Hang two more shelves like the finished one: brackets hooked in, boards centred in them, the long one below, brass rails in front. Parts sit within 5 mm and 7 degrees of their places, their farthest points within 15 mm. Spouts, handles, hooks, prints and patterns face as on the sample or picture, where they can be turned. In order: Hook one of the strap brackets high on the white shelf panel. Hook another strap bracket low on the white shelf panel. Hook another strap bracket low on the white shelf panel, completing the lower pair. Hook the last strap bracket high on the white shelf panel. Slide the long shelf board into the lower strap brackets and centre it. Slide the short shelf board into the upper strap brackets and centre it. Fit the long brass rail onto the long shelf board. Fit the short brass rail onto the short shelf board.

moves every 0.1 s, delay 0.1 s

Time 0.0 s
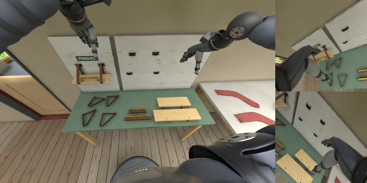C548 R567571359500600500470500595096t515488623i521606624m504606625r487607622l472604602e626525274 L452549357500600500530500404096t515512623i521394624m504394625r487393622l472396602e400531286 E483548

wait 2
Li501500500r500511501l500502501
Li502500500m501500500r500542494l502524507
Li502500500m502500500r502563467l506554496
Lr503550448l507561468
Lr502523457l505538455
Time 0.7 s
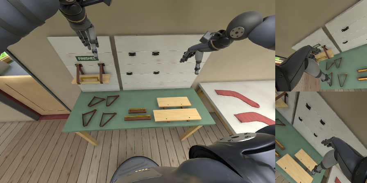C548 R567571359500600500470500595096t515488623i521606624m504606625r487607622l472604602e626525274 L452549357500600500530500404096t515512623i522395624m505394625r487423620l473411608e400531286 E483548

Ll501510466
Ll500499484
Lr500500498
Lr500499496l501500497
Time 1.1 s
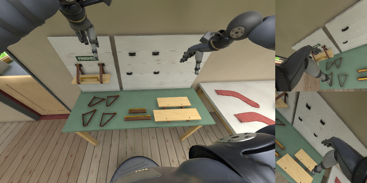C548 R567571359500600500470500595096t515488623i521606624m504606625r487607622l472604602e626525274 L452549357500600500530500404096t515512623i523394624m506394625r490461570l478461563e400531286 E483548

L500502500500501499500
L501506500499502499500
L502509501499503498500
L502512501499504497500e497515503
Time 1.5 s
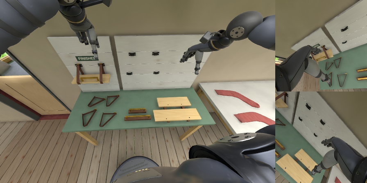C548 R567571359500600500470500595096t515488623i521606624m504606625r487607622l472604602e626525274 L452550357501600499528499404096t515512623i523394624m506394625r490460567l479461560e400532286 E483548

L502516501499504496500e495520503
L503520501498505495500e495523503
L503522501498506494500e494526502
L503524500499507494500e492529500
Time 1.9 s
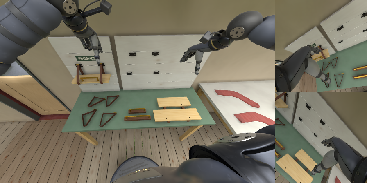C548 R567571359500600500470500595096t515488623i521606624m504606625r487607622l472604602e626525274 L454557358507600497522496402096t515512623i523394624m506394625r490460567l479461560e398540287 E483548

L503526499499507493500e491532498
L503528498499508492500e493535498
L502530498499508492500e494540496
L500531497500507491500e493542493
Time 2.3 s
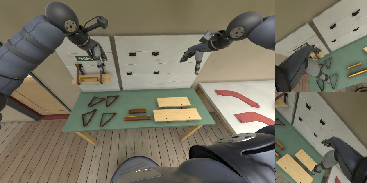C548 R567571359500600500470500595096t515488623i521606624m504606625r487607622l472604602e626526274 L455567357515599494512492401096t515512623i523394624m506394625r490460567l479461560e395554287 E483548

L499532496500506490500e492542489
L497533494500505490500e493543486
L495533493502505490500e494545482
L493534492503504491500e495547478
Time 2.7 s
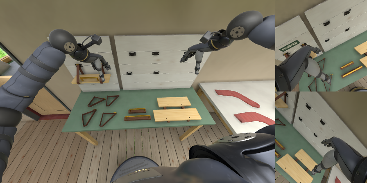C548 R567570359500600500470500595096t515488623i521606624m504606625r487607622l472604602e626525274 L456582355530595492499491400096t515512623i523394624m506394625r490460567l479461560e392572282 E483548

L491535490502503491500e496545475
L489535489503502492500e497544471
L487535487504501493500e498542467
L485535485504500493500e499539464
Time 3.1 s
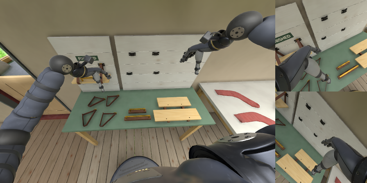C548 R567571359500600500470500595096t515488623i521606624m504606625r487607622l472604602e626525274 L452597351542591494493497400096t515512623i523394624m506394625r490460567l479461560e390592271 E483548

L482534483503499494500e500536461
L480534481503498496500e501533459
L479533479504497498500e501529457
L479532478504496499500e501525455
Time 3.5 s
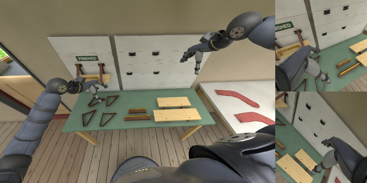C548 R567571359500600500470500595096t515488623i521606624m504606625r487607622l472604602e626525274 L445612344550587500495503400096t515512623i523394624m506394625r490460567l479461560e390608255 E483548

L478531476504496500500e502520455
L477529474503497501500e503516455
L478527473503497503500e503512456
L478525473503496504500e503508457
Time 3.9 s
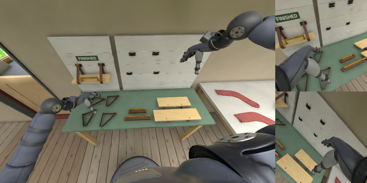C548 R567571359500600500470500595096t515488623i521606624m504606625r487607622l472604602e626525274 L436624336550586507500508400096t515512623i523394624m506394625r490460567l479461560e391618234 E483548

L479522473503497505500e503505459
L480520473502498505500e503502461
L482518474501498506500e503500464
L483515475501498506500e502497467
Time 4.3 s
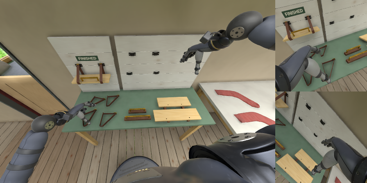C548 R567571359500600500470500595096t515488623i521606624m504606625r487607622l472604602e626525274 L425636322543589514504514401096t515512623i523394624m506394625r490460567l479461560e392620216 E483548

L484513476501498506500e502495469
L486511478501499506500e502494472
L488509480501500506500e501494476
L490507482501500505500e501494479
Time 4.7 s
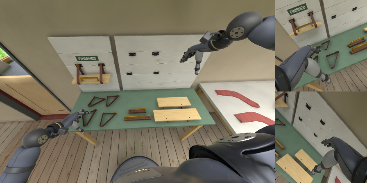C548 R567571359500600500470500595096t515488623i521606624m504606625r487607622l472604602e626525274 L418642312535592517506516401096t515512623i523394624m506394625r490460567l479461560e393618202 E483548

L491505484500500505500e501494482
L493504487500500504500
L494504490500500503500
L496502493500500503500
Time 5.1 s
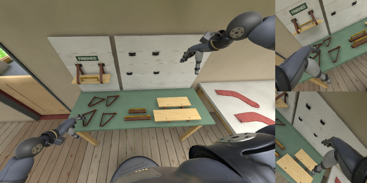C548 R567571359500600500470500595096t515488623i521606624m504606625r487607622l472604602e626525274 L414645305528594518505517402096t515512623i523394624m506394625r490460567l479461560e394616194 E483548

L498501495
L499501497
hold
hold
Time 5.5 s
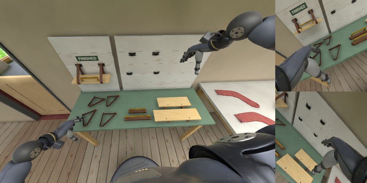C548 R567571359500600500470500595096t515488623i521606624m504606625r487607622l472604602e626525274 L412645302525595518504518402096t515512623i523394624m506394625r490460567l479461560e394614191 E483548

hold
B503500498
B514500493
B529500485
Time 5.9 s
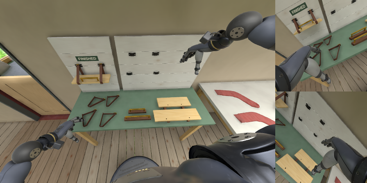C548 R567570360500600500470500595096t515488623i521606624m504606625r487607622l472604602e626525274 L412645303525595518504518402096t515512623i523394624m506394625r490460567l479461560e394614191 E483548

B542499477
R499503505 L499502505 B551499472
B554499472
R501500500 B552499474
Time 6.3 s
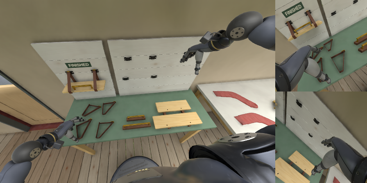C548 R567571359500600500470500595096t515488623i521606624m504606625r487607622l472604602e627525272 L412645302525595518504517402096t515512623i523394624m506394625r490460567l479461560e395614187 E483548

B544499476
B532499483
R500499498 B517500492
B504500493
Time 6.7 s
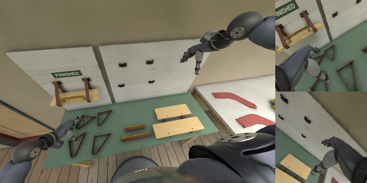C548 R567571359500600500470500595096t515488623i521606624m504606625r487607622l472604602e626525272 L412646302525595517504517402096t515512623i523394624m506394625r490460567l479461560e394614189 E483548

B499500480
R502498496 B499500465
R502500500 B500500460
B500500469
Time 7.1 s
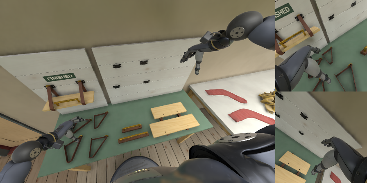C548 R567570359500600500470500595096t515488623i521606624m504606625r487607622l472604602e625525277 L412645303525595518504518402096t515512623i523394624m506394625r490460567l479461560e394614190 E483548

B500500486
R498499499
hold
hold
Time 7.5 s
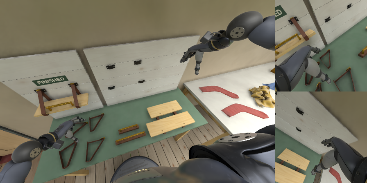C548 R567571359500600500470500595096t515488623i521606624m504606625r487607622l472604602e626526274 L412645303525595518504517402096t515512623i523394624m506394625r490460567l479461560e394614192 E483548

hold
hold
hold
Rt500501500i500499500m500499500r500499500 Lt500499500i501502501m500501500
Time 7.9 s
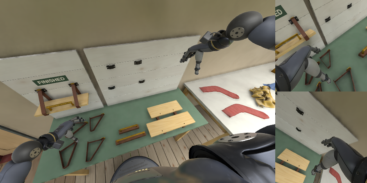C548 R567571359500600500470500595096t515488623i521606624m504606625r487607622l472604602e626525274 L412645302525595518504517402096t515512623i523394624m506394625r490460567l479461560e394614191 E483548

R498502499499502501500t500509501i500491501m500491500r500491500l500493504 L499501501500499500500t500491501i501512501m500509500
R495505497499504502500t500512501i500487501m500488500r500488500l500491505 L498502501500498500500t500488501i500514501m500512500
R491509495498508503500t500515501i500486501m500488500r500488500l501491504 L496504502499496499500t500486501i500511500m500512500
R487512492496511505500t500513500i500488500m500488500r500488500l501490504 L493506503499494499500t500489500i500510499m500512500
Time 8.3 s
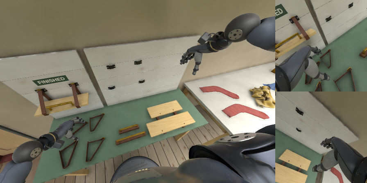C548 R566572358498600499475501597082t515498624i521594625m504596625r488596622l472597606e626525274 L412646303525595518506517402082t515502624i524407626m506404625r490460567l479461560e394615191 E483548

R484515491495513506500t500512500i500489500m500488500r500488500l500492502 L492507504499493499500t500490500i500511500m500512500
R483517490495515507500t500513500i500489500m500488500r500488500l500487502 L492507505499492500500t500488500i500512500m500512500
R483518489495516507500t500512500i500488500m500488500r500488500l500487500 L492507505499491500500t500488500i500512500m500512500
R482518489495516507500t500510500i500494500m500489500r500489500l500489500 L491507505499491499500t500489500i500512500m500512500
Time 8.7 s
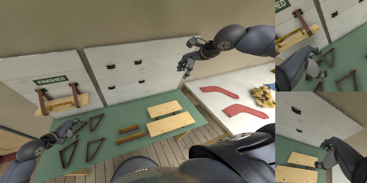C548 R558579354488599493495506600052t515514624i521580626m504582625r488582622l472583610e624521276 L408649305524595519518515403054t515488624i524421625m506419625r490460567l479461560e398618192 E483548

R482517489495516507500t501508499i500495499m500497499r500494500l500495500 L491508504499492499500t500490500i500512500m500512500
R482517489494516507500t500499500i500497500m500497500l500498500 L491508504499492499500t500491500i500505500m500511500
R483518489494516507500t500505499i500495499m500498499r500499500l500499500 L491508505499492499500t500491500i500505500m500505500
R484518490495516507500t501519495i500488498m500493499 L492507505499492499500t500496500i500503500m500504500
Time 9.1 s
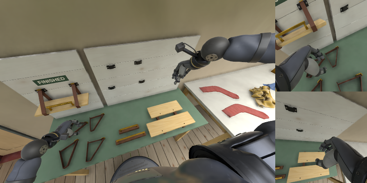C548 R550587349475596489518516597037t515521624i521573625m504574625r488574622l472575609e620517280 L404653307523595521530513406028t515476625i524433625m506433625r490460567l479461560e402622194 E483548

R487518490495516508500t500504500i500498500m500499500r500499500 L492507505499491500500t500496500
R490518491495516508500t499494501i500504501m500500501 L491508505499491500500t500493498i499504499m500505498r500500499l500500499
R494518492494516507500 L492508504499492499500t500498500i500501500m501500500
R497518493494516507500 L492508504499492499500
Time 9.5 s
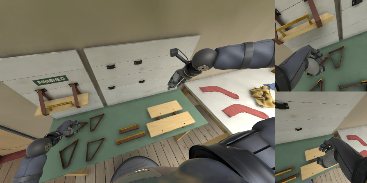C548 R544595345462592490539526589031t515525624i521570625m504572625r488573622l472575609e617516286 L400656309522595522542511410017t515469624i523437625m506437624r490460566l479461560e407626197 E483548

R498518493495516507500 L491507505499491499500m500498501
R498518493495516507500 L491507505499491499500i500499500
R498518493495516507500 L491508505499492500500
R498518493495516507500e499508508 L491508505499492500500
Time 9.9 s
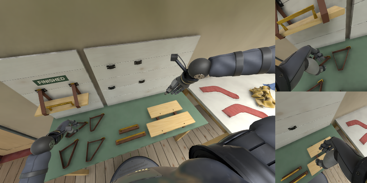C548 R543603342450586493555538574035t514522624i521572625m504572625r488573622l472575609e617519289 L397660311521595523554509416020t515471625i524436625m506436625r490460566l479461559e411629200 E483548

R498518493494516507500e499507508 L492508505499492499500
R498518493494516507500 L492507504499492499500
R498518493495516507500 L491507504498492499500
R498519492495516507500 L492508505498492499500
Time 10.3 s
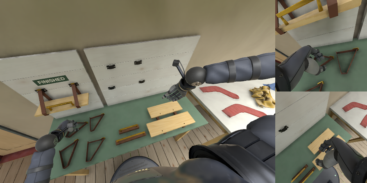C548 R541611339440580499567550555035t514522624i521572625m504572625r488573622l472575609e617523293 L393663313519595524564507423020t515471625i524436625m506436625r490460566l479461559e415632204 E483548

R498519492495516507500 L492508505499491500500
R498518493495516507500 L492507505499491500500
R501518494494516507500 L492507504499492499500
R504518494494515507500 L493506503499494499500
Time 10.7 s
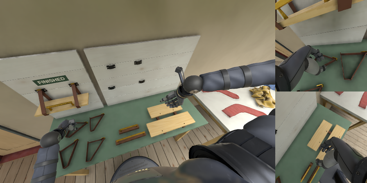C548 R540618336434574508571560537035t514522624i521572625m504572625r488573622l472575609e618529295 L389666315517596524572505431020t515471625i524436625m506436625r490460566l479461559e419634209 E483548

R508518495495515507500 L495504502499496500500
R511518497495516507500e516533486 L497502502500497500500
R513518497495516507500e518545479
R513518497495516507500e520558471
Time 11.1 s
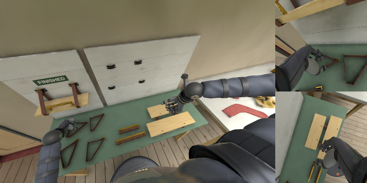C548 R544626335429567520570571511035t514522624i521572625m504572625r488573622l472575609e624540292 L387668316516596525577503437020t515471625i524436625m506436625r490460566l479461559e421635212 E483548

R512518497495516507500e516571463
R512519496494516507500e509566462
R513519496494516506500e504548466
R512517497495515506500
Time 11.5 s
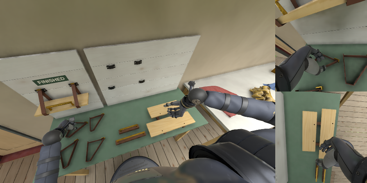C548 R549633334428562530563577491035t514522624i521572625m504572625r488573622l472575609e630568277 L387668316516596525577504437020t515471625i524436625m506436625r490460566l479461559e421635212 E483548

R511516498495514506500e498531473
R510515497496513505500e495531474
R507510498498509504500e495524479
R504506499498506503500e495517487
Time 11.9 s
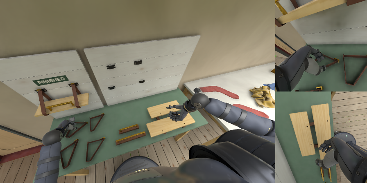C548 R554641333431558542551581472035t514522624i521572625m504572625r488573622l472575609e629583265 L387668316516596525577504437020t515471625i524436625m506436625r490460566l479461559e421635212 E483548

R502503500e497509494
hold
hold
hold
L500505500
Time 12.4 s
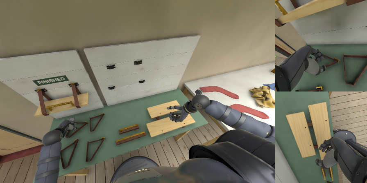C548 R555642333431557544548582469035t514522624i521572625m504572625r488573622l472575609e628587261 L387668316516596525577504437020t515471625i524436625m506436625r490460566l479461559e421635212 E483548

L499511500
L499518499
L499522499t500495500i500504500m500504500
L499522500t500494500i500505500m500505500
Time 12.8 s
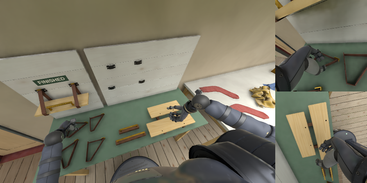C548 R555642333431557544548582469035t514522624i521572625m504572625r488573622l472575609e628587261 L387673316516596525577503437020t515471625i524436625m506436625r490460566l479461559e422635212 E483548

L499517500t500494500i500505500m500505500
L500510500t500495500i500505500m500505500
L500505500t500495500i500505500m500505500
Lt500495500i500505500m500505500
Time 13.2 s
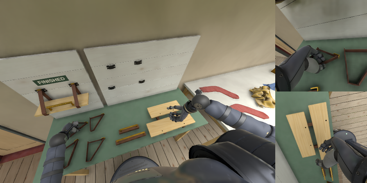C548 R555642333431557544548582469035t514522624i521572625m504572625r488573622l472575609e628587261 L386680316516596525577503437008t515464625i524441626m506441626r490460566l479461559e423635212 E483548

L500500500t500498500i500506500m500505500
Lt500498499i500502499m500501499
Lt500493497i499503498m500503498
Lt501487495i499504497m500504497r500500497l500500498
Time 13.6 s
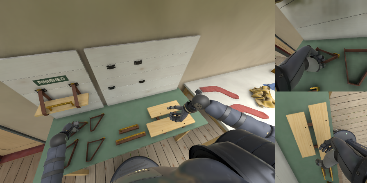C548 R555642333431557544548582469035t514522624i521572625m504572625r488573622l472575609e628587261 L386681316516596525577504437001t515462625i524446626m506446626r490460566l479461559e423635212 E483548

Lt501486495i498505498m500505497l501500497
Lr500500497
Li499506498r500500497l501499497
L500499500m499506498r500500497
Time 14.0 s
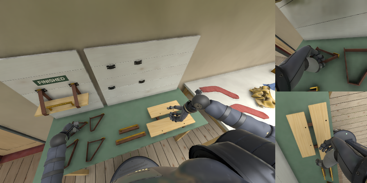C548 R555642333431557544548582469035t514522624i521572625m504572625r488573622l472575609e628587261 L386681316516596525577503437000t515460624i523446625m507446625r490460563l479461557e423636212 E483548

L500495500i499506498r500500497l500500498
L500489500r500499497l500500498
L499480500
L500474499
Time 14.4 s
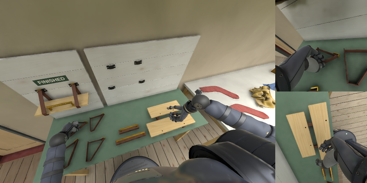C548 R555642333431557544548582469035t514522624i521572625m504572625r488573622l472575609e628587261 L387679316516596525577504437000t515460624i524446625m506446625r490460559l479460554e423635212 E483548

L500471500m500506497r500499498l500499498
L500472500
L500478500
L500486500t502489496i498507497r500499499l500499499
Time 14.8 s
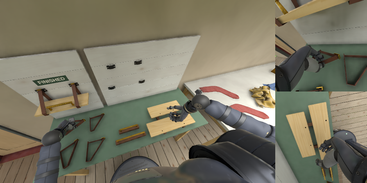C548 R555642333431557544548582469035t514522624i521572625m504572625r488573622l472575609e628587261 L386667316516596525577503437000t515459624i524445626m506445626r490459557l478459552e421635212 E483548

L500493500
hold
Lt501489496r499499499
hold
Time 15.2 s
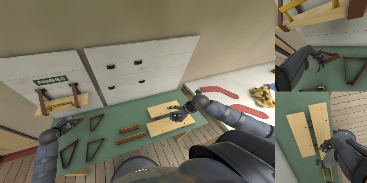C548 R555642333431557544548582469035t514522624i521572625m504572625r488573622l472575609e628587261 L386663316516596525577503437000t515459624i523445625m507446626r490458556l478458551e420635212 E483548

L501499500
L504495500500500499500
L510490501501499497500
L518483501501499494500t501490497r500499500
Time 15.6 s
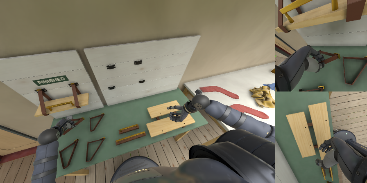C548 R555642333431557544548582469035t514522624i521572625m504572625r488573622l472575609e628587261 L388662316517595525577503437000t515459624i523445625m507446626r490457556l478458551e420635213 E483548

L525476501501499491500
L531470501502498489500
L535467501502497488500
L537466502501498487500i499507498m499506496e507503514
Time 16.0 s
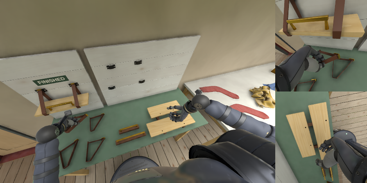C548 R555642333431557544548582469035t514522624i521572625m504572625r488573622l472575609e628587261 L398653317528592527579495438000t515459624i523445625m507446626r490457556l478458551e424636215 E483548

L537466502501498487500t501491497e495500512
L537467501502498487500e495499512
L536467502502498487500e493498514
L537468505502498487500e496499519
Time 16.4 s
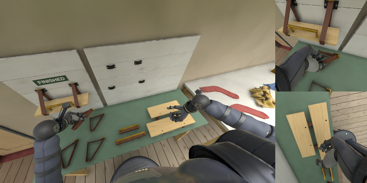C548 R555642333431557544548582469035t514522624i521572625m504572625r488573622l472575609e628587261 L417636318546583532578479441000t515459624i523445626m506446625r490457556l478458551e425636221 E483548

L537469507502498487500e496498522
L538471511502498486500e495496525
L538472514502498485500e490494526
L538474516502498485500e493493527
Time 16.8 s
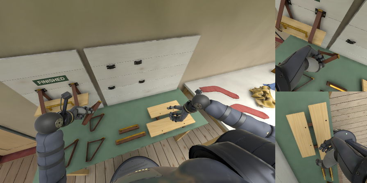C548 R555642333431557544548582469035t514522624i521572625m504572625r488573622l472575609e628587261 L434622322560571536575465443000t515459624i523445626m506446625r490457556l478458551e423635230 E483548

L538475518502498485500e494493527
L539475518502497485500e492491527
L539475517502497485500e492490527
L538474517503498484500e498491526
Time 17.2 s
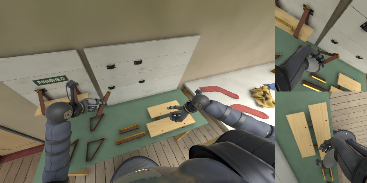C548 R555642333431557544548582469035t514522624i521572625m504572625r488573622l472575609e628587261 L452610330573555541568451445000t515459624i523445626m506446625r490457556l478458551e419632242 E483548

L538474518503498484500e499490526
L538476519502497485500e496487527
L538478521502497485500e494485527
L537481524502497485500e495485525
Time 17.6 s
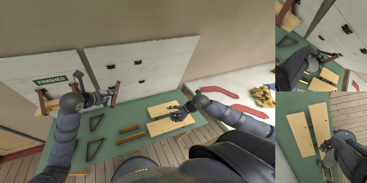C548 R555642333431557544548582469035t514522624i521572625m504572625r488573622l472575609e628587261 L469599338582536545557438446000t515459624i523445626m506446625r490457556l478458551e418627254 E483548

L536483528503497485500e497484525
L535486532503497484500e498483525
L534488534503497484500i499508497m500505498e508488523
L534489534503498485500e524495519
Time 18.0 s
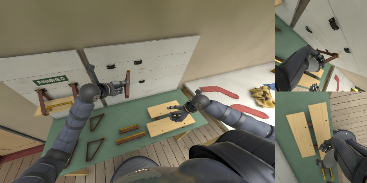C548 R555642333431557544548582469035t514522624i521572625m504572625r488573622l472575609e628587261 L486591351585514550544428446000t515459624i524445626m506446625r490457556l478458551e417620266 E483548

L534489534502498485500e534499516
L532489531502497486500e535499513
L528491527502497488500e525495513
L519494520502498491500e510492511
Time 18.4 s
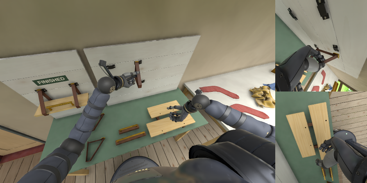C548 R555642333431557544548582469035t514522624i521572625m504572625r488573622l472575609e628587261 L500586365585494553529422445000t515460624i524445626m506446625r490457556l478458551e429618273 E483548

L511496513502498494500e505495507
L504498506
L501499501500500500500
hold
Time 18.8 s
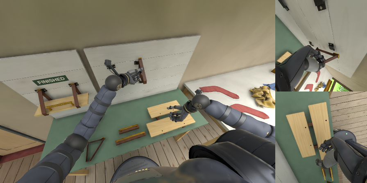C548 R555642333431557544548582469035t514522624i521572625m504572625r488573622l472575609e628587261 L505584370583487554525421444000t515460624i524446626m506446625r490457556l478458551e433616277 E483548

hold
hold
hold
L499500502
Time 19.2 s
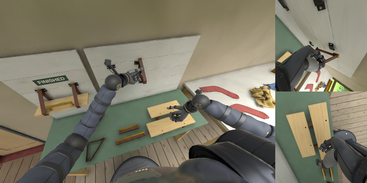C548 R555642333431557544548582469035t514522624i521572625m504572625r488573622l472575609e628587261 L505584370583488554525421444000t515460624i524446626m506446625r490457556l478458551e432615277 E483548

L498500505501499500500
L497501509502499499500
L496503512
L496503512502499499500
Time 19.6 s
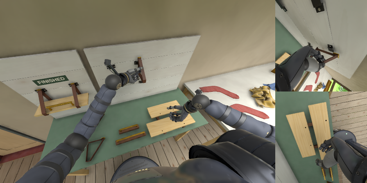C548 R555642333431557544548582469035t514522624i521572625m504572625r488573622l472575609e628587261 L504585373583486555525422443000t515460624i524446626m506446625r490457556l478458551e433615277 E483548

L496504511
L497506507502500500500
L498508503
L500510500
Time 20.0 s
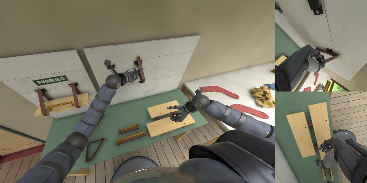C548 R555642333431557544548582469035t514522624i521572625m504572625r488573622l472575609e628587261 L502587378582484555525423441000t515460624i524446626m506446625r490457556l478458551e433615278 E483548

L500510499
L500510499501499501500
L500510499
L501507499
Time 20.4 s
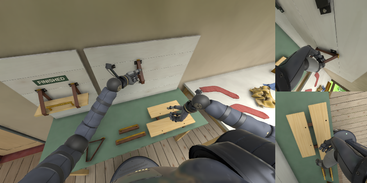C548 R555642333431557544548582469035t514522624i521572625m504572625r488573622l472575609e628587261 L502592377582485555526424441000t515460624i524446625m506446625r490457556l478458551e433617275 E483548

L500505499
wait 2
Lt501493498i498505498m500503499
L500500499t500498499i499502499m500501499
Lt500501500i500499500m500499500
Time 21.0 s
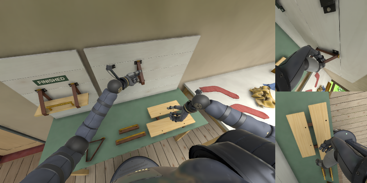C548 R555642333431557544548582469035t514522624i521572625m504572625r488573622l472575609e628587261 L503593377582484555526424440000t516460624i524446625m506446625r490457556l478458551e433618274 E483548

Lt500502500i501498500m500498500
Lt500503500i500497500m500497500
L500499500t500504500i500496500m500496500
Lt499508500i500492500m500492500r500502504l500501504
Lr500501503l500501503
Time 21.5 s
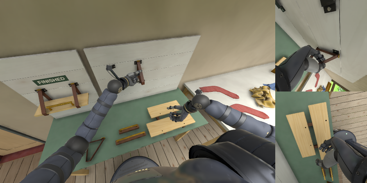C548 R555642333431557544548582469035t514522624i521572625m504572625r488573622l472575609e628587261 L503593377582485555526424441005t516463625i524443625m507443625r490457556l478458551e433618274 E483548

Li500496500r500502507l501502505
L499499500r500501504l501501502
Lr500500504
Lr500500502l500500502
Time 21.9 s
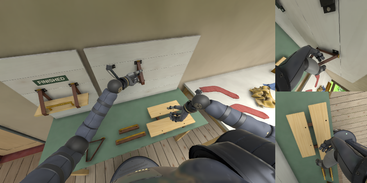C548 R555642333431557544548582469035t514522624i521572625m504572625r488573622l472575609e628587261 L503593377582485555526424441019t515470625i524436625m507436625r490459562l478460556e433618275 E483548

Lr500500502
Lr500500502
L498500499r500500502l501500502
L494500498500499500500e494501498
L489500494500497500500r500501501e493504493
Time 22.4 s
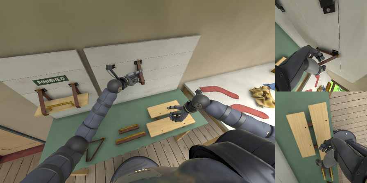C548 R555642333431557544548582469035t514522624i521572625m504572625r488573622l472575609e628587261 L502593377582485555526424441020t515470625i524436625m507436625r490459565l478461558e433618274 E483548

L484499489500495500500l500500501e494508488
L484499482500495500500e494511484
L487500476500496501500e493513482
L486504472498497502500e490512480
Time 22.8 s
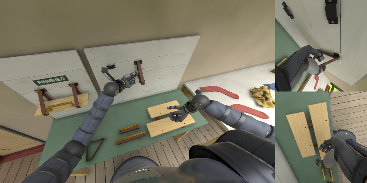C548 R555642333431557544548582469035t514522624i521572625m504572625r488573622l472575609e628587261 L496593373578485560529424442020t515470625i524436625m507436625r490460566l479461559e430621270 E483548

L483510469496498505500e485510479
L477516468495498509500e478507479
L470520469493498512500e473504479
L466523470492498513500e470501479
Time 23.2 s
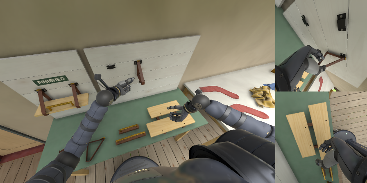C548 R555642333431557544548582469035t514522624i521572625m504572625r488573622l472575609e628587261 L488597359577494564538424448020t515470625i524436625m507436625r490460566l478461560e423625261 E483548

L464525470491498513500e469499478
L464525470491498513500e470497478
L464525471491498514500e471495477
L464525471491498514500e472494477
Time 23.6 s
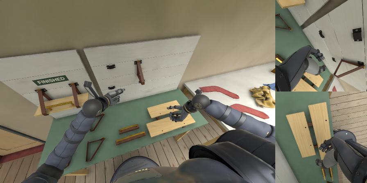C548 R555642333431557544548582469035t514522624i521572625m504572625r488573622l472575609e628587261 L473609346573517566554427459020t515470625i524436625m507436625r490460566l478461560e410625251 E483548

L464525471491498514500e473493476
L465525471491498514500e475492476
L465525471491498513500e476490475
L465525471491498513500e477489475
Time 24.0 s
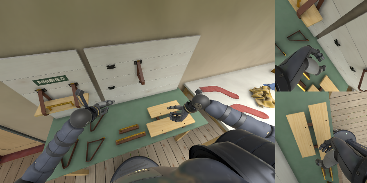C548 R555642333431557544548582469035t514522624i521572625m504572625r488573622l472575609e628587261 L457620333565541564570435470020t515470625i524436625m507436625r490460566l478461560e399622240 E483548

L465525471491497514500e478488475
L465525471491497514500
L465525471491498513500
L465525472491498513500
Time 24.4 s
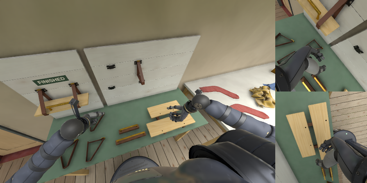C548 R555642333431557544548582469035t514522624i521572625m504572625r488573622l472575609e628587261 L441632320552561560583448481020t515470625i524436625m507436625r490460566l478461560e389617229 E483548

L466525472491497514500e484484478
L466525471491497514500e485483479
L466525471491498514500e487484479
L466526472491498513500e489485481
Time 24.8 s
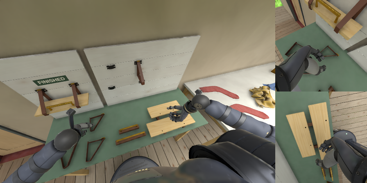C548 R555642333431557544548582469035t514522624i521572625m504572625r488573622l472575609e628587261 L425644307536578552593464491020t515470625i524436625m507436625r490460566l478461560e382610218 E483548

L466526472491497513500e491486483
L466526472491497514500e492487485
L465526472491497514500
L467525473492498513500
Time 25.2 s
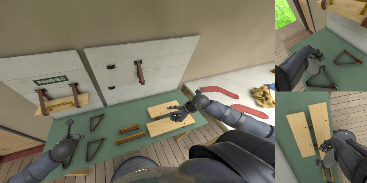C548 R555642333431557544548582469035t514522624i521572625m504572625r488573622l472575609e628587261 L411655296519588543598480497020t515470625i524436625m507436625r490460566l478461560e378603210 E483548

L471522475492498512500
L476518480494498510500
L484513487496499506500
L491507493497499504500
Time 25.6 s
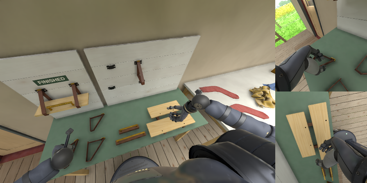C548 R555642333431557544548582469035t514522624i521572625m504572625r488573622l472575609e628587261 L395666283499595531600500502020t515470625i524436625m507436625r490460566l478461560e376600205 E483548

hold
L500500499500500500500
hold
hold
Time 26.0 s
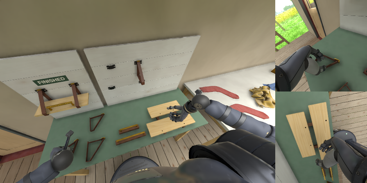C548 R555642333431557544548582469035t514522624i521572625m504572625r488573622l472575609e628587261 L393668281496596529600504502020t515470625i524436625m507436625r490460566l478461560e376600204 E483548

L500505500
L500511500
L501518500
L501522500t500495500i500505500m500504500
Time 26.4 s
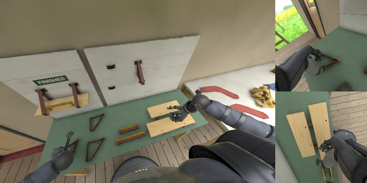C548 R555642333431557544548582469035t514522624i521572625m504572625r488573622l472575609e628587261 L393670281496596529600503502020t515470625i524436625m507436625r490460566l478461560e377601204 E483548

L500521500m500505500e505509503
L500517500t500495500i499506500m500505500e503506503
L500510500t500495500i499506500m500505500
L500505500t500495500i500506500m500505500
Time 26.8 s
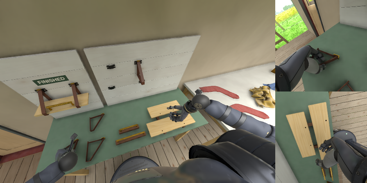C548 R555642333431557544548582469035t514522624i521572625m504572625r488573622l472575609e628587261 L393679281496596529600503502010t515466625i524441626m507441625r490460566l478461560e379605205 E483548

Lt500495500i500506500m500505500
Lt500495500i500505500m500505500
Lt500497499i499502499m500501500
Lt500493497i499504498m499502498r500500498l501500499
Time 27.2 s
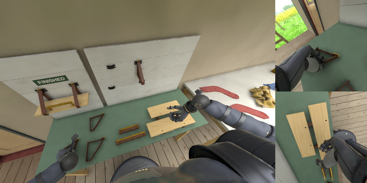C548 R555642333431557544548582469035t514522624i521572625m504572625r488573622l472575609e628587261 L393680281496596529600503502001t515462625i524446626m507446625r490460566l478461560e380605205 E483548

Lt501488495i498506497m499504497r500500497l501500497
Lt501486495i498507497m499505497r500500497
Lr500500497l501500497
Li499507497r500500497
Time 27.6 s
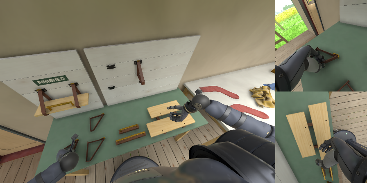C548 R555642333431557544548582469035t514522624i521572625m504572625r488573622l472575609e628587261 L393681281496596529600503502000t515460624i523447626m506446625r490460563l479461557e380605205 E483548

L500499500r500500497l500500498
L500495500r500500497l500500498
L500489500
L499481500r500499497l500499498
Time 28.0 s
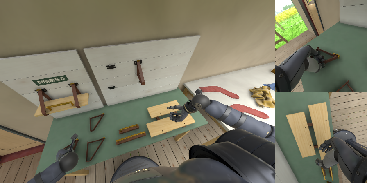C548 R555642333431557544548582469035t514522624i521572625m504572625r488573622l472575609e628587261 L393679281496596529600503502000t515460624i524447625m506446625r490460560l479460554e380605205 E483548

L499474500
L500471500
L500472500t502489496m500507497r500499499l500499498
L500478500
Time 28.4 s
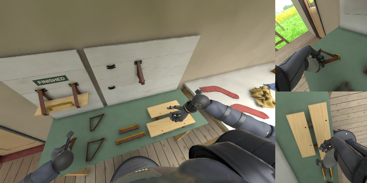C548 R555642333431557544548582469035t514522624i521572625m504572625r488573622l472575609e628587261 L393668281496596529600503502000t515460624i524447625m506445625r490459558l479459552e377601204 E483548

L500486500
L500493500i498508497r499499499
hold
hold
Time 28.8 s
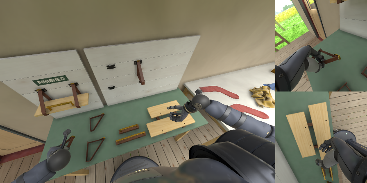C548 R555642333431557544548582469035t514522624i521572625m504572625r488573622l472575609e628587261 L393663281496596529600503502000t515460624i524447626m506446625r490458557l478459551e375598204 E483548

hold
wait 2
L501501500
hold
hold
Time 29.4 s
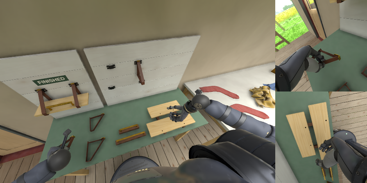C548 R555642333431557544548582469035t514522624i521572625m504572625r488573622l472575609e628587261 L393663281496596529600503502000t515460624i524447626m506446625r490458556l478459551e375598204 E483548

hold
L503496503501500499500
L506492508503500496500e497497504
L512487515505501492500
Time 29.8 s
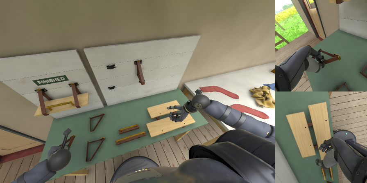C548 R555642333431557544548582469035t514522624i521572625m504572625r488573622l472575609e628587261 L394662282498595530600502502000t515460624i524447626m506446625r490458556l478459551e375598204 E483548

L517483521506502489500
L520480525507503487500
L522477528509503485500t502490496r500499499
L524477529510503484500
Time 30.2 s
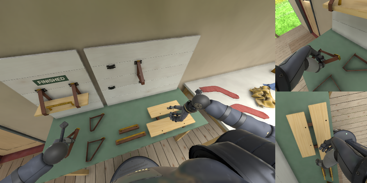C548 R555642333431557544548582469035t514522624i521572625m504572625r488573622l472575609e628587261 L401656290512592538599487499000t515460624i524447626m506446625r490458556l478459551e374598207 E483548

L524478529510503484500t502490497
L524480529509503484500e501504511
L524482529509503485500e502506512
L524485530509503485500
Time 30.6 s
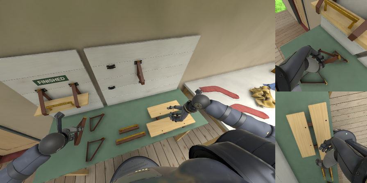C548 R555642333431557544548582469035t514522624i521572625m504572625r488573622l472575609e628587261 L414645305538578550592462490000t515460624i524447625m506446625r490457556l478459551e375599211 E483548

L524487529509503484500
L524487529510503484500
L524487529510503484500
L524488530509503484500
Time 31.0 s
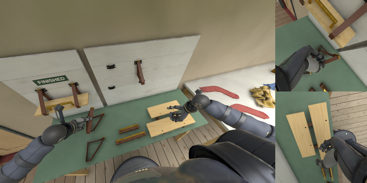C548 R555642333431557544548582469035t514522624i521572625m504572625r488573622l472575609e628587261 L426638319557559558580443480000t515460624i524447625m506446625r490457556l478459551e378605216 E483548

L524489530509502485500e511514515
L525490530510502485500
L525492529510503484500
L525494529509503484500
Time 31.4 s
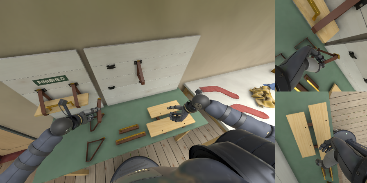C548 R555642333431557544548582469035t514522624i521572625m504572625r488573622l472575609e628587261 L437633332570535562563430468000t515461624i524447625m506446625r490457556l478459551e383612223 E483548

L525496530509503485500
L525498530509503485500
L525499529509502485500e519513518
L523499527509502486500
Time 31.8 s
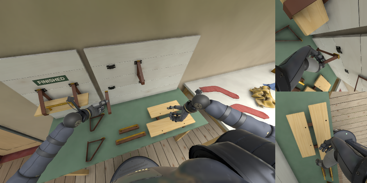C548 R555642333431557544548582469035t514522624i521572625m504572625r488573622l472575609e628587261 L448630346578508562544422455000t515461624i524447625m506447625r490457556l478459551e391619230 E483548

L520500523507502488500
L515500517505501491500
L510500510503501494500
L504500505
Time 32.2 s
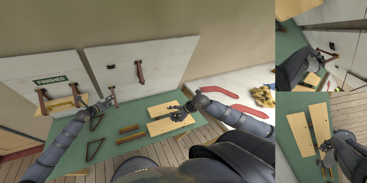C548 R555642333431557544548582469035t514522624i521572625m504572625r488573622l472575609e628587261 L456629355579489560529421447000t515461624i524447625m506447625r490457556l478459551e398623237 E483548

hold
hold
hold
L499500502501500500500
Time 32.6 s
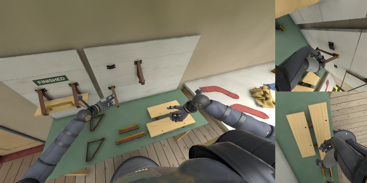C548 R555642333431557544548582469035t514522624i521572625m504572625r488573622l472575609e628587261 L457629356580488559528421446000t515461624i524447625m506447625r490457556l478459551e399623238 E483548

L497500505
L494501508500501500500
L493502511500502500500
L492502513
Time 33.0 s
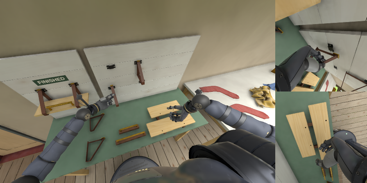C548 R555642333431557544548582469035t514522624i521572625m504572625r488573622l472575609e628587261 L455630358580487558528421445000t515461624i524447625m506447625r490457556l478459551e398622240 E483548

L493503511500501500500
L495505507500501500500
L497508504
L499510501501500500500
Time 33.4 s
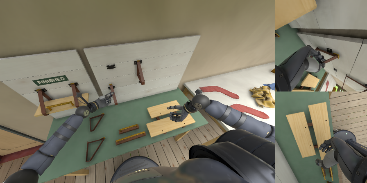C548 R555642333431557544548582469035t514522624i521572625m504572625r488573622l472575609e628587261 L453632362581487557527421445000t515461624i524447625m506447625r490457556l478459551e396618245 E483548

L500510500
L500512499e498498501
L500510499e498497501
L499508499e499499500
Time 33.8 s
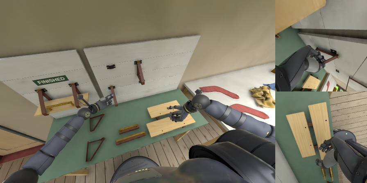C548 R555642333431557544548582469035t514522624i521572625m504572625r488573622l472575609e628587261 L452637362581486557527422444000t515461624i524447625m506447625r490457556l478459551e396618245 E483548

L500505499e500501500
L500502499e500501500
Le500500499
hold
Lt501488496m500504498
Lt500491497i498505498m500503498
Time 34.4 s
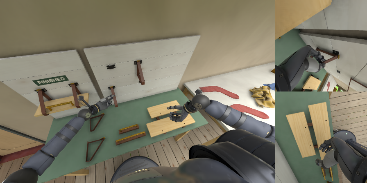C548 R555642333431557544548582469035t514522624i521572625m504572625r488573622l472575609e628587261 L452638362581486557527422444000t516461625i524447625m507447625r490457556l478459551e395618245 E483548

Lt500497499i499502499m500501499
L500500500t500501500i500499500m500499500
Lt500502500i500498500m500498500
Lt500503500i500497500m500497500
L500499500501500500500t500504500i500496500m500496500
Lt499508500i500491500m500491501r500501504l500500503
Lt499506500i500492500l500501503
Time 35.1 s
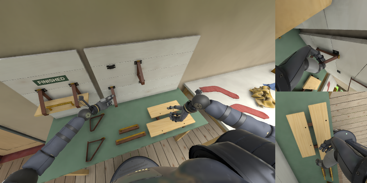C548 R555642333431557544548582469035t514522624i521572625m504572625r488573622l472575609e628587261 L452638362581486557527422443006t516465625i524444625m507444625r490457556l478459551e395618245 E483548

Lr500502507l501502506
Lr500500504l500501503
L498501499500498500500r500500503
L495501497500496500500r500500502l500500502
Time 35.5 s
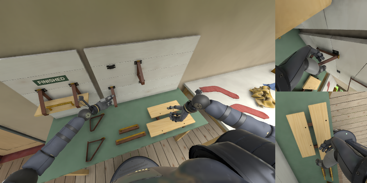C548 R555642333431557544548582469035t514522624i521572625m504572625r488573622l472575609e628587261 L452638362581486557527422443020t515471625i524436625m507436626r490459562l478460556e395618245 E483548

L492499495500492500500r500500502
L488498493500488500500r500500502
L487497488500486500500l501500502
L488496484500487500500r500501501
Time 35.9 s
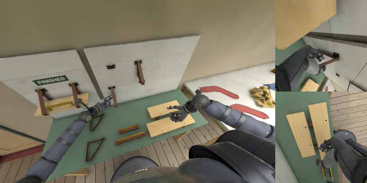C548 R555642333431557544548582469035t514522624i521572625m504572625r488573622l472575609e628587261 L449638361574486566533422447020t515471625i524436625m507436626r490459565l478460558e401624238 E483548

L492496478500491501500r500501501
L496497473499496503500
L498500471497500507500
L497504472495502510500e490496478
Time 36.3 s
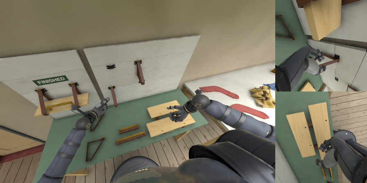C548 R555642333431557544548582469035t514522624i521572625m504572625r488573622l472575609e628587261 L444637351565489575542422453020t515471625i524436625m507436626r490460566l479460559e409631225 E483548

L496507473494503513500e487493481
L496510474493503516500e487492483
L495511474493503517500e488492485
L495511474492504516500
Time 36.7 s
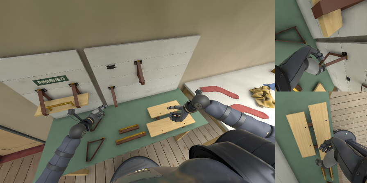C548 R555642333431557544548582469035t514522624i521572625m504572625r488573622l472575609e628587261 L443641339567509573555428458020t515471625i524436625m507436626r490460566l479460559e405629216 E483548

L495511474492504516500
L495511475492504517500
L496512475492503517500
L496511475493503517500
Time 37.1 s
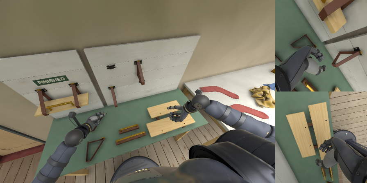C548 R555642333431557544548582469035t514522624i521572625m504572625r488573622l472575609e628587261 L440646327566534567570439463020t515471625i524436625m507436626r490460566l479460559e400625211 E483548

L496511474493504516500
L496511475492504516500e492494493
L496512475492503517500e494495495
L496512475492503517500e496496494
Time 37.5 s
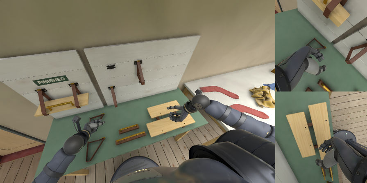C548 R555642333431557544548582469035t514522624i521572625m504572625r488573622l472575609e628587261 L438652316557557558582454465020t515471625i524436625m507436626r490460566l479460559e397623206 E483548

L497512475492503516500e498497494
L497512475492503516500
L497513475492504517500
L497513475492504517500
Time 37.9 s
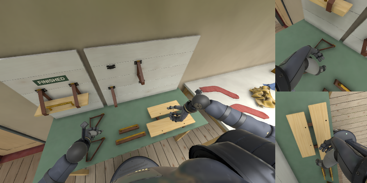C548 R555642333431557544548582469035t514522624i521572625m504572625r488573622l472575609e628587261 L436658304543577548590472465020t515471625i524436625m507436626r490460566l479460559e396621203 E483548

L497512475492503517500
L497512475492503516500
L498512477493503515500
L498511480494503514500e502501498
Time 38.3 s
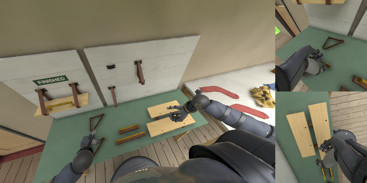C548 R555642333431557544548582469035t514522624i521572625m504572625r488573622l472575609e628587261 L434664293524590536592491463020t515471625i524436625m507436626r490460566l479460559e398621201 E483548

L498508485495502510500
L498505490497501506500
L500503495498500503500
hold
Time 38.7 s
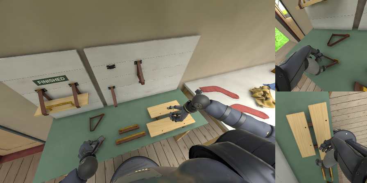C548 R555642333431557544548582469035t514522624i521572625m504572625r488573622l472575609e628587261 L432668285510595529592503460020t515471625i524436625m507436626r490460566l479460559e399621199 E483548

hold
hold
L499505500
L499510500
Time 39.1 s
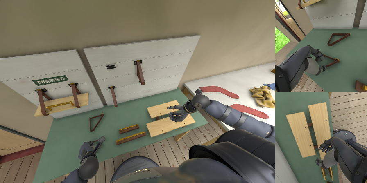C548 R555642333431557544548582469035t514522624i521572625m504572625r488573622l472575609e628587261 L433668285509596528592503460020t515471625i524436625m507436626r490460566l479460559e399622200 E483548

L500518500
L500523500t500495500i500504500m500505500
L500521500t500494500i500505500m500506500
L500517500t500494500i500505500m500506500
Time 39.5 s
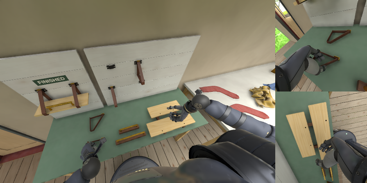C548 R555642333431557544548582469035t514522624i521572625m504572625r488573622l472575609e628587261 L432676285509596528592503460018t515470625i524437625m507437626r490460566l479460559e400623199 E483548

L500511500t500494500i500505500m500506500e500500502
L500505500t500494500i500505500m500506500
Lt500494500i500506500m500506500
Lt500499500i500506500
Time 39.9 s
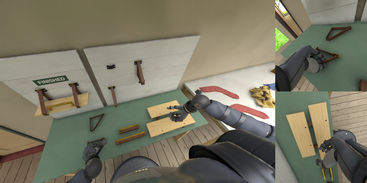C548 R555642333431557544548582469035t514522624i521572625m504572625r488573622l472575609e628587261 L432681285509596528592503460004t515463625i524443626m507445626r490460566l479460559e401623199 E483548

Lt500495498i499501499m499503498
Lt501490496i499502498m499504497r500500498l500500499
Lt501484494i498503497m499506496r500500497l500500497
Lt501487495i499504498m499506497
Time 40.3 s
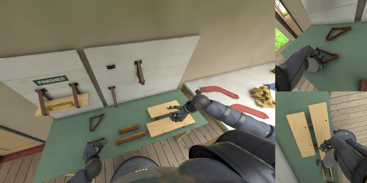C548 R555642333431557544548582469035t514522624i521572625m504572625r488573622l472575609e628587261 L432681285509596528592503460000t515461625i524446625m506447625r490460566l479460559e401623199 E483548

Lt501490497i499504499m499505498r500500497l501499497
Lt501491497r500500497
Lm500505498l501499498
L500496499r500500497l500500498
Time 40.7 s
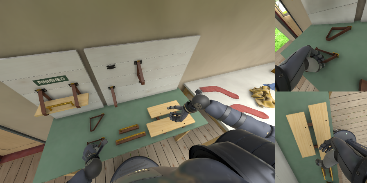C548 R555642333431557544548582469035t514522624i521572625m504572625r488573622l472575609e628587261 L432681285509596528592503460000t515460624i523446625m506447625r490460562l479460556e401623199 E483548

L500490499
L500480501r500499497l500500498
L500473501
L500471500
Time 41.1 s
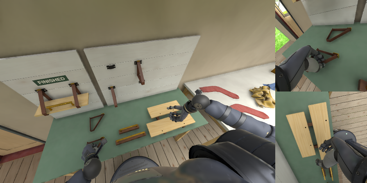C548 R555642333431557544548582469035t514522624i521572625m504572625r488573622l472575609e628587261 L433676285509596528592503460000t515460624i523445625m506447626r490460559l479460553e401623199 E483548

L500472500t501489497i499506498m499507497r500499498l500499498e494498504
L499478500t501488496m499508496
L500486500t501487496i499507497r500499499
L500493500r499498499
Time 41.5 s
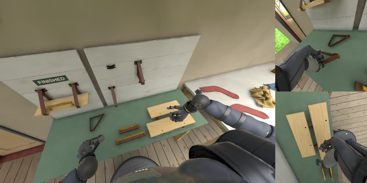C548 R555642333431557544548582469035t514522624i521572625m504572625r488573622l472575609e628587261 L432665285509596528592503460000t515460624i524445626m506446626r490458556l478459551e398621200 E483548

hold
hold
L500500500
L501500501
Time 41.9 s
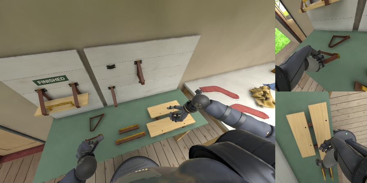C548 R555642333431557544548582469035t514522624i521572625m504572625r488573622l472575609e628587261 L432663285509596528592503460000t515459624i524445625m506446626r490457556l478458551e398621200 E483548

L504497504501500498500t500489496
L508493509502500496500
L514488517503500492500
L520484524503500488500
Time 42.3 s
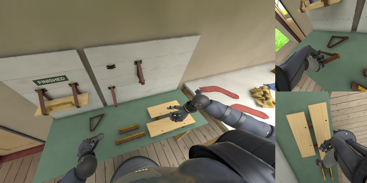C548 R555642333431557544548582469035t514522624i521572625m504572625r488573622l472575609e628587261 L434662287512595529592501460000t515460624i524445625m506446626r490457556l478458551e399623201 E483548

L526480529504499486500e515514523
L528478532505499484500e517514527
L529478533505500483500i498506498e519514528
L529478534505500483500e522513528
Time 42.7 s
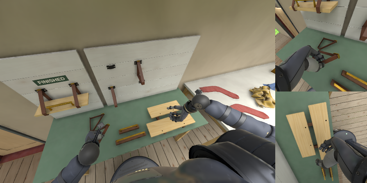C548 R555642333431557544548582469035t514522624i521572625m504572625r488573622l472575609e628587261 L446654299531588535590484461000t515460624i524445625m506446626r490457556l478458551e406628211 E483548

L530480534505499483500e523511528
L530482534505499483500t500490496e523509527
L530485535505499483500e524508525
L531486535506499483500e524506523
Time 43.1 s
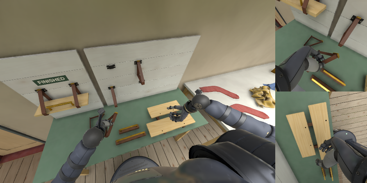C548 R555642333431557544548582469035t514522624i521572625m504572625r488573622l472575609e628587261 L460644315552575541584464459000t515459624i523444626m506446626r490457556l478458551e416634223 E483548

L532487535506499482500
L531487535505500482500e516501524
L531488535505500482500e501495530
L531488536506499483500e491490533
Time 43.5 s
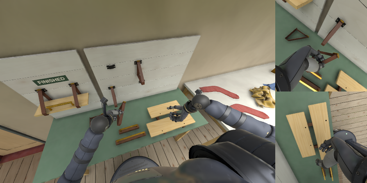C548 R555642333431557544548582469035t514522624i521572625m504572625r488573622l472575609e628587261 L474638331569555547572446457000t515460624i523445626m506447626r490457556l478458551e425635234 E483548

L531490536505499483500e490488534
L532492535505499482500e499490529
L532495535505499482500e514496521
L532497535505499482500e524499516
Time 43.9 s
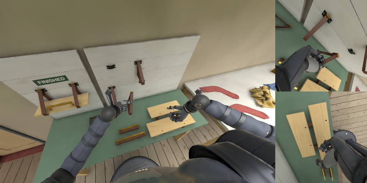C548 R555642333431557544548582469035t514522624i521572625m504572625r488573622l472575609e628587261 L489632347580531551557432453000t515460624i523445626m506447626r490457556l478458551e424631248 E483548

L532498535505499482500e528499515
L532499534506499483500e529498516
L530499532505499484500e523495518
L526500528504499486500e514491521
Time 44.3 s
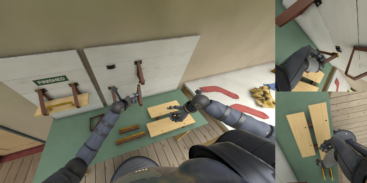C548 R555642333431557544548582469035t514522624i521572625m504572625r488573622l472575609e628587261 L504630363584504554537424447000t515460624i523445625m506447625r490457556l478458551e435630256 E483548

L518500520503499490500e506490518
L511501512502500494500e503493511
L504501505e501497505
Le500499501
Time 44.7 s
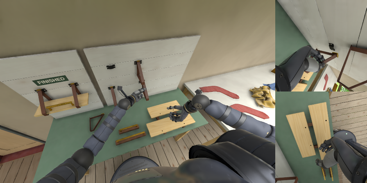C548 R555642333431557544548582469035t514522624i521572625m504572625r488573622l472575609e628587261 L512629372583489554526421444000t515460624i523445625m506447625r490457556l478458551e439627263 E483548

hold
hold
L499500502501499501500e498499503
L499501506502499501500e497497506
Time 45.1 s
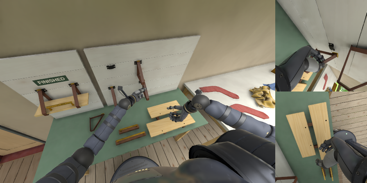C548 R555642333431557544548582469035t514522624i521572625m504572625r488573622l472575609e628587261 L513629373583488554525421444000t515460624i523445625m506447625r490457556l478458551e440626264 E483548

L497501510503498502500e496494509
L496501512503498504500t499490497e496492510
L496502513504498504500e499493510
L497503511504498503500e501495508
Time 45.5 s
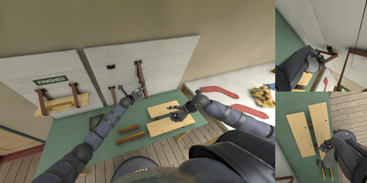C548 R555642333431557544548582469035t514522624i521572625m504572625r488573622l472575609e628587261 L511630378582489556530425441000t514460624i523445625m506448625r490457556l478458551e438624267 E483548

L497505507503498503500e501497504
L499507503e500498502
L500509501e500499501
L500510500501500500500
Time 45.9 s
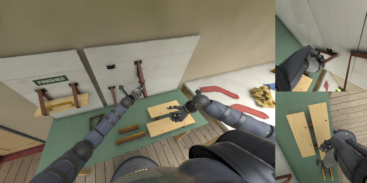C548 R555642333431557544548582469035t514522624i521572625m504572625r488573622l472575609e628587261 L510633380581489557533428439000t514461625i523445625m506448625r490457556l478458551e438622270 E483548

L500511499e499500499
L500510498e498499501
L500507499e498499501
L500505499e499500501
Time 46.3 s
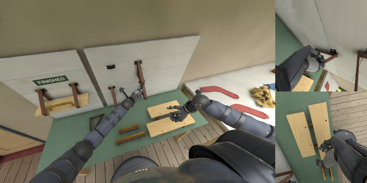C548 R555642333431557544548582469035t514522624i521572625m504572625r488573622l472575609e628587261 L511637380581489557533428439000t514461625i523445625m506448625r490457556l478458551e438622270 E483548

L500502499e499500501
Le499500500
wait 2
Lt499494498i500503499m500503498
Lt499500500i500501500m500501500e497499501
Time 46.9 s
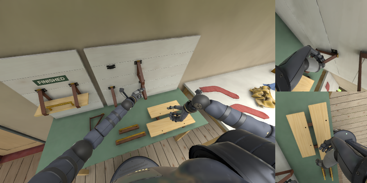C548 R555642333431557544548582469035t514522624i521572625m504572625r488573622l472575609e628587261 L511638380581489557533429438000t514461625i523446625m506448625r490457556l478458551e438622270 E483548

L500500499t500502500i500498500m500499500
Lt500503500i499497500m500497500
L500500500501500500500t500504500i500496500m500496500
Lt500507500i500493500m500491500r500501502l500501501
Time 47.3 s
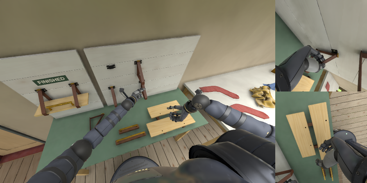C548 R555642333431557544548582469035t514522624i521572625m504572625r488573622l472575609e628587261 L511638380581489557533428439003t515463625i523443626m506446626r490457556l478458551e437621271 E483548

L499499500t500507500m500491500r501504503l501503503
Li500496500r500501505l501502505
Lr500501504
Lr500499505l500500502
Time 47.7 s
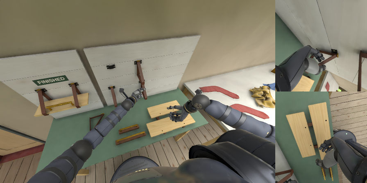C548 R555642333431557544548582469035t514522624i521572625m504572625r488573622l472575609e628587261 L510638380581488557533429438019t515470625i523437626m506436626r490460559l479461554e437622270 E483548

L496500498500499500500l500499503
L492500496500497500500r500499503
L487500492500496500500r500500502
L484499487500495500500l500500501
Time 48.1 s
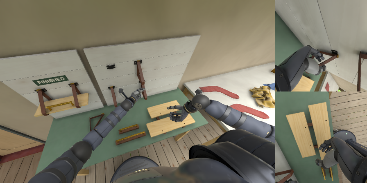C548 R555642333431557544548582469035t514522624i521572625m504572625r488573622l472575609e628587261 L509638379580488559535429439020t515471625i523436626m506435626r490459564l478460557e437623269 E483548

L485498481500495501500r500501501e499516473
L488498475499497502500r500501501
L488498470498498504500l501501501
L485496468497499507500
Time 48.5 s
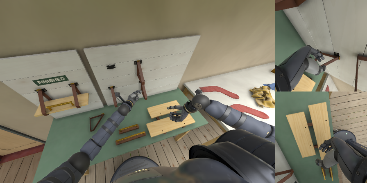C548 R555642333431557544548582469035t514522624i521572625m504572625r488573622l472575609e628587261 L502637372577490564540429442020t515471625i523436626m506435626r490459566l478460558e435629258 E483548

L480494468495500511500
L475494468493501514500e467497489
L472494468492501516500e466494492
L471494469492500517500e469492494
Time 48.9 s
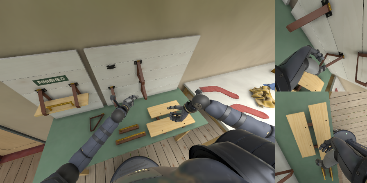C548 R555642333431557544548582469035t514522624i521572625m504572625r488573622l472575609e628587261 L494636357576508564551432447020t515471625i523436626m506435626r490460566l479461559e424631250 E483548

L470496472492500517500
L469499476491500516500
L468504480491501516500
L467508484492501517500e476488500
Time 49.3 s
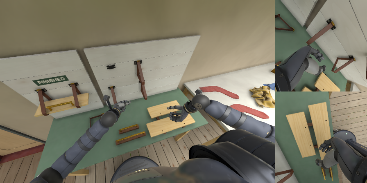C548 R555642333431557544548582469035t514522624i521572625m504572625r488573622l472575609e628587261 L480636345571534562567441456020t515471625i523436626m506435626r490460566l479461559e412628247 E483548

L466510486492500517500e477487501
L466511486492500517500e480488500
L467511486491500517500e483490499
L467511487491500516500e484490499
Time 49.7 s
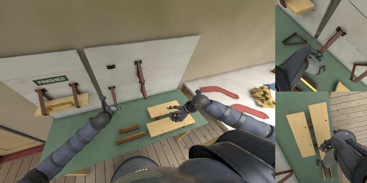C548 R555642333431557544548582469035t514522624i521572625m504572625r488573622l472575609e628587261 L465641337559558556581455462020t515471625i523436626m506435626r490460566l479461559e402623246 E483548

L467514489492500516500e485490498
L465517491492500517500e486491498
L464521495492500517500e489491500
L464525498491500516500e491492501
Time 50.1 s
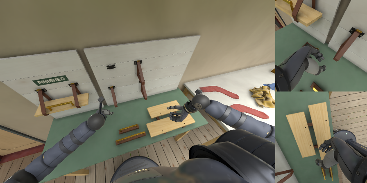C548 R555642333431557544548582469035t514522624i521572625m504572625r488573622l472575609e628587261 L451646332544575548589469466020t515471625i523436626m506435626r490460566l479461559e396618245 E483548

L462527501492500516500e493493502
L463529503492500517500e496495503
L466527503493500515500e498496505
L470523503494500513500
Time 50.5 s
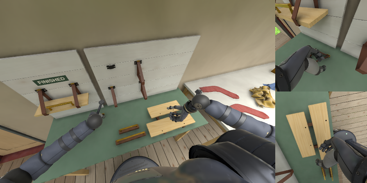C548 R555642333431557544548582469035t514522624i521572625m504572625r488573622l472575609e628587261 L432660332521591536595491469020t515471625i523436626m506435626r490460566l479461559e392615246 E483548

L478517502495500510500
L487510501497500506500
L494505500
hold
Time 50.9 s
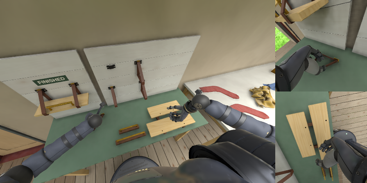C548 R555642333431557544548582469035t514522624i521572625m504572625r488573622l472575609e628587261 L421668332507595529595503469020t515471625i523436626m506435626r490460566l479461559e392615247 E483548

hold
hold
L501505500
L501510500
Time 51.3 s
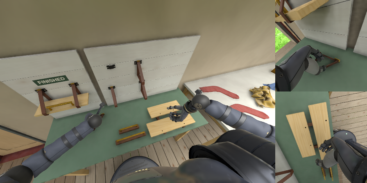C548 R555642333431557544548582469035t514522624i521572625m504572625r488573622l472575609e628587261 L421669332506595529595503469020t515471625i523436626m506435626r490460566l479461559e392615247 E483548

L500518500
L500523500500499501500t500494500i500505500m500505500
L500522500i500506500
L500517500500500500500t500494500i500506500m500506500
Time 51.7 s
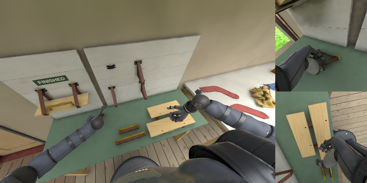C548 R555642333431557544548582469035t514522624i521572625m504572625r488573622l472575609e628587261 L421677332506596529595504470015t515468625i523439626m506438626r490460566l479461559e395617247 E483548

L500510500t500494500i500506500m500506500
L500504500t500494500i500506500m500506500
L500501500t500494500i500506500m500506500
Lt500497499i500503499m500501499
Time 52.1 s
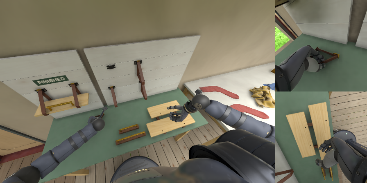C548 R555642333431557544548582469035t514522624i521572625m504572625r488573622l472575609e628587261 L421681332506596529595504469002t515462625i524445626m506445626r490460566l479461559e396618246 E483548

Lt501493497i499504498m500502498r500500499
Lt501488495i499505497m500504497r500500497l500500498
Lt501489496m500504498l501500497
Lr500500497
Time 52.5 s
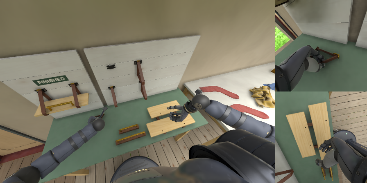C548 R555642333431557544548582469035t514522624i521572625m504572625r488573622l472575609e628587261 L421681332506596529595503469000t515460624i524446626m506446625r490460564l479461558e396618246 E483548

Lt501491497r500500497l501499497
Lr500500497
hold
Lr500500497l500500498
hold
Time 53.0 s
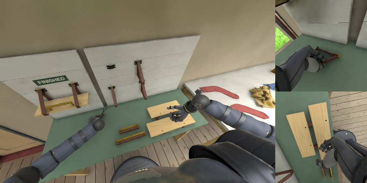C548 R555642333431557544548582469035t514522624i521572625m504572625r488573622l472575609e628587261 L421681332506596529595503469000t515460624i524446625m506446625r490460560l479460555e397618246 E483548

L500499500
Lr500499498l500499498e498497502
hold
hold
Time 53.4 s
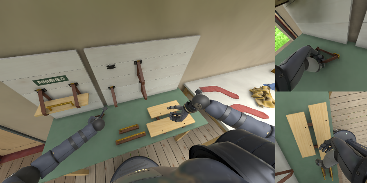C548 R555642333431557544548582469035t514522624i521572625m504572625r488573622l472575609e628587261 L421681332506596529595504469000t515460624i524446625m506446625r491460558l479460553e396618247 E483548

Lr499499499l500499499
L500497500
L500493500
L500485500r500498499
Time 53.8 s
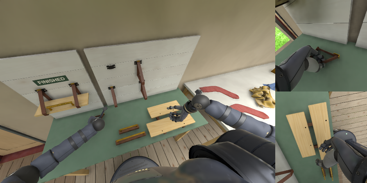C548 R555642333431557544548582469035t514522624i521572625m504572625r488573622l472575609e628587261 L421680332506596529595504469000t515460624i524446625m506446625r490459556l478458551e396618247 E483548

L500477500
L500472500
L499470500t502490497i498507498m500505498
L500475500t502489496m499506497e492492504
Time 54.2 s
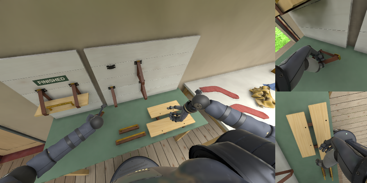C548 R555642333431557544548582469035t514522624i521572625m504572625r488573622l472575609e628587261 L421672332506596529595503469000t515460624i524446625m506445625r490457556l478458551e394616247 E483548

L500482500t502488496i498508497m499507497
L500490500
L500496500
Li498508497
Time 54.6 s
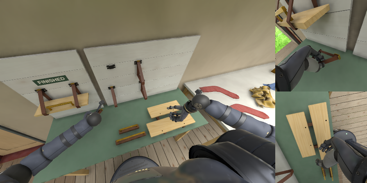C548 R555642333431557544548582469035t514522624i521572625m504572625r488573622l472575609e628587261 L421663332506596529595503469000t515460624i524446626m506445626r490457556l478458551e391613248 E483548

hold
hold
hold
hold
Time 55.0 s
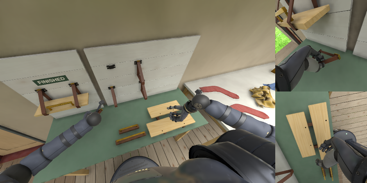C548 R555642333431557544548582469035t514522624i521572625m504572625r488573622l472575609e628587261 L421663332506596529595503469000t515460624i524446626m506445626r490457556l478458551e391613248 E483548

hold
hold
L503494498501500498500
L506487497502500496500
L509476495503500492500
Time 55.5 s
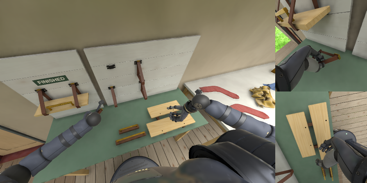C548 R555642333431557544548582469035t514522624i521572625m504572625r488573622l472575609e628587261 L422661332508595530595502469000t515460624i524446626m506445626r490457556l478458551e391613248 E483548

L513467493504500489500
L516459491505500486500t502489497e489492494
L519456491505501484500e490491495
L519454491505501484500e492493495
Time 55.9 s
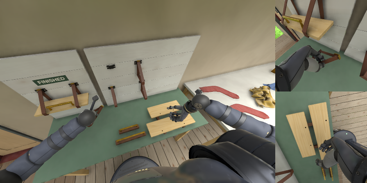C548 R555642333431557544548582469035t514522624i521572625m504572625r488573622l472575609e628587261 L429646329525590536594486469000t515460624i524446626m506445626r490457556l478458551e388611245 E483548

L519455492505500484500e495495498
L518458496506500483500e496497499
L517461500506501483500e498498500
L516464504506501483500e501500502
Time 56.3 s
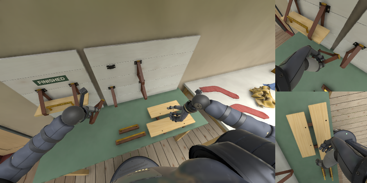C548 R555642333431557544548582469035t514522624i521572625m504572625r488573622l472575609e628587261 L438627327546578543588466466000t515460625i524446626m506446626r490457556l478458551e385609244 E483548

L516467508506500482500e503501504
L516469509506500482500e504502505
L516469510506500483500e504504505
L516469510506500483500
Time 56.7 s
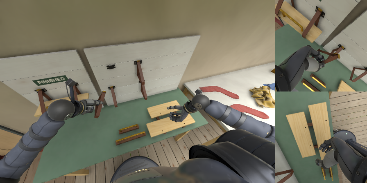C548 R555642333431557544548582469035t514522624i521572625m504572625r488573622l472575609e628587261 L446611330565558549576447462000t515460625i524446626m506446626r490457556l478458551e386609245 E483548

L515470510506501483500
L515472513507501482500
L514475516507500482500
L513479521506500483500
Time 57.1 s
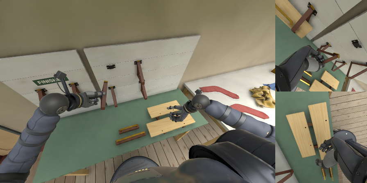C548 R555642333431557544548582469035t514522624i521572625m504572625r488573622l472575609e628587261 L453598336578534553560433456000t515460625i524446626m506446625r490457556l478458551e390612248 E483548

L511483525506500483500
L511485528506500482500
L511487529506500483500
L510489527506500484500
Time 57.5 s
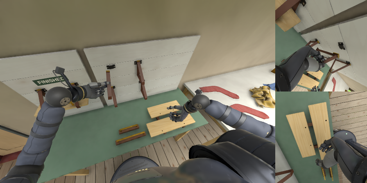C548 R555642333431557544548582469035t514522624i521572625m504572625r488573622l472575609e628587261 L458589347583508555540424450000t515460625i524446626m506446625r490457556l478458551e397616253 E483548

L508490523505500486500t501489496m500505497
L506492516504500490500e510503506
L504495510503500494500
L502498504501500497500
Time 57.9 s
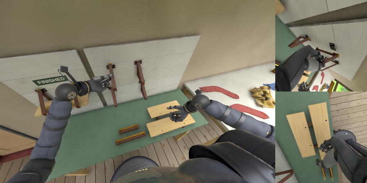C548 R555642333431557544548582469035t514522624i521572625m504572625r488573622l472575609e628587261 L462585356583489554526421444000t515460625i524446626m506446625r490457556l478458551e404619256 E483548

hold
hold
L499500502
L498500506
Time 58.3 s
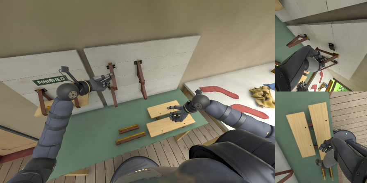C548 R555642333431557544548582469035t514522624i521572625m504572625r488573622l472575609e628587261 L462585357583487554525421444000t515460625i524446626m506446625r490457556l478458551e405619257 E483548

L497501510501499500500
L497502512
L497502512502500500500
L496503511
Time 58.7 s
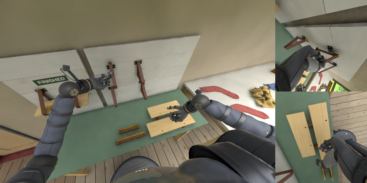C548 R555642333431557544548582469035t514522624i521572625m504572625r488573622l472575609e628587261 L461585362583487555525422443000t515460625i524446626m506446625r490457556l478458551e406619259 E483548

L497506507
L499508503501499501500
L500510501
L500510499501500500500
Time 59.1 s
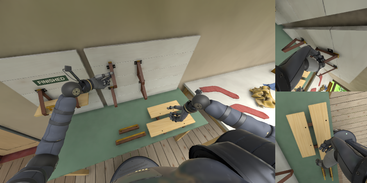C548 R555642333431557544548582469035t514522624i521572625m504572625r488573622l472575609e628587261 L460588364583487555526423442000t515460625i524446626m506446625r490457556l478458551e407619259 E483548

L500510499
L500510499
L500507499m500504498
L500504499
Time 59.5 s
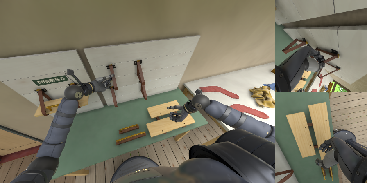C548 R555642333431557544548582469035t514522624i521572625m504572625r488573622l472575609e628587261 L460592364583486554525423441000t515460625i524446626m506446625r490457556l478458551e407621257 E483548

L500502499
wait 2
Lt500494498i499504498m500502499
L500500500t499500500i499500500m500501500
Lt500501500i500498500m500498500
Lt500502500i500497500m500497500
Lt500503500i500496500m500496500
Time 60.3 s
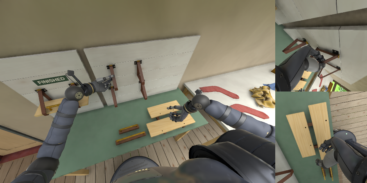C548 R555642333431557544548582469035t514522624i521572625m504572625r488573622l472575609e628587261 L460593364583486554526423441002t515462625i524444626m507445625r490457556l478458551e407621256 E483548

Lt500508500i500493500m500492500r500501502l500501501
Lt500509500i500493500r500504503l501503503
Lt500506499m500495500r500501505l501502505
L496500498500499500500r500501504
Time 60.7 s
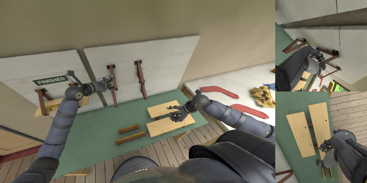C548 R555642333431557544548582469035t514522624i521572625m504572625r488573622l472575609e628587261 L460593364583486554526423441018t515470625i524437626m507437625r490460558l479460553e407621256 E483548

L492500496500498500500r500499505l500500502
L487499492500496500500l500500503
L484498488501495500500r500500503
L487497481501496500500r500500502l500500503
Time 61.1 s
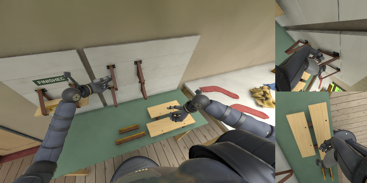C548 R555642333431557544548582469035t514522624i521572625m504572625r488573622l472575609e628587261 L456593362580486558528423443020t515471624i524436626m507436625r490459564l479461557e406622253 E483548

L492496474500497500500
L499489468500498500500r500501501e491503480
L505481465r500501501
L508475466
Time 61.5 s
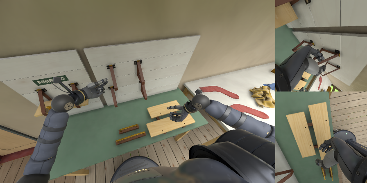C548 R555642333431557544548582469035t514522624i521572625m504572625r488573622l472575609e628587261 L453589350578486561531423444020t515471624i524436626m507436625r490460565l478461559e403623245 E483548

L509472470
L508476478
L505484486
L502492493
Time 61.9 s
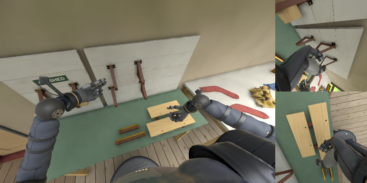C548 R555642333431557544548582469035t514522624i521572625m504572625r488573622l472575609e628587261 L456579338578486561531423444020t515471624i524436626m507436625r490460566l478461559e401623244 E483548

hold
hold
L500500500
hold
B500500494
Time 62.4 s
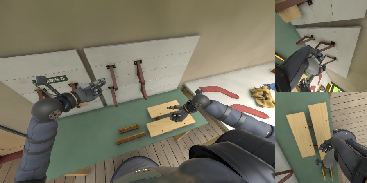C548 R555642333431557544548582469035t514522624i521572625m504572625r488573622l472575609e628587261 L457578337578486561531423443020t515471624i524436626m507436625r490460566l478461559e401622244 E483548

B500500480
L501500500 B500500463
R501500499 B500500449
L503499500 B500500439
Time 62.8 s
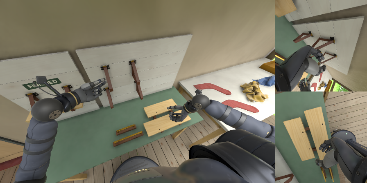C548 R555642333431557544548582469035t514522624i521572625m504572625r488573622l472575609e628587264 L457578337578486561531423443020t515471624i524436626m507436625r490460566l478461559e401623242 E483548

R501500499 B500500433
B500500432
L500500500 B500500434
B500500440
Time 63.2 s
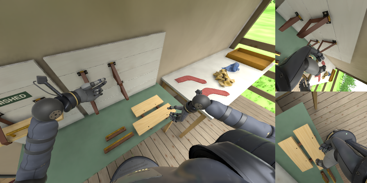C548 R555642333431557544548582469035t514522624i521572625m504572625r488573622l472575609e627587264 L457578337578486561531424443020t515471624i524436626m507436625r490460566l478461559e401623242 E483548

B500500451
B500500465
L498500499 B500500480
R498500501 B500500490
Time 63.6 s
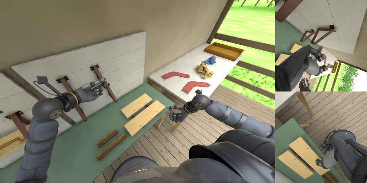C548 R555642333431557544548582469035t514522624i521572625m504572625r488573622l472575609e628587262 L457578337578486561531424443020t515471624i524436626m507436625r490460566l478461559e401623243 E483548

L498500499 B500500484
R500500500 L499500500 B500500466
B500500449
L503500500 B500500442
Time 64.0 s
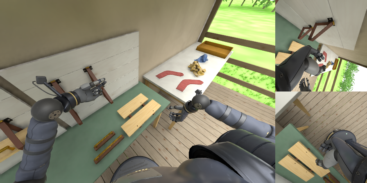C548 R555642333431558544548582469035t514522624i521572625m504572625r488573622l472575609e628587264 L457578337578486561531423443020t515471624i524436626m507436625r490460566l478461559e401623242 E483548

L502500500 B500500443
R500499500 L500500500 B500500452
B500500468
R499500500 B500500487
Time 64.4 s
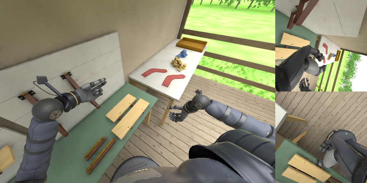C548 R555642333431557544548582469035t514522624i521572625m504572625r488573622l472575609e627587262 L457578337578486561531424443020t515471624i524436626m507436625r490460566l478461559e401623243 E483548

R498500500 L498500499
hold
L499500500
hold
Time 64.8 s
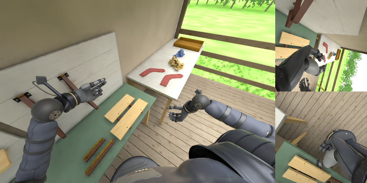C548 R555642333431557544548582469035t514522624i521572625m504572625r488573622l472575609e628587261 L457578337578486561531423443020t515471624i524436626m507436625r490460566l478461559e401623244 E483548

hold
E502500
E518502
E547505
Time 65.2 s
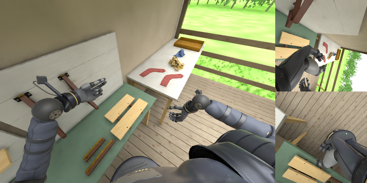C548 R556642333431557544548582468035t514522624i521572625m504572625r488573622l472575609e628587260 L458578337578486561530423443020t515471624i524436626m507436625r490460566l478461559e401623245 E483548

E582508
E608510
E620512
E615511
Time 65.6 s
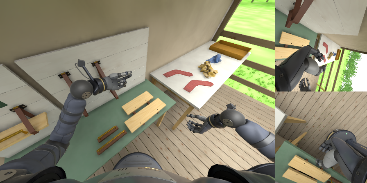C550 R587641308451557565534582454035t514522624i521572625m504572625r488573622l472575609e630586215 L496577346594486530509423436020t515471624i524436626m507436625r490460566l478461559e411622278 E503550

E592509
E557505
hold
hold
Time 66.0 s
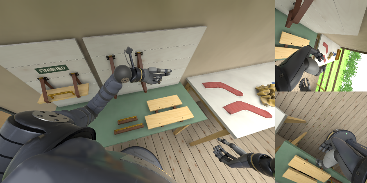C552 R608641271478557579515582445035t514522624i521572625m504572625r488573622l472575609e614586168 L538576339599486493485424437020t515471624i524436626m507436625r490460566l478461559e434621308 E525552

hold
hold
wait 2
R498505499e496506499
R496513499499499500500e493513500
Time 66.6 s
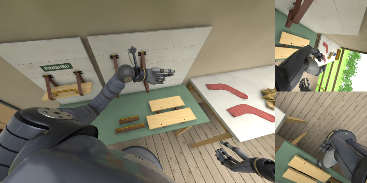C552 R609641269480557579514582444035t514522624i521572625m504572625r488573622l472575609e613586166 L540576339599486491484423438020t515471624i524436626m507436625r490460566l478461559e435621309 E526552

R493522498499498499500e485524500
R490531498499498499500e476536500
R485537502498497499500e468546505
R482538507497496499500e463550513
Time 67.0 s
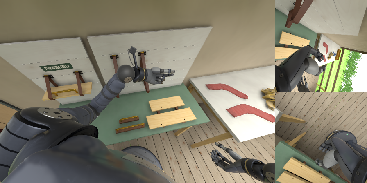C552 R606650268478559578516581444035t514522624i521572625m504572625r488573622l472575609e606596166 L540576339599486491484423438020t515471624i524436626m507436625r490460566l478461559e435621309 E526552

R478534516497496499500e463549522
R475528524497496499500e475540529
R474520532497496499500e480535536
R475512536497496499500e480532542
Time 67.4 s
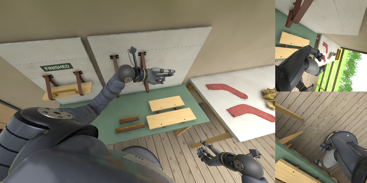C552 R596665274474562574520579442035t514522624i521572625m504572625r488573622l472575609e592616175 L540577339599486491484423438020t515471624i524436626m507436625r490460566l478461559e436621309 E526552

R475503539498496499500
R477498541498497499500
R480497539498498499500
R483499535498498500500
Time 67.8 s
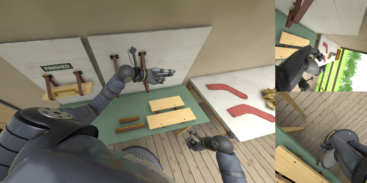C552 R587668289471564571525576440035t514522624i521572625m504572625r488573622l472575609e586628194 L540577339599486491484423438020t515471624i524436626m507436625r490460566l478461559e436621309 E526552

R487505525499498500500
R491510516
R496511507
R499510502
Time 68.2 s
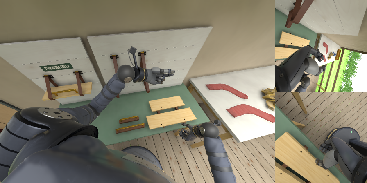C552 R579670303470566568527575439035t514522624i521572625m504572625r488573622l472575609e583631207 L540577339599486491484423438020t515471624i524436626m507436625r490460566l478461559e436621309 E526552

R500506500
hold
hold
R499502504
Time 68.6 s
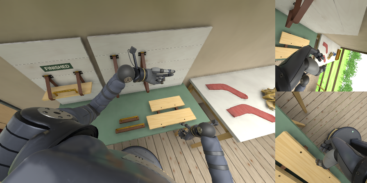C552 R579673304470566569527575440035t514522624i521572625m504572625r488573622l472575609e582632207 L540577339599486491484423438020t515471624i524436626m507436625r490460566l478461559e435621309 E526552

R498505509
R497506516
R496505520e500501520
R495504521
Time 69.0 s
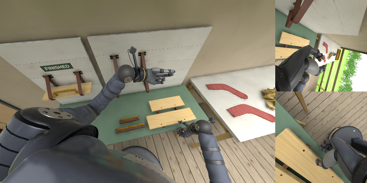C552 R578675309470566569527575440035t514522624i521572625m504572625r488573622l472575609e581632211 L540577339599486491484423438020t515471624i524436626m507436625r490460566l478461559e435621309 E526552

R495502520
R496501519
R497501517t501504500i500496500m500497500r500495500l500496500
R498501512i500495500m500496500l500495500
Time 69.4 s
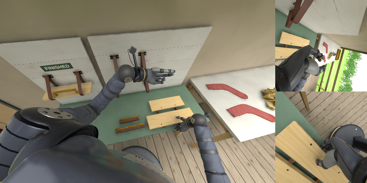C552 R576675317470566568527575439034t514522624i521572625m504570625r488572622l472575609e580632220 L540576339599486491484424438020t515471624i524436626m507436625r490460566l478461559e436621309 E526552

R498501506t500504500i500498500m500496500r500495500l500495500
R499500502t500503501i500501500m500496501r500495500l500495500
Rt500503501m500496501r500495500l500495500
Rt500504500m500495500r500499500l501500500
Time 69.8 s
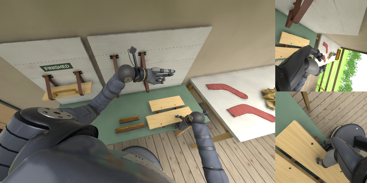C552 R575676320470566568527575439027t515526624i521570626m504566625r488567622l472569609e579632223 L540576339599486491484423438020t515471624i524436626m507436625r490460566l478461559e435621309 E526552

Rt500501500m500494500
Rt500508498i500495499m500497499r500497499l500499500
Rt502524492i500487497m500494497r500495498l500499500
Rt504538483i499480494m500490494r500493498l500498500
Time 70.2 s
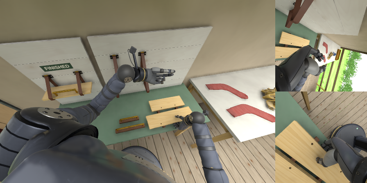C552 R575676320470566569527575440022t515529624i521568625m504562626r487566622l472568609e579632223 L540576339599486491484423438020t515471624i524436626m507436625r490460566l478461559e436621309 E526552

Rt505540480i499481494m501487494r501492498l500497499
Rt505539480m501487494r501493498
Rr501493498l500497499
Rt505539480
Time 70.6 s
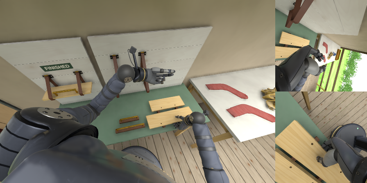C552 R576675320469565569527576440015t515532624i521564624m504561625r488564622l472566609e579632223 L540576339599486491484424438020t515471624i524436626m507436625r490460566l478461559e436621309 E526552

Rl501498500
hold
R500501499501500501500
R500500499504499503500
R501499498508498505500
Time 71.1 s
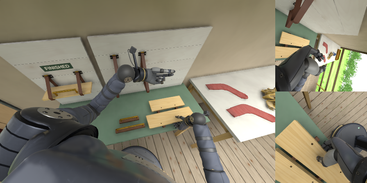C552 R576675320468563571526578443014t515532624i521563624m504561625r488563622l473566609e579632222 L540577339599486491484423438020t515471624i524436626m507436625r490460566l478461559e436621309 E526552

R501497497512498506500
R501496497514499507500t505537481i500484495m501485494r501492497l501498500
R501495498515499508500t504536482m501484493l501498500
R501493498515498508500t504534482i499483494m500483492l501498500
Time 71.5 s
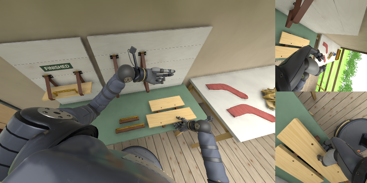C552 R575673319461545580519589459009t516537623i521562624m505561625r488562621l473564609e579633213 L540576339599486491484423438020t515471624i524436626m507436625r490460566l478461559e435621309 E526552

R502491498514498507500e503497479
R502485498512498505500t503535481i499483494m500483493l499499500
R501480498509497504500t503536481i500484494m501484494r500497499
R500481498505497503500
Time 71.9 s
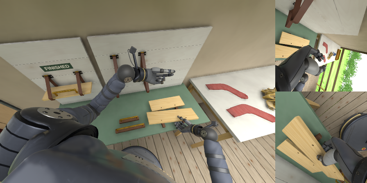C552 R576668318455525586512597478008t517537623i520560624m504559625r488559620l473562609e580632204 L540577339599486491484423438020t515471624i524436626m507436625r490460566l478461559e435621309 E526552

R500485499503499502500
R500492500l500499500
hold
hold
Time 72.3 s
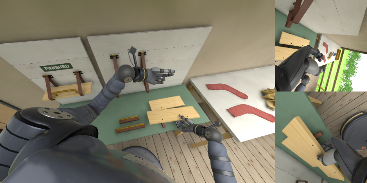C552 R576663318453521586511598481008t516536624i520560624m502559625r488559620l472562609e581632203 L540577339599486491484423438020t515471624i524436626m507436625r490460566l478461559e435621309 E526552

R503497505501499501500 L499501500501500502500t500508500i500492499m500492500
R507495511503499501500t502536480m503484493l500499500 L499504500503499504500
R514493521504499501500 L498508501506498506500i500494500
R519491529505499501500 L498510502509498509500
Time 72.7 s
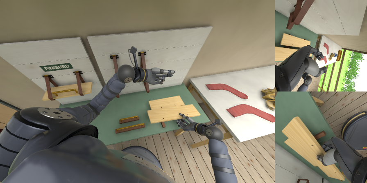C552 R578662321452519586510598484008t517536624i521560624m505559625r488559620l472561609e582631205 L540578339599490492487425435033t515477624i524429625m507429625r490460566l478461559e435621309 E526552

R524488536507498500500 L498512503511497511500
R525487539508498500500l501499500 L498514503512497513500
R524487540507498501500 L497515502512497514500
R522488540506498501500 L497515501512497513500
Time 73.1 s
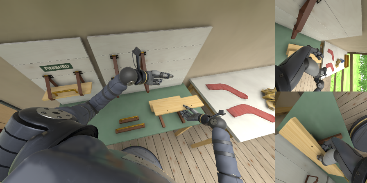C552 R588657338449511586511599494008t516536624i521560624m506559625r488560621l473560609e586630218 L539585340599509496503436423036t515478624i524428625m507428625r490460566l478461559e434619311 E526552

R515489541505499500500 L498515501512497513500
R506491542504500500500 L498515501512497513500
R497493542 L497515501512496513500e500495506
R490493542501500500500 L496515501512496513500
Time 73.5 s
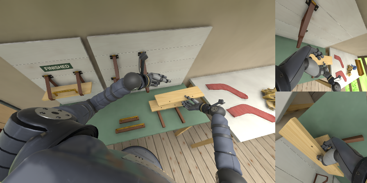C552 R593653356448505585511599501008t516536624i521560624m506559625r488560621l473559609e588625236 L537592341596529504518453413036t515478624i524428625m507428625r490460566l478461559e434618313 E526552

R487494542 L493515501512497513500
R488495541 L490515499512497513500
R487495537 L487515498512497514500
R487496531t501537480i499486495m499483492r500497499l500499500 L484515498512497514500
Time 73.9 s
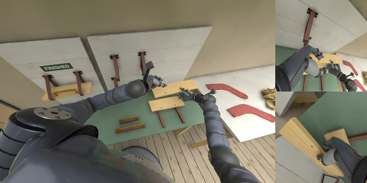C552 R588651375448505585511599501008t516536624i521560624m506559625r488560620l473559609e585618255 L534600342588546516530475408036t515478624i524428625m507428625r490460566l478461559e433616314 E526552

R489498523 L483515497512497513500e488497500
R490498517 L482516497512497513500e488497499
R493498511 L483516498512496513500e489498498
R495498507 L483516497512496513500
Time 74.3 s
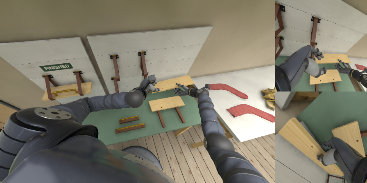C552 R583650385448505585511599501008t516536624i520559624m507559625r488560621l473559609e581611266 L526607342576558529537499407036t515478624i524428625m507428625r490460566l478461559e428615314 E526552

L483517497512497513500
L483517497512497513500
L483517498512497514500
Rm498482491l501499500 L483516498512497514500
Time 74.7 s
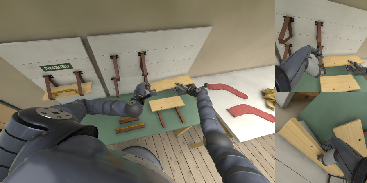C552 R583650386448505585511599501008t516536624i520559624m507559625r488560621l473559609e580609268 L518615341561565544539524411036t515478624i524428625m507428625r490460566l478461559e423615312 E526552

L483517497512497513500e492499497
L482517497512497513500e492498497
L479517497512496513500e490498495
L477517496512497513500e487498492
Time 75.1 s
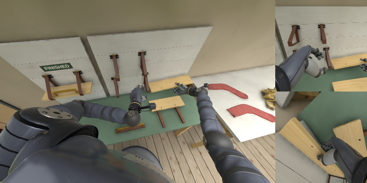C552 R583650386448505585511599501008t516536624i520560624m506559625r488560620l473558609e580610268 L509622341545567559536547420036t515478624i524428625m507428625r490460566l478461559e419614310 E526552

L473518495512497513500e481501484
L470518494512497513500e479501480
L467517494512497513500e477500478
L467518495512496513500e478497481
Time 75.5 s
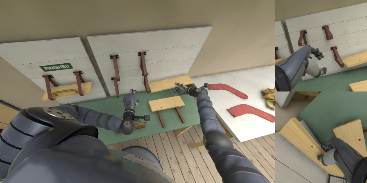C552 R583650386448505585511599501008t516536624i520560624m506559625r488560620l473558609e580610268 L496630339529562573528568432036t515478624i524428625m507428625r490460566l478461559e411614304 E526552

L467518495512496513500e481496483
L467518495512497513500e481496482
L467519494512497513500e483497481
L467518494512497513500e485497479
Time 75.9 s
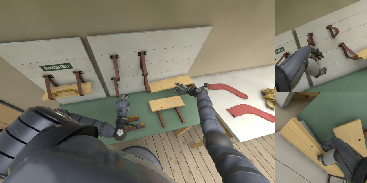C552 R583650386448505585511599501008t516536624i520560624m506559625r488560620l473558609e580609268 L481638338513552585515583447036t515478624i524428625m507428625r490460566l478461559e402612296 E526552

Ri500487495r500498500l501498499 L469517495511497512500e487499477
L473515496510497510500e490500482
L481510497507498507500e495500489
Rr500497499l501500500 L489506498504498505500e497500492
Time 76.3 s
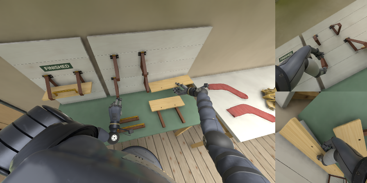C552 R583650386448505585511599501008t516536624i520560624m506559625r488560621l473557608e580610268 L469644336503540592503592460036t515478624i524428625m507428625r490460566l478461559e396612287 E526552

L495503499
hold
L500499500500500500500
hold
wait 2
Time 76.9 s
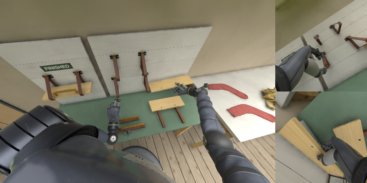C552 R583650386448505585511599501008t516536624i520560624m506559625r487560621l474558609e580610268 L466646336500537593500593463036t515478624i524428625m507428625r490460566l478461559e396612285 E526552

hold
R500498499
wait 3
R499499500500500502500
R499499500500500503500i500488496m499482490l499499500
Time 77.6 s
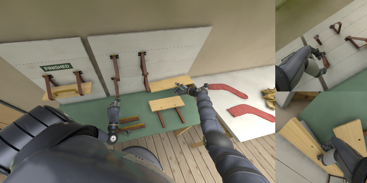C552 R583650386448505585511599501008t516536624i520560624m506559625r487560621l474558609e580610268 L466646336500537593500593463036t515478624i524428625m507428625r490460566l478461559e396612285 E526552

R500498500500500505500
R500499500500500506500
R500499501500500505500i500487495m504486493r501498500
R500499500500500503500
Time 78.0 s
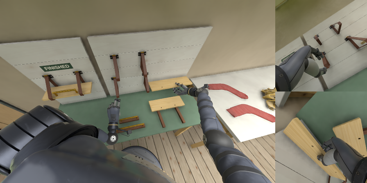C552 R583650386448502585505600500008t515536624i521560624m500558624r487558620l473557609e580608269 L466646336500537593500593463036t515478624i524428625m507428625r490460566l478461559e396612285 E526552

hold
R500499499500500501500m503484493l500499500
hold
hold
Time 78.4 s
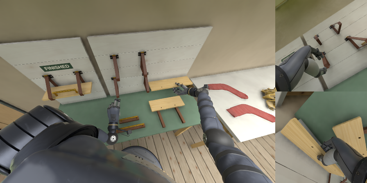C552 R583650386448502585503600500008t515536624i521560624m504559624r488560621l473558609e580608270 L466646336500537593500593463036t515478624i524428625m507428625r490460566l478461559e396612285 E526552

R499499500501500501500i499488496m500482491r500496499l500498500
R498499499502500501500
R496499499504500501500i499489496m497481490l501498499
R494499498505501501500i499490497m495480490l501499500
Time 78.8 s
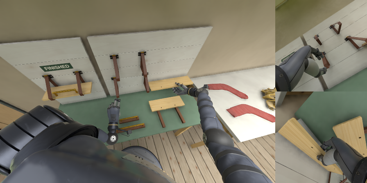C552 R582650386447500585502600501008t515536624i522559624m510559624r488560622l473557609e580608270 L466646336500537593500593463036t515478624i524428625m507428625r490460566l478461559e396612285 E526552

R491498498
R490499497502500501500t503538479i499491497r500495499l501498499
R489498498m499482491l502499499
R488499497i499489496m500484492
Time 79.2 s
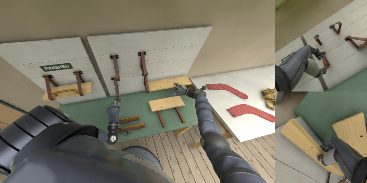C552 R579650385448496585502600506008t515536624i522559624m505559625r488559621l473556609e578612267 L466646336500537593500593463036t515478624i524428625m507428625r490460566l478461559e396612285 E526552

R487498497
R487498497m502485493r500496499
R489498498
R489499498 L499500499
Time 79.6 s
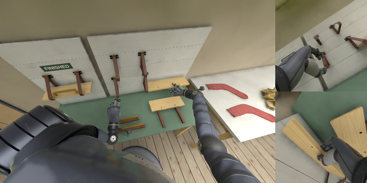C552 R575650384449496586502600506008t515536624i522560624m504559625r487558622l474556608e576615264 L466646336500537593500593463036t515478624i524428625m507428625r490460566l478461559e395612285 E526552

R489499498r501495499l499500500
hold
R490498499
hold
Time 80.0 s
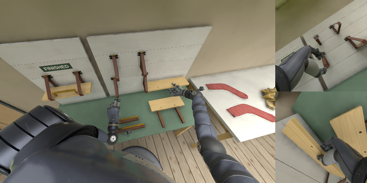C552 R574650384449496586503600506008t516536624i522560624m504559625r488558622l473557608e575616264 L465646336500537593500593463036t515478624i524428625m507428625r490460566l478461559e395612285 E526552

hold
R492498500
R496498500
R499499500502499501500
R501499501504500501500t502537480m500484492r500494498l500499500
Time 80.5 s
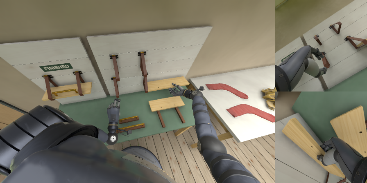C552 R574650384448496586502600507008t516536624i522560624m504559625r488558622l473557608e575615264 L465646336500537593500593463036t515478624i524428625m507428625r490460566l478461559e395612285 E526552

R502500501503501501500
R502499500503501501500
R502499499i499487496m503486494r501493498
hold
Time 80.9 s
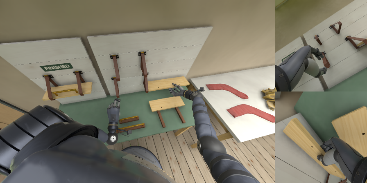C552 R576650385449492586502599511008t515536624i522560624m501558624r487557622l473556609e575615264 L466646336500537593500593463036t515478624i524428625m507428625r490460566l478461559e396612285 E526552

hold
Ri499487495m501484492r501495498
hold
R499499500
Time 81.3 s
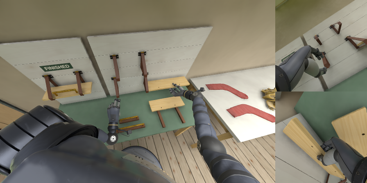C552 R576650384449491586502599511008t515536624i522560624m503559625r487558622l473556609e575615264 L466646336500537593500593463036t515478624i524428625m507428625r490460566l478461559e396612285 E526552

R499499500500500500500m502485493r501494497
R500498500
R500498500500500499500
hold
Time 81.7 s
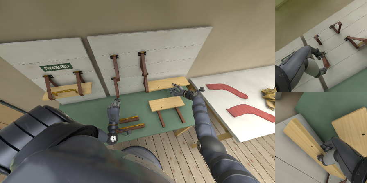C552 R576650385449492586503599511008t515536624i521560624m502559625r487557622l473556609e575615264 L466646336500537593500593463036t515478624i524428625m507428625r490460566l478461559e396612285 E526552

R497499499e502501497
R494499499500500500500
R491499498
R489499497
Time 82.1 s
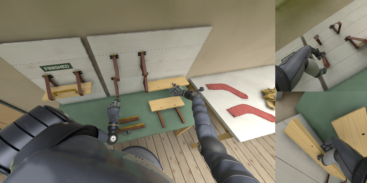C552 R575650385449493586505599510008t515536624i522561624m502558625r487557621l473556609e576616264 L465646336500537593500593463036t515478624i524428625m507428625r490460566l478461559e395612285 E526552

R490498498
R489498498
hold
R489498499
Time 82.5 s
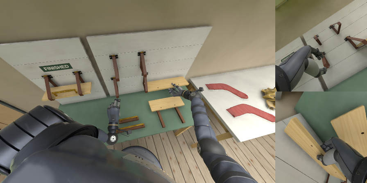C552 R573651384450493586505599511008t516537624i522561624m502559625r488557621l473556609e575617262 L465646336500537593500593463036t515478624i524428625m507428625r490460566l478461559e395612285 E526552

R489498499
hold
Rt500536480i499486495
R493498499
R497498499
R501498500
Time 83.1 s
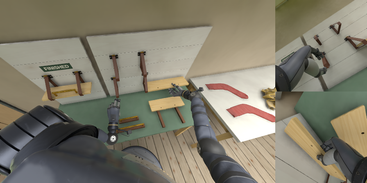C552 R573651384450493586505599511008t517537624i522561624m502559625r488557621l473556609e575617263 L465646336500537593500593463036t515478624i524428625m507428625r490460566l478461559e395612285 E526552

R505498501501500500500
R506497501502501500500
R505497500502502499500
R504498499502503499500
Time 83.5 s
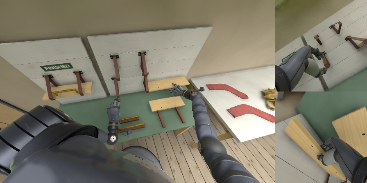C552 R576650385450493586506599512008t516536624i522561624m502559625r487557621l473556609e576616264 L466646336500537593500593463036t515478624i524428625m507428625r490460566l478461559e396612285 E526552

R502498499502502499500 L501499500
hold
L500500500
hold
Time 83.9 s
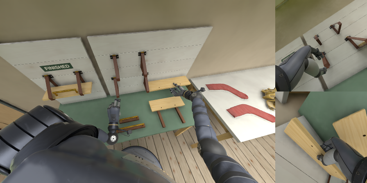C552 R577650385452492587508599513008t516536624i522561624m502559625r487557621l473556609e576617262 L466646336500537593500593463036t515478624i524428625m507428625r490460566l478461559e396612285 E526552

R499499500t500536480m503484492 L499500499
hold
R498499500
R497499500500500501500
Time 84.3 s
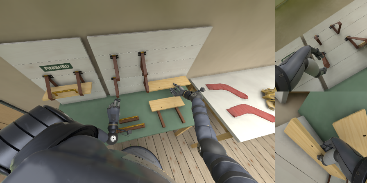C552 R577650385452492587508599513008t515536624i522561624m502559625r487557621l473556609e576617263 L466646336500537593500593463036t515478624i524428625m507428625r490460566l478461559e396612285 E526552

R494499499
R491499498500500501500
R490499498
R491498498
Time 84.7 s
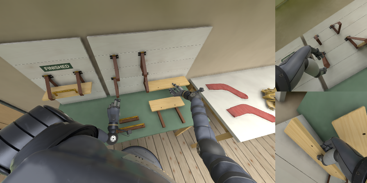C552 R575650384452493587508599513008t515536624i522561624m503559625r487557621l473556609e575618262 L466646336500537593500593463036t515478624i524428625m507428625r490460566l478461559e396612285 E526552

R493498498
R494499499
hold
hold
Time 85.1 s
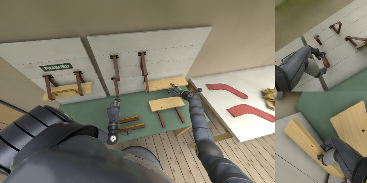C552 R572650384452492587508599513008t515536624i522561624m503559625r487557621l473556609e573619261 L466646336500537593500593463036t515478624i524428625m507428625r490460566l478461559e396612285 E526552

hold
R497498499t499536480i498485494 L505500502
R493498498500500501500 L511500505
R486499496 L520501509
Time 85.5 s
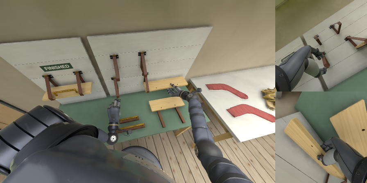C552 R571650384452492587508599513008t515536624i522561624m503559625r487557621l473556609e573619261 L466646336500537593500593463036t515478624i524428625m507428625r490460566l478461559e396612285 E526552

R480498495 L528503512
R475499494e494508491 L535504516
R473498494e499506491 L540504519
R472499493e496507491 L543503520
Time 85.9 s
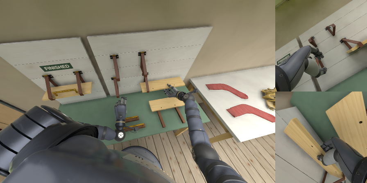C552 R563650382452493587507599512008t515536624i521561624m503559625r487557622l473556609e570622258 L478647342500536593500593464036t515478624i524428625m507428625r490460566l478461559e405619286 E526552

R472498494e491507493 L543503520
R471498494500499501500e495506494 L542504519
R472498494e496505494 L542504519
R472500493e494505494 L538503517
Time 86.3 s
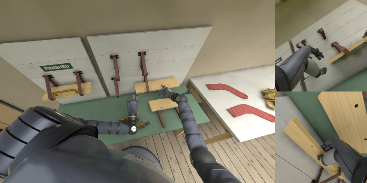C552 R550650379452493587507599512008t515536624i521561624m503559625r487557622l473556609e568625254 L497649351499536593500593464036t515478624i524428625m507428625r490460566l478461559e421627290 E526552

R472499493e496503495 L532502514
R476498494e497502496 L522502510
R480499495e498501498 L513501506
R486499497e501500499 L506500502
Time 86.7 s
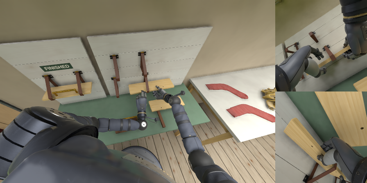C552 R539650377452493587507599512008t515536624i521561624m503559625r487557622l473556609e566626252 L511650358500536593500593464036t515478624i524428625m507428625r490460566l478461559e435630293 E526552

R492499498e503500500
R497500499e503500500
hold
hold
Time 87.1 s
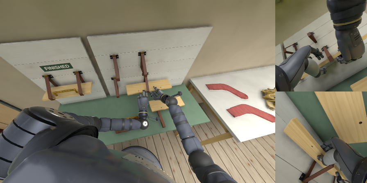C552 R534650376452493587507599512008t515536624i521561624m503559625r487557622l473556609e566626252 L513650358500537593500593463036t515478624i524428625m507428625r490460566l478461559e437630293 E526552

R500498499500500501500
Rt499535481l499499500
hold
R500499500 L500500500
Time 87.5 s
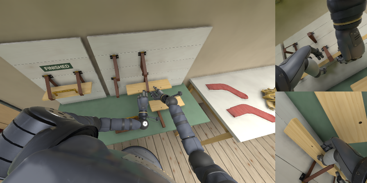C552 R534650376452493587507599512008t515536624i521560624m503559625r487557622l473556609e566626252 L513650358500537593500593463036t515478624i524428625m507428625r490460566l478461559e437630293 E526552

L499500505
L498500511
L496500518
L494499523500500499500
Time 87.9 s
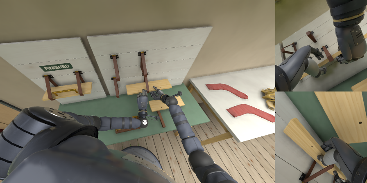C552 R534650376452493587507599512008t515536624i521560624m503559625r487557622l472556609e566626252 L512650361500537593500593463036t515478624i524428625m507428625r490460566l478461559e437630294 E526552

L494499525500501499500
L495499523500501499500t500496500i500504500m500504500
L496500516i500505500m500505500
L498500508t500496500i500505500m500505500
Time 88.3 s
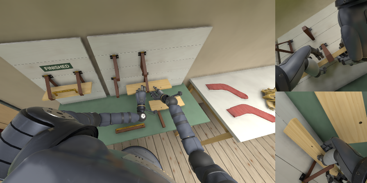C552 R534650376452493587507599512008t515536624i521560624m503559625r487557622l472556609e566626252 L510650372501537593501593463032t515477624i524430625m507430625r490460566l478461559e436628298 E526552

Ri500486495l501500500 Lt500497500i500505500m500505500
Lt500497500i500505500m500505500
Li500505500m500505500
L500499498t499497500i500506500m500505500
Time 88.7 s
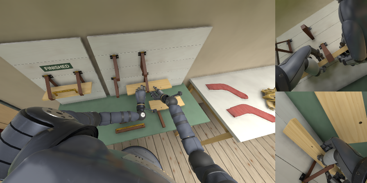C552 R534650376452493587507599512008t514536624i522560624m503559625r487558622l473556609e566626252 L509650373501537593501593463021t516473624i524437626m507436625r490460566l478461559e436627299 E526552

Lt499497500i500506500m500505500
Lt500497500i500506500m500505500
L500500499t500502500i500501499m500505500
Lt500497499i499503499m499501499
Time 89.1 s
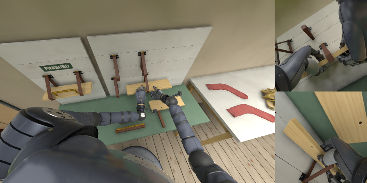C552 R534650376451493587506599512008t515536624i522560624m503559625r487558622l473556609e566626252 L509650373501536593501593464016t515472624i524441626m507441626r490460566l478461559e436627299 E526552

Rl500499499 Lt500491498i499505498m499502498r500499498l501500499
Lt501486497i499506498m499504497r500500497l501500497
R500500500t499527488i499490497m502488495r501496498 Lt501489498i499507498
R500500499t499510497i500496499m501496499r500499500l500500501 Lm500505498r500500497l501500497
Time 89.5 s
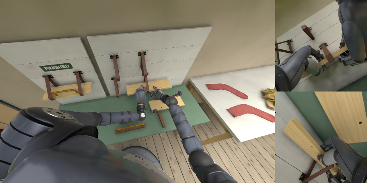C552 R534650376451493587506599512008t515536624i522560624m503559625r487557621l473556608e566626252 L510650373501536593501593464013t515470624i524441626m506441625r490460564l479461557e436627299 E526552

Rt500499500i500501500m500501500r500501500l500501501 Lr500500497
Rt500498500i500502500m499502500r500502500l500503500 Ll500500498
R500500499t499498499i500503500m499503500r500504500l500504500 Lr500500497l500500498
Rt499497499i500504500m500504500r500504500l500505500
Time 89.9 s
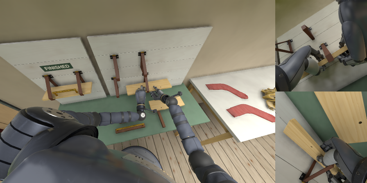C552 R534650376452492587506599512013t515533624i522563624m503561625r488559622l473558609e566627252 L510650373501536593501593464014t515470624i524441626m506441625r490460561l479461555e436627299 E526552

R501500499t500487500i500514501m500512500r500510500l499514501 Lt500491497r500499497l500499498
R503500495i499516500m501513499r500511500l500513501
R505501491i499511501m501508500r500509500l500510500
R509501485i499501500m501502500l500505499 Lt501491498r499499498l500499499
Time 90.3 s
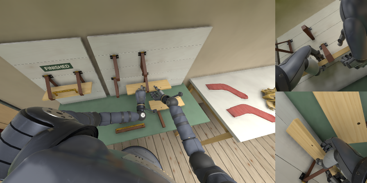C552 R535650374452492587506599512038t515522624i521578625m503573625r487570622l473571610e567627251 L510650373501536593501593464013t515469624i524441626m506441625r491459558l479460552e436627299 E526552

R512500480t500499500i500494500m501499500r500502500
R512501478
R511501480m500499500l500501500
R509501485
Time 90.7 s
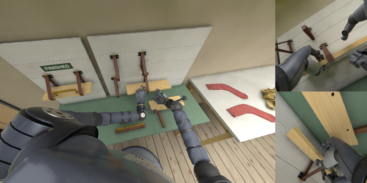C552 R540651366452492587506599512038t515520624i521574625m504574625r487573622l473575609e570630243 L510650373501536593501593464013t515469624i524441626m506441625r490458556l478459551e436627299 E526552

R506500491
R503500496
hold
hold
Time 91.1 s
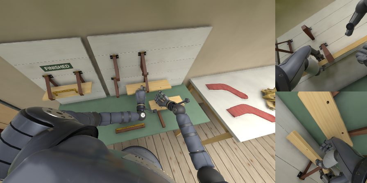C552 R542651362452492587506599512038t515520624i521573625m504573625r487573622l473575609e573631238 L510650373501536593501593464013t515469624i524441626m506441625r490458556l478459551e436627299 E526552

hold
hold
hold
R500501501
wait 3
L496500499
L492500498
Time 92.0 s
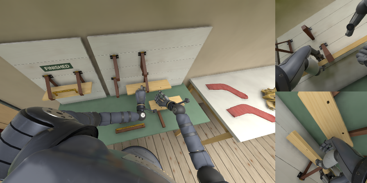C552 R542651363452492587506599512038t515520624i521573625m504573625r487573622l473575609e573631238 L510650373501536593501593464013t515469624i524441626m506441625r490458556l478459551e436627299 E526552

L485500497
L480500496
L478500496
L479500496
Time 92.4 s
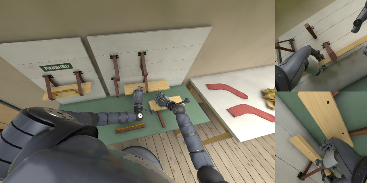C552 R542651363452492587506599512038t515520624i521573625m504573625r487573622l473575609e573631238 L504650372501536593501593464013t515469624i524441626m506441625r490458556l478459551e430627298 E526552

L484500497
L489500497
hold
hold
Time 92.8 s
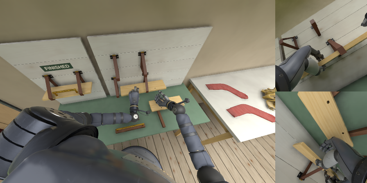C552 R542651362452492587506599512038t515520624i521573625m504573625r487573622l473575609e573631238 L497650370502536593501593464013t515470624i524441626m506441625r490458556l478459551e424625297 E526552

hold
L498499500e498497503
L497499500
L496499500
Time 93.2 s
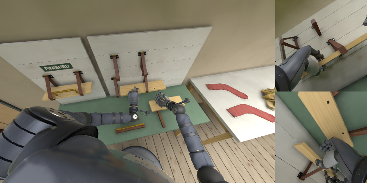C552 R542651362452492587506599512038t515520624i521573625m504573625r487573622l473575609e573631238 L496650370501536593501593464013t515470624i524442626m506441625r490458556l478459551e424625297 E526552

L494498499499499500500
L492498498
L490499497
L488500497
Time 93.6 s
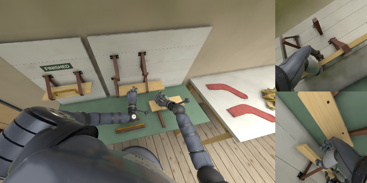C552 R542651362452492587506599512038t515520624i521573625m504573625r487573622l473575609e573631238 L493650370501537593501593463013t515470624i524442626m506442625r490458556l478459551e422624297 E526552

L489499498
L491499498i498507497r500499499l500499499
L494500498
L496500499
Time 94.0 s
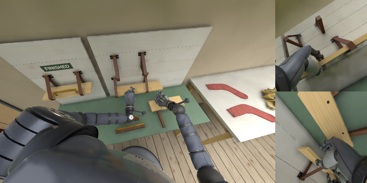C552 R542651362452492587506599512038t515520624i521573625m504573625r487573622l473575609e573631238 L489650369501537593501593463013t516470624i524442625m506442625r490458556l478458551e418622296 E526552

hold
hold
L499500500500499501500t498491497i499506498
L501500500500499502500t497492498m500503499
L503500501500498503500i499505499
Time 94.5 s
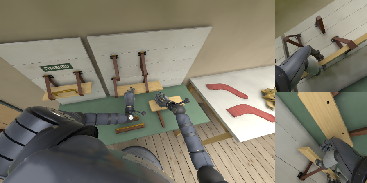C552 R542651362452492587506599512038t515520624i521573625m504573625r487573622l473575609e573631238 L489650369500536593501593464013t517470624i523442625m506442625r490457556l478458551e417622296 E526552

L505500501500498504500m500502499
L505500500500499504500t498492498
L504500500i500505498
L502500500500500501500m500501500
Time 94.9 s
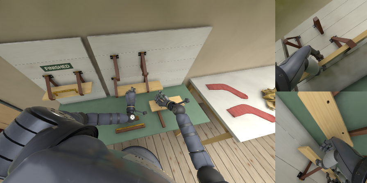C552 R542651362452492587506599512038t515520624i521573625m504573625r487573622l473575609e573631238 L490650369496536593497593464013t515471624i523442626m506443625r490457556l478458551e420623296 E526552

hold
hold
L501499500
Lt497493499i499504499
Lt497494499i499503499r500500501l501501501
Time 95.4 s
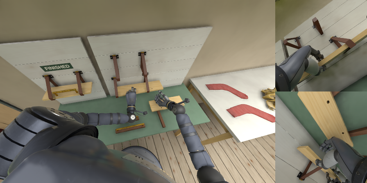C552 R542651362452492587506599512038t515520624i521573625m504573625r487573622l473575609e573631238 L491650369496535593496593465013t515471624i524443625m507443625r490457556l478458551e420623297 E526552

L501500500499499501500t497495499m500499500
L502500500r500500502l501501502
Lt499496499i500503499
Lm500501499r500501502l500500502
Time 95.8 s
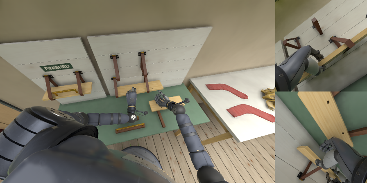C552 R542651362452492587506599512038t515520624i521573625m504573625r487573622l473575609e573631238 L491650369495536593496593464014t514471624i523442625m507442625r490458557l479459552e421624296 E526552

L500500500500500500500r500501502
Lt500496499l500501501
Li500502499l501501501
Lr500500501
L500499500500500500500
L500499500501500500500
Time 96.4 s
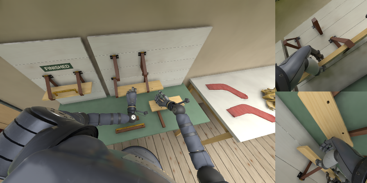C552 R542651362452492587506599512038t515520624i521573625m504573625r487573622l473575609e573631238 L491650369495535593496593464014t515472624i524442625m507442624r490459560l479460554e421624296 E526552

L501499500502500501500
L501499500503500501500
L500499500503500500500
L500500499502500500500
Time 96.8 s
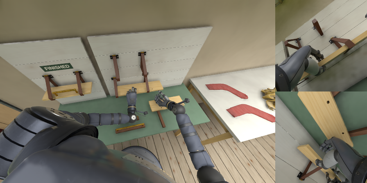C552 R542651362452492587506599512038t515520624i521573625m504573625r487573622l473575609e573631238 L492650369495532595496595468014t514471624i524442625m507442624r490459560l479460554e422624297 E526552

hold
hold
L500499500
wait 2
Lt500495499i500502500
R502500498498500499500t501502500r500499500l500499500 Lt500493498m500501500r500500499
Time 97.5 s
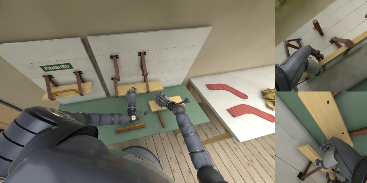C552 R542651362452492587506599512038t515520624i521573625m504573625r487573622l473575609e573631238 L491650369494531595496595469014t514471624i524442625m507442624r490459560l479460554e422624296 E526552

R506502494496501498500t501506500i500497500m500499500 L498499499i499502500l500499499
R512504489492501497500t500501500i500499500m501500500e509499496 L494499498500499500500
R517506483487502496500t500505500i500497500m500498500e513498496 L489500497i499503499r500499499
R521507481484503495500t500498500i500501500m500499500e513497497 L485500496
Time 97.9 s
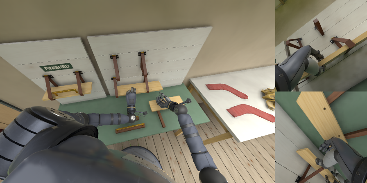C552 R546653359453502588510600502033t515523624i521571625m504572625r487573622l473575609e574631237 L490649369494531595496595469014t515471624i523442626m507442624r490458559l479459554e421624296 E526552

R522508479483503494500 L482499496r500500499
R522508479483502494500i500501500 L480500495
R523509480483502494500 L478500495499500500500
R523508481483503494500e502498503 L478499495
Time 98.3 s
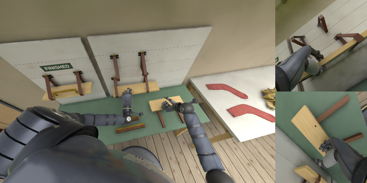C552 R556658350458529586518596477034t515522624i521572625m504571625r487573622l473575609e580629236 L482650367494531595496595469013t515471624i523443625m507443624r490458559l479459553e415622295 E526552

R522508480483503494500e499499504 L480500496499500500500
R521509480483503495500 L485501496
R522509481483503495500 L491501498
R519513483485502495500e502497507
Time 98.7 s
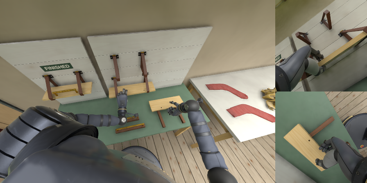C552 R567662341465553577524585452034t515522624i521572625m504571625r487573622l473575609e582628238 L474650365494532595496595468014t515471624i523442625m507443624r490458558l479459553e409618294 E526552

R515518487488501496500 L499500500
R509520492492501498500
R504518497
R500512499
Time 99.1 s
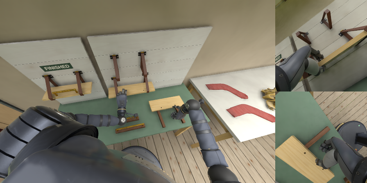C552 R572669336469566569527575440034t515522624i521572625m504571625r487573622l473575609e583627239 L474650365494532595496595468014t515471624i524442625m507443624r490458558l479459553e408618293 E526552

R499505499
R499501500500500499500
hold
Li500502499m499502499l500500499
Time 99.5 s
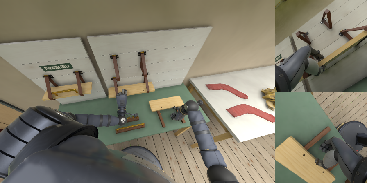C552 R572673335470566568527575439034t515522624i521572625m504571625r487573622l473575609e582628239 L473650365494532595496595468014t515471624i524442625m507443624r490458558l479459553e408618293 E526552

L502499500
L504499500
L505499500
hold
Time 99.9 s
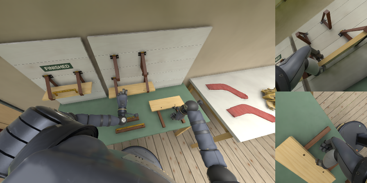C552 R572673336470567568527575439034t515522624i521572625m504571625r487573622l473575609e582628239 L474650365494532595496595468013t515471624i524442625m506443624r490458558l478459552e408618294 E526552

Lt500497499i500501500m500501500
Lt499500500i500501500m501500500
L500499500t500501500i500498500m500498500
Lt500502500i500497500m500497500
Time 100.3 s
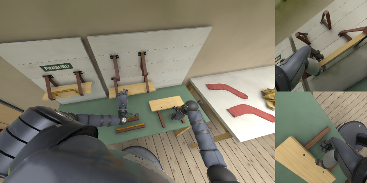C552 R572673336470566568527575439034t515522624i521572625m504571625r487573622l473575609e582628239 L475650365494532595496595468015t514473624i524442625m506443624r490458558l478459552e409619294 E526552

Lt500503500i500495500m499495500
Lt500507500i500489500m500489501r500500502l500500502
Lt501508500i500489500m500489501l500500503
Lt501504500l500501503
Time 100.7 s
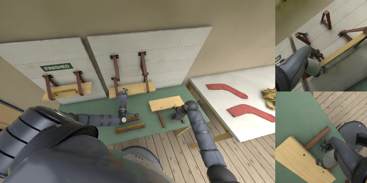C552 R572673336470566568527575439034t515522624i521572625m504571625r487573622l473575609e582627239 L475650365494532595496595468029t514478624i524434625m506434625r490458559l478459554e409619294 E526552

Lt501499500m500496500r500500502l500500503
Ll500500502
Lt500498500r500500502
Lr500500502l500500501
L500500499
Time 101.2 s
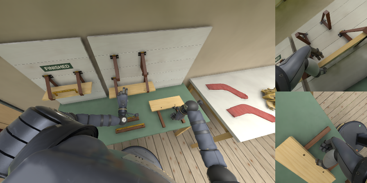C552 R572673336470566568527575439034t515522624i521572625m504571625r487573622l473575609e582628239 L475650365494532595496595468035t515479624i524428625m506428625r490458562l478459557e409619294 E526552

L500500498r500500502l500500501
L501500495
L502500492r500501503l501502502
L502500493
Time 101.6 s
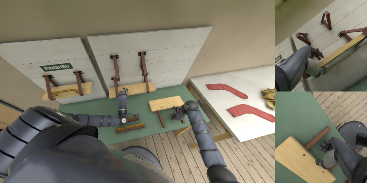C552 R572673336470566568527575439034t515522624i521572625m504571625r487573622l473575609e582628239 L475650364494532595496595468035t515478624i524428625m506428625r490458564l478460558e409619293 E526552

L501500496r500501501l501501501
hold
hold
hold
R499502504 L501499495499500500500e499499502
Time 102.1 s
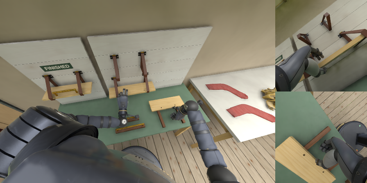C552 R572673336470566568527575439034t515522624i521572625m504571625r487573622l473575609e582628239 L476650362494532595496595468035t515478624i524428625m506428625r490460566l479461560e409619292 E526552

R498504509 L503499488497500499500
R497506515 L505499479495500499500
R496506520 L505500473494500499500
R495503521 L504499476495500499500
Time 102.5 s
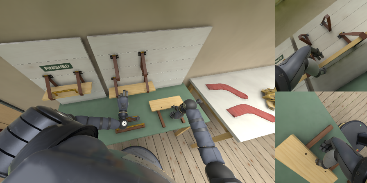C552 R571674339470566568527575439034t515522624i521572625m504571625r487573622l473575609e580627243 L477650357494536593497593464035t515478624i524428625m506428625r490460566l479461560e408619291 E526552

R496501521 L503499484496500499500
R496501519 L502500493
R496501516t500503500i500497500m500497500r500496500l500495500 L501500498
R498501511t500504500i500496500m500496500r500495500
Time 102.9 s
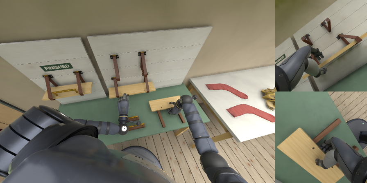C552 R570675348470567568527575439034t515522624i521572625m504571625r487573622l473575609e577624252 L478650350495542591498591458035t515478624i524428625m506428625r490460566l479461560e407619288 E526552

R499501506i500499500r500495500l500495500 L500500500
Rt500503500i500501500m500496500r500495500l500495500
Rt500503500i500502500m500496500r500495500l500495500
Rt500503500r500499500l499500500
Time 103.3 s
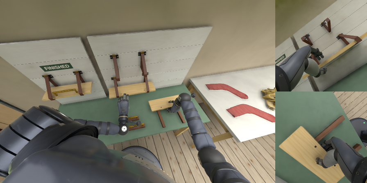C552 R569676352470567568527575439027t515526624i521570625m504566625r487567622l473569609e576622255 L478650349495542591498591458035t515478624i524428625m506428625r490460566l479461560e407619288 E526552

Rt500503500m500496500l500502500
Rt500506499i500496500m500499500r500497499l500499500
Rt502522493i500487497m500495498r500495498l500499500
Rt504535484i499480494m500491495r501493498l500498500
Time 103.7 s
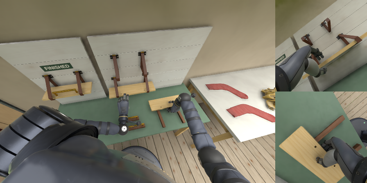C552 R569676352470566568527575439023t515529624i521569625m504564625r487566622l472567609e576622255 L478650349495542591498591458035t515478624i524428625m506428625r490460566l479461560e407619288 E526552

Rt504537482i499481494m501489495r501492498l500497500
Rt504537481m501488495r501493498
Ri500484495m501488495
Rr500493498l501497500
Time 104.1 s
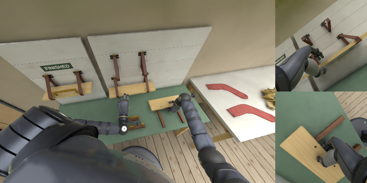C552 R569675352469566569527575440016t516532623i521564624m505562624r488564622l472566609e576622255 L478650350495541591498591458035t515478624i524428625m506428625r490460566l479461560e407619288 E526552

hold
R500502500499500500500
R501501500501500501500
R501500499504500503500
R501499498509499505500r501493498l500497499
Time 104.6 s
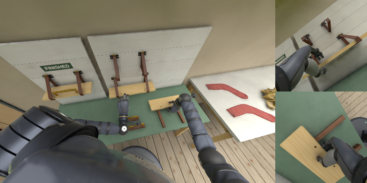C552 R569675352469564570527577442015t516532623i521563623m505562624r487564622l473565609e576623254 L478650350495542591498591458035t515478624i524428625m506428625r490460566l479461560e407619288 E526552

R502498497512499506500t504537481i499484495m500486495
R502496497514498507500e507509475
R502495498515498508500t504535482m500485494r501492497l501498500e507508475
R502493498515498508500i499483494m500484493e504507476
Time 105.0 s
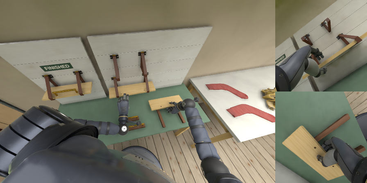C552 R569674351462548579521588457010t516536622i521562624m504561625r487562621l472563608e578627244 L478650349495542591498591458035t515478624i524428625m506428625r490460566l479461560e407619288 E526552

R501491498515498507500e502506479
R501485498512498505500
R501479498508498504500t501535482i499482494r500498500
R501481499505498503500
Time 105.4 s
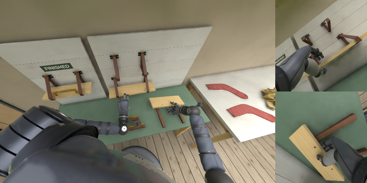C552 R569669350456527585513596476008t518537622i521562624m503558624r488558620l473561609e579630236 L478650349495542591498591458035t515478624i524428625m506428625r490460566l479461560e407619288 E526552

R500487499503498502500
R500492500
R500497500
hold
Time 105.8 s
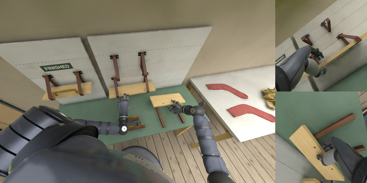C552 R569663350453522585511598481008t518537623i521562625m503559624r488558620l473561609e581630234 L478650349495542591498591458035t515478624i524428625m506428625r490460566l479461560e407620288 E526552

R500499500501500501500
hold
Rt500535481i499482493r500497499
R500499499
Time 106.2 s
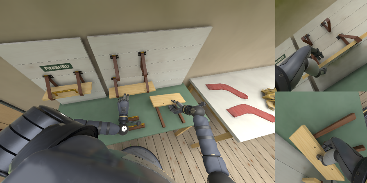C552 R569663350453521586510598482008t518537623i521562625m503559624r488558620l473561609e581630234 L478650349495542591498591458035t515478624i524428625m506428625r490460566l479461560e407620288 E526552

R500493499 L498496498502500500500
R501485498501500499500 L496490496504500500500
R502474497502501497500 L493482492506501499500
R502464496503501496500t499534481i501481493m502485493 L491474489509501499500
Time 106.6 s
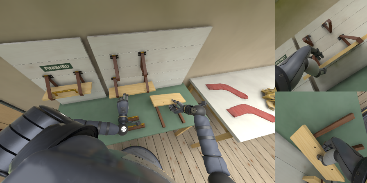C552 R569660350453521586511598482008t517537623i519562624m503559624r487557620l473561609e581629233 L477648349495539592498592461035t515478624i524428625m506428625r490460566l479461560e406619288 E526552

R503456496503502496500e510497498 L487467486512501499500
R503452495503502496500e511495500 L486462484514501499500
R504450495504501496500e510495503 L486460484515502499500e483487495
R503450495504501496500e509494506 L486461485515502499500e483487493
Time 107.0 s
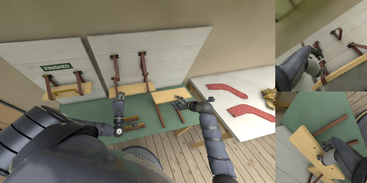C552 R571642348457521588517597485008t517537623i521561625m503559624r487558621l473561609e585628232 L472633343497523597499597477035t515478624i524428625m506428625r490460566l479461560e400614288 E526552

R503452497503502496500e501496512 L486465486514501499500e485489490
R502455501503502497500e493497518 L488471489512501499500e488491492
R498462511503501498500 L492480492508501500500
R495469521502500498500 L495487495505500500500
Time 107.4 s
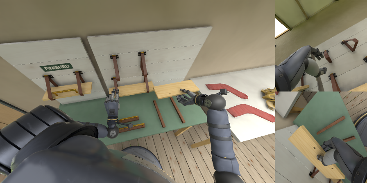C552 R572621347460519590523597489008t517537623i521561624m503559624r487558621l473561609e586626237 L467617337500504600500600496035t515478624i524428625m506428625r490460566l479461560e393609284 E526552

R492477531501500499500t498535481i499483493r501498500e502484534 L498494498
R489482537e499481536 L500498500501500500500
R488484539e493481537
R488486538r500496499e490481535
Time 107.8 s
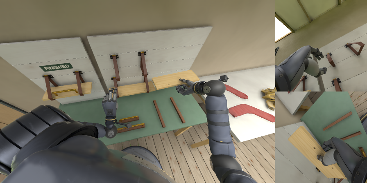C552 R569610359460519590525597491008t516536623i521561624m503559625r488559621l473561609e585620252 L466613336500499600500600501035t515478624i524428625m506428625r490460566l479461560e391607284 E526552

R488489534
R488491530
R489494523
R491497517
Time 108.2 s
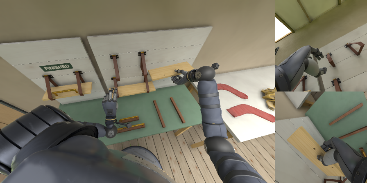C552 R564606375460519590524597491008t515536623i521560624m503559625r487559622l473561609e581612266 L466613336500499600499600501035t515478624i524428625m506428625r490460566l479461560e391607284 E526552

R493499511
R495499506
hold
hold
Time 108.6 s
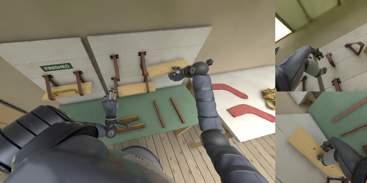C552 R561605380460519590524597491008t515536623i521560624m503559625r487559622l473561609e578609270 L466614336500499600500600501035t515478624i524428625m506428625r490460566l479461560e391607284 E526552

hold
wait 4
R499499499
R499499499501501502500t500536480i500485494m502484492r500495498
R497499499501501504500
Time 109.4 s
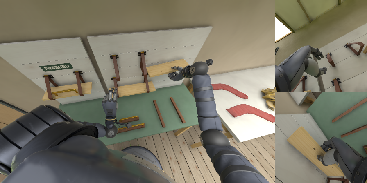C552 R560605380461518590524597491008t515536623i521560624m503559625r487559622l473561609e578609270 L466613336500499600499600501035t515478624i524428625m506428625r490460566l479461560e391607284 E526552

R496499499501500505500
R496499499500500505500
R496499498500500505500
R497499499501500504500
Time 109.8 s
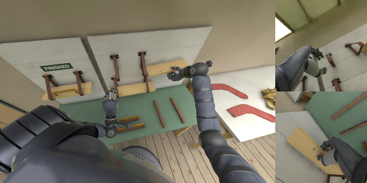C552 R559605380460515590517598491008t515536624i522560624m506559625r487559622l473561609e576610270 L466613336500499600499600501035t515478624i524428625m506428625r490460566l479461560e391607284 E526552

R498499499501500503500
Ri498486495m499485492
hold
hold
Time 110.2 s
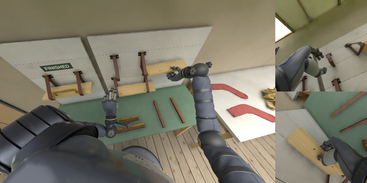C552 R558605380460513591514599492008t515536624i521560624m505559624r487559621l473561609e576611269 L466613336500499600499600501035t515478624i524428625m506428625r490460566l479461560e391607284 E526552

R500500500500500501500
R499500500500500502500
R497499499501500503500
R496500498501500503500
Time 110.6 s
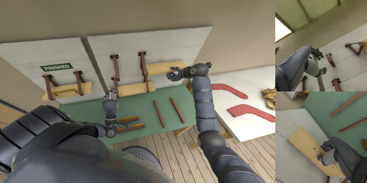C552 R558605380459513590512599491008t515536623i520561624m503559624r487558621l473561609e575611269 L466614336500499600499600501035t515478624i524428625m506428625r490460566l479461560e391607284 E526552

R493500498
R489499498500500502500e498502499
R487499497e500501499
R488499497501500500500e502501499
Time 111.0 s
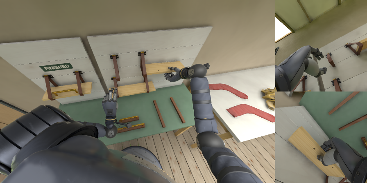C552 R554605379459512591509599492008t515536623i520561624m503559624r487558621l473561609e574612269 L466613336500499600500600501035t515478624i524428625m506428625r490460566l479461560e391607284 E526552

R488499497
R488498497
R488497497
R488496498
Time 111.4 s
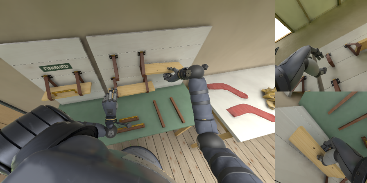C552 R552606379460511591510599492008t516537623i520561624m504559624r487558621l473561609e574612268 L465613336500499600499600501035t515478624i524428625m506428625r490460566l479461560e390607284 E526552

L497500498
Rt504536479i500482492m501488496r501496499
hold
R492497498
R497498499
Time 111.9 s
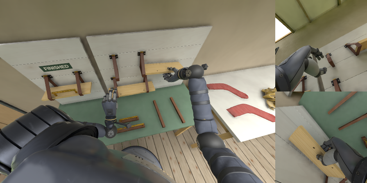C552 R552605379460511591510599492008t519537623i521561624m504559625r487558621l473561609e574612268 L465613336500499600499600501035t515478624i524428625m506428625r490460566l479461560e390607284 E526552

R501498499500500500500t500535480i499481492m501487494r501495498
R504498500501501499500 L499499500
R504498500502501498500
R504499500502501497500 L501500500
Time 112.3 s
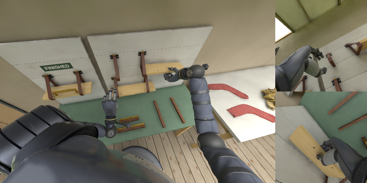C552 R554605379460511591511599493008t519537623i522561624m504559625r488558621l473561609e575612268 L466613336500499600499600501035t515478624i524428625m506428625r490460566l479461560e391607284 E526552

R502498500502501497500
R501497500502501497500
R500497500502501497500
hold
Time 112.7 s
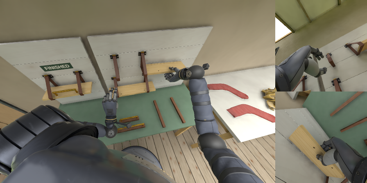C552 R555605379462511592516599495008t519537623i522561624m504559625r488558621l473561609e576613267 L466613336500499600499600501035t515478624i524428625m506428625r490460566l479461560e391607284 E526552

R500499499501500499500
R499499500
L499499499
hold
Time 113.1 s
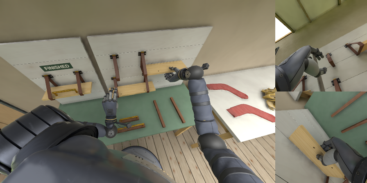C552 R555605379463511592518598496008t519537623i522561624m504559625r488558621l473561609e576613267 L466613336500499600499600501035t515478624i524428625m506428625r490460566l479461560e391607284 E526552

Rt500535481i498481493m500486494
R499499499
R498499499501499500500
R496499499
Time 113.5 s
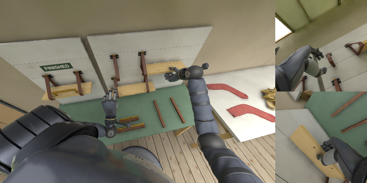C552 R554605379463511592518598496008t519537623i521562624m503559625r488557621l473561609e575613267 L466613336500499600500600501035t515478624i524428625m506428625r490460566l479461560e391607284 E526552

R494498499501499500500
R492499498
R491499497500499501500
R492499497
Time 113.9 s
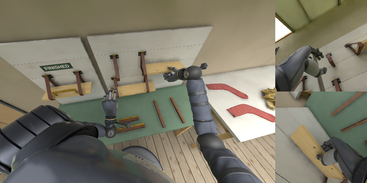C552 R552604379461510592519598497007t519537623i520561624m503559625r488557621l473561609e574613267 L466613336500499600499600501035t515478624i524428625m506428625r490460566l479461560e391607284 E526552

R495499499
R497499499
R499499499t499535481m502486493
hold
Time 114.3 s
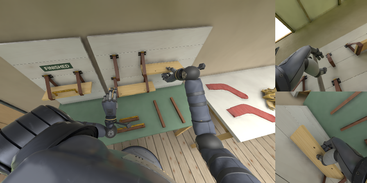C552 R549604379461510591518598497008t518537623i520561624m503559625r488557621l473561609e573613267 L466613336500499600499600501035t515478624i524428625m506428625r490460566l479461560e391607284 E526552

hold
R499499499501500500500 L506499502
R498499499501500499500 L512497505
R494500498502499499500 L522495510
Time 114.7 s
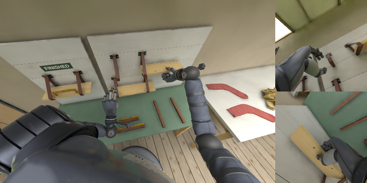C552 R549604378461510591519598497008t518537623i520561624m505559625r488557621l473561609e573614267 L467613336500499600500600501035t515478624i524428625m506428625r490460566l479461560e392608285 E526552

R489499497502499499500e500501498 L531494513
R484500496e501500499 L539493516
R481499496501500499500e499500500 L543492519
R477499495501500500500e497500501 L545491520
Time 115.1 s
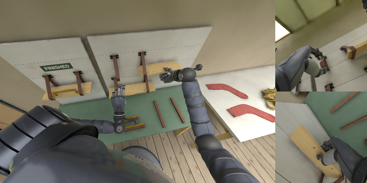C552 R546605378460509591520598499008t518537623i520561624m505559625r488557621l473561609e573614267 L477611341500499600500600501035t515478624i524428625m506428625r490460566l479461560e401616287 E526552

R475499494e490503501 L545491519
R475499494e481506500 L541492517
R475500494e477506499 L534493515
R477499495e479505499 L524495510
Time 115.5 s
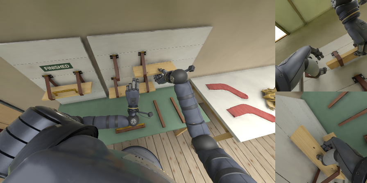C552 R534605375460509591521598500008t518537623i520561624m505559625r488557621l473561609e568615267 L498607351499499600500600501035t515478624i524428625m506428625r490460566l479461560e418625292 E526552

R481500496e482504499 L516497506
R488500497e488503499 L508498503
R493500498e493502499
hold
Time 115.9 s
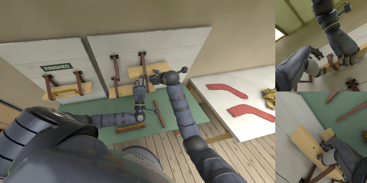C552 R526605374460509591521598500008t518537623i520561624m505558625r488557621l473561609e561617266 L506606354500499600500600501035t515478624i524428625m506428625r490460566l479461560e426627294 E526552

R499499499
hold
hold
Rt498535481i500482493r500497499 L499500504
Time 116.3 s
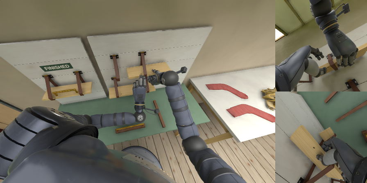C552 R525605373460509591521598500008t518537623i520561624m505558625r488557621l473561609e560618266 L506606354500499600500600501035t515478624i524428625m506428625r490460566l479461560e426627294 E526552

L497500510
L496500518500499499500
L495500524
L495499525500499499500
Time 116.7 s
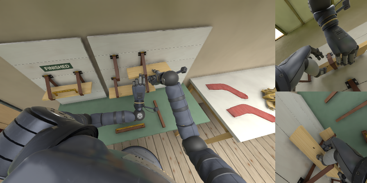C552 R525605373460509591520598500008t518537623i522561624m505559625r488557621l473561609e560618266 L505606359499499600500600501035t515478624i524428625m506428625r490460566l479461560e426626296 E526552

L495500522500499499500t500496500i500504500m501503500
L497500515t500495500m501504500
L499500507i500505500m500504500
Lt500496500i500505500m500504500
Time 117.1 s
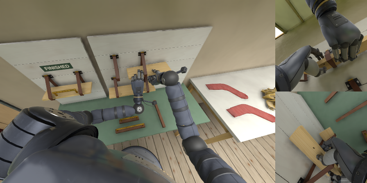C552 R525605373460509591520598500008t518537623i522561624m505559625r488557621l473561609e560618266 L503606368498499600501600501030t515475624i524431625m507431625r490460566l479461560e426625299 E526552

Ri498483493m500485492 Lt500497500i500505500m500504500
L500499498t500496500i500505500m500504500
Lt500496500i500505500m500504500
Lt500496500i500505500m500504500
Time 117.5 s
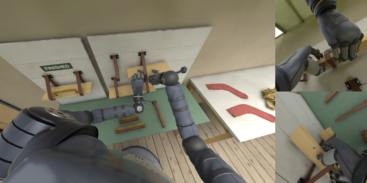C552 R525605373460509591520598500008t518537623i520561624m504558625r488557621l473561609e560618266 L503606369498499600501600501020t515471624i524437625m506436625r490460566l479461560e426624299 E526552

Lt500496500i500505500m500504500
Lt500496500i500505500m500504500
Lt500501500i499500500m500504500
Li499500499m500505500
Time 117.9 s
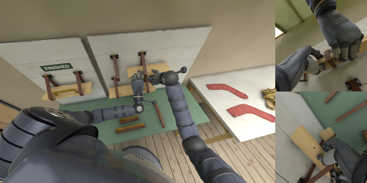C552 R525605373460509591520598500008t518537623i519561624m504558624r488557621l473561609e560618266 L503606369498499600501600501013t515468625i524441626m506440625r490460566l479461560e426624299 E526552

Lt500496499i499504499m500501500
Rt498527487i501487495m500489494 Lt500490498i500506499m500501499r500500499l500500499
R500499499t499510497i500495499m500496499r500499500 Lt501485496i499507498m500502498r500500497l500500497
R500499498t500499500i500501500m500501500r500501500l500501500 Li499507498m499504498l501500497
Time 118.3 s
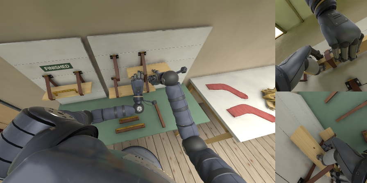C552 R525605373460509591521598500008t518537623i520561624m504558624r488557621l473561609e560618266 L503606369498499600501600501012t515469625i524442626m507442626r490460566l479461559e426624299 E526552

Rt500498500i499502500m501502500r500502500l500502500 Li498508497r500500497
Rt500497500i499503500m501503500r500504500l500504500 Lr500500497l501499497
Rt500496500i499503500m500503500r500504500l500505500
R501500499t499487500i501513500m500512499r500513500l500511500 Lm500505498r500500497l500500498
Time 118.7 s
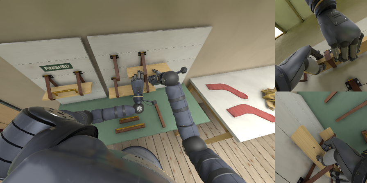C552 R525605373460508591520598500014t518534624i519565625m504562625r487559621l473563609e560618266 L503606369498499600501600501010t515467624i524443626m506442625r491460562l479461556e426625299 E526552

R503500495t498488500i502514500m500513499r500511500l500510500 Lr499500497l500500498
R506501491m500509500r500509500
R509501485i501501501m500502501
R512501481t499499501i500495501m500498501 Lr500499498l500499498
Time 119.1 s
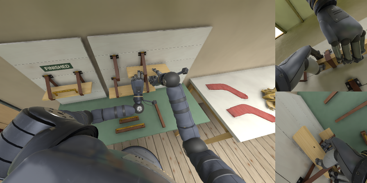C552 R526605372460508591520598500038t517523624i520578625m504574624r487571621l473574609e561619265 L503606369498499600501600501010t514467624i524443626m506441625r490460559l479460553e426625299 E526552

R513501479i500494500
R512501480i500496500e513507486
R508501485
R506500491 Lt503488496r500498499l500499500
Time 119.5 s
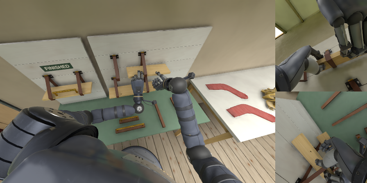C552 R532606362460508591520598500037t515521625i521574625m504573625r487573621l473575609e565623258 L503606369498499600501600501010t514467624i524443626m506441625r490459557l478459551e426625299 E526552

R503501496
hold
hold
hold
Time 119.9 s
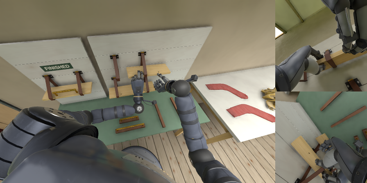C552 R533606360460508591520598500037t515521625i521573625m504573625r487573621l473575609e567624256 L503606369498499600501600501010t515467624i524443626m506441625r490457556l478458551e426625299 E526552

hold
hold
R499499500
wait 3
L497500499
L494500498
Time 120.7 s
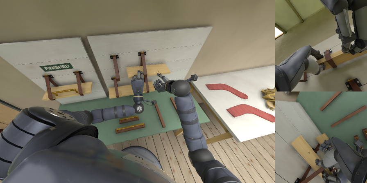C552 R533606360460508591520598500037t515521625i521573625m504573625r487573621l473575609e567624256 L503606369498499600501600501010t515467624i524443626m506441625r490457556l478458551e426625299 E526552

L489500497
L484500497
L482500496
L483500496500501500500
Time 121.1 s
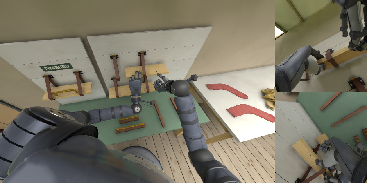C552 R533606360460508591520598500037t515521625i521573625m504573625r487573621l473575609e566624256 L499606368498499600501600501010t515467624i524442626m506441625r490457556l478458551e422623298 E526552

L487500497
R500500500 L491500499
hold
hold
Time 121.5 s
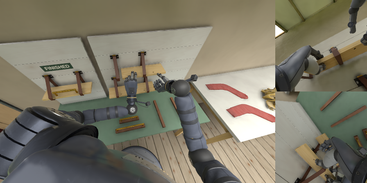C552 R533606360460508591520598500037t515521625i521573625m504573625r487573621l473575609e567624256 L493606367499499600501600501010t516467624i524443626m506442625r490457556l478458551e416621297 E526552

hold
L498499499501499500500t502488497i498509497
L496499499
L493499499
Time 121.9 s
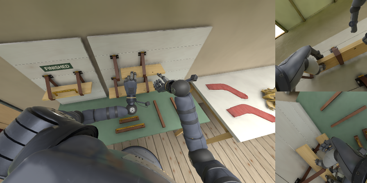C552 R533606360460508591520598500037t515521625i521573625m504573625r487573621l473575609e567624256 L493606366499498600501600502010t516468624i523443626m506442625r490457556l478458551e416621297 E526552

L491499498501500500500
L490499497
L489500497
L489500498
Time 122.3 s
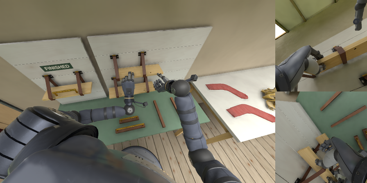C552 R533606360460508591520598500037t515521625i521573625m504573625r487573621l473575609e567624256 L489605366499497600501600503010t515468625i523443626m506442625r490457556l478458551e413620296 E526552

L490499498
L492499498
L494500499
R500500500
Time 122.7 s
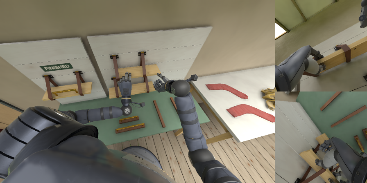C552 R533606360460508591520598500037t515521625i521573625m504573625r487573621l473575609e567624256 L485606365499497600501600503010t515468625i523443626m506442625r490457556l478458551e409618296 E526552

hold
hold
L493499497500499500500
L485499495
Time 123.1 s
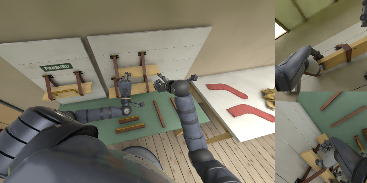C552 R533606360460508591520598500037t515521625i521573625m504573625r487573621l473575609e567624256 L484606365499497600501600503010t515468625i523443626m506442625r490457556l478458551e408617295 E526552

L481499495501499500500e484489499
L480500495t502491498i499506498m500503499
L486500497500499500500t501497499i500502499m500501499
L494501498t500501500i500499500m500499500
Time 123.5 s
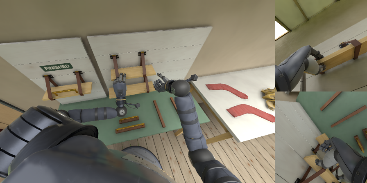C552 R533606360460508591520598500037t515521625i521573625m504573625r487573621l473575609e567624256 L476605363497497600501600503011t515469625i523443626m506442625r490457556l478458551e402613294 E526552

L499500499t500502500i500498500m500497500
L500499500t500502500i500496500m500496500
Lt500503500i500495500m500495500
L500500499t500510499i500487500m500488500r500500503l501502502
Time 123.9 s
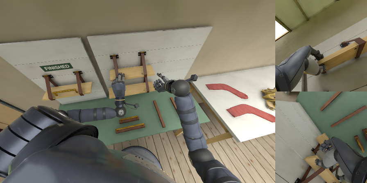C552 R533606360460508591520598500037t515521625i521573625m504573625r487573621l473575609e567624256 L475605363497497600501600503017t515472625i523441625m506439625r490457556l478458551e401612294 E526552

L502500497t500509499r500501504l501503503
L506500495t500504500r500502507l500502505
L514500498r500501504
L520499503t500493500i501505500m500504500r500501506l500500505
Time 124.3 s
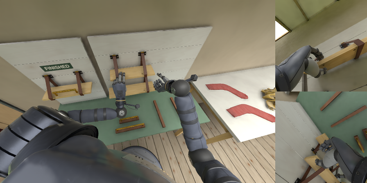C552 R533606360460508591520598500037t515521625i521573625m504573625r487573621l473575609e567624256 L477605361497497600501600503037t515480624i523429626m506428625r490459562l478461555e402613294 E526552

L519500507t500492500
L513500507i500506500m500505500
L506500505t500495500i500506500m500505500
Lt500495500i500506500m500505500
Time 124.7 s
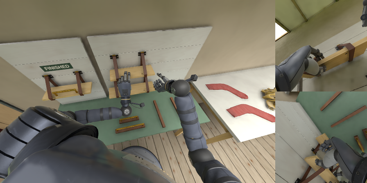C552 R533606360460508591520598500037t515521625i521573625m504573625r487573621l473575609e566624256 L484605364497497600501600503024t515472625i524435626m506433625r490460566l478461559e408618295 E526552

L500500501t500500499i500506500m500505500
Lt500501500i500506500m500505500
L500499500i500506500m500505500
Li500506500m500505500
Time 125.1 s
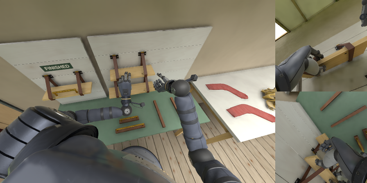C552 R533606360460508591520598500037t515521625i521573625m504573625r487573621l473575609e567624256 L484606364497497600501600503016t515472624i524442626m506440625r490460566l478461559e409618295 E526552

Li500506500m500505500
Li500502499m500505500
Li499501499m500505500
Lt500496500i499503499m500501500
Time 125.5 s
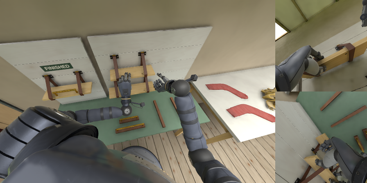C552 R533606360460508591520598500037t515521625i521573625m504573625r487573621l473575609e567624257 L484605364497497600501600503013t515473625i525446626m506445626r490460566l478461559e409618296 E526552

R501500500 Lt500491498i499507498m500502498r500500499
R509503497 L497500500t501488497i498509497m500504497r500500497l501500498
R519506494 L495500499t501486496i498510497m499506497
R532510491e521504484 L494500498500499500500r500500497l501499497
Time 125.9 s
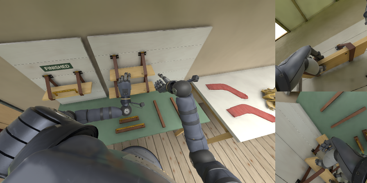C552 R536607359460508591520598500037t515521625i521573625m504573625r487573621l473575609e568624255 L483605364497497600501600503011t515471625i525446626m507445625r490460564l479461558e408617295 E526552

R543513488e527504478 L494500498r500500497
R548514486e528504474 L495500499l500500498
R549514486e527503473 L497501499r500500497l500500498
R548514486e523502473
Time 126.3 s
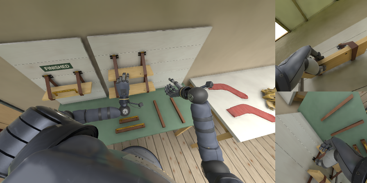C552 R554612354460508591520598500037t515521625i521573625m504573625r487573621l473575609e578626246 L481605364496497600501600503010t515471625i525447626m506446625r490460561l479460555e406616295 E526552

R546514487e510504476 Lr500500497l500499498
R536512489e503504483 L500501500
R524508493 Lr499499498l500499498
R512503497
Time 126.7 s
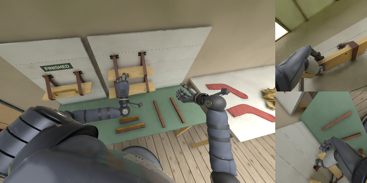C552 R572618349460508591520598500037t515521625i521573625m504573625r487573621l473575609e584628236 L481605364496497600501600503010t515471625i525447627m506446625r491460558l479460553e406616295 E526552

hold
Li496510496r500499499l500499499
hold
hold
L502500501r500499499l500500499
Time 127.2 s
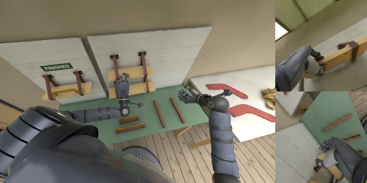C552 R574618348460508591520598500037t515521625i521573625m504573625r487573621l473575609e585628235 L481605364496497600501600503010t515471625i524446626m506446625r490458557l478458551e406616295 E526552

L503500501t500490498i498507498m500504498
L503500500t500497499i500502499m500501499l501500500
L502499500t500501500i500499500m500499500r500501501l500500501
Lt501502500i500498500m500498500
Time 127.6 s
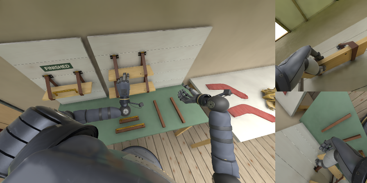C552 R574618348460508591520598500037t515521625i521573625m504573625r487573621l473575609e585628235 L482605364496497600501600503012t515472625i524446627m506445625r490458556l478458551e407617295 E526552

Lt501503500i500497500m500497500
Lt501504500i500496500m500495500
Lt500510499i499483500m500486500r500501502l501502502
Lt500507499i500483499m500486500r500501506l500501502
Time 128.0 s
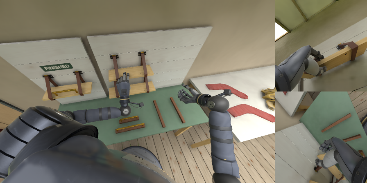C552 R574618348460508591520598500037t515521625i521573625m504573625r487573621l473575609e585628235 L482605364496497600501600503020t515476625i524442626m506441625r490459557l478458552e407617295 E526552

Lt500502500i500489499l501502505
Lt500497500
Lr500500502l500500503
Lr500500502l500500502
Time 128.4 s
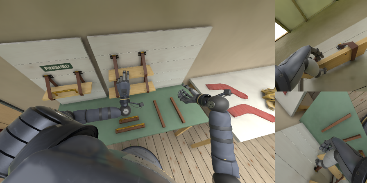C552 R574618348460508591520598500037t515521625i521573625m504573625r487573621l473575609e585628235 L482605364496497600501600503036t515479624i524428626m506428625r490460563l478461557e407617295 E526552

Lr500500502
L500500498r500500502
L500500497l501500501
L501500494m501500500
L502500492
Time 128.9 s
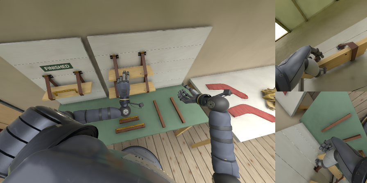C552 R574618348460508591520598500037t515521625i521573625m504573625r487573621l473575609e585628235 L482605363496497600501600503036t515478624i524428626m506428625r490460566l479461559e407617295 E526552

L501500494l500500501
hold
hold
L500500500
hold
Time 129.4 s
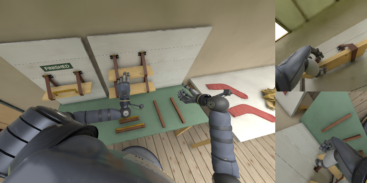C552 R574618348460508591520598500037t515521625i521573625m504573625r487573621l473575609e585628235 L482605361496497600501600503036t515478624i524428626m507428625r490460566l479461560e407617294 E526552

L501500497
L502500493
L503500487
L503500482
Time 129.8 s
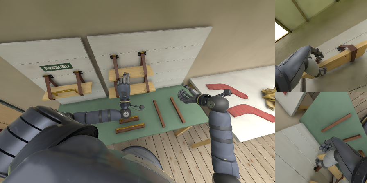C552 R574618348460508591520598500037t515521625i521573625m504573625r487573621l473575609e585628235 L483605359496497600501600503036t515478624i524428626m507428625r490460566l479461560e407618293 E526552

L505501476
L506501471
L506500472e502505492
L505500476
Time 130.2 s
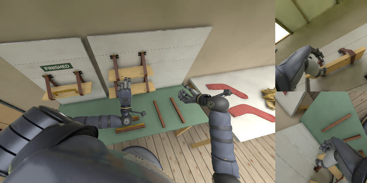C552 R574618348460508591520598500037t515521625i521573625m504573625r487573621l473575609e585628235 L485605349496497600501600503036t515478624i524428626m507428625r490460566l479461560e408620289 E526552

L504500483
L503500488
L501500494
L500500498
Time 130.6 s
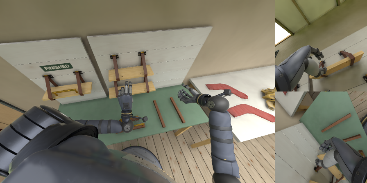C552 R574618348460508591520598500037t515521625i521573625m504573625r487573621l473575609e585628235 L487605341496497600501600503036t515478624i524428626m507428625r490460566l479461560e409622286 E526552

hold
hold
B496500504
B486500515
B471499530
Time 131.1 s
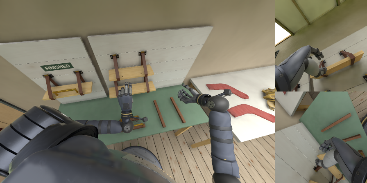C552 R574618348460508591520598500037t515521625i521573625m504573625r487573621l473575609e585628234 L486606340496497600501600503036t515478624i524428626m507428625r490460566l479461560e409622286 E526552

R497498497 B458498545
R496497497 L496498496 B448497554
B443497558
B443497558
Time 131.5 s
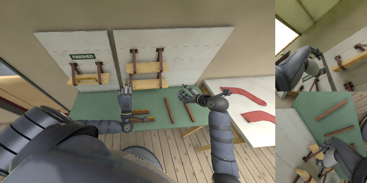C552 R574618348460508591520598500037t515521625i521573625m504573625r487573621l473575609e587628235 L486605341496497600501600503036t515478624i524428626m507428625r490460566l479461560e412622291 E526552

R501500500 B448497554
B456498545
R501501501 B468499532
B483499517
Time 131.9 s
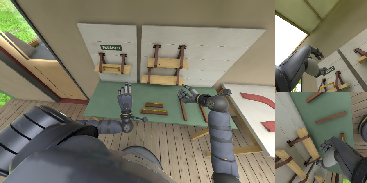C552 R574618349460508591521598500037t515521625i521573625m504573625r487573621l473575609e586628236 L487605341496497600501600503036t515478624i524428626m507428625r490460566l479461560e410621289 E526552

R504502501 L504501503
hold
hold
L499500499
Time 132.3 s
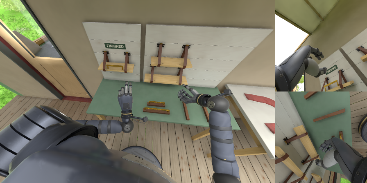C552 R574618348460508591520598500037t515521625i521573625m504573625r487573621l473575609e585628234 L487605341496497600501600503036t515478624i524428626m507428625r490460566l479461560e408622286 E526552

hold
hold
R500501501
L500500500
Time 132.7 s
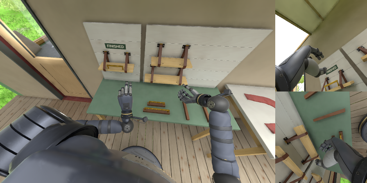C552 R574618348460508591520598500037t515521625i521573625m504573625r487573621l473575609e585628235 L487605341496497600501600503036t515478624i524428626m507428625r490460566l479461560e409622286 E526552

hold
hold
L503503500498500500500t500499500i500502500m500501500
L507507499495501500500t500495499i499504499m499503499r500500499l500500499
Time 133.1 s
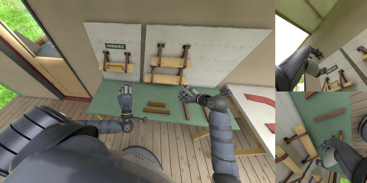C552 R574618348460508591520598500037t515521625i521573625m504573625r487573621l473575609e585628235 L487605341496497600501600503035t515478624i524428626m507428625r490460566l479461560e409622286 E526552

L513512498491501501500t500497500i500504500m500503500r500500501l500501500
L518516497487501501500i500502500m500501500r499500500l501500500
L522520497484502501500t500495500i500503500m500502500r500500499l500500499
L524523497482502501500t500501500i500501500m500501500r500500499l500499500
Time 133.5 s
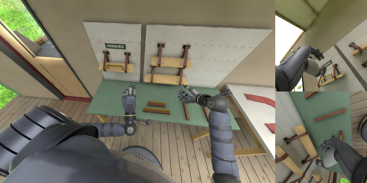C552 R574618348460508591520598500037t515521625i521573625m504573625r487573621l473575609e585628235 L493612340497513599500599487029t515475624i524432625m506431625r490460566l479461560e412625284 E526552

L525524497481502501500t500496499i500503499m500503499l500500499
L525524497481502500500t500501500i500499500m500501500r500500501l500500501
L525524497482502500500t500497500i500501500
L525524498482502501500t500494499i500503500m500502500r500500498l500500498
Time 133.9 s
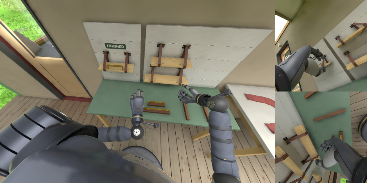C552 R574618348460508591520598500037t515521625i521573625m504573625r487573621l473575609e585628235 L503622339500537593499593463024t515472624i524434625m506433624r490460565l478461559e421630279 E526552

L525524498482503501500t501490498i499505499m500504499r500500497l501500497e522508496
L525524498481503501500t500503501i500498501m500500501r500500501l501500501e522507497
L525524498481502501500i500496501m500498501r500500502l500500502e524506495
L525524498482502501500l500500502e525505495
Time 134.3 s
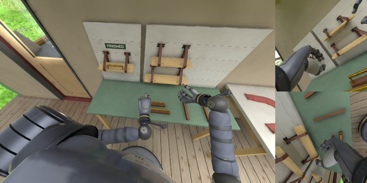C552 R574618348460508591520598500037t515521625i521573625m504573625r487573621l473575609e585628235 L516636337502564577495577436019t516469624i523435625m506434625r490460565l479461559e431634276 E526552

L525524498482502501500e524505497
L524525499481502500500
L525525499481502500500
L525524499482502501500
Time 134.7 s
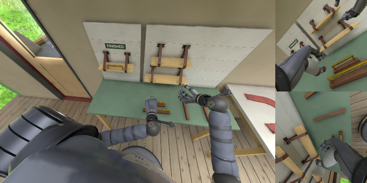C552 R574618348460508591520598500037t515521625i521573625m504573625r487573621l473575609e585628235 L525646336503581559493559419026t515473625i523433626m506433625r490460566l479461560e443636274 E526552

L523522499484502501500
L519520499485502501500
L513514499489501500500
L508509499493501500500
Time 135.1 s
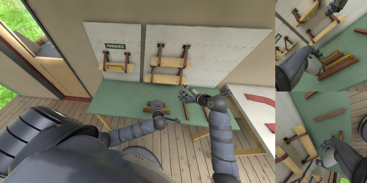C552 R574618348460508591520598500037t515521625i521573625m504573625r487573621l473575609e585628235 L536657334503594535490535407026t515473625i523433626m506433625r490460566l479461560e454637274 E526552

L504504500
hold
hold
hold
L500505501
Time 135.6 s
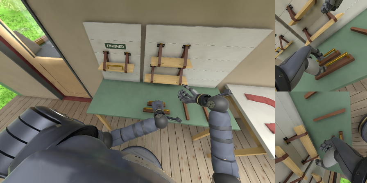C552 R574618348460508591520598500037t515521625i521573625m504573625r487573621l473575609e585628235 L538659334503595531489531405026t515473625i523433626m506433625r490460566l479461560e456637274 E526552

L500510503
L500517506e497499505
L500521508t500495500i500506500m500505500
L501519507t500494500
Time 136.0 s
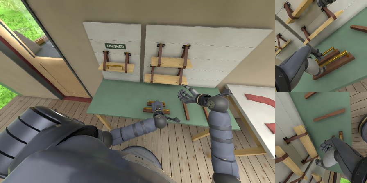C552 R574618348460508591520598500037t515521625i521573625m504573625r487573621l473575609e585628235 L538665336503595531489531406026t515473625i523433626m506433625r490460566l479461560e456636275 E526552

L501513504t500494500i500507500m500505500
L500507502t500495500i500507500m500506500
Lt500495500i500507500m500505500
L500501500t500495500i500507500m500506500
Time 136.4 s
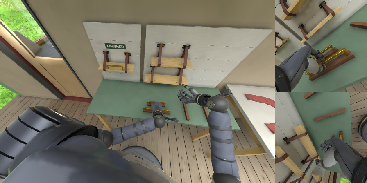C552 R574618348460508591520598500037t515521625i521573625m504573625r487573621l473575609e585628235 L538670338503595531489531406010t516466625i524442626m506440626r490460566l479461560e456636276 E526552

Lt499500500i500503499m500506500
Lt500497499i500505498m500501499
Lt500490497i499506498m500503498r500500499l500500499
Lt501483495i498508498m499504497r500500497l500500497
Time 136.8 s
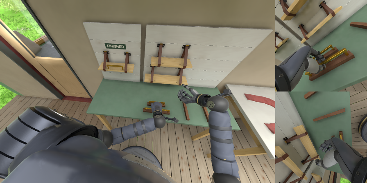C552 R574618348460508591520598500037t515521625i521573625m504573625r487573621l473575609e585628235 L538670338503595531489531406007t515466625i524445626m507444626r490460566l479461560e456636276 E526552

Lt502481494i497510497m499507497l501500497
Li497510496r500500497
Lt502483494i498511496r500500497l501499498
L500500500l501499498
L500497500r500500497l500500498
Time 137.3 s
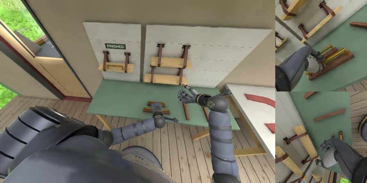C552 R574618348460508591520598500037t515521625i521573625m504573625r487573621l473575609e585628235 L538670338503595531489531406005t515464625i524444626m506444625r490460562l479461556e456636276 E526552

L500493500l500500498
L500487500r500499497l500500498
L500480500
L500473500r500499498l500499498
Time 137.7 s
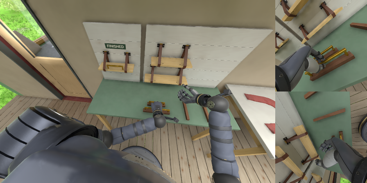C552 R574618348460508591520598500037t515521625i521573625m504573625r487573621l473575609e585628235 L538667337503595531489531405005t515464625i525445626m506444625r490460559l479460553e456636276 E526552

L500470500
L500476500e503499507
L500484501r499499499l500499499e500498512
L500491501e499498510
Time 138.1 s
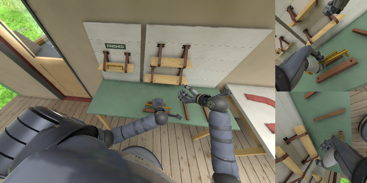C552 R574618348460508591520598500037t515521625i521573625m504573625r487573621l473575609e585628235 L538656337504595531489531406005t515464625i525445626m506444625r490459557l478459552e457636277 E526552

hold
Lt503483494i497510496r500498499
hold
R501500499
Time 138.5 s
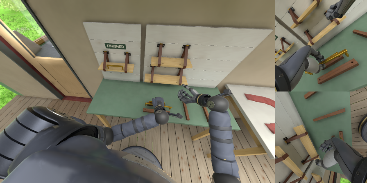C552 R574618348460508591520598500037t515521625i521573625m504573625r487573621l473575609e585628235 L538654338503595531489531406005t515464625i525445626m506444625r490458556l478458551e457635280 E526552

R505501498 L502498504
R511501495 L506495510
R520503490 L512491518499499499500
R528505486 L516488524e519491524
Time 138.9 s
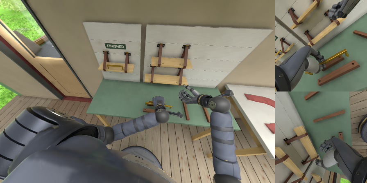C552 R576618348460508591520598500037t515521625i521573625m504573625r487573621l473575609e586628233 L539653339503595531489531406005t515465625i524445626m506444625r490457556l478458551e459635281 E526552

R537506482 L519484530499498500500e521486534
R541506480 L521483534498498500500e526484531
R543506479 L522482535498498499500e528484524
R543507478 L522482534499498499500e525480528
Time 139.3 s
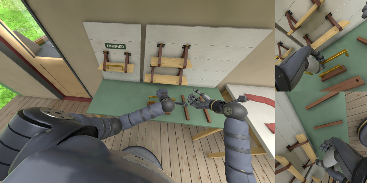C552 R591621340460508591520598500037t515521625i521573626m504573625r487573621l473575609e593626224 L547647352503596528492529405005t515465625i524445626m506444625r490457556l478458551e469630293 E526552

R543506479 L520482535499498499500e520475535
R542507480 L518483538e516471538
R538506482 L514485541499499500500e515471532
R532505484 L510486542e515474524
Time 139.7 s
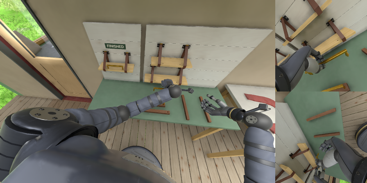C552 R610624331460508591520598500037t515521625i521573625m504573625r487573621l473575609e599623215 L556639368503596527495527404005t515465625i524445626m506444625r490457556l478458551e478619307 E526552

R523503488 L507490539e510474523
R514502493 L505494536500500499500e506476521
R506501497 L503498531
L502501524
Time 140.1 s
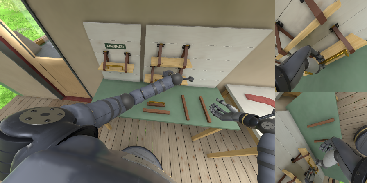C552 R621626325460508591520598500037t515521625i521573625m504573625r487573621l473575609e602620211 L560635386503597526495526404005t515465625i524445626m506444625r490457556l478458551e483607318 E526552

L502502516
L501501510e501492506
Le498495505
hold
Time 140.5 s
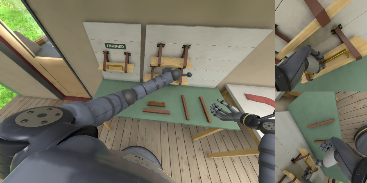C552 R622626325460508591520598500037t515521625i521573625m504573625r487573621l473575609e603620211 L561636394503597526495526404005t515465625i524445626m506444625r490457556l478458551e486602320 E526552

hold
hold
L500500501499500500500
L500501502497500501500
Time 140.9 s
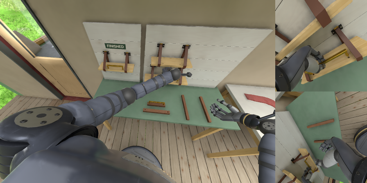C552 R622626325460508591520598500037t515521625i521573625m504573625r487573621l473575609e603620211 L561636394503597526495526404005t515465625i524445626m506444625r490457556l478458551e485602321 E526552

L501502502495501501500
L501503502495501501500e504491505
L501505502
L499507501e500497504
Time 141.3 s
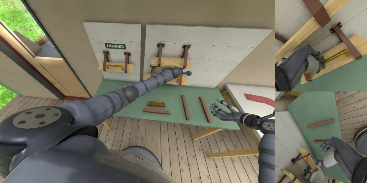C552 R622626325460508591520598500037t515521625i521573625m504573625r487573621l473575609e603620211 L561637395502598520494520402005t515465625i524445626m506444625r490457556l478458551e487599322 E526552

L500506500
L499505500t504482494m500506497
hold
hold
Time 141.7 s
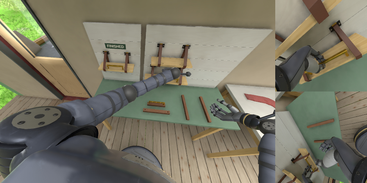C552 R622626325460508591520598500037t515521625i521573625m504573625r487573621l473575609e603620211 L561639395502598520494520402005t515465625i524445626m506444625r490457556l478458551e487599323 E526552

hold
L500501500t502491497i499505498m500503498
Lt499500500i500501500m500501500
L499500500t500502500i500499500m500499500
Lt500502500i500497500m500497500
Lt500503500i500496500m500496500
L499499500501500500500t500505499i499491499m500494500r500501502l500501501
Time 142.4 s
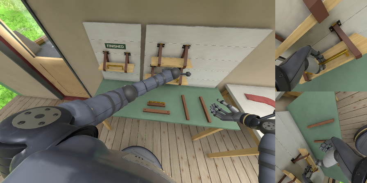C552 R622626325460508591520598500037t515521625i521573625m504573625r487573621l473575609e603620211 L561639395502598520494520402009t515467625i524444626m507442625r490457556l478458551e487599323 E526552

L495498500502501500500t500503499i500494499m500496500r500504504l501503503
L491496500504502500500r500501505l501502505
L485495501506502500500t500499500r500501503
L482494500507502500500t500495500i500504500m500504500r500500507l500500506
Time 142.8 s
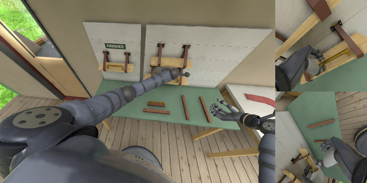C552 R621626325460508591520598500037t515521625i521573625m504573625r487573621l473575609e602620211 L559638395502597523493523403019t515471624i524436625m507437625r490459559l479461554e483601323 E526552

L485493500506502500500m500505500
L491494500504502500500t500495500i500505500m500505500
L497496500502501500500t500496500i500505500m500505500r500500501
Lt500496500i500505500m500505500
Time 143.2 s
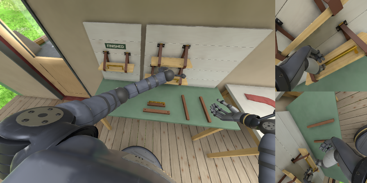C552 R622625325460508591520598500037t515521625i521573625m504573625r487573621l473575609e603620211 L553636396503595531490531406010t515466624i524440625m507441625r490459566l478461560e475605324 E526552

L500500500t500496500i500505500m500505500
L500501500t500496500i500505500m500505500
L499504500t500496500i500505500
L500507500t500496500
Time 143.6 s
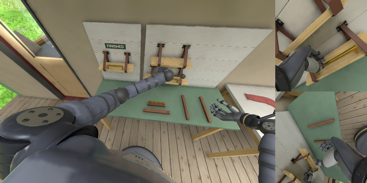C552 R622626325460508591520598500037t515521625i521573625m504573625r487573621l473575609e603620211 L553635396503595532490532406000t515461624i524446626m507447625r490459566l478461560e474605324 E526552

L499510499t500496499i499503499m499503499
L498511499t502483493i497510496m499510495r500500498l501500498
L497512499t504471485i495516493m498516491r500500497l501500497
L496515499t506462476i494521489m497522486r500500497
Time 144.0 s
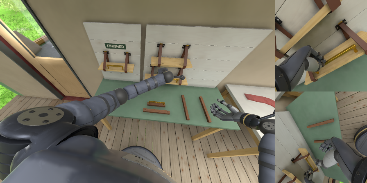C552 R622625325460508591520598500037t515521625i521573626m504573625r487573621l473575609e603620212 L553638396504595532490532406000t515456624i524450625m507449626r490460566l479461559e474606323 E526552

L496519499t506463477r500500497l501500497
L495522500i494518490m497521488r500500497
L494525500r500500497l500500498
L494526500t506467480i495517491m498519489r500500497l500500498
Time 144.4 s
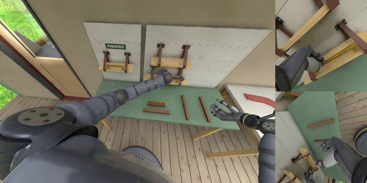C552 R622625326460508591520598500037t515521625i521573625m504573625r487573621l473575609e603621212 L553638396504594534489534407000t514454623i523453625m506450624r490460561l479461555e474607324 E526552

Lt505472484i496514493m498517491l500500498
L495523501t504477488i496512494m498515493r500499498l500499498
L496516502t504482492i497509496m499513495
L499509503t503487494i497506497m499510496r499498500l500499500
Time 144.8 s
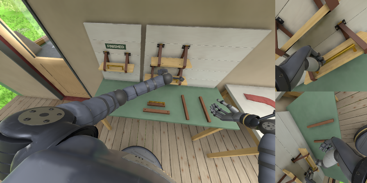C552 R622625326460508591520598500037t515521625i521573625m504573625r487573621l473575609e603621213 L553638396505594535489535407000t514454622i524453625m506449624r490460559l479460553e474607324 E526552

L500501503t501493497i497503499m499507498r499499501l500500501e501495504
L500495501t502495499i499503499m500505499
L500491498t501499499i500500499m500500499r500500502l500500502
L500490495t501508501i500492501m501492500r501502503
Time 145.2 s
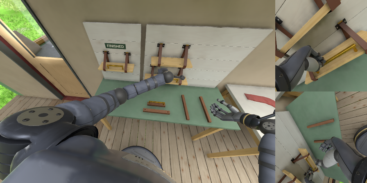C552 R622625325460508591520598500037t515521625i521573625m504573625r487573621l473575609e603620211 L552637395503595532490532406000t514456623i524451625m506450625r490458559l478460553e474606324 E526552

Lt501514501i502485501m501486500r500501503l501501505
L500499499t500514501i501489500
Li500492499m500493500r500500502l501501504
Lr500500502l500500502
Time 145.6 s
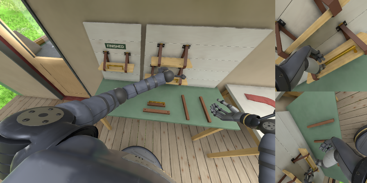C552 R622625325460508591520598500037t515521625i521573625m504573625r487573621l473575609e603620211 L552635394503595532490532406014t515467624i525439626m507438625r490459562l479461558e473606324 E526552

Li499498500r500500502
Lr500500502
R500500500 L500499500
hold
hold
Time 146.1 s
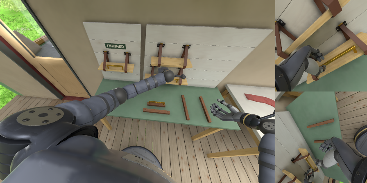C552 R622625325460508591520598500037t515521625i521573625m504573625r487573621l473575609e603620211 L553635394503595532490532406020t515471624i524435625m507436625r490460565l478461560e473605324 E526552

hold
L500500496
L499500491
L498500485
L497500479
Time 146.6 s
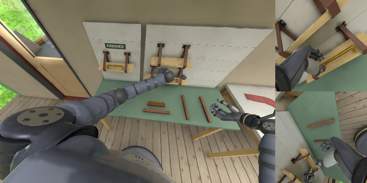C552 R622625325460508591520598500037t515521625i521573625m504573625r487573621l473575609e603620211 L552635392503595532490532406020t515471624i524435625m507436625r490460566l479461560e473606323 E526552

L496501473
L495503469t500503500i500497500m500497500
L494507468
L492513467e487513490
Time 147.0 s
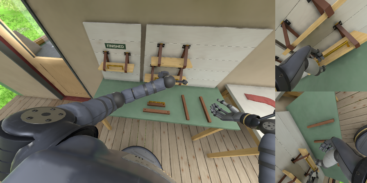C552 R622625325460508591520598500037t515521625i521573625m504573625r487573621l473575609e603620211 L551635381504595532490532406021t515471624i524435625m507435625r490460566l479461560e469611320 E526552

L490521467
L487527468
L486531468499500500500
L486532467499501500500
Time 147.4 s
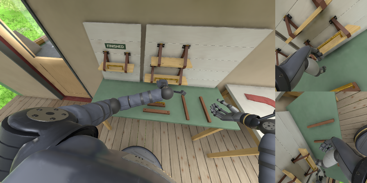C552 R622626325460508591520598500037t515521625i521573625m504573625r487573621l473575609e603620211 L546643366503595532490532406026t515473624i524433625m507433625r490460566l479461560e463618314 E526552

L487529471
L489525475e487509488
L492517482
L495511490
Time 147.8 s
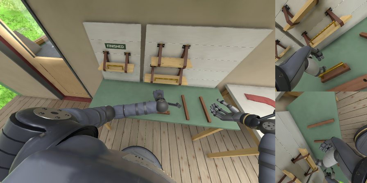C552 R622626325460508591520598500037t515521625i521573625m504573625r487573621l473575609e603620211 L541656353504595531489531406026t515473624i524433625m507433625r490460566l479461560e456625307 E526552

L498505495
hold
hold
hold
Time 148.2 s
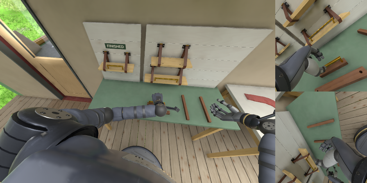C552 R622626325460508591520598500037t515521625i521573625m504573625r487573621l473575609e603620211 L540659350504595531489531406026t515473624i524433625m507433625r490460566l479461560e454626305 E526552

L500505502
L500510504
L500517505
L501521507t500496500i500504500m500504500
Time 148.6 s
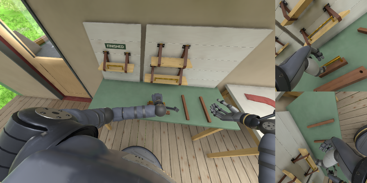C552 R622626325460508591520598500037t515521625i521573625m504573625r487573621l473575609e603620211 L540661351504595531489531406026t515473624i524433625m507433625r490460566l479461560e454626305 E526552

L501519506i500505500m500505500
L500513505t500496500i500505500m500505500
L500507502t500497500i500505500m500505500
L500503501t500497500i500505500m500505500
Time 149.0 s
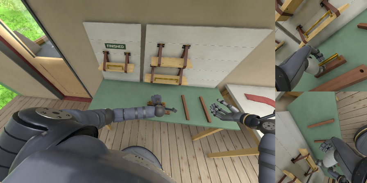C552 R622626325460508591520598500037t515521625i521573625m504573625r487573621l473575609e603620211 L540669354503595531489531406017t515469624i524438625m507438625r490460566l479461560e455626304 E526552

Lt500497500i500505500m500505500
Lt500497500i500505500m500505500
Lt500497500i500505500m500505500
Lt500501500i500506500m500501500
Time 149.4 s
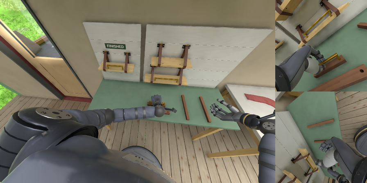C552 R622626325460508591520598500037t515521625i521573625m504573625r487573621l473575609e603620211 L540670354504595531489531406009t515467624i524443626m507443626r490460566l479461560e455626303 E526552

Lt501496499i499502499m499502499
Lt501489497i499503498m499504498r500500498l500500498
Lt502483495i498505497m499507497r500500497l501500497
Li499506497m500507496
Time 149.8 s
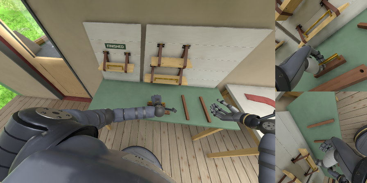C552 R622626325460508591520598500037t515521625i521573625m504573625r487573621l473575609e603620211 L540670354504595531489531406006t515466624i524445625m506445625r490460564l478461559e455626304 E526552

L500499500i498508497m500508496r500500497l501499497
L500496500r500500497
L500493500t501485495l500500498
L500487500r500500497l500500498
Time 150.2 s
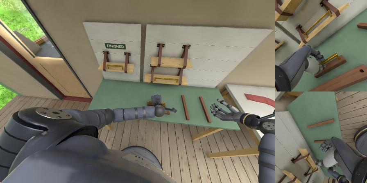C552 R622626325460508591520598500037t515521625i521573625m504573625r487573621l473575609e603620211 L540669354504595531489531406005t515465624i523445625m507445625r490460561l479460555e455626304 E526552

L500481500e499496507
L500474501r500499497l500499498e499494509
L500471500e500495508
L500475500
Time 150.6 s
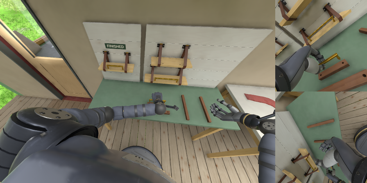C552 R622626325460508591520598500037t515521625i521573625m504573625r487573621l473575609e603620211 L540660354504595531489531406005t515465624i523445625m507445625r490459558l478459553e454625306 E526552

L500483500r499499499l500499498
L500491500
hold
Li499507498m499507497r500498499
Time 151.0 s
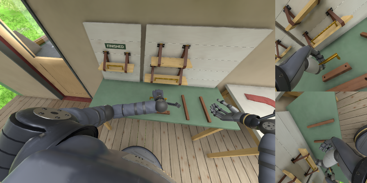C552 R622626325460508591520598500037t515521625i521573625m504573625r487573621l473575609e603620211 L540653354504595531489531406005t515465624i523445625m507445625r490458557l478458551e455624308 E526552

hold
L500499500
L501495501499500500500
L504488503
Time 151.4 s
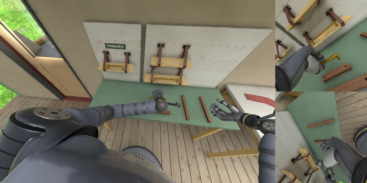C552 R622626325460508591520598500037t515521625i521573626m504573625r487573621l473575609e603620211 L540653354504595531489531406005t515466624i523445626m506445625r490457556l478458551e455624308 E526552

L507477506499500500500
L510467509498500500500
L512460511497500501500e519485517
L513455513496500501500
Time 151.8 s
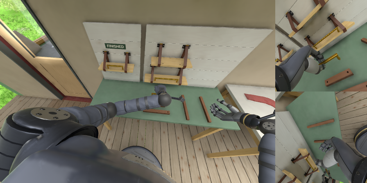C552 R622626325460508591520598500037t515521625i521573625m504573625r487573621l473575609e603620211 L544642357503596528489528405005t515466624i523445626m506445625r490457556l478458551e459622311 E526552

L514453514496500501500
L514453513497500500500
L514453513497500500500
L514453513497500501500e525472517
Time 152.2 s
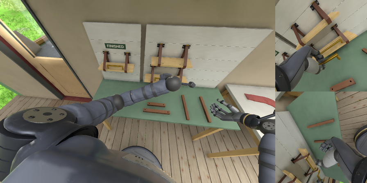C552 R622626325460508591520598500037t515521625i521573625m504573625r487573621l473575609e603620211 L550621363503597523489523403005t515466624i523445626m506445625r490457556l478458551e470613318 E526552

L514453513497500501500
L513454514497500500500
L512457518497500500500
L511462524498501500500
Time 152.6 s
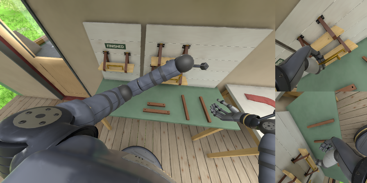C552 R622626325460508591520598500037t515521625i521573625m504573625r487573621l473575609e603620211 L556601369502598518488518402005t515466624i523445626m506445625r490457556l478458551e481600325 E526552

L509472530499501500500
L507481535
L505489535
L504495533
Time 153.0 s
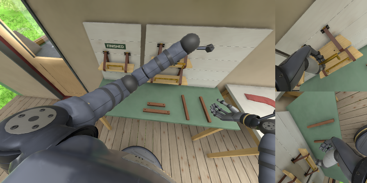C552 R622626325460508591520598500037t515521625i521573625m504573625r487573621l473575609e603620211 L560590382501599516488516402005t515466624i523445626m506445625r490457556l478458551e488587329 E526552

L502500528
L502503522
L501503515
L501502509
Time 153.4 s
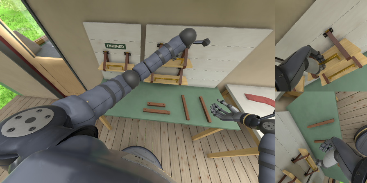C552 R622626325460508591520598500037t515521625i521573625m504573625r487573621l473575609e603620211 L561590394501599516488516402005t515466624i523445626m506445625r490457556l478458551e490581330 E526552

hold
Lt500484494m500506497
hold
hold
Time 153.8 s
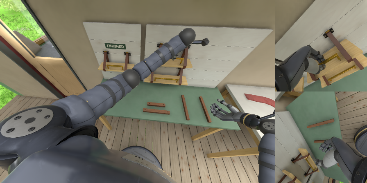C552 R622626325460508591520598500037t515521625i521573625m504573625r487573621l473575609e603620211 L561591395502599516488517402005t514465624i523445626m507445625r490457556l478458551e491580330 E526552

hold
L499500500500499499500
L499501501500498499500
L499503501500497499500
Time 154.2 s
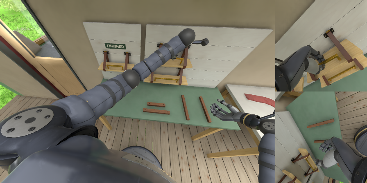C552 R622626325460508591520598500037t515521625i521573625m504573625r487573621l473575609e603620211 L561591395502599517489517402005t514465624i523445626m507445625r490457556l478458551e490581330 E526552

L500505500500498499500
L500507500500499499500
L500507500
L499506500
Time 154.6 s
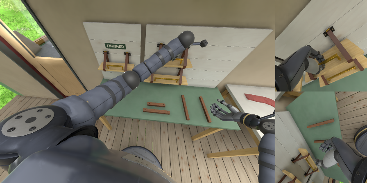C552 R622626325460508591520598500037t515521625i521573625m504573625r487573621l473575609e603620211 L561593396503599517491517402005t514465624i523445626m507445625r490457556l478458551e490582330 E526552

L499506500
hold
hold
L500503500t501492498i499504499m499504499e498499502
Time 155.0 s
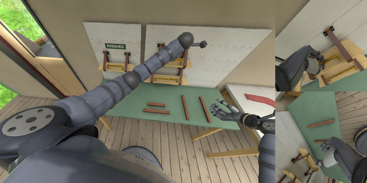C552 R622626325460508591520598500037t515521625i521573625m504573625r487573621l473575609e603620212 L561594396504598517492517402005t514465624i523445626m507445625r490457556l478458551e490583330 E526552

L500501500t500500501i500501500m500501500
L500500500500500500500t500502500i500499500m500499500
L500500499t500502500i500497500m500497500
Lt500503499i500496499m500496499
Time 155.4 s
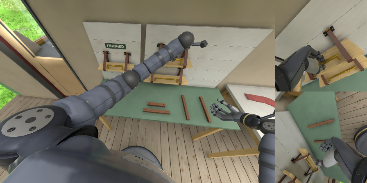C552 R622625325460508591520598500037t515521625i521573625m504573625r487573621l473575609e603620211 L561594395504598517492517402008t514467624i524444626m507443626r490457556l478458551e490582330 E526552

L499499500t500504500i500492500m500493500r500501502l500501501
L497498500t501502500i500494500m500495500r500502505l501503503
L495496500r500501504l501502505
L491493500500501501500r500502506
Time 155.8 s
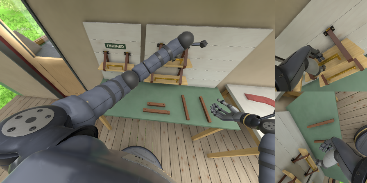C552 R622625325460508591520598500037t515521625i521573625m504573625r487573621l473575609e603620211 L560593395504598517491517402018t514470624i524437626m507437625r490458559l478460553e489582330 E526552

L487490500501502502500t500496500i500505500m500505500r500502506l500500506
L490491500t500495500i500506500r500501505
L495494500500501500500i500506500m500505500
L498496500t500496501i500506500m500505500
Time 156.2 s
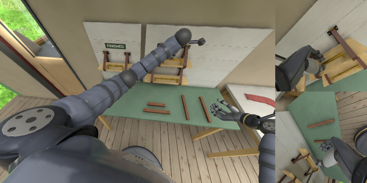C552 R622625325460508591520598500037t515521625i521573625m504573625r487573621l473575609e603620211 L556590395502598518489518402010t515466624i524441626m507441625r490460566l478461559e486583332 E526552

Lt500497501i500506500m500505500
L500501500t500496500i500506500m500506500
L500503500t500493499m500505499
L500505500t500494498i499504498m499502499
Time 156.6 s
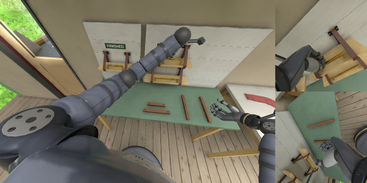C552 R622625325460508591520598500037t515521625i521573625m504573625r487573621l473575609e603620211 L556589395503598518489518402000t515462625i524447626m507447626r490460566l478461560e486582332 E526552

L500507500t502482493i497510496m499508496r500500498l501500498
L500509500t504469485i496516493m498514492r500500497l501500497
L499513499t506461476i494520489m498519488
L498516500t506463477r500500497l501500497
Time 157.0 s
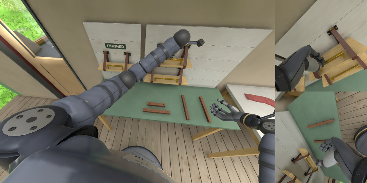C552 R622625325460508591520598500037t515521625i521573626m504573625r487573621l473575609e603620212 L556591396503598518489519402000t514456623i521450626m507450624r490460564l479461557e486584332 E526552

L498518500t506465478i496522489m498517490r500500497
L499519500t505471483i495517492m499514492l501500498
L498523500t504476487i495514494m499511494r500500497l500500498
L498524501t504479490i496511495m500509495l500499498
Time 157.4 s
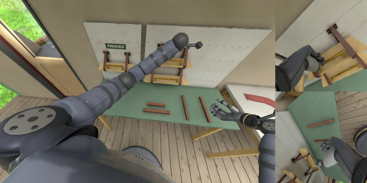C552 R622625326460508591520598500037t515521625i521573625m504573625r487573621l473575609e603620212 L556593396504598520489520403000t515454622i523452625m505452623r490460561l479461555e485586333 E526552

L498526502t504477489i496512494m499510495r500499498
L499524503t503475487m498510494l500499499
L499522504t501483493i498509495m498506497r500498500l500499500
L500515504t503473486i496515493m497511494
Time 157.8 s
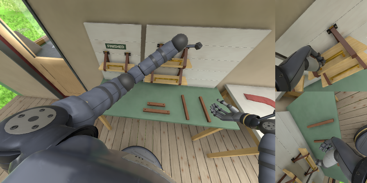C552 R622625326460508591520598500037t515521625i521573625m504573625r487573621l473575609e603620213 L556593396505598521489521403000t516455623i524450625m507452623r490459559l479460553e484587333 E526552

L501508504t504471484i496515492m498512493r499499500
L501500503t503473486i497515493m498511494r499499498l500499498
L500493501t503479489i499512494m498508495
L499490498t502488493i501507496m499502498r500501500l500501500
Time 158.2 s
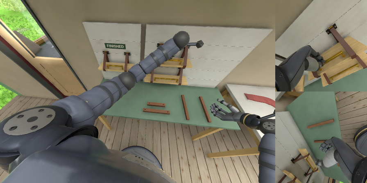C552 R622625325460508591520598500037t515521625i521573625m504573625r487573621l473575609e603620212 L556592395503598518489519402000t514454623i520449625m506452624r490458558l478459553e485585332 E526552

L499491495t501506499i503495500m500492501r500500503l501502505
L499495495t500520502i503485502m502483503r500501505l501502507
Lt499520503i502485502m501483503
Li501491501m501490502l500501504
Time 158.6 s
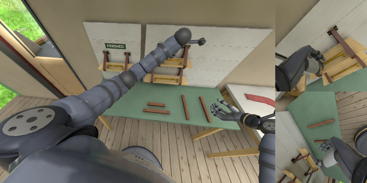C552 R622625325460508591520598500037t515521625i521573625m504573625r487573621l473575609e603620212 L555589393503598518489518402009t514464622i525439626m504441625r490458561l479461557e486584332 E526552

L500501501i499498499m501497500r500500502l500500502
Lt501503500i499498499m501497499r500500502l500500501
L500500496t501510500i499490499m501489499r500500502
L499500492t501514500i500486500m501486500
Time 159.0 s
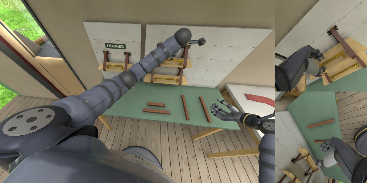C552 R622625325460508591520598500037t515521625i521573625m504573625r487573621l473575609e603620211 L555589393503598518489518402025t514473624i524433626m505433625r490459564l478461560e486584332 E526552

L498500486r500501501
L497500480t500506500r500501501e495507499
L497500474t500501501
L496500470r500500501
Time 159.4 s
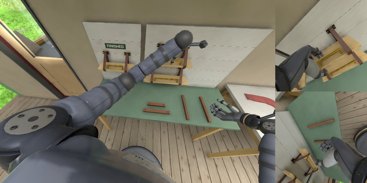C552 R622626325460508591520598500037t515521625i521573625m504573625r487573621l473575609e603620211 L555590386503598518489518402051t515486624i524420626m506420626r490460565l478461560e484587331 E526552

L496500466
L496500464
L496500466
L497500470
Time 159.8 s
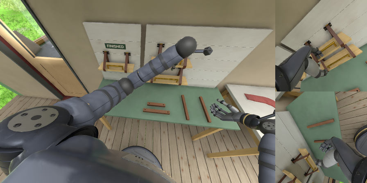C552 R622626325460508591520598500037t515521625i521573625m504573625r487573621l473575609e603620211 L553589371503598518489518402050t515486625i524420626m506420626r490459566l478461560e483592329 E526552

L498501477
L498500485
L499500493
hold
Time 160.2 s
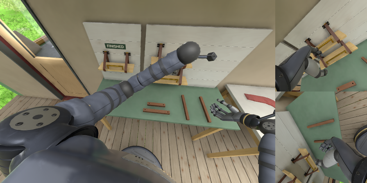C552 R622626325460508591520598500037t515521625i521573625m504573625r487573621l473575609e603620211 L552590362503598518489518402050t515486625i524420626m506420626r490459566l478461560e484595327 E526552

hold
hold
hold
hold
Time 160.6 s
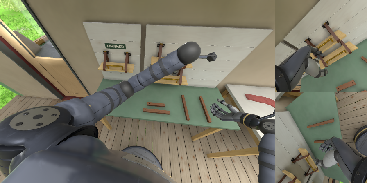C552 R622626325460508591520598500037t515521625i521573625m504573625r487573621l473575609e603620211 L552590362502598518489518402050t515486625i524420626m506420626r490459566l478461560e484595327 E526552

hold
hold
hold
hold
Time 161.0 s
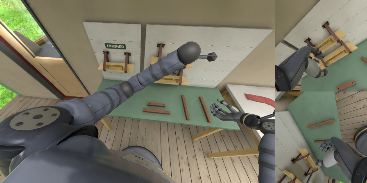C552 R622626325460508591520598500037t515521625i521573625m504573625r487573621l473575609e603620211 L552590362502598518489518402050t515486625i524420626m506420626r490459566l478461560e484595327 E526552

done
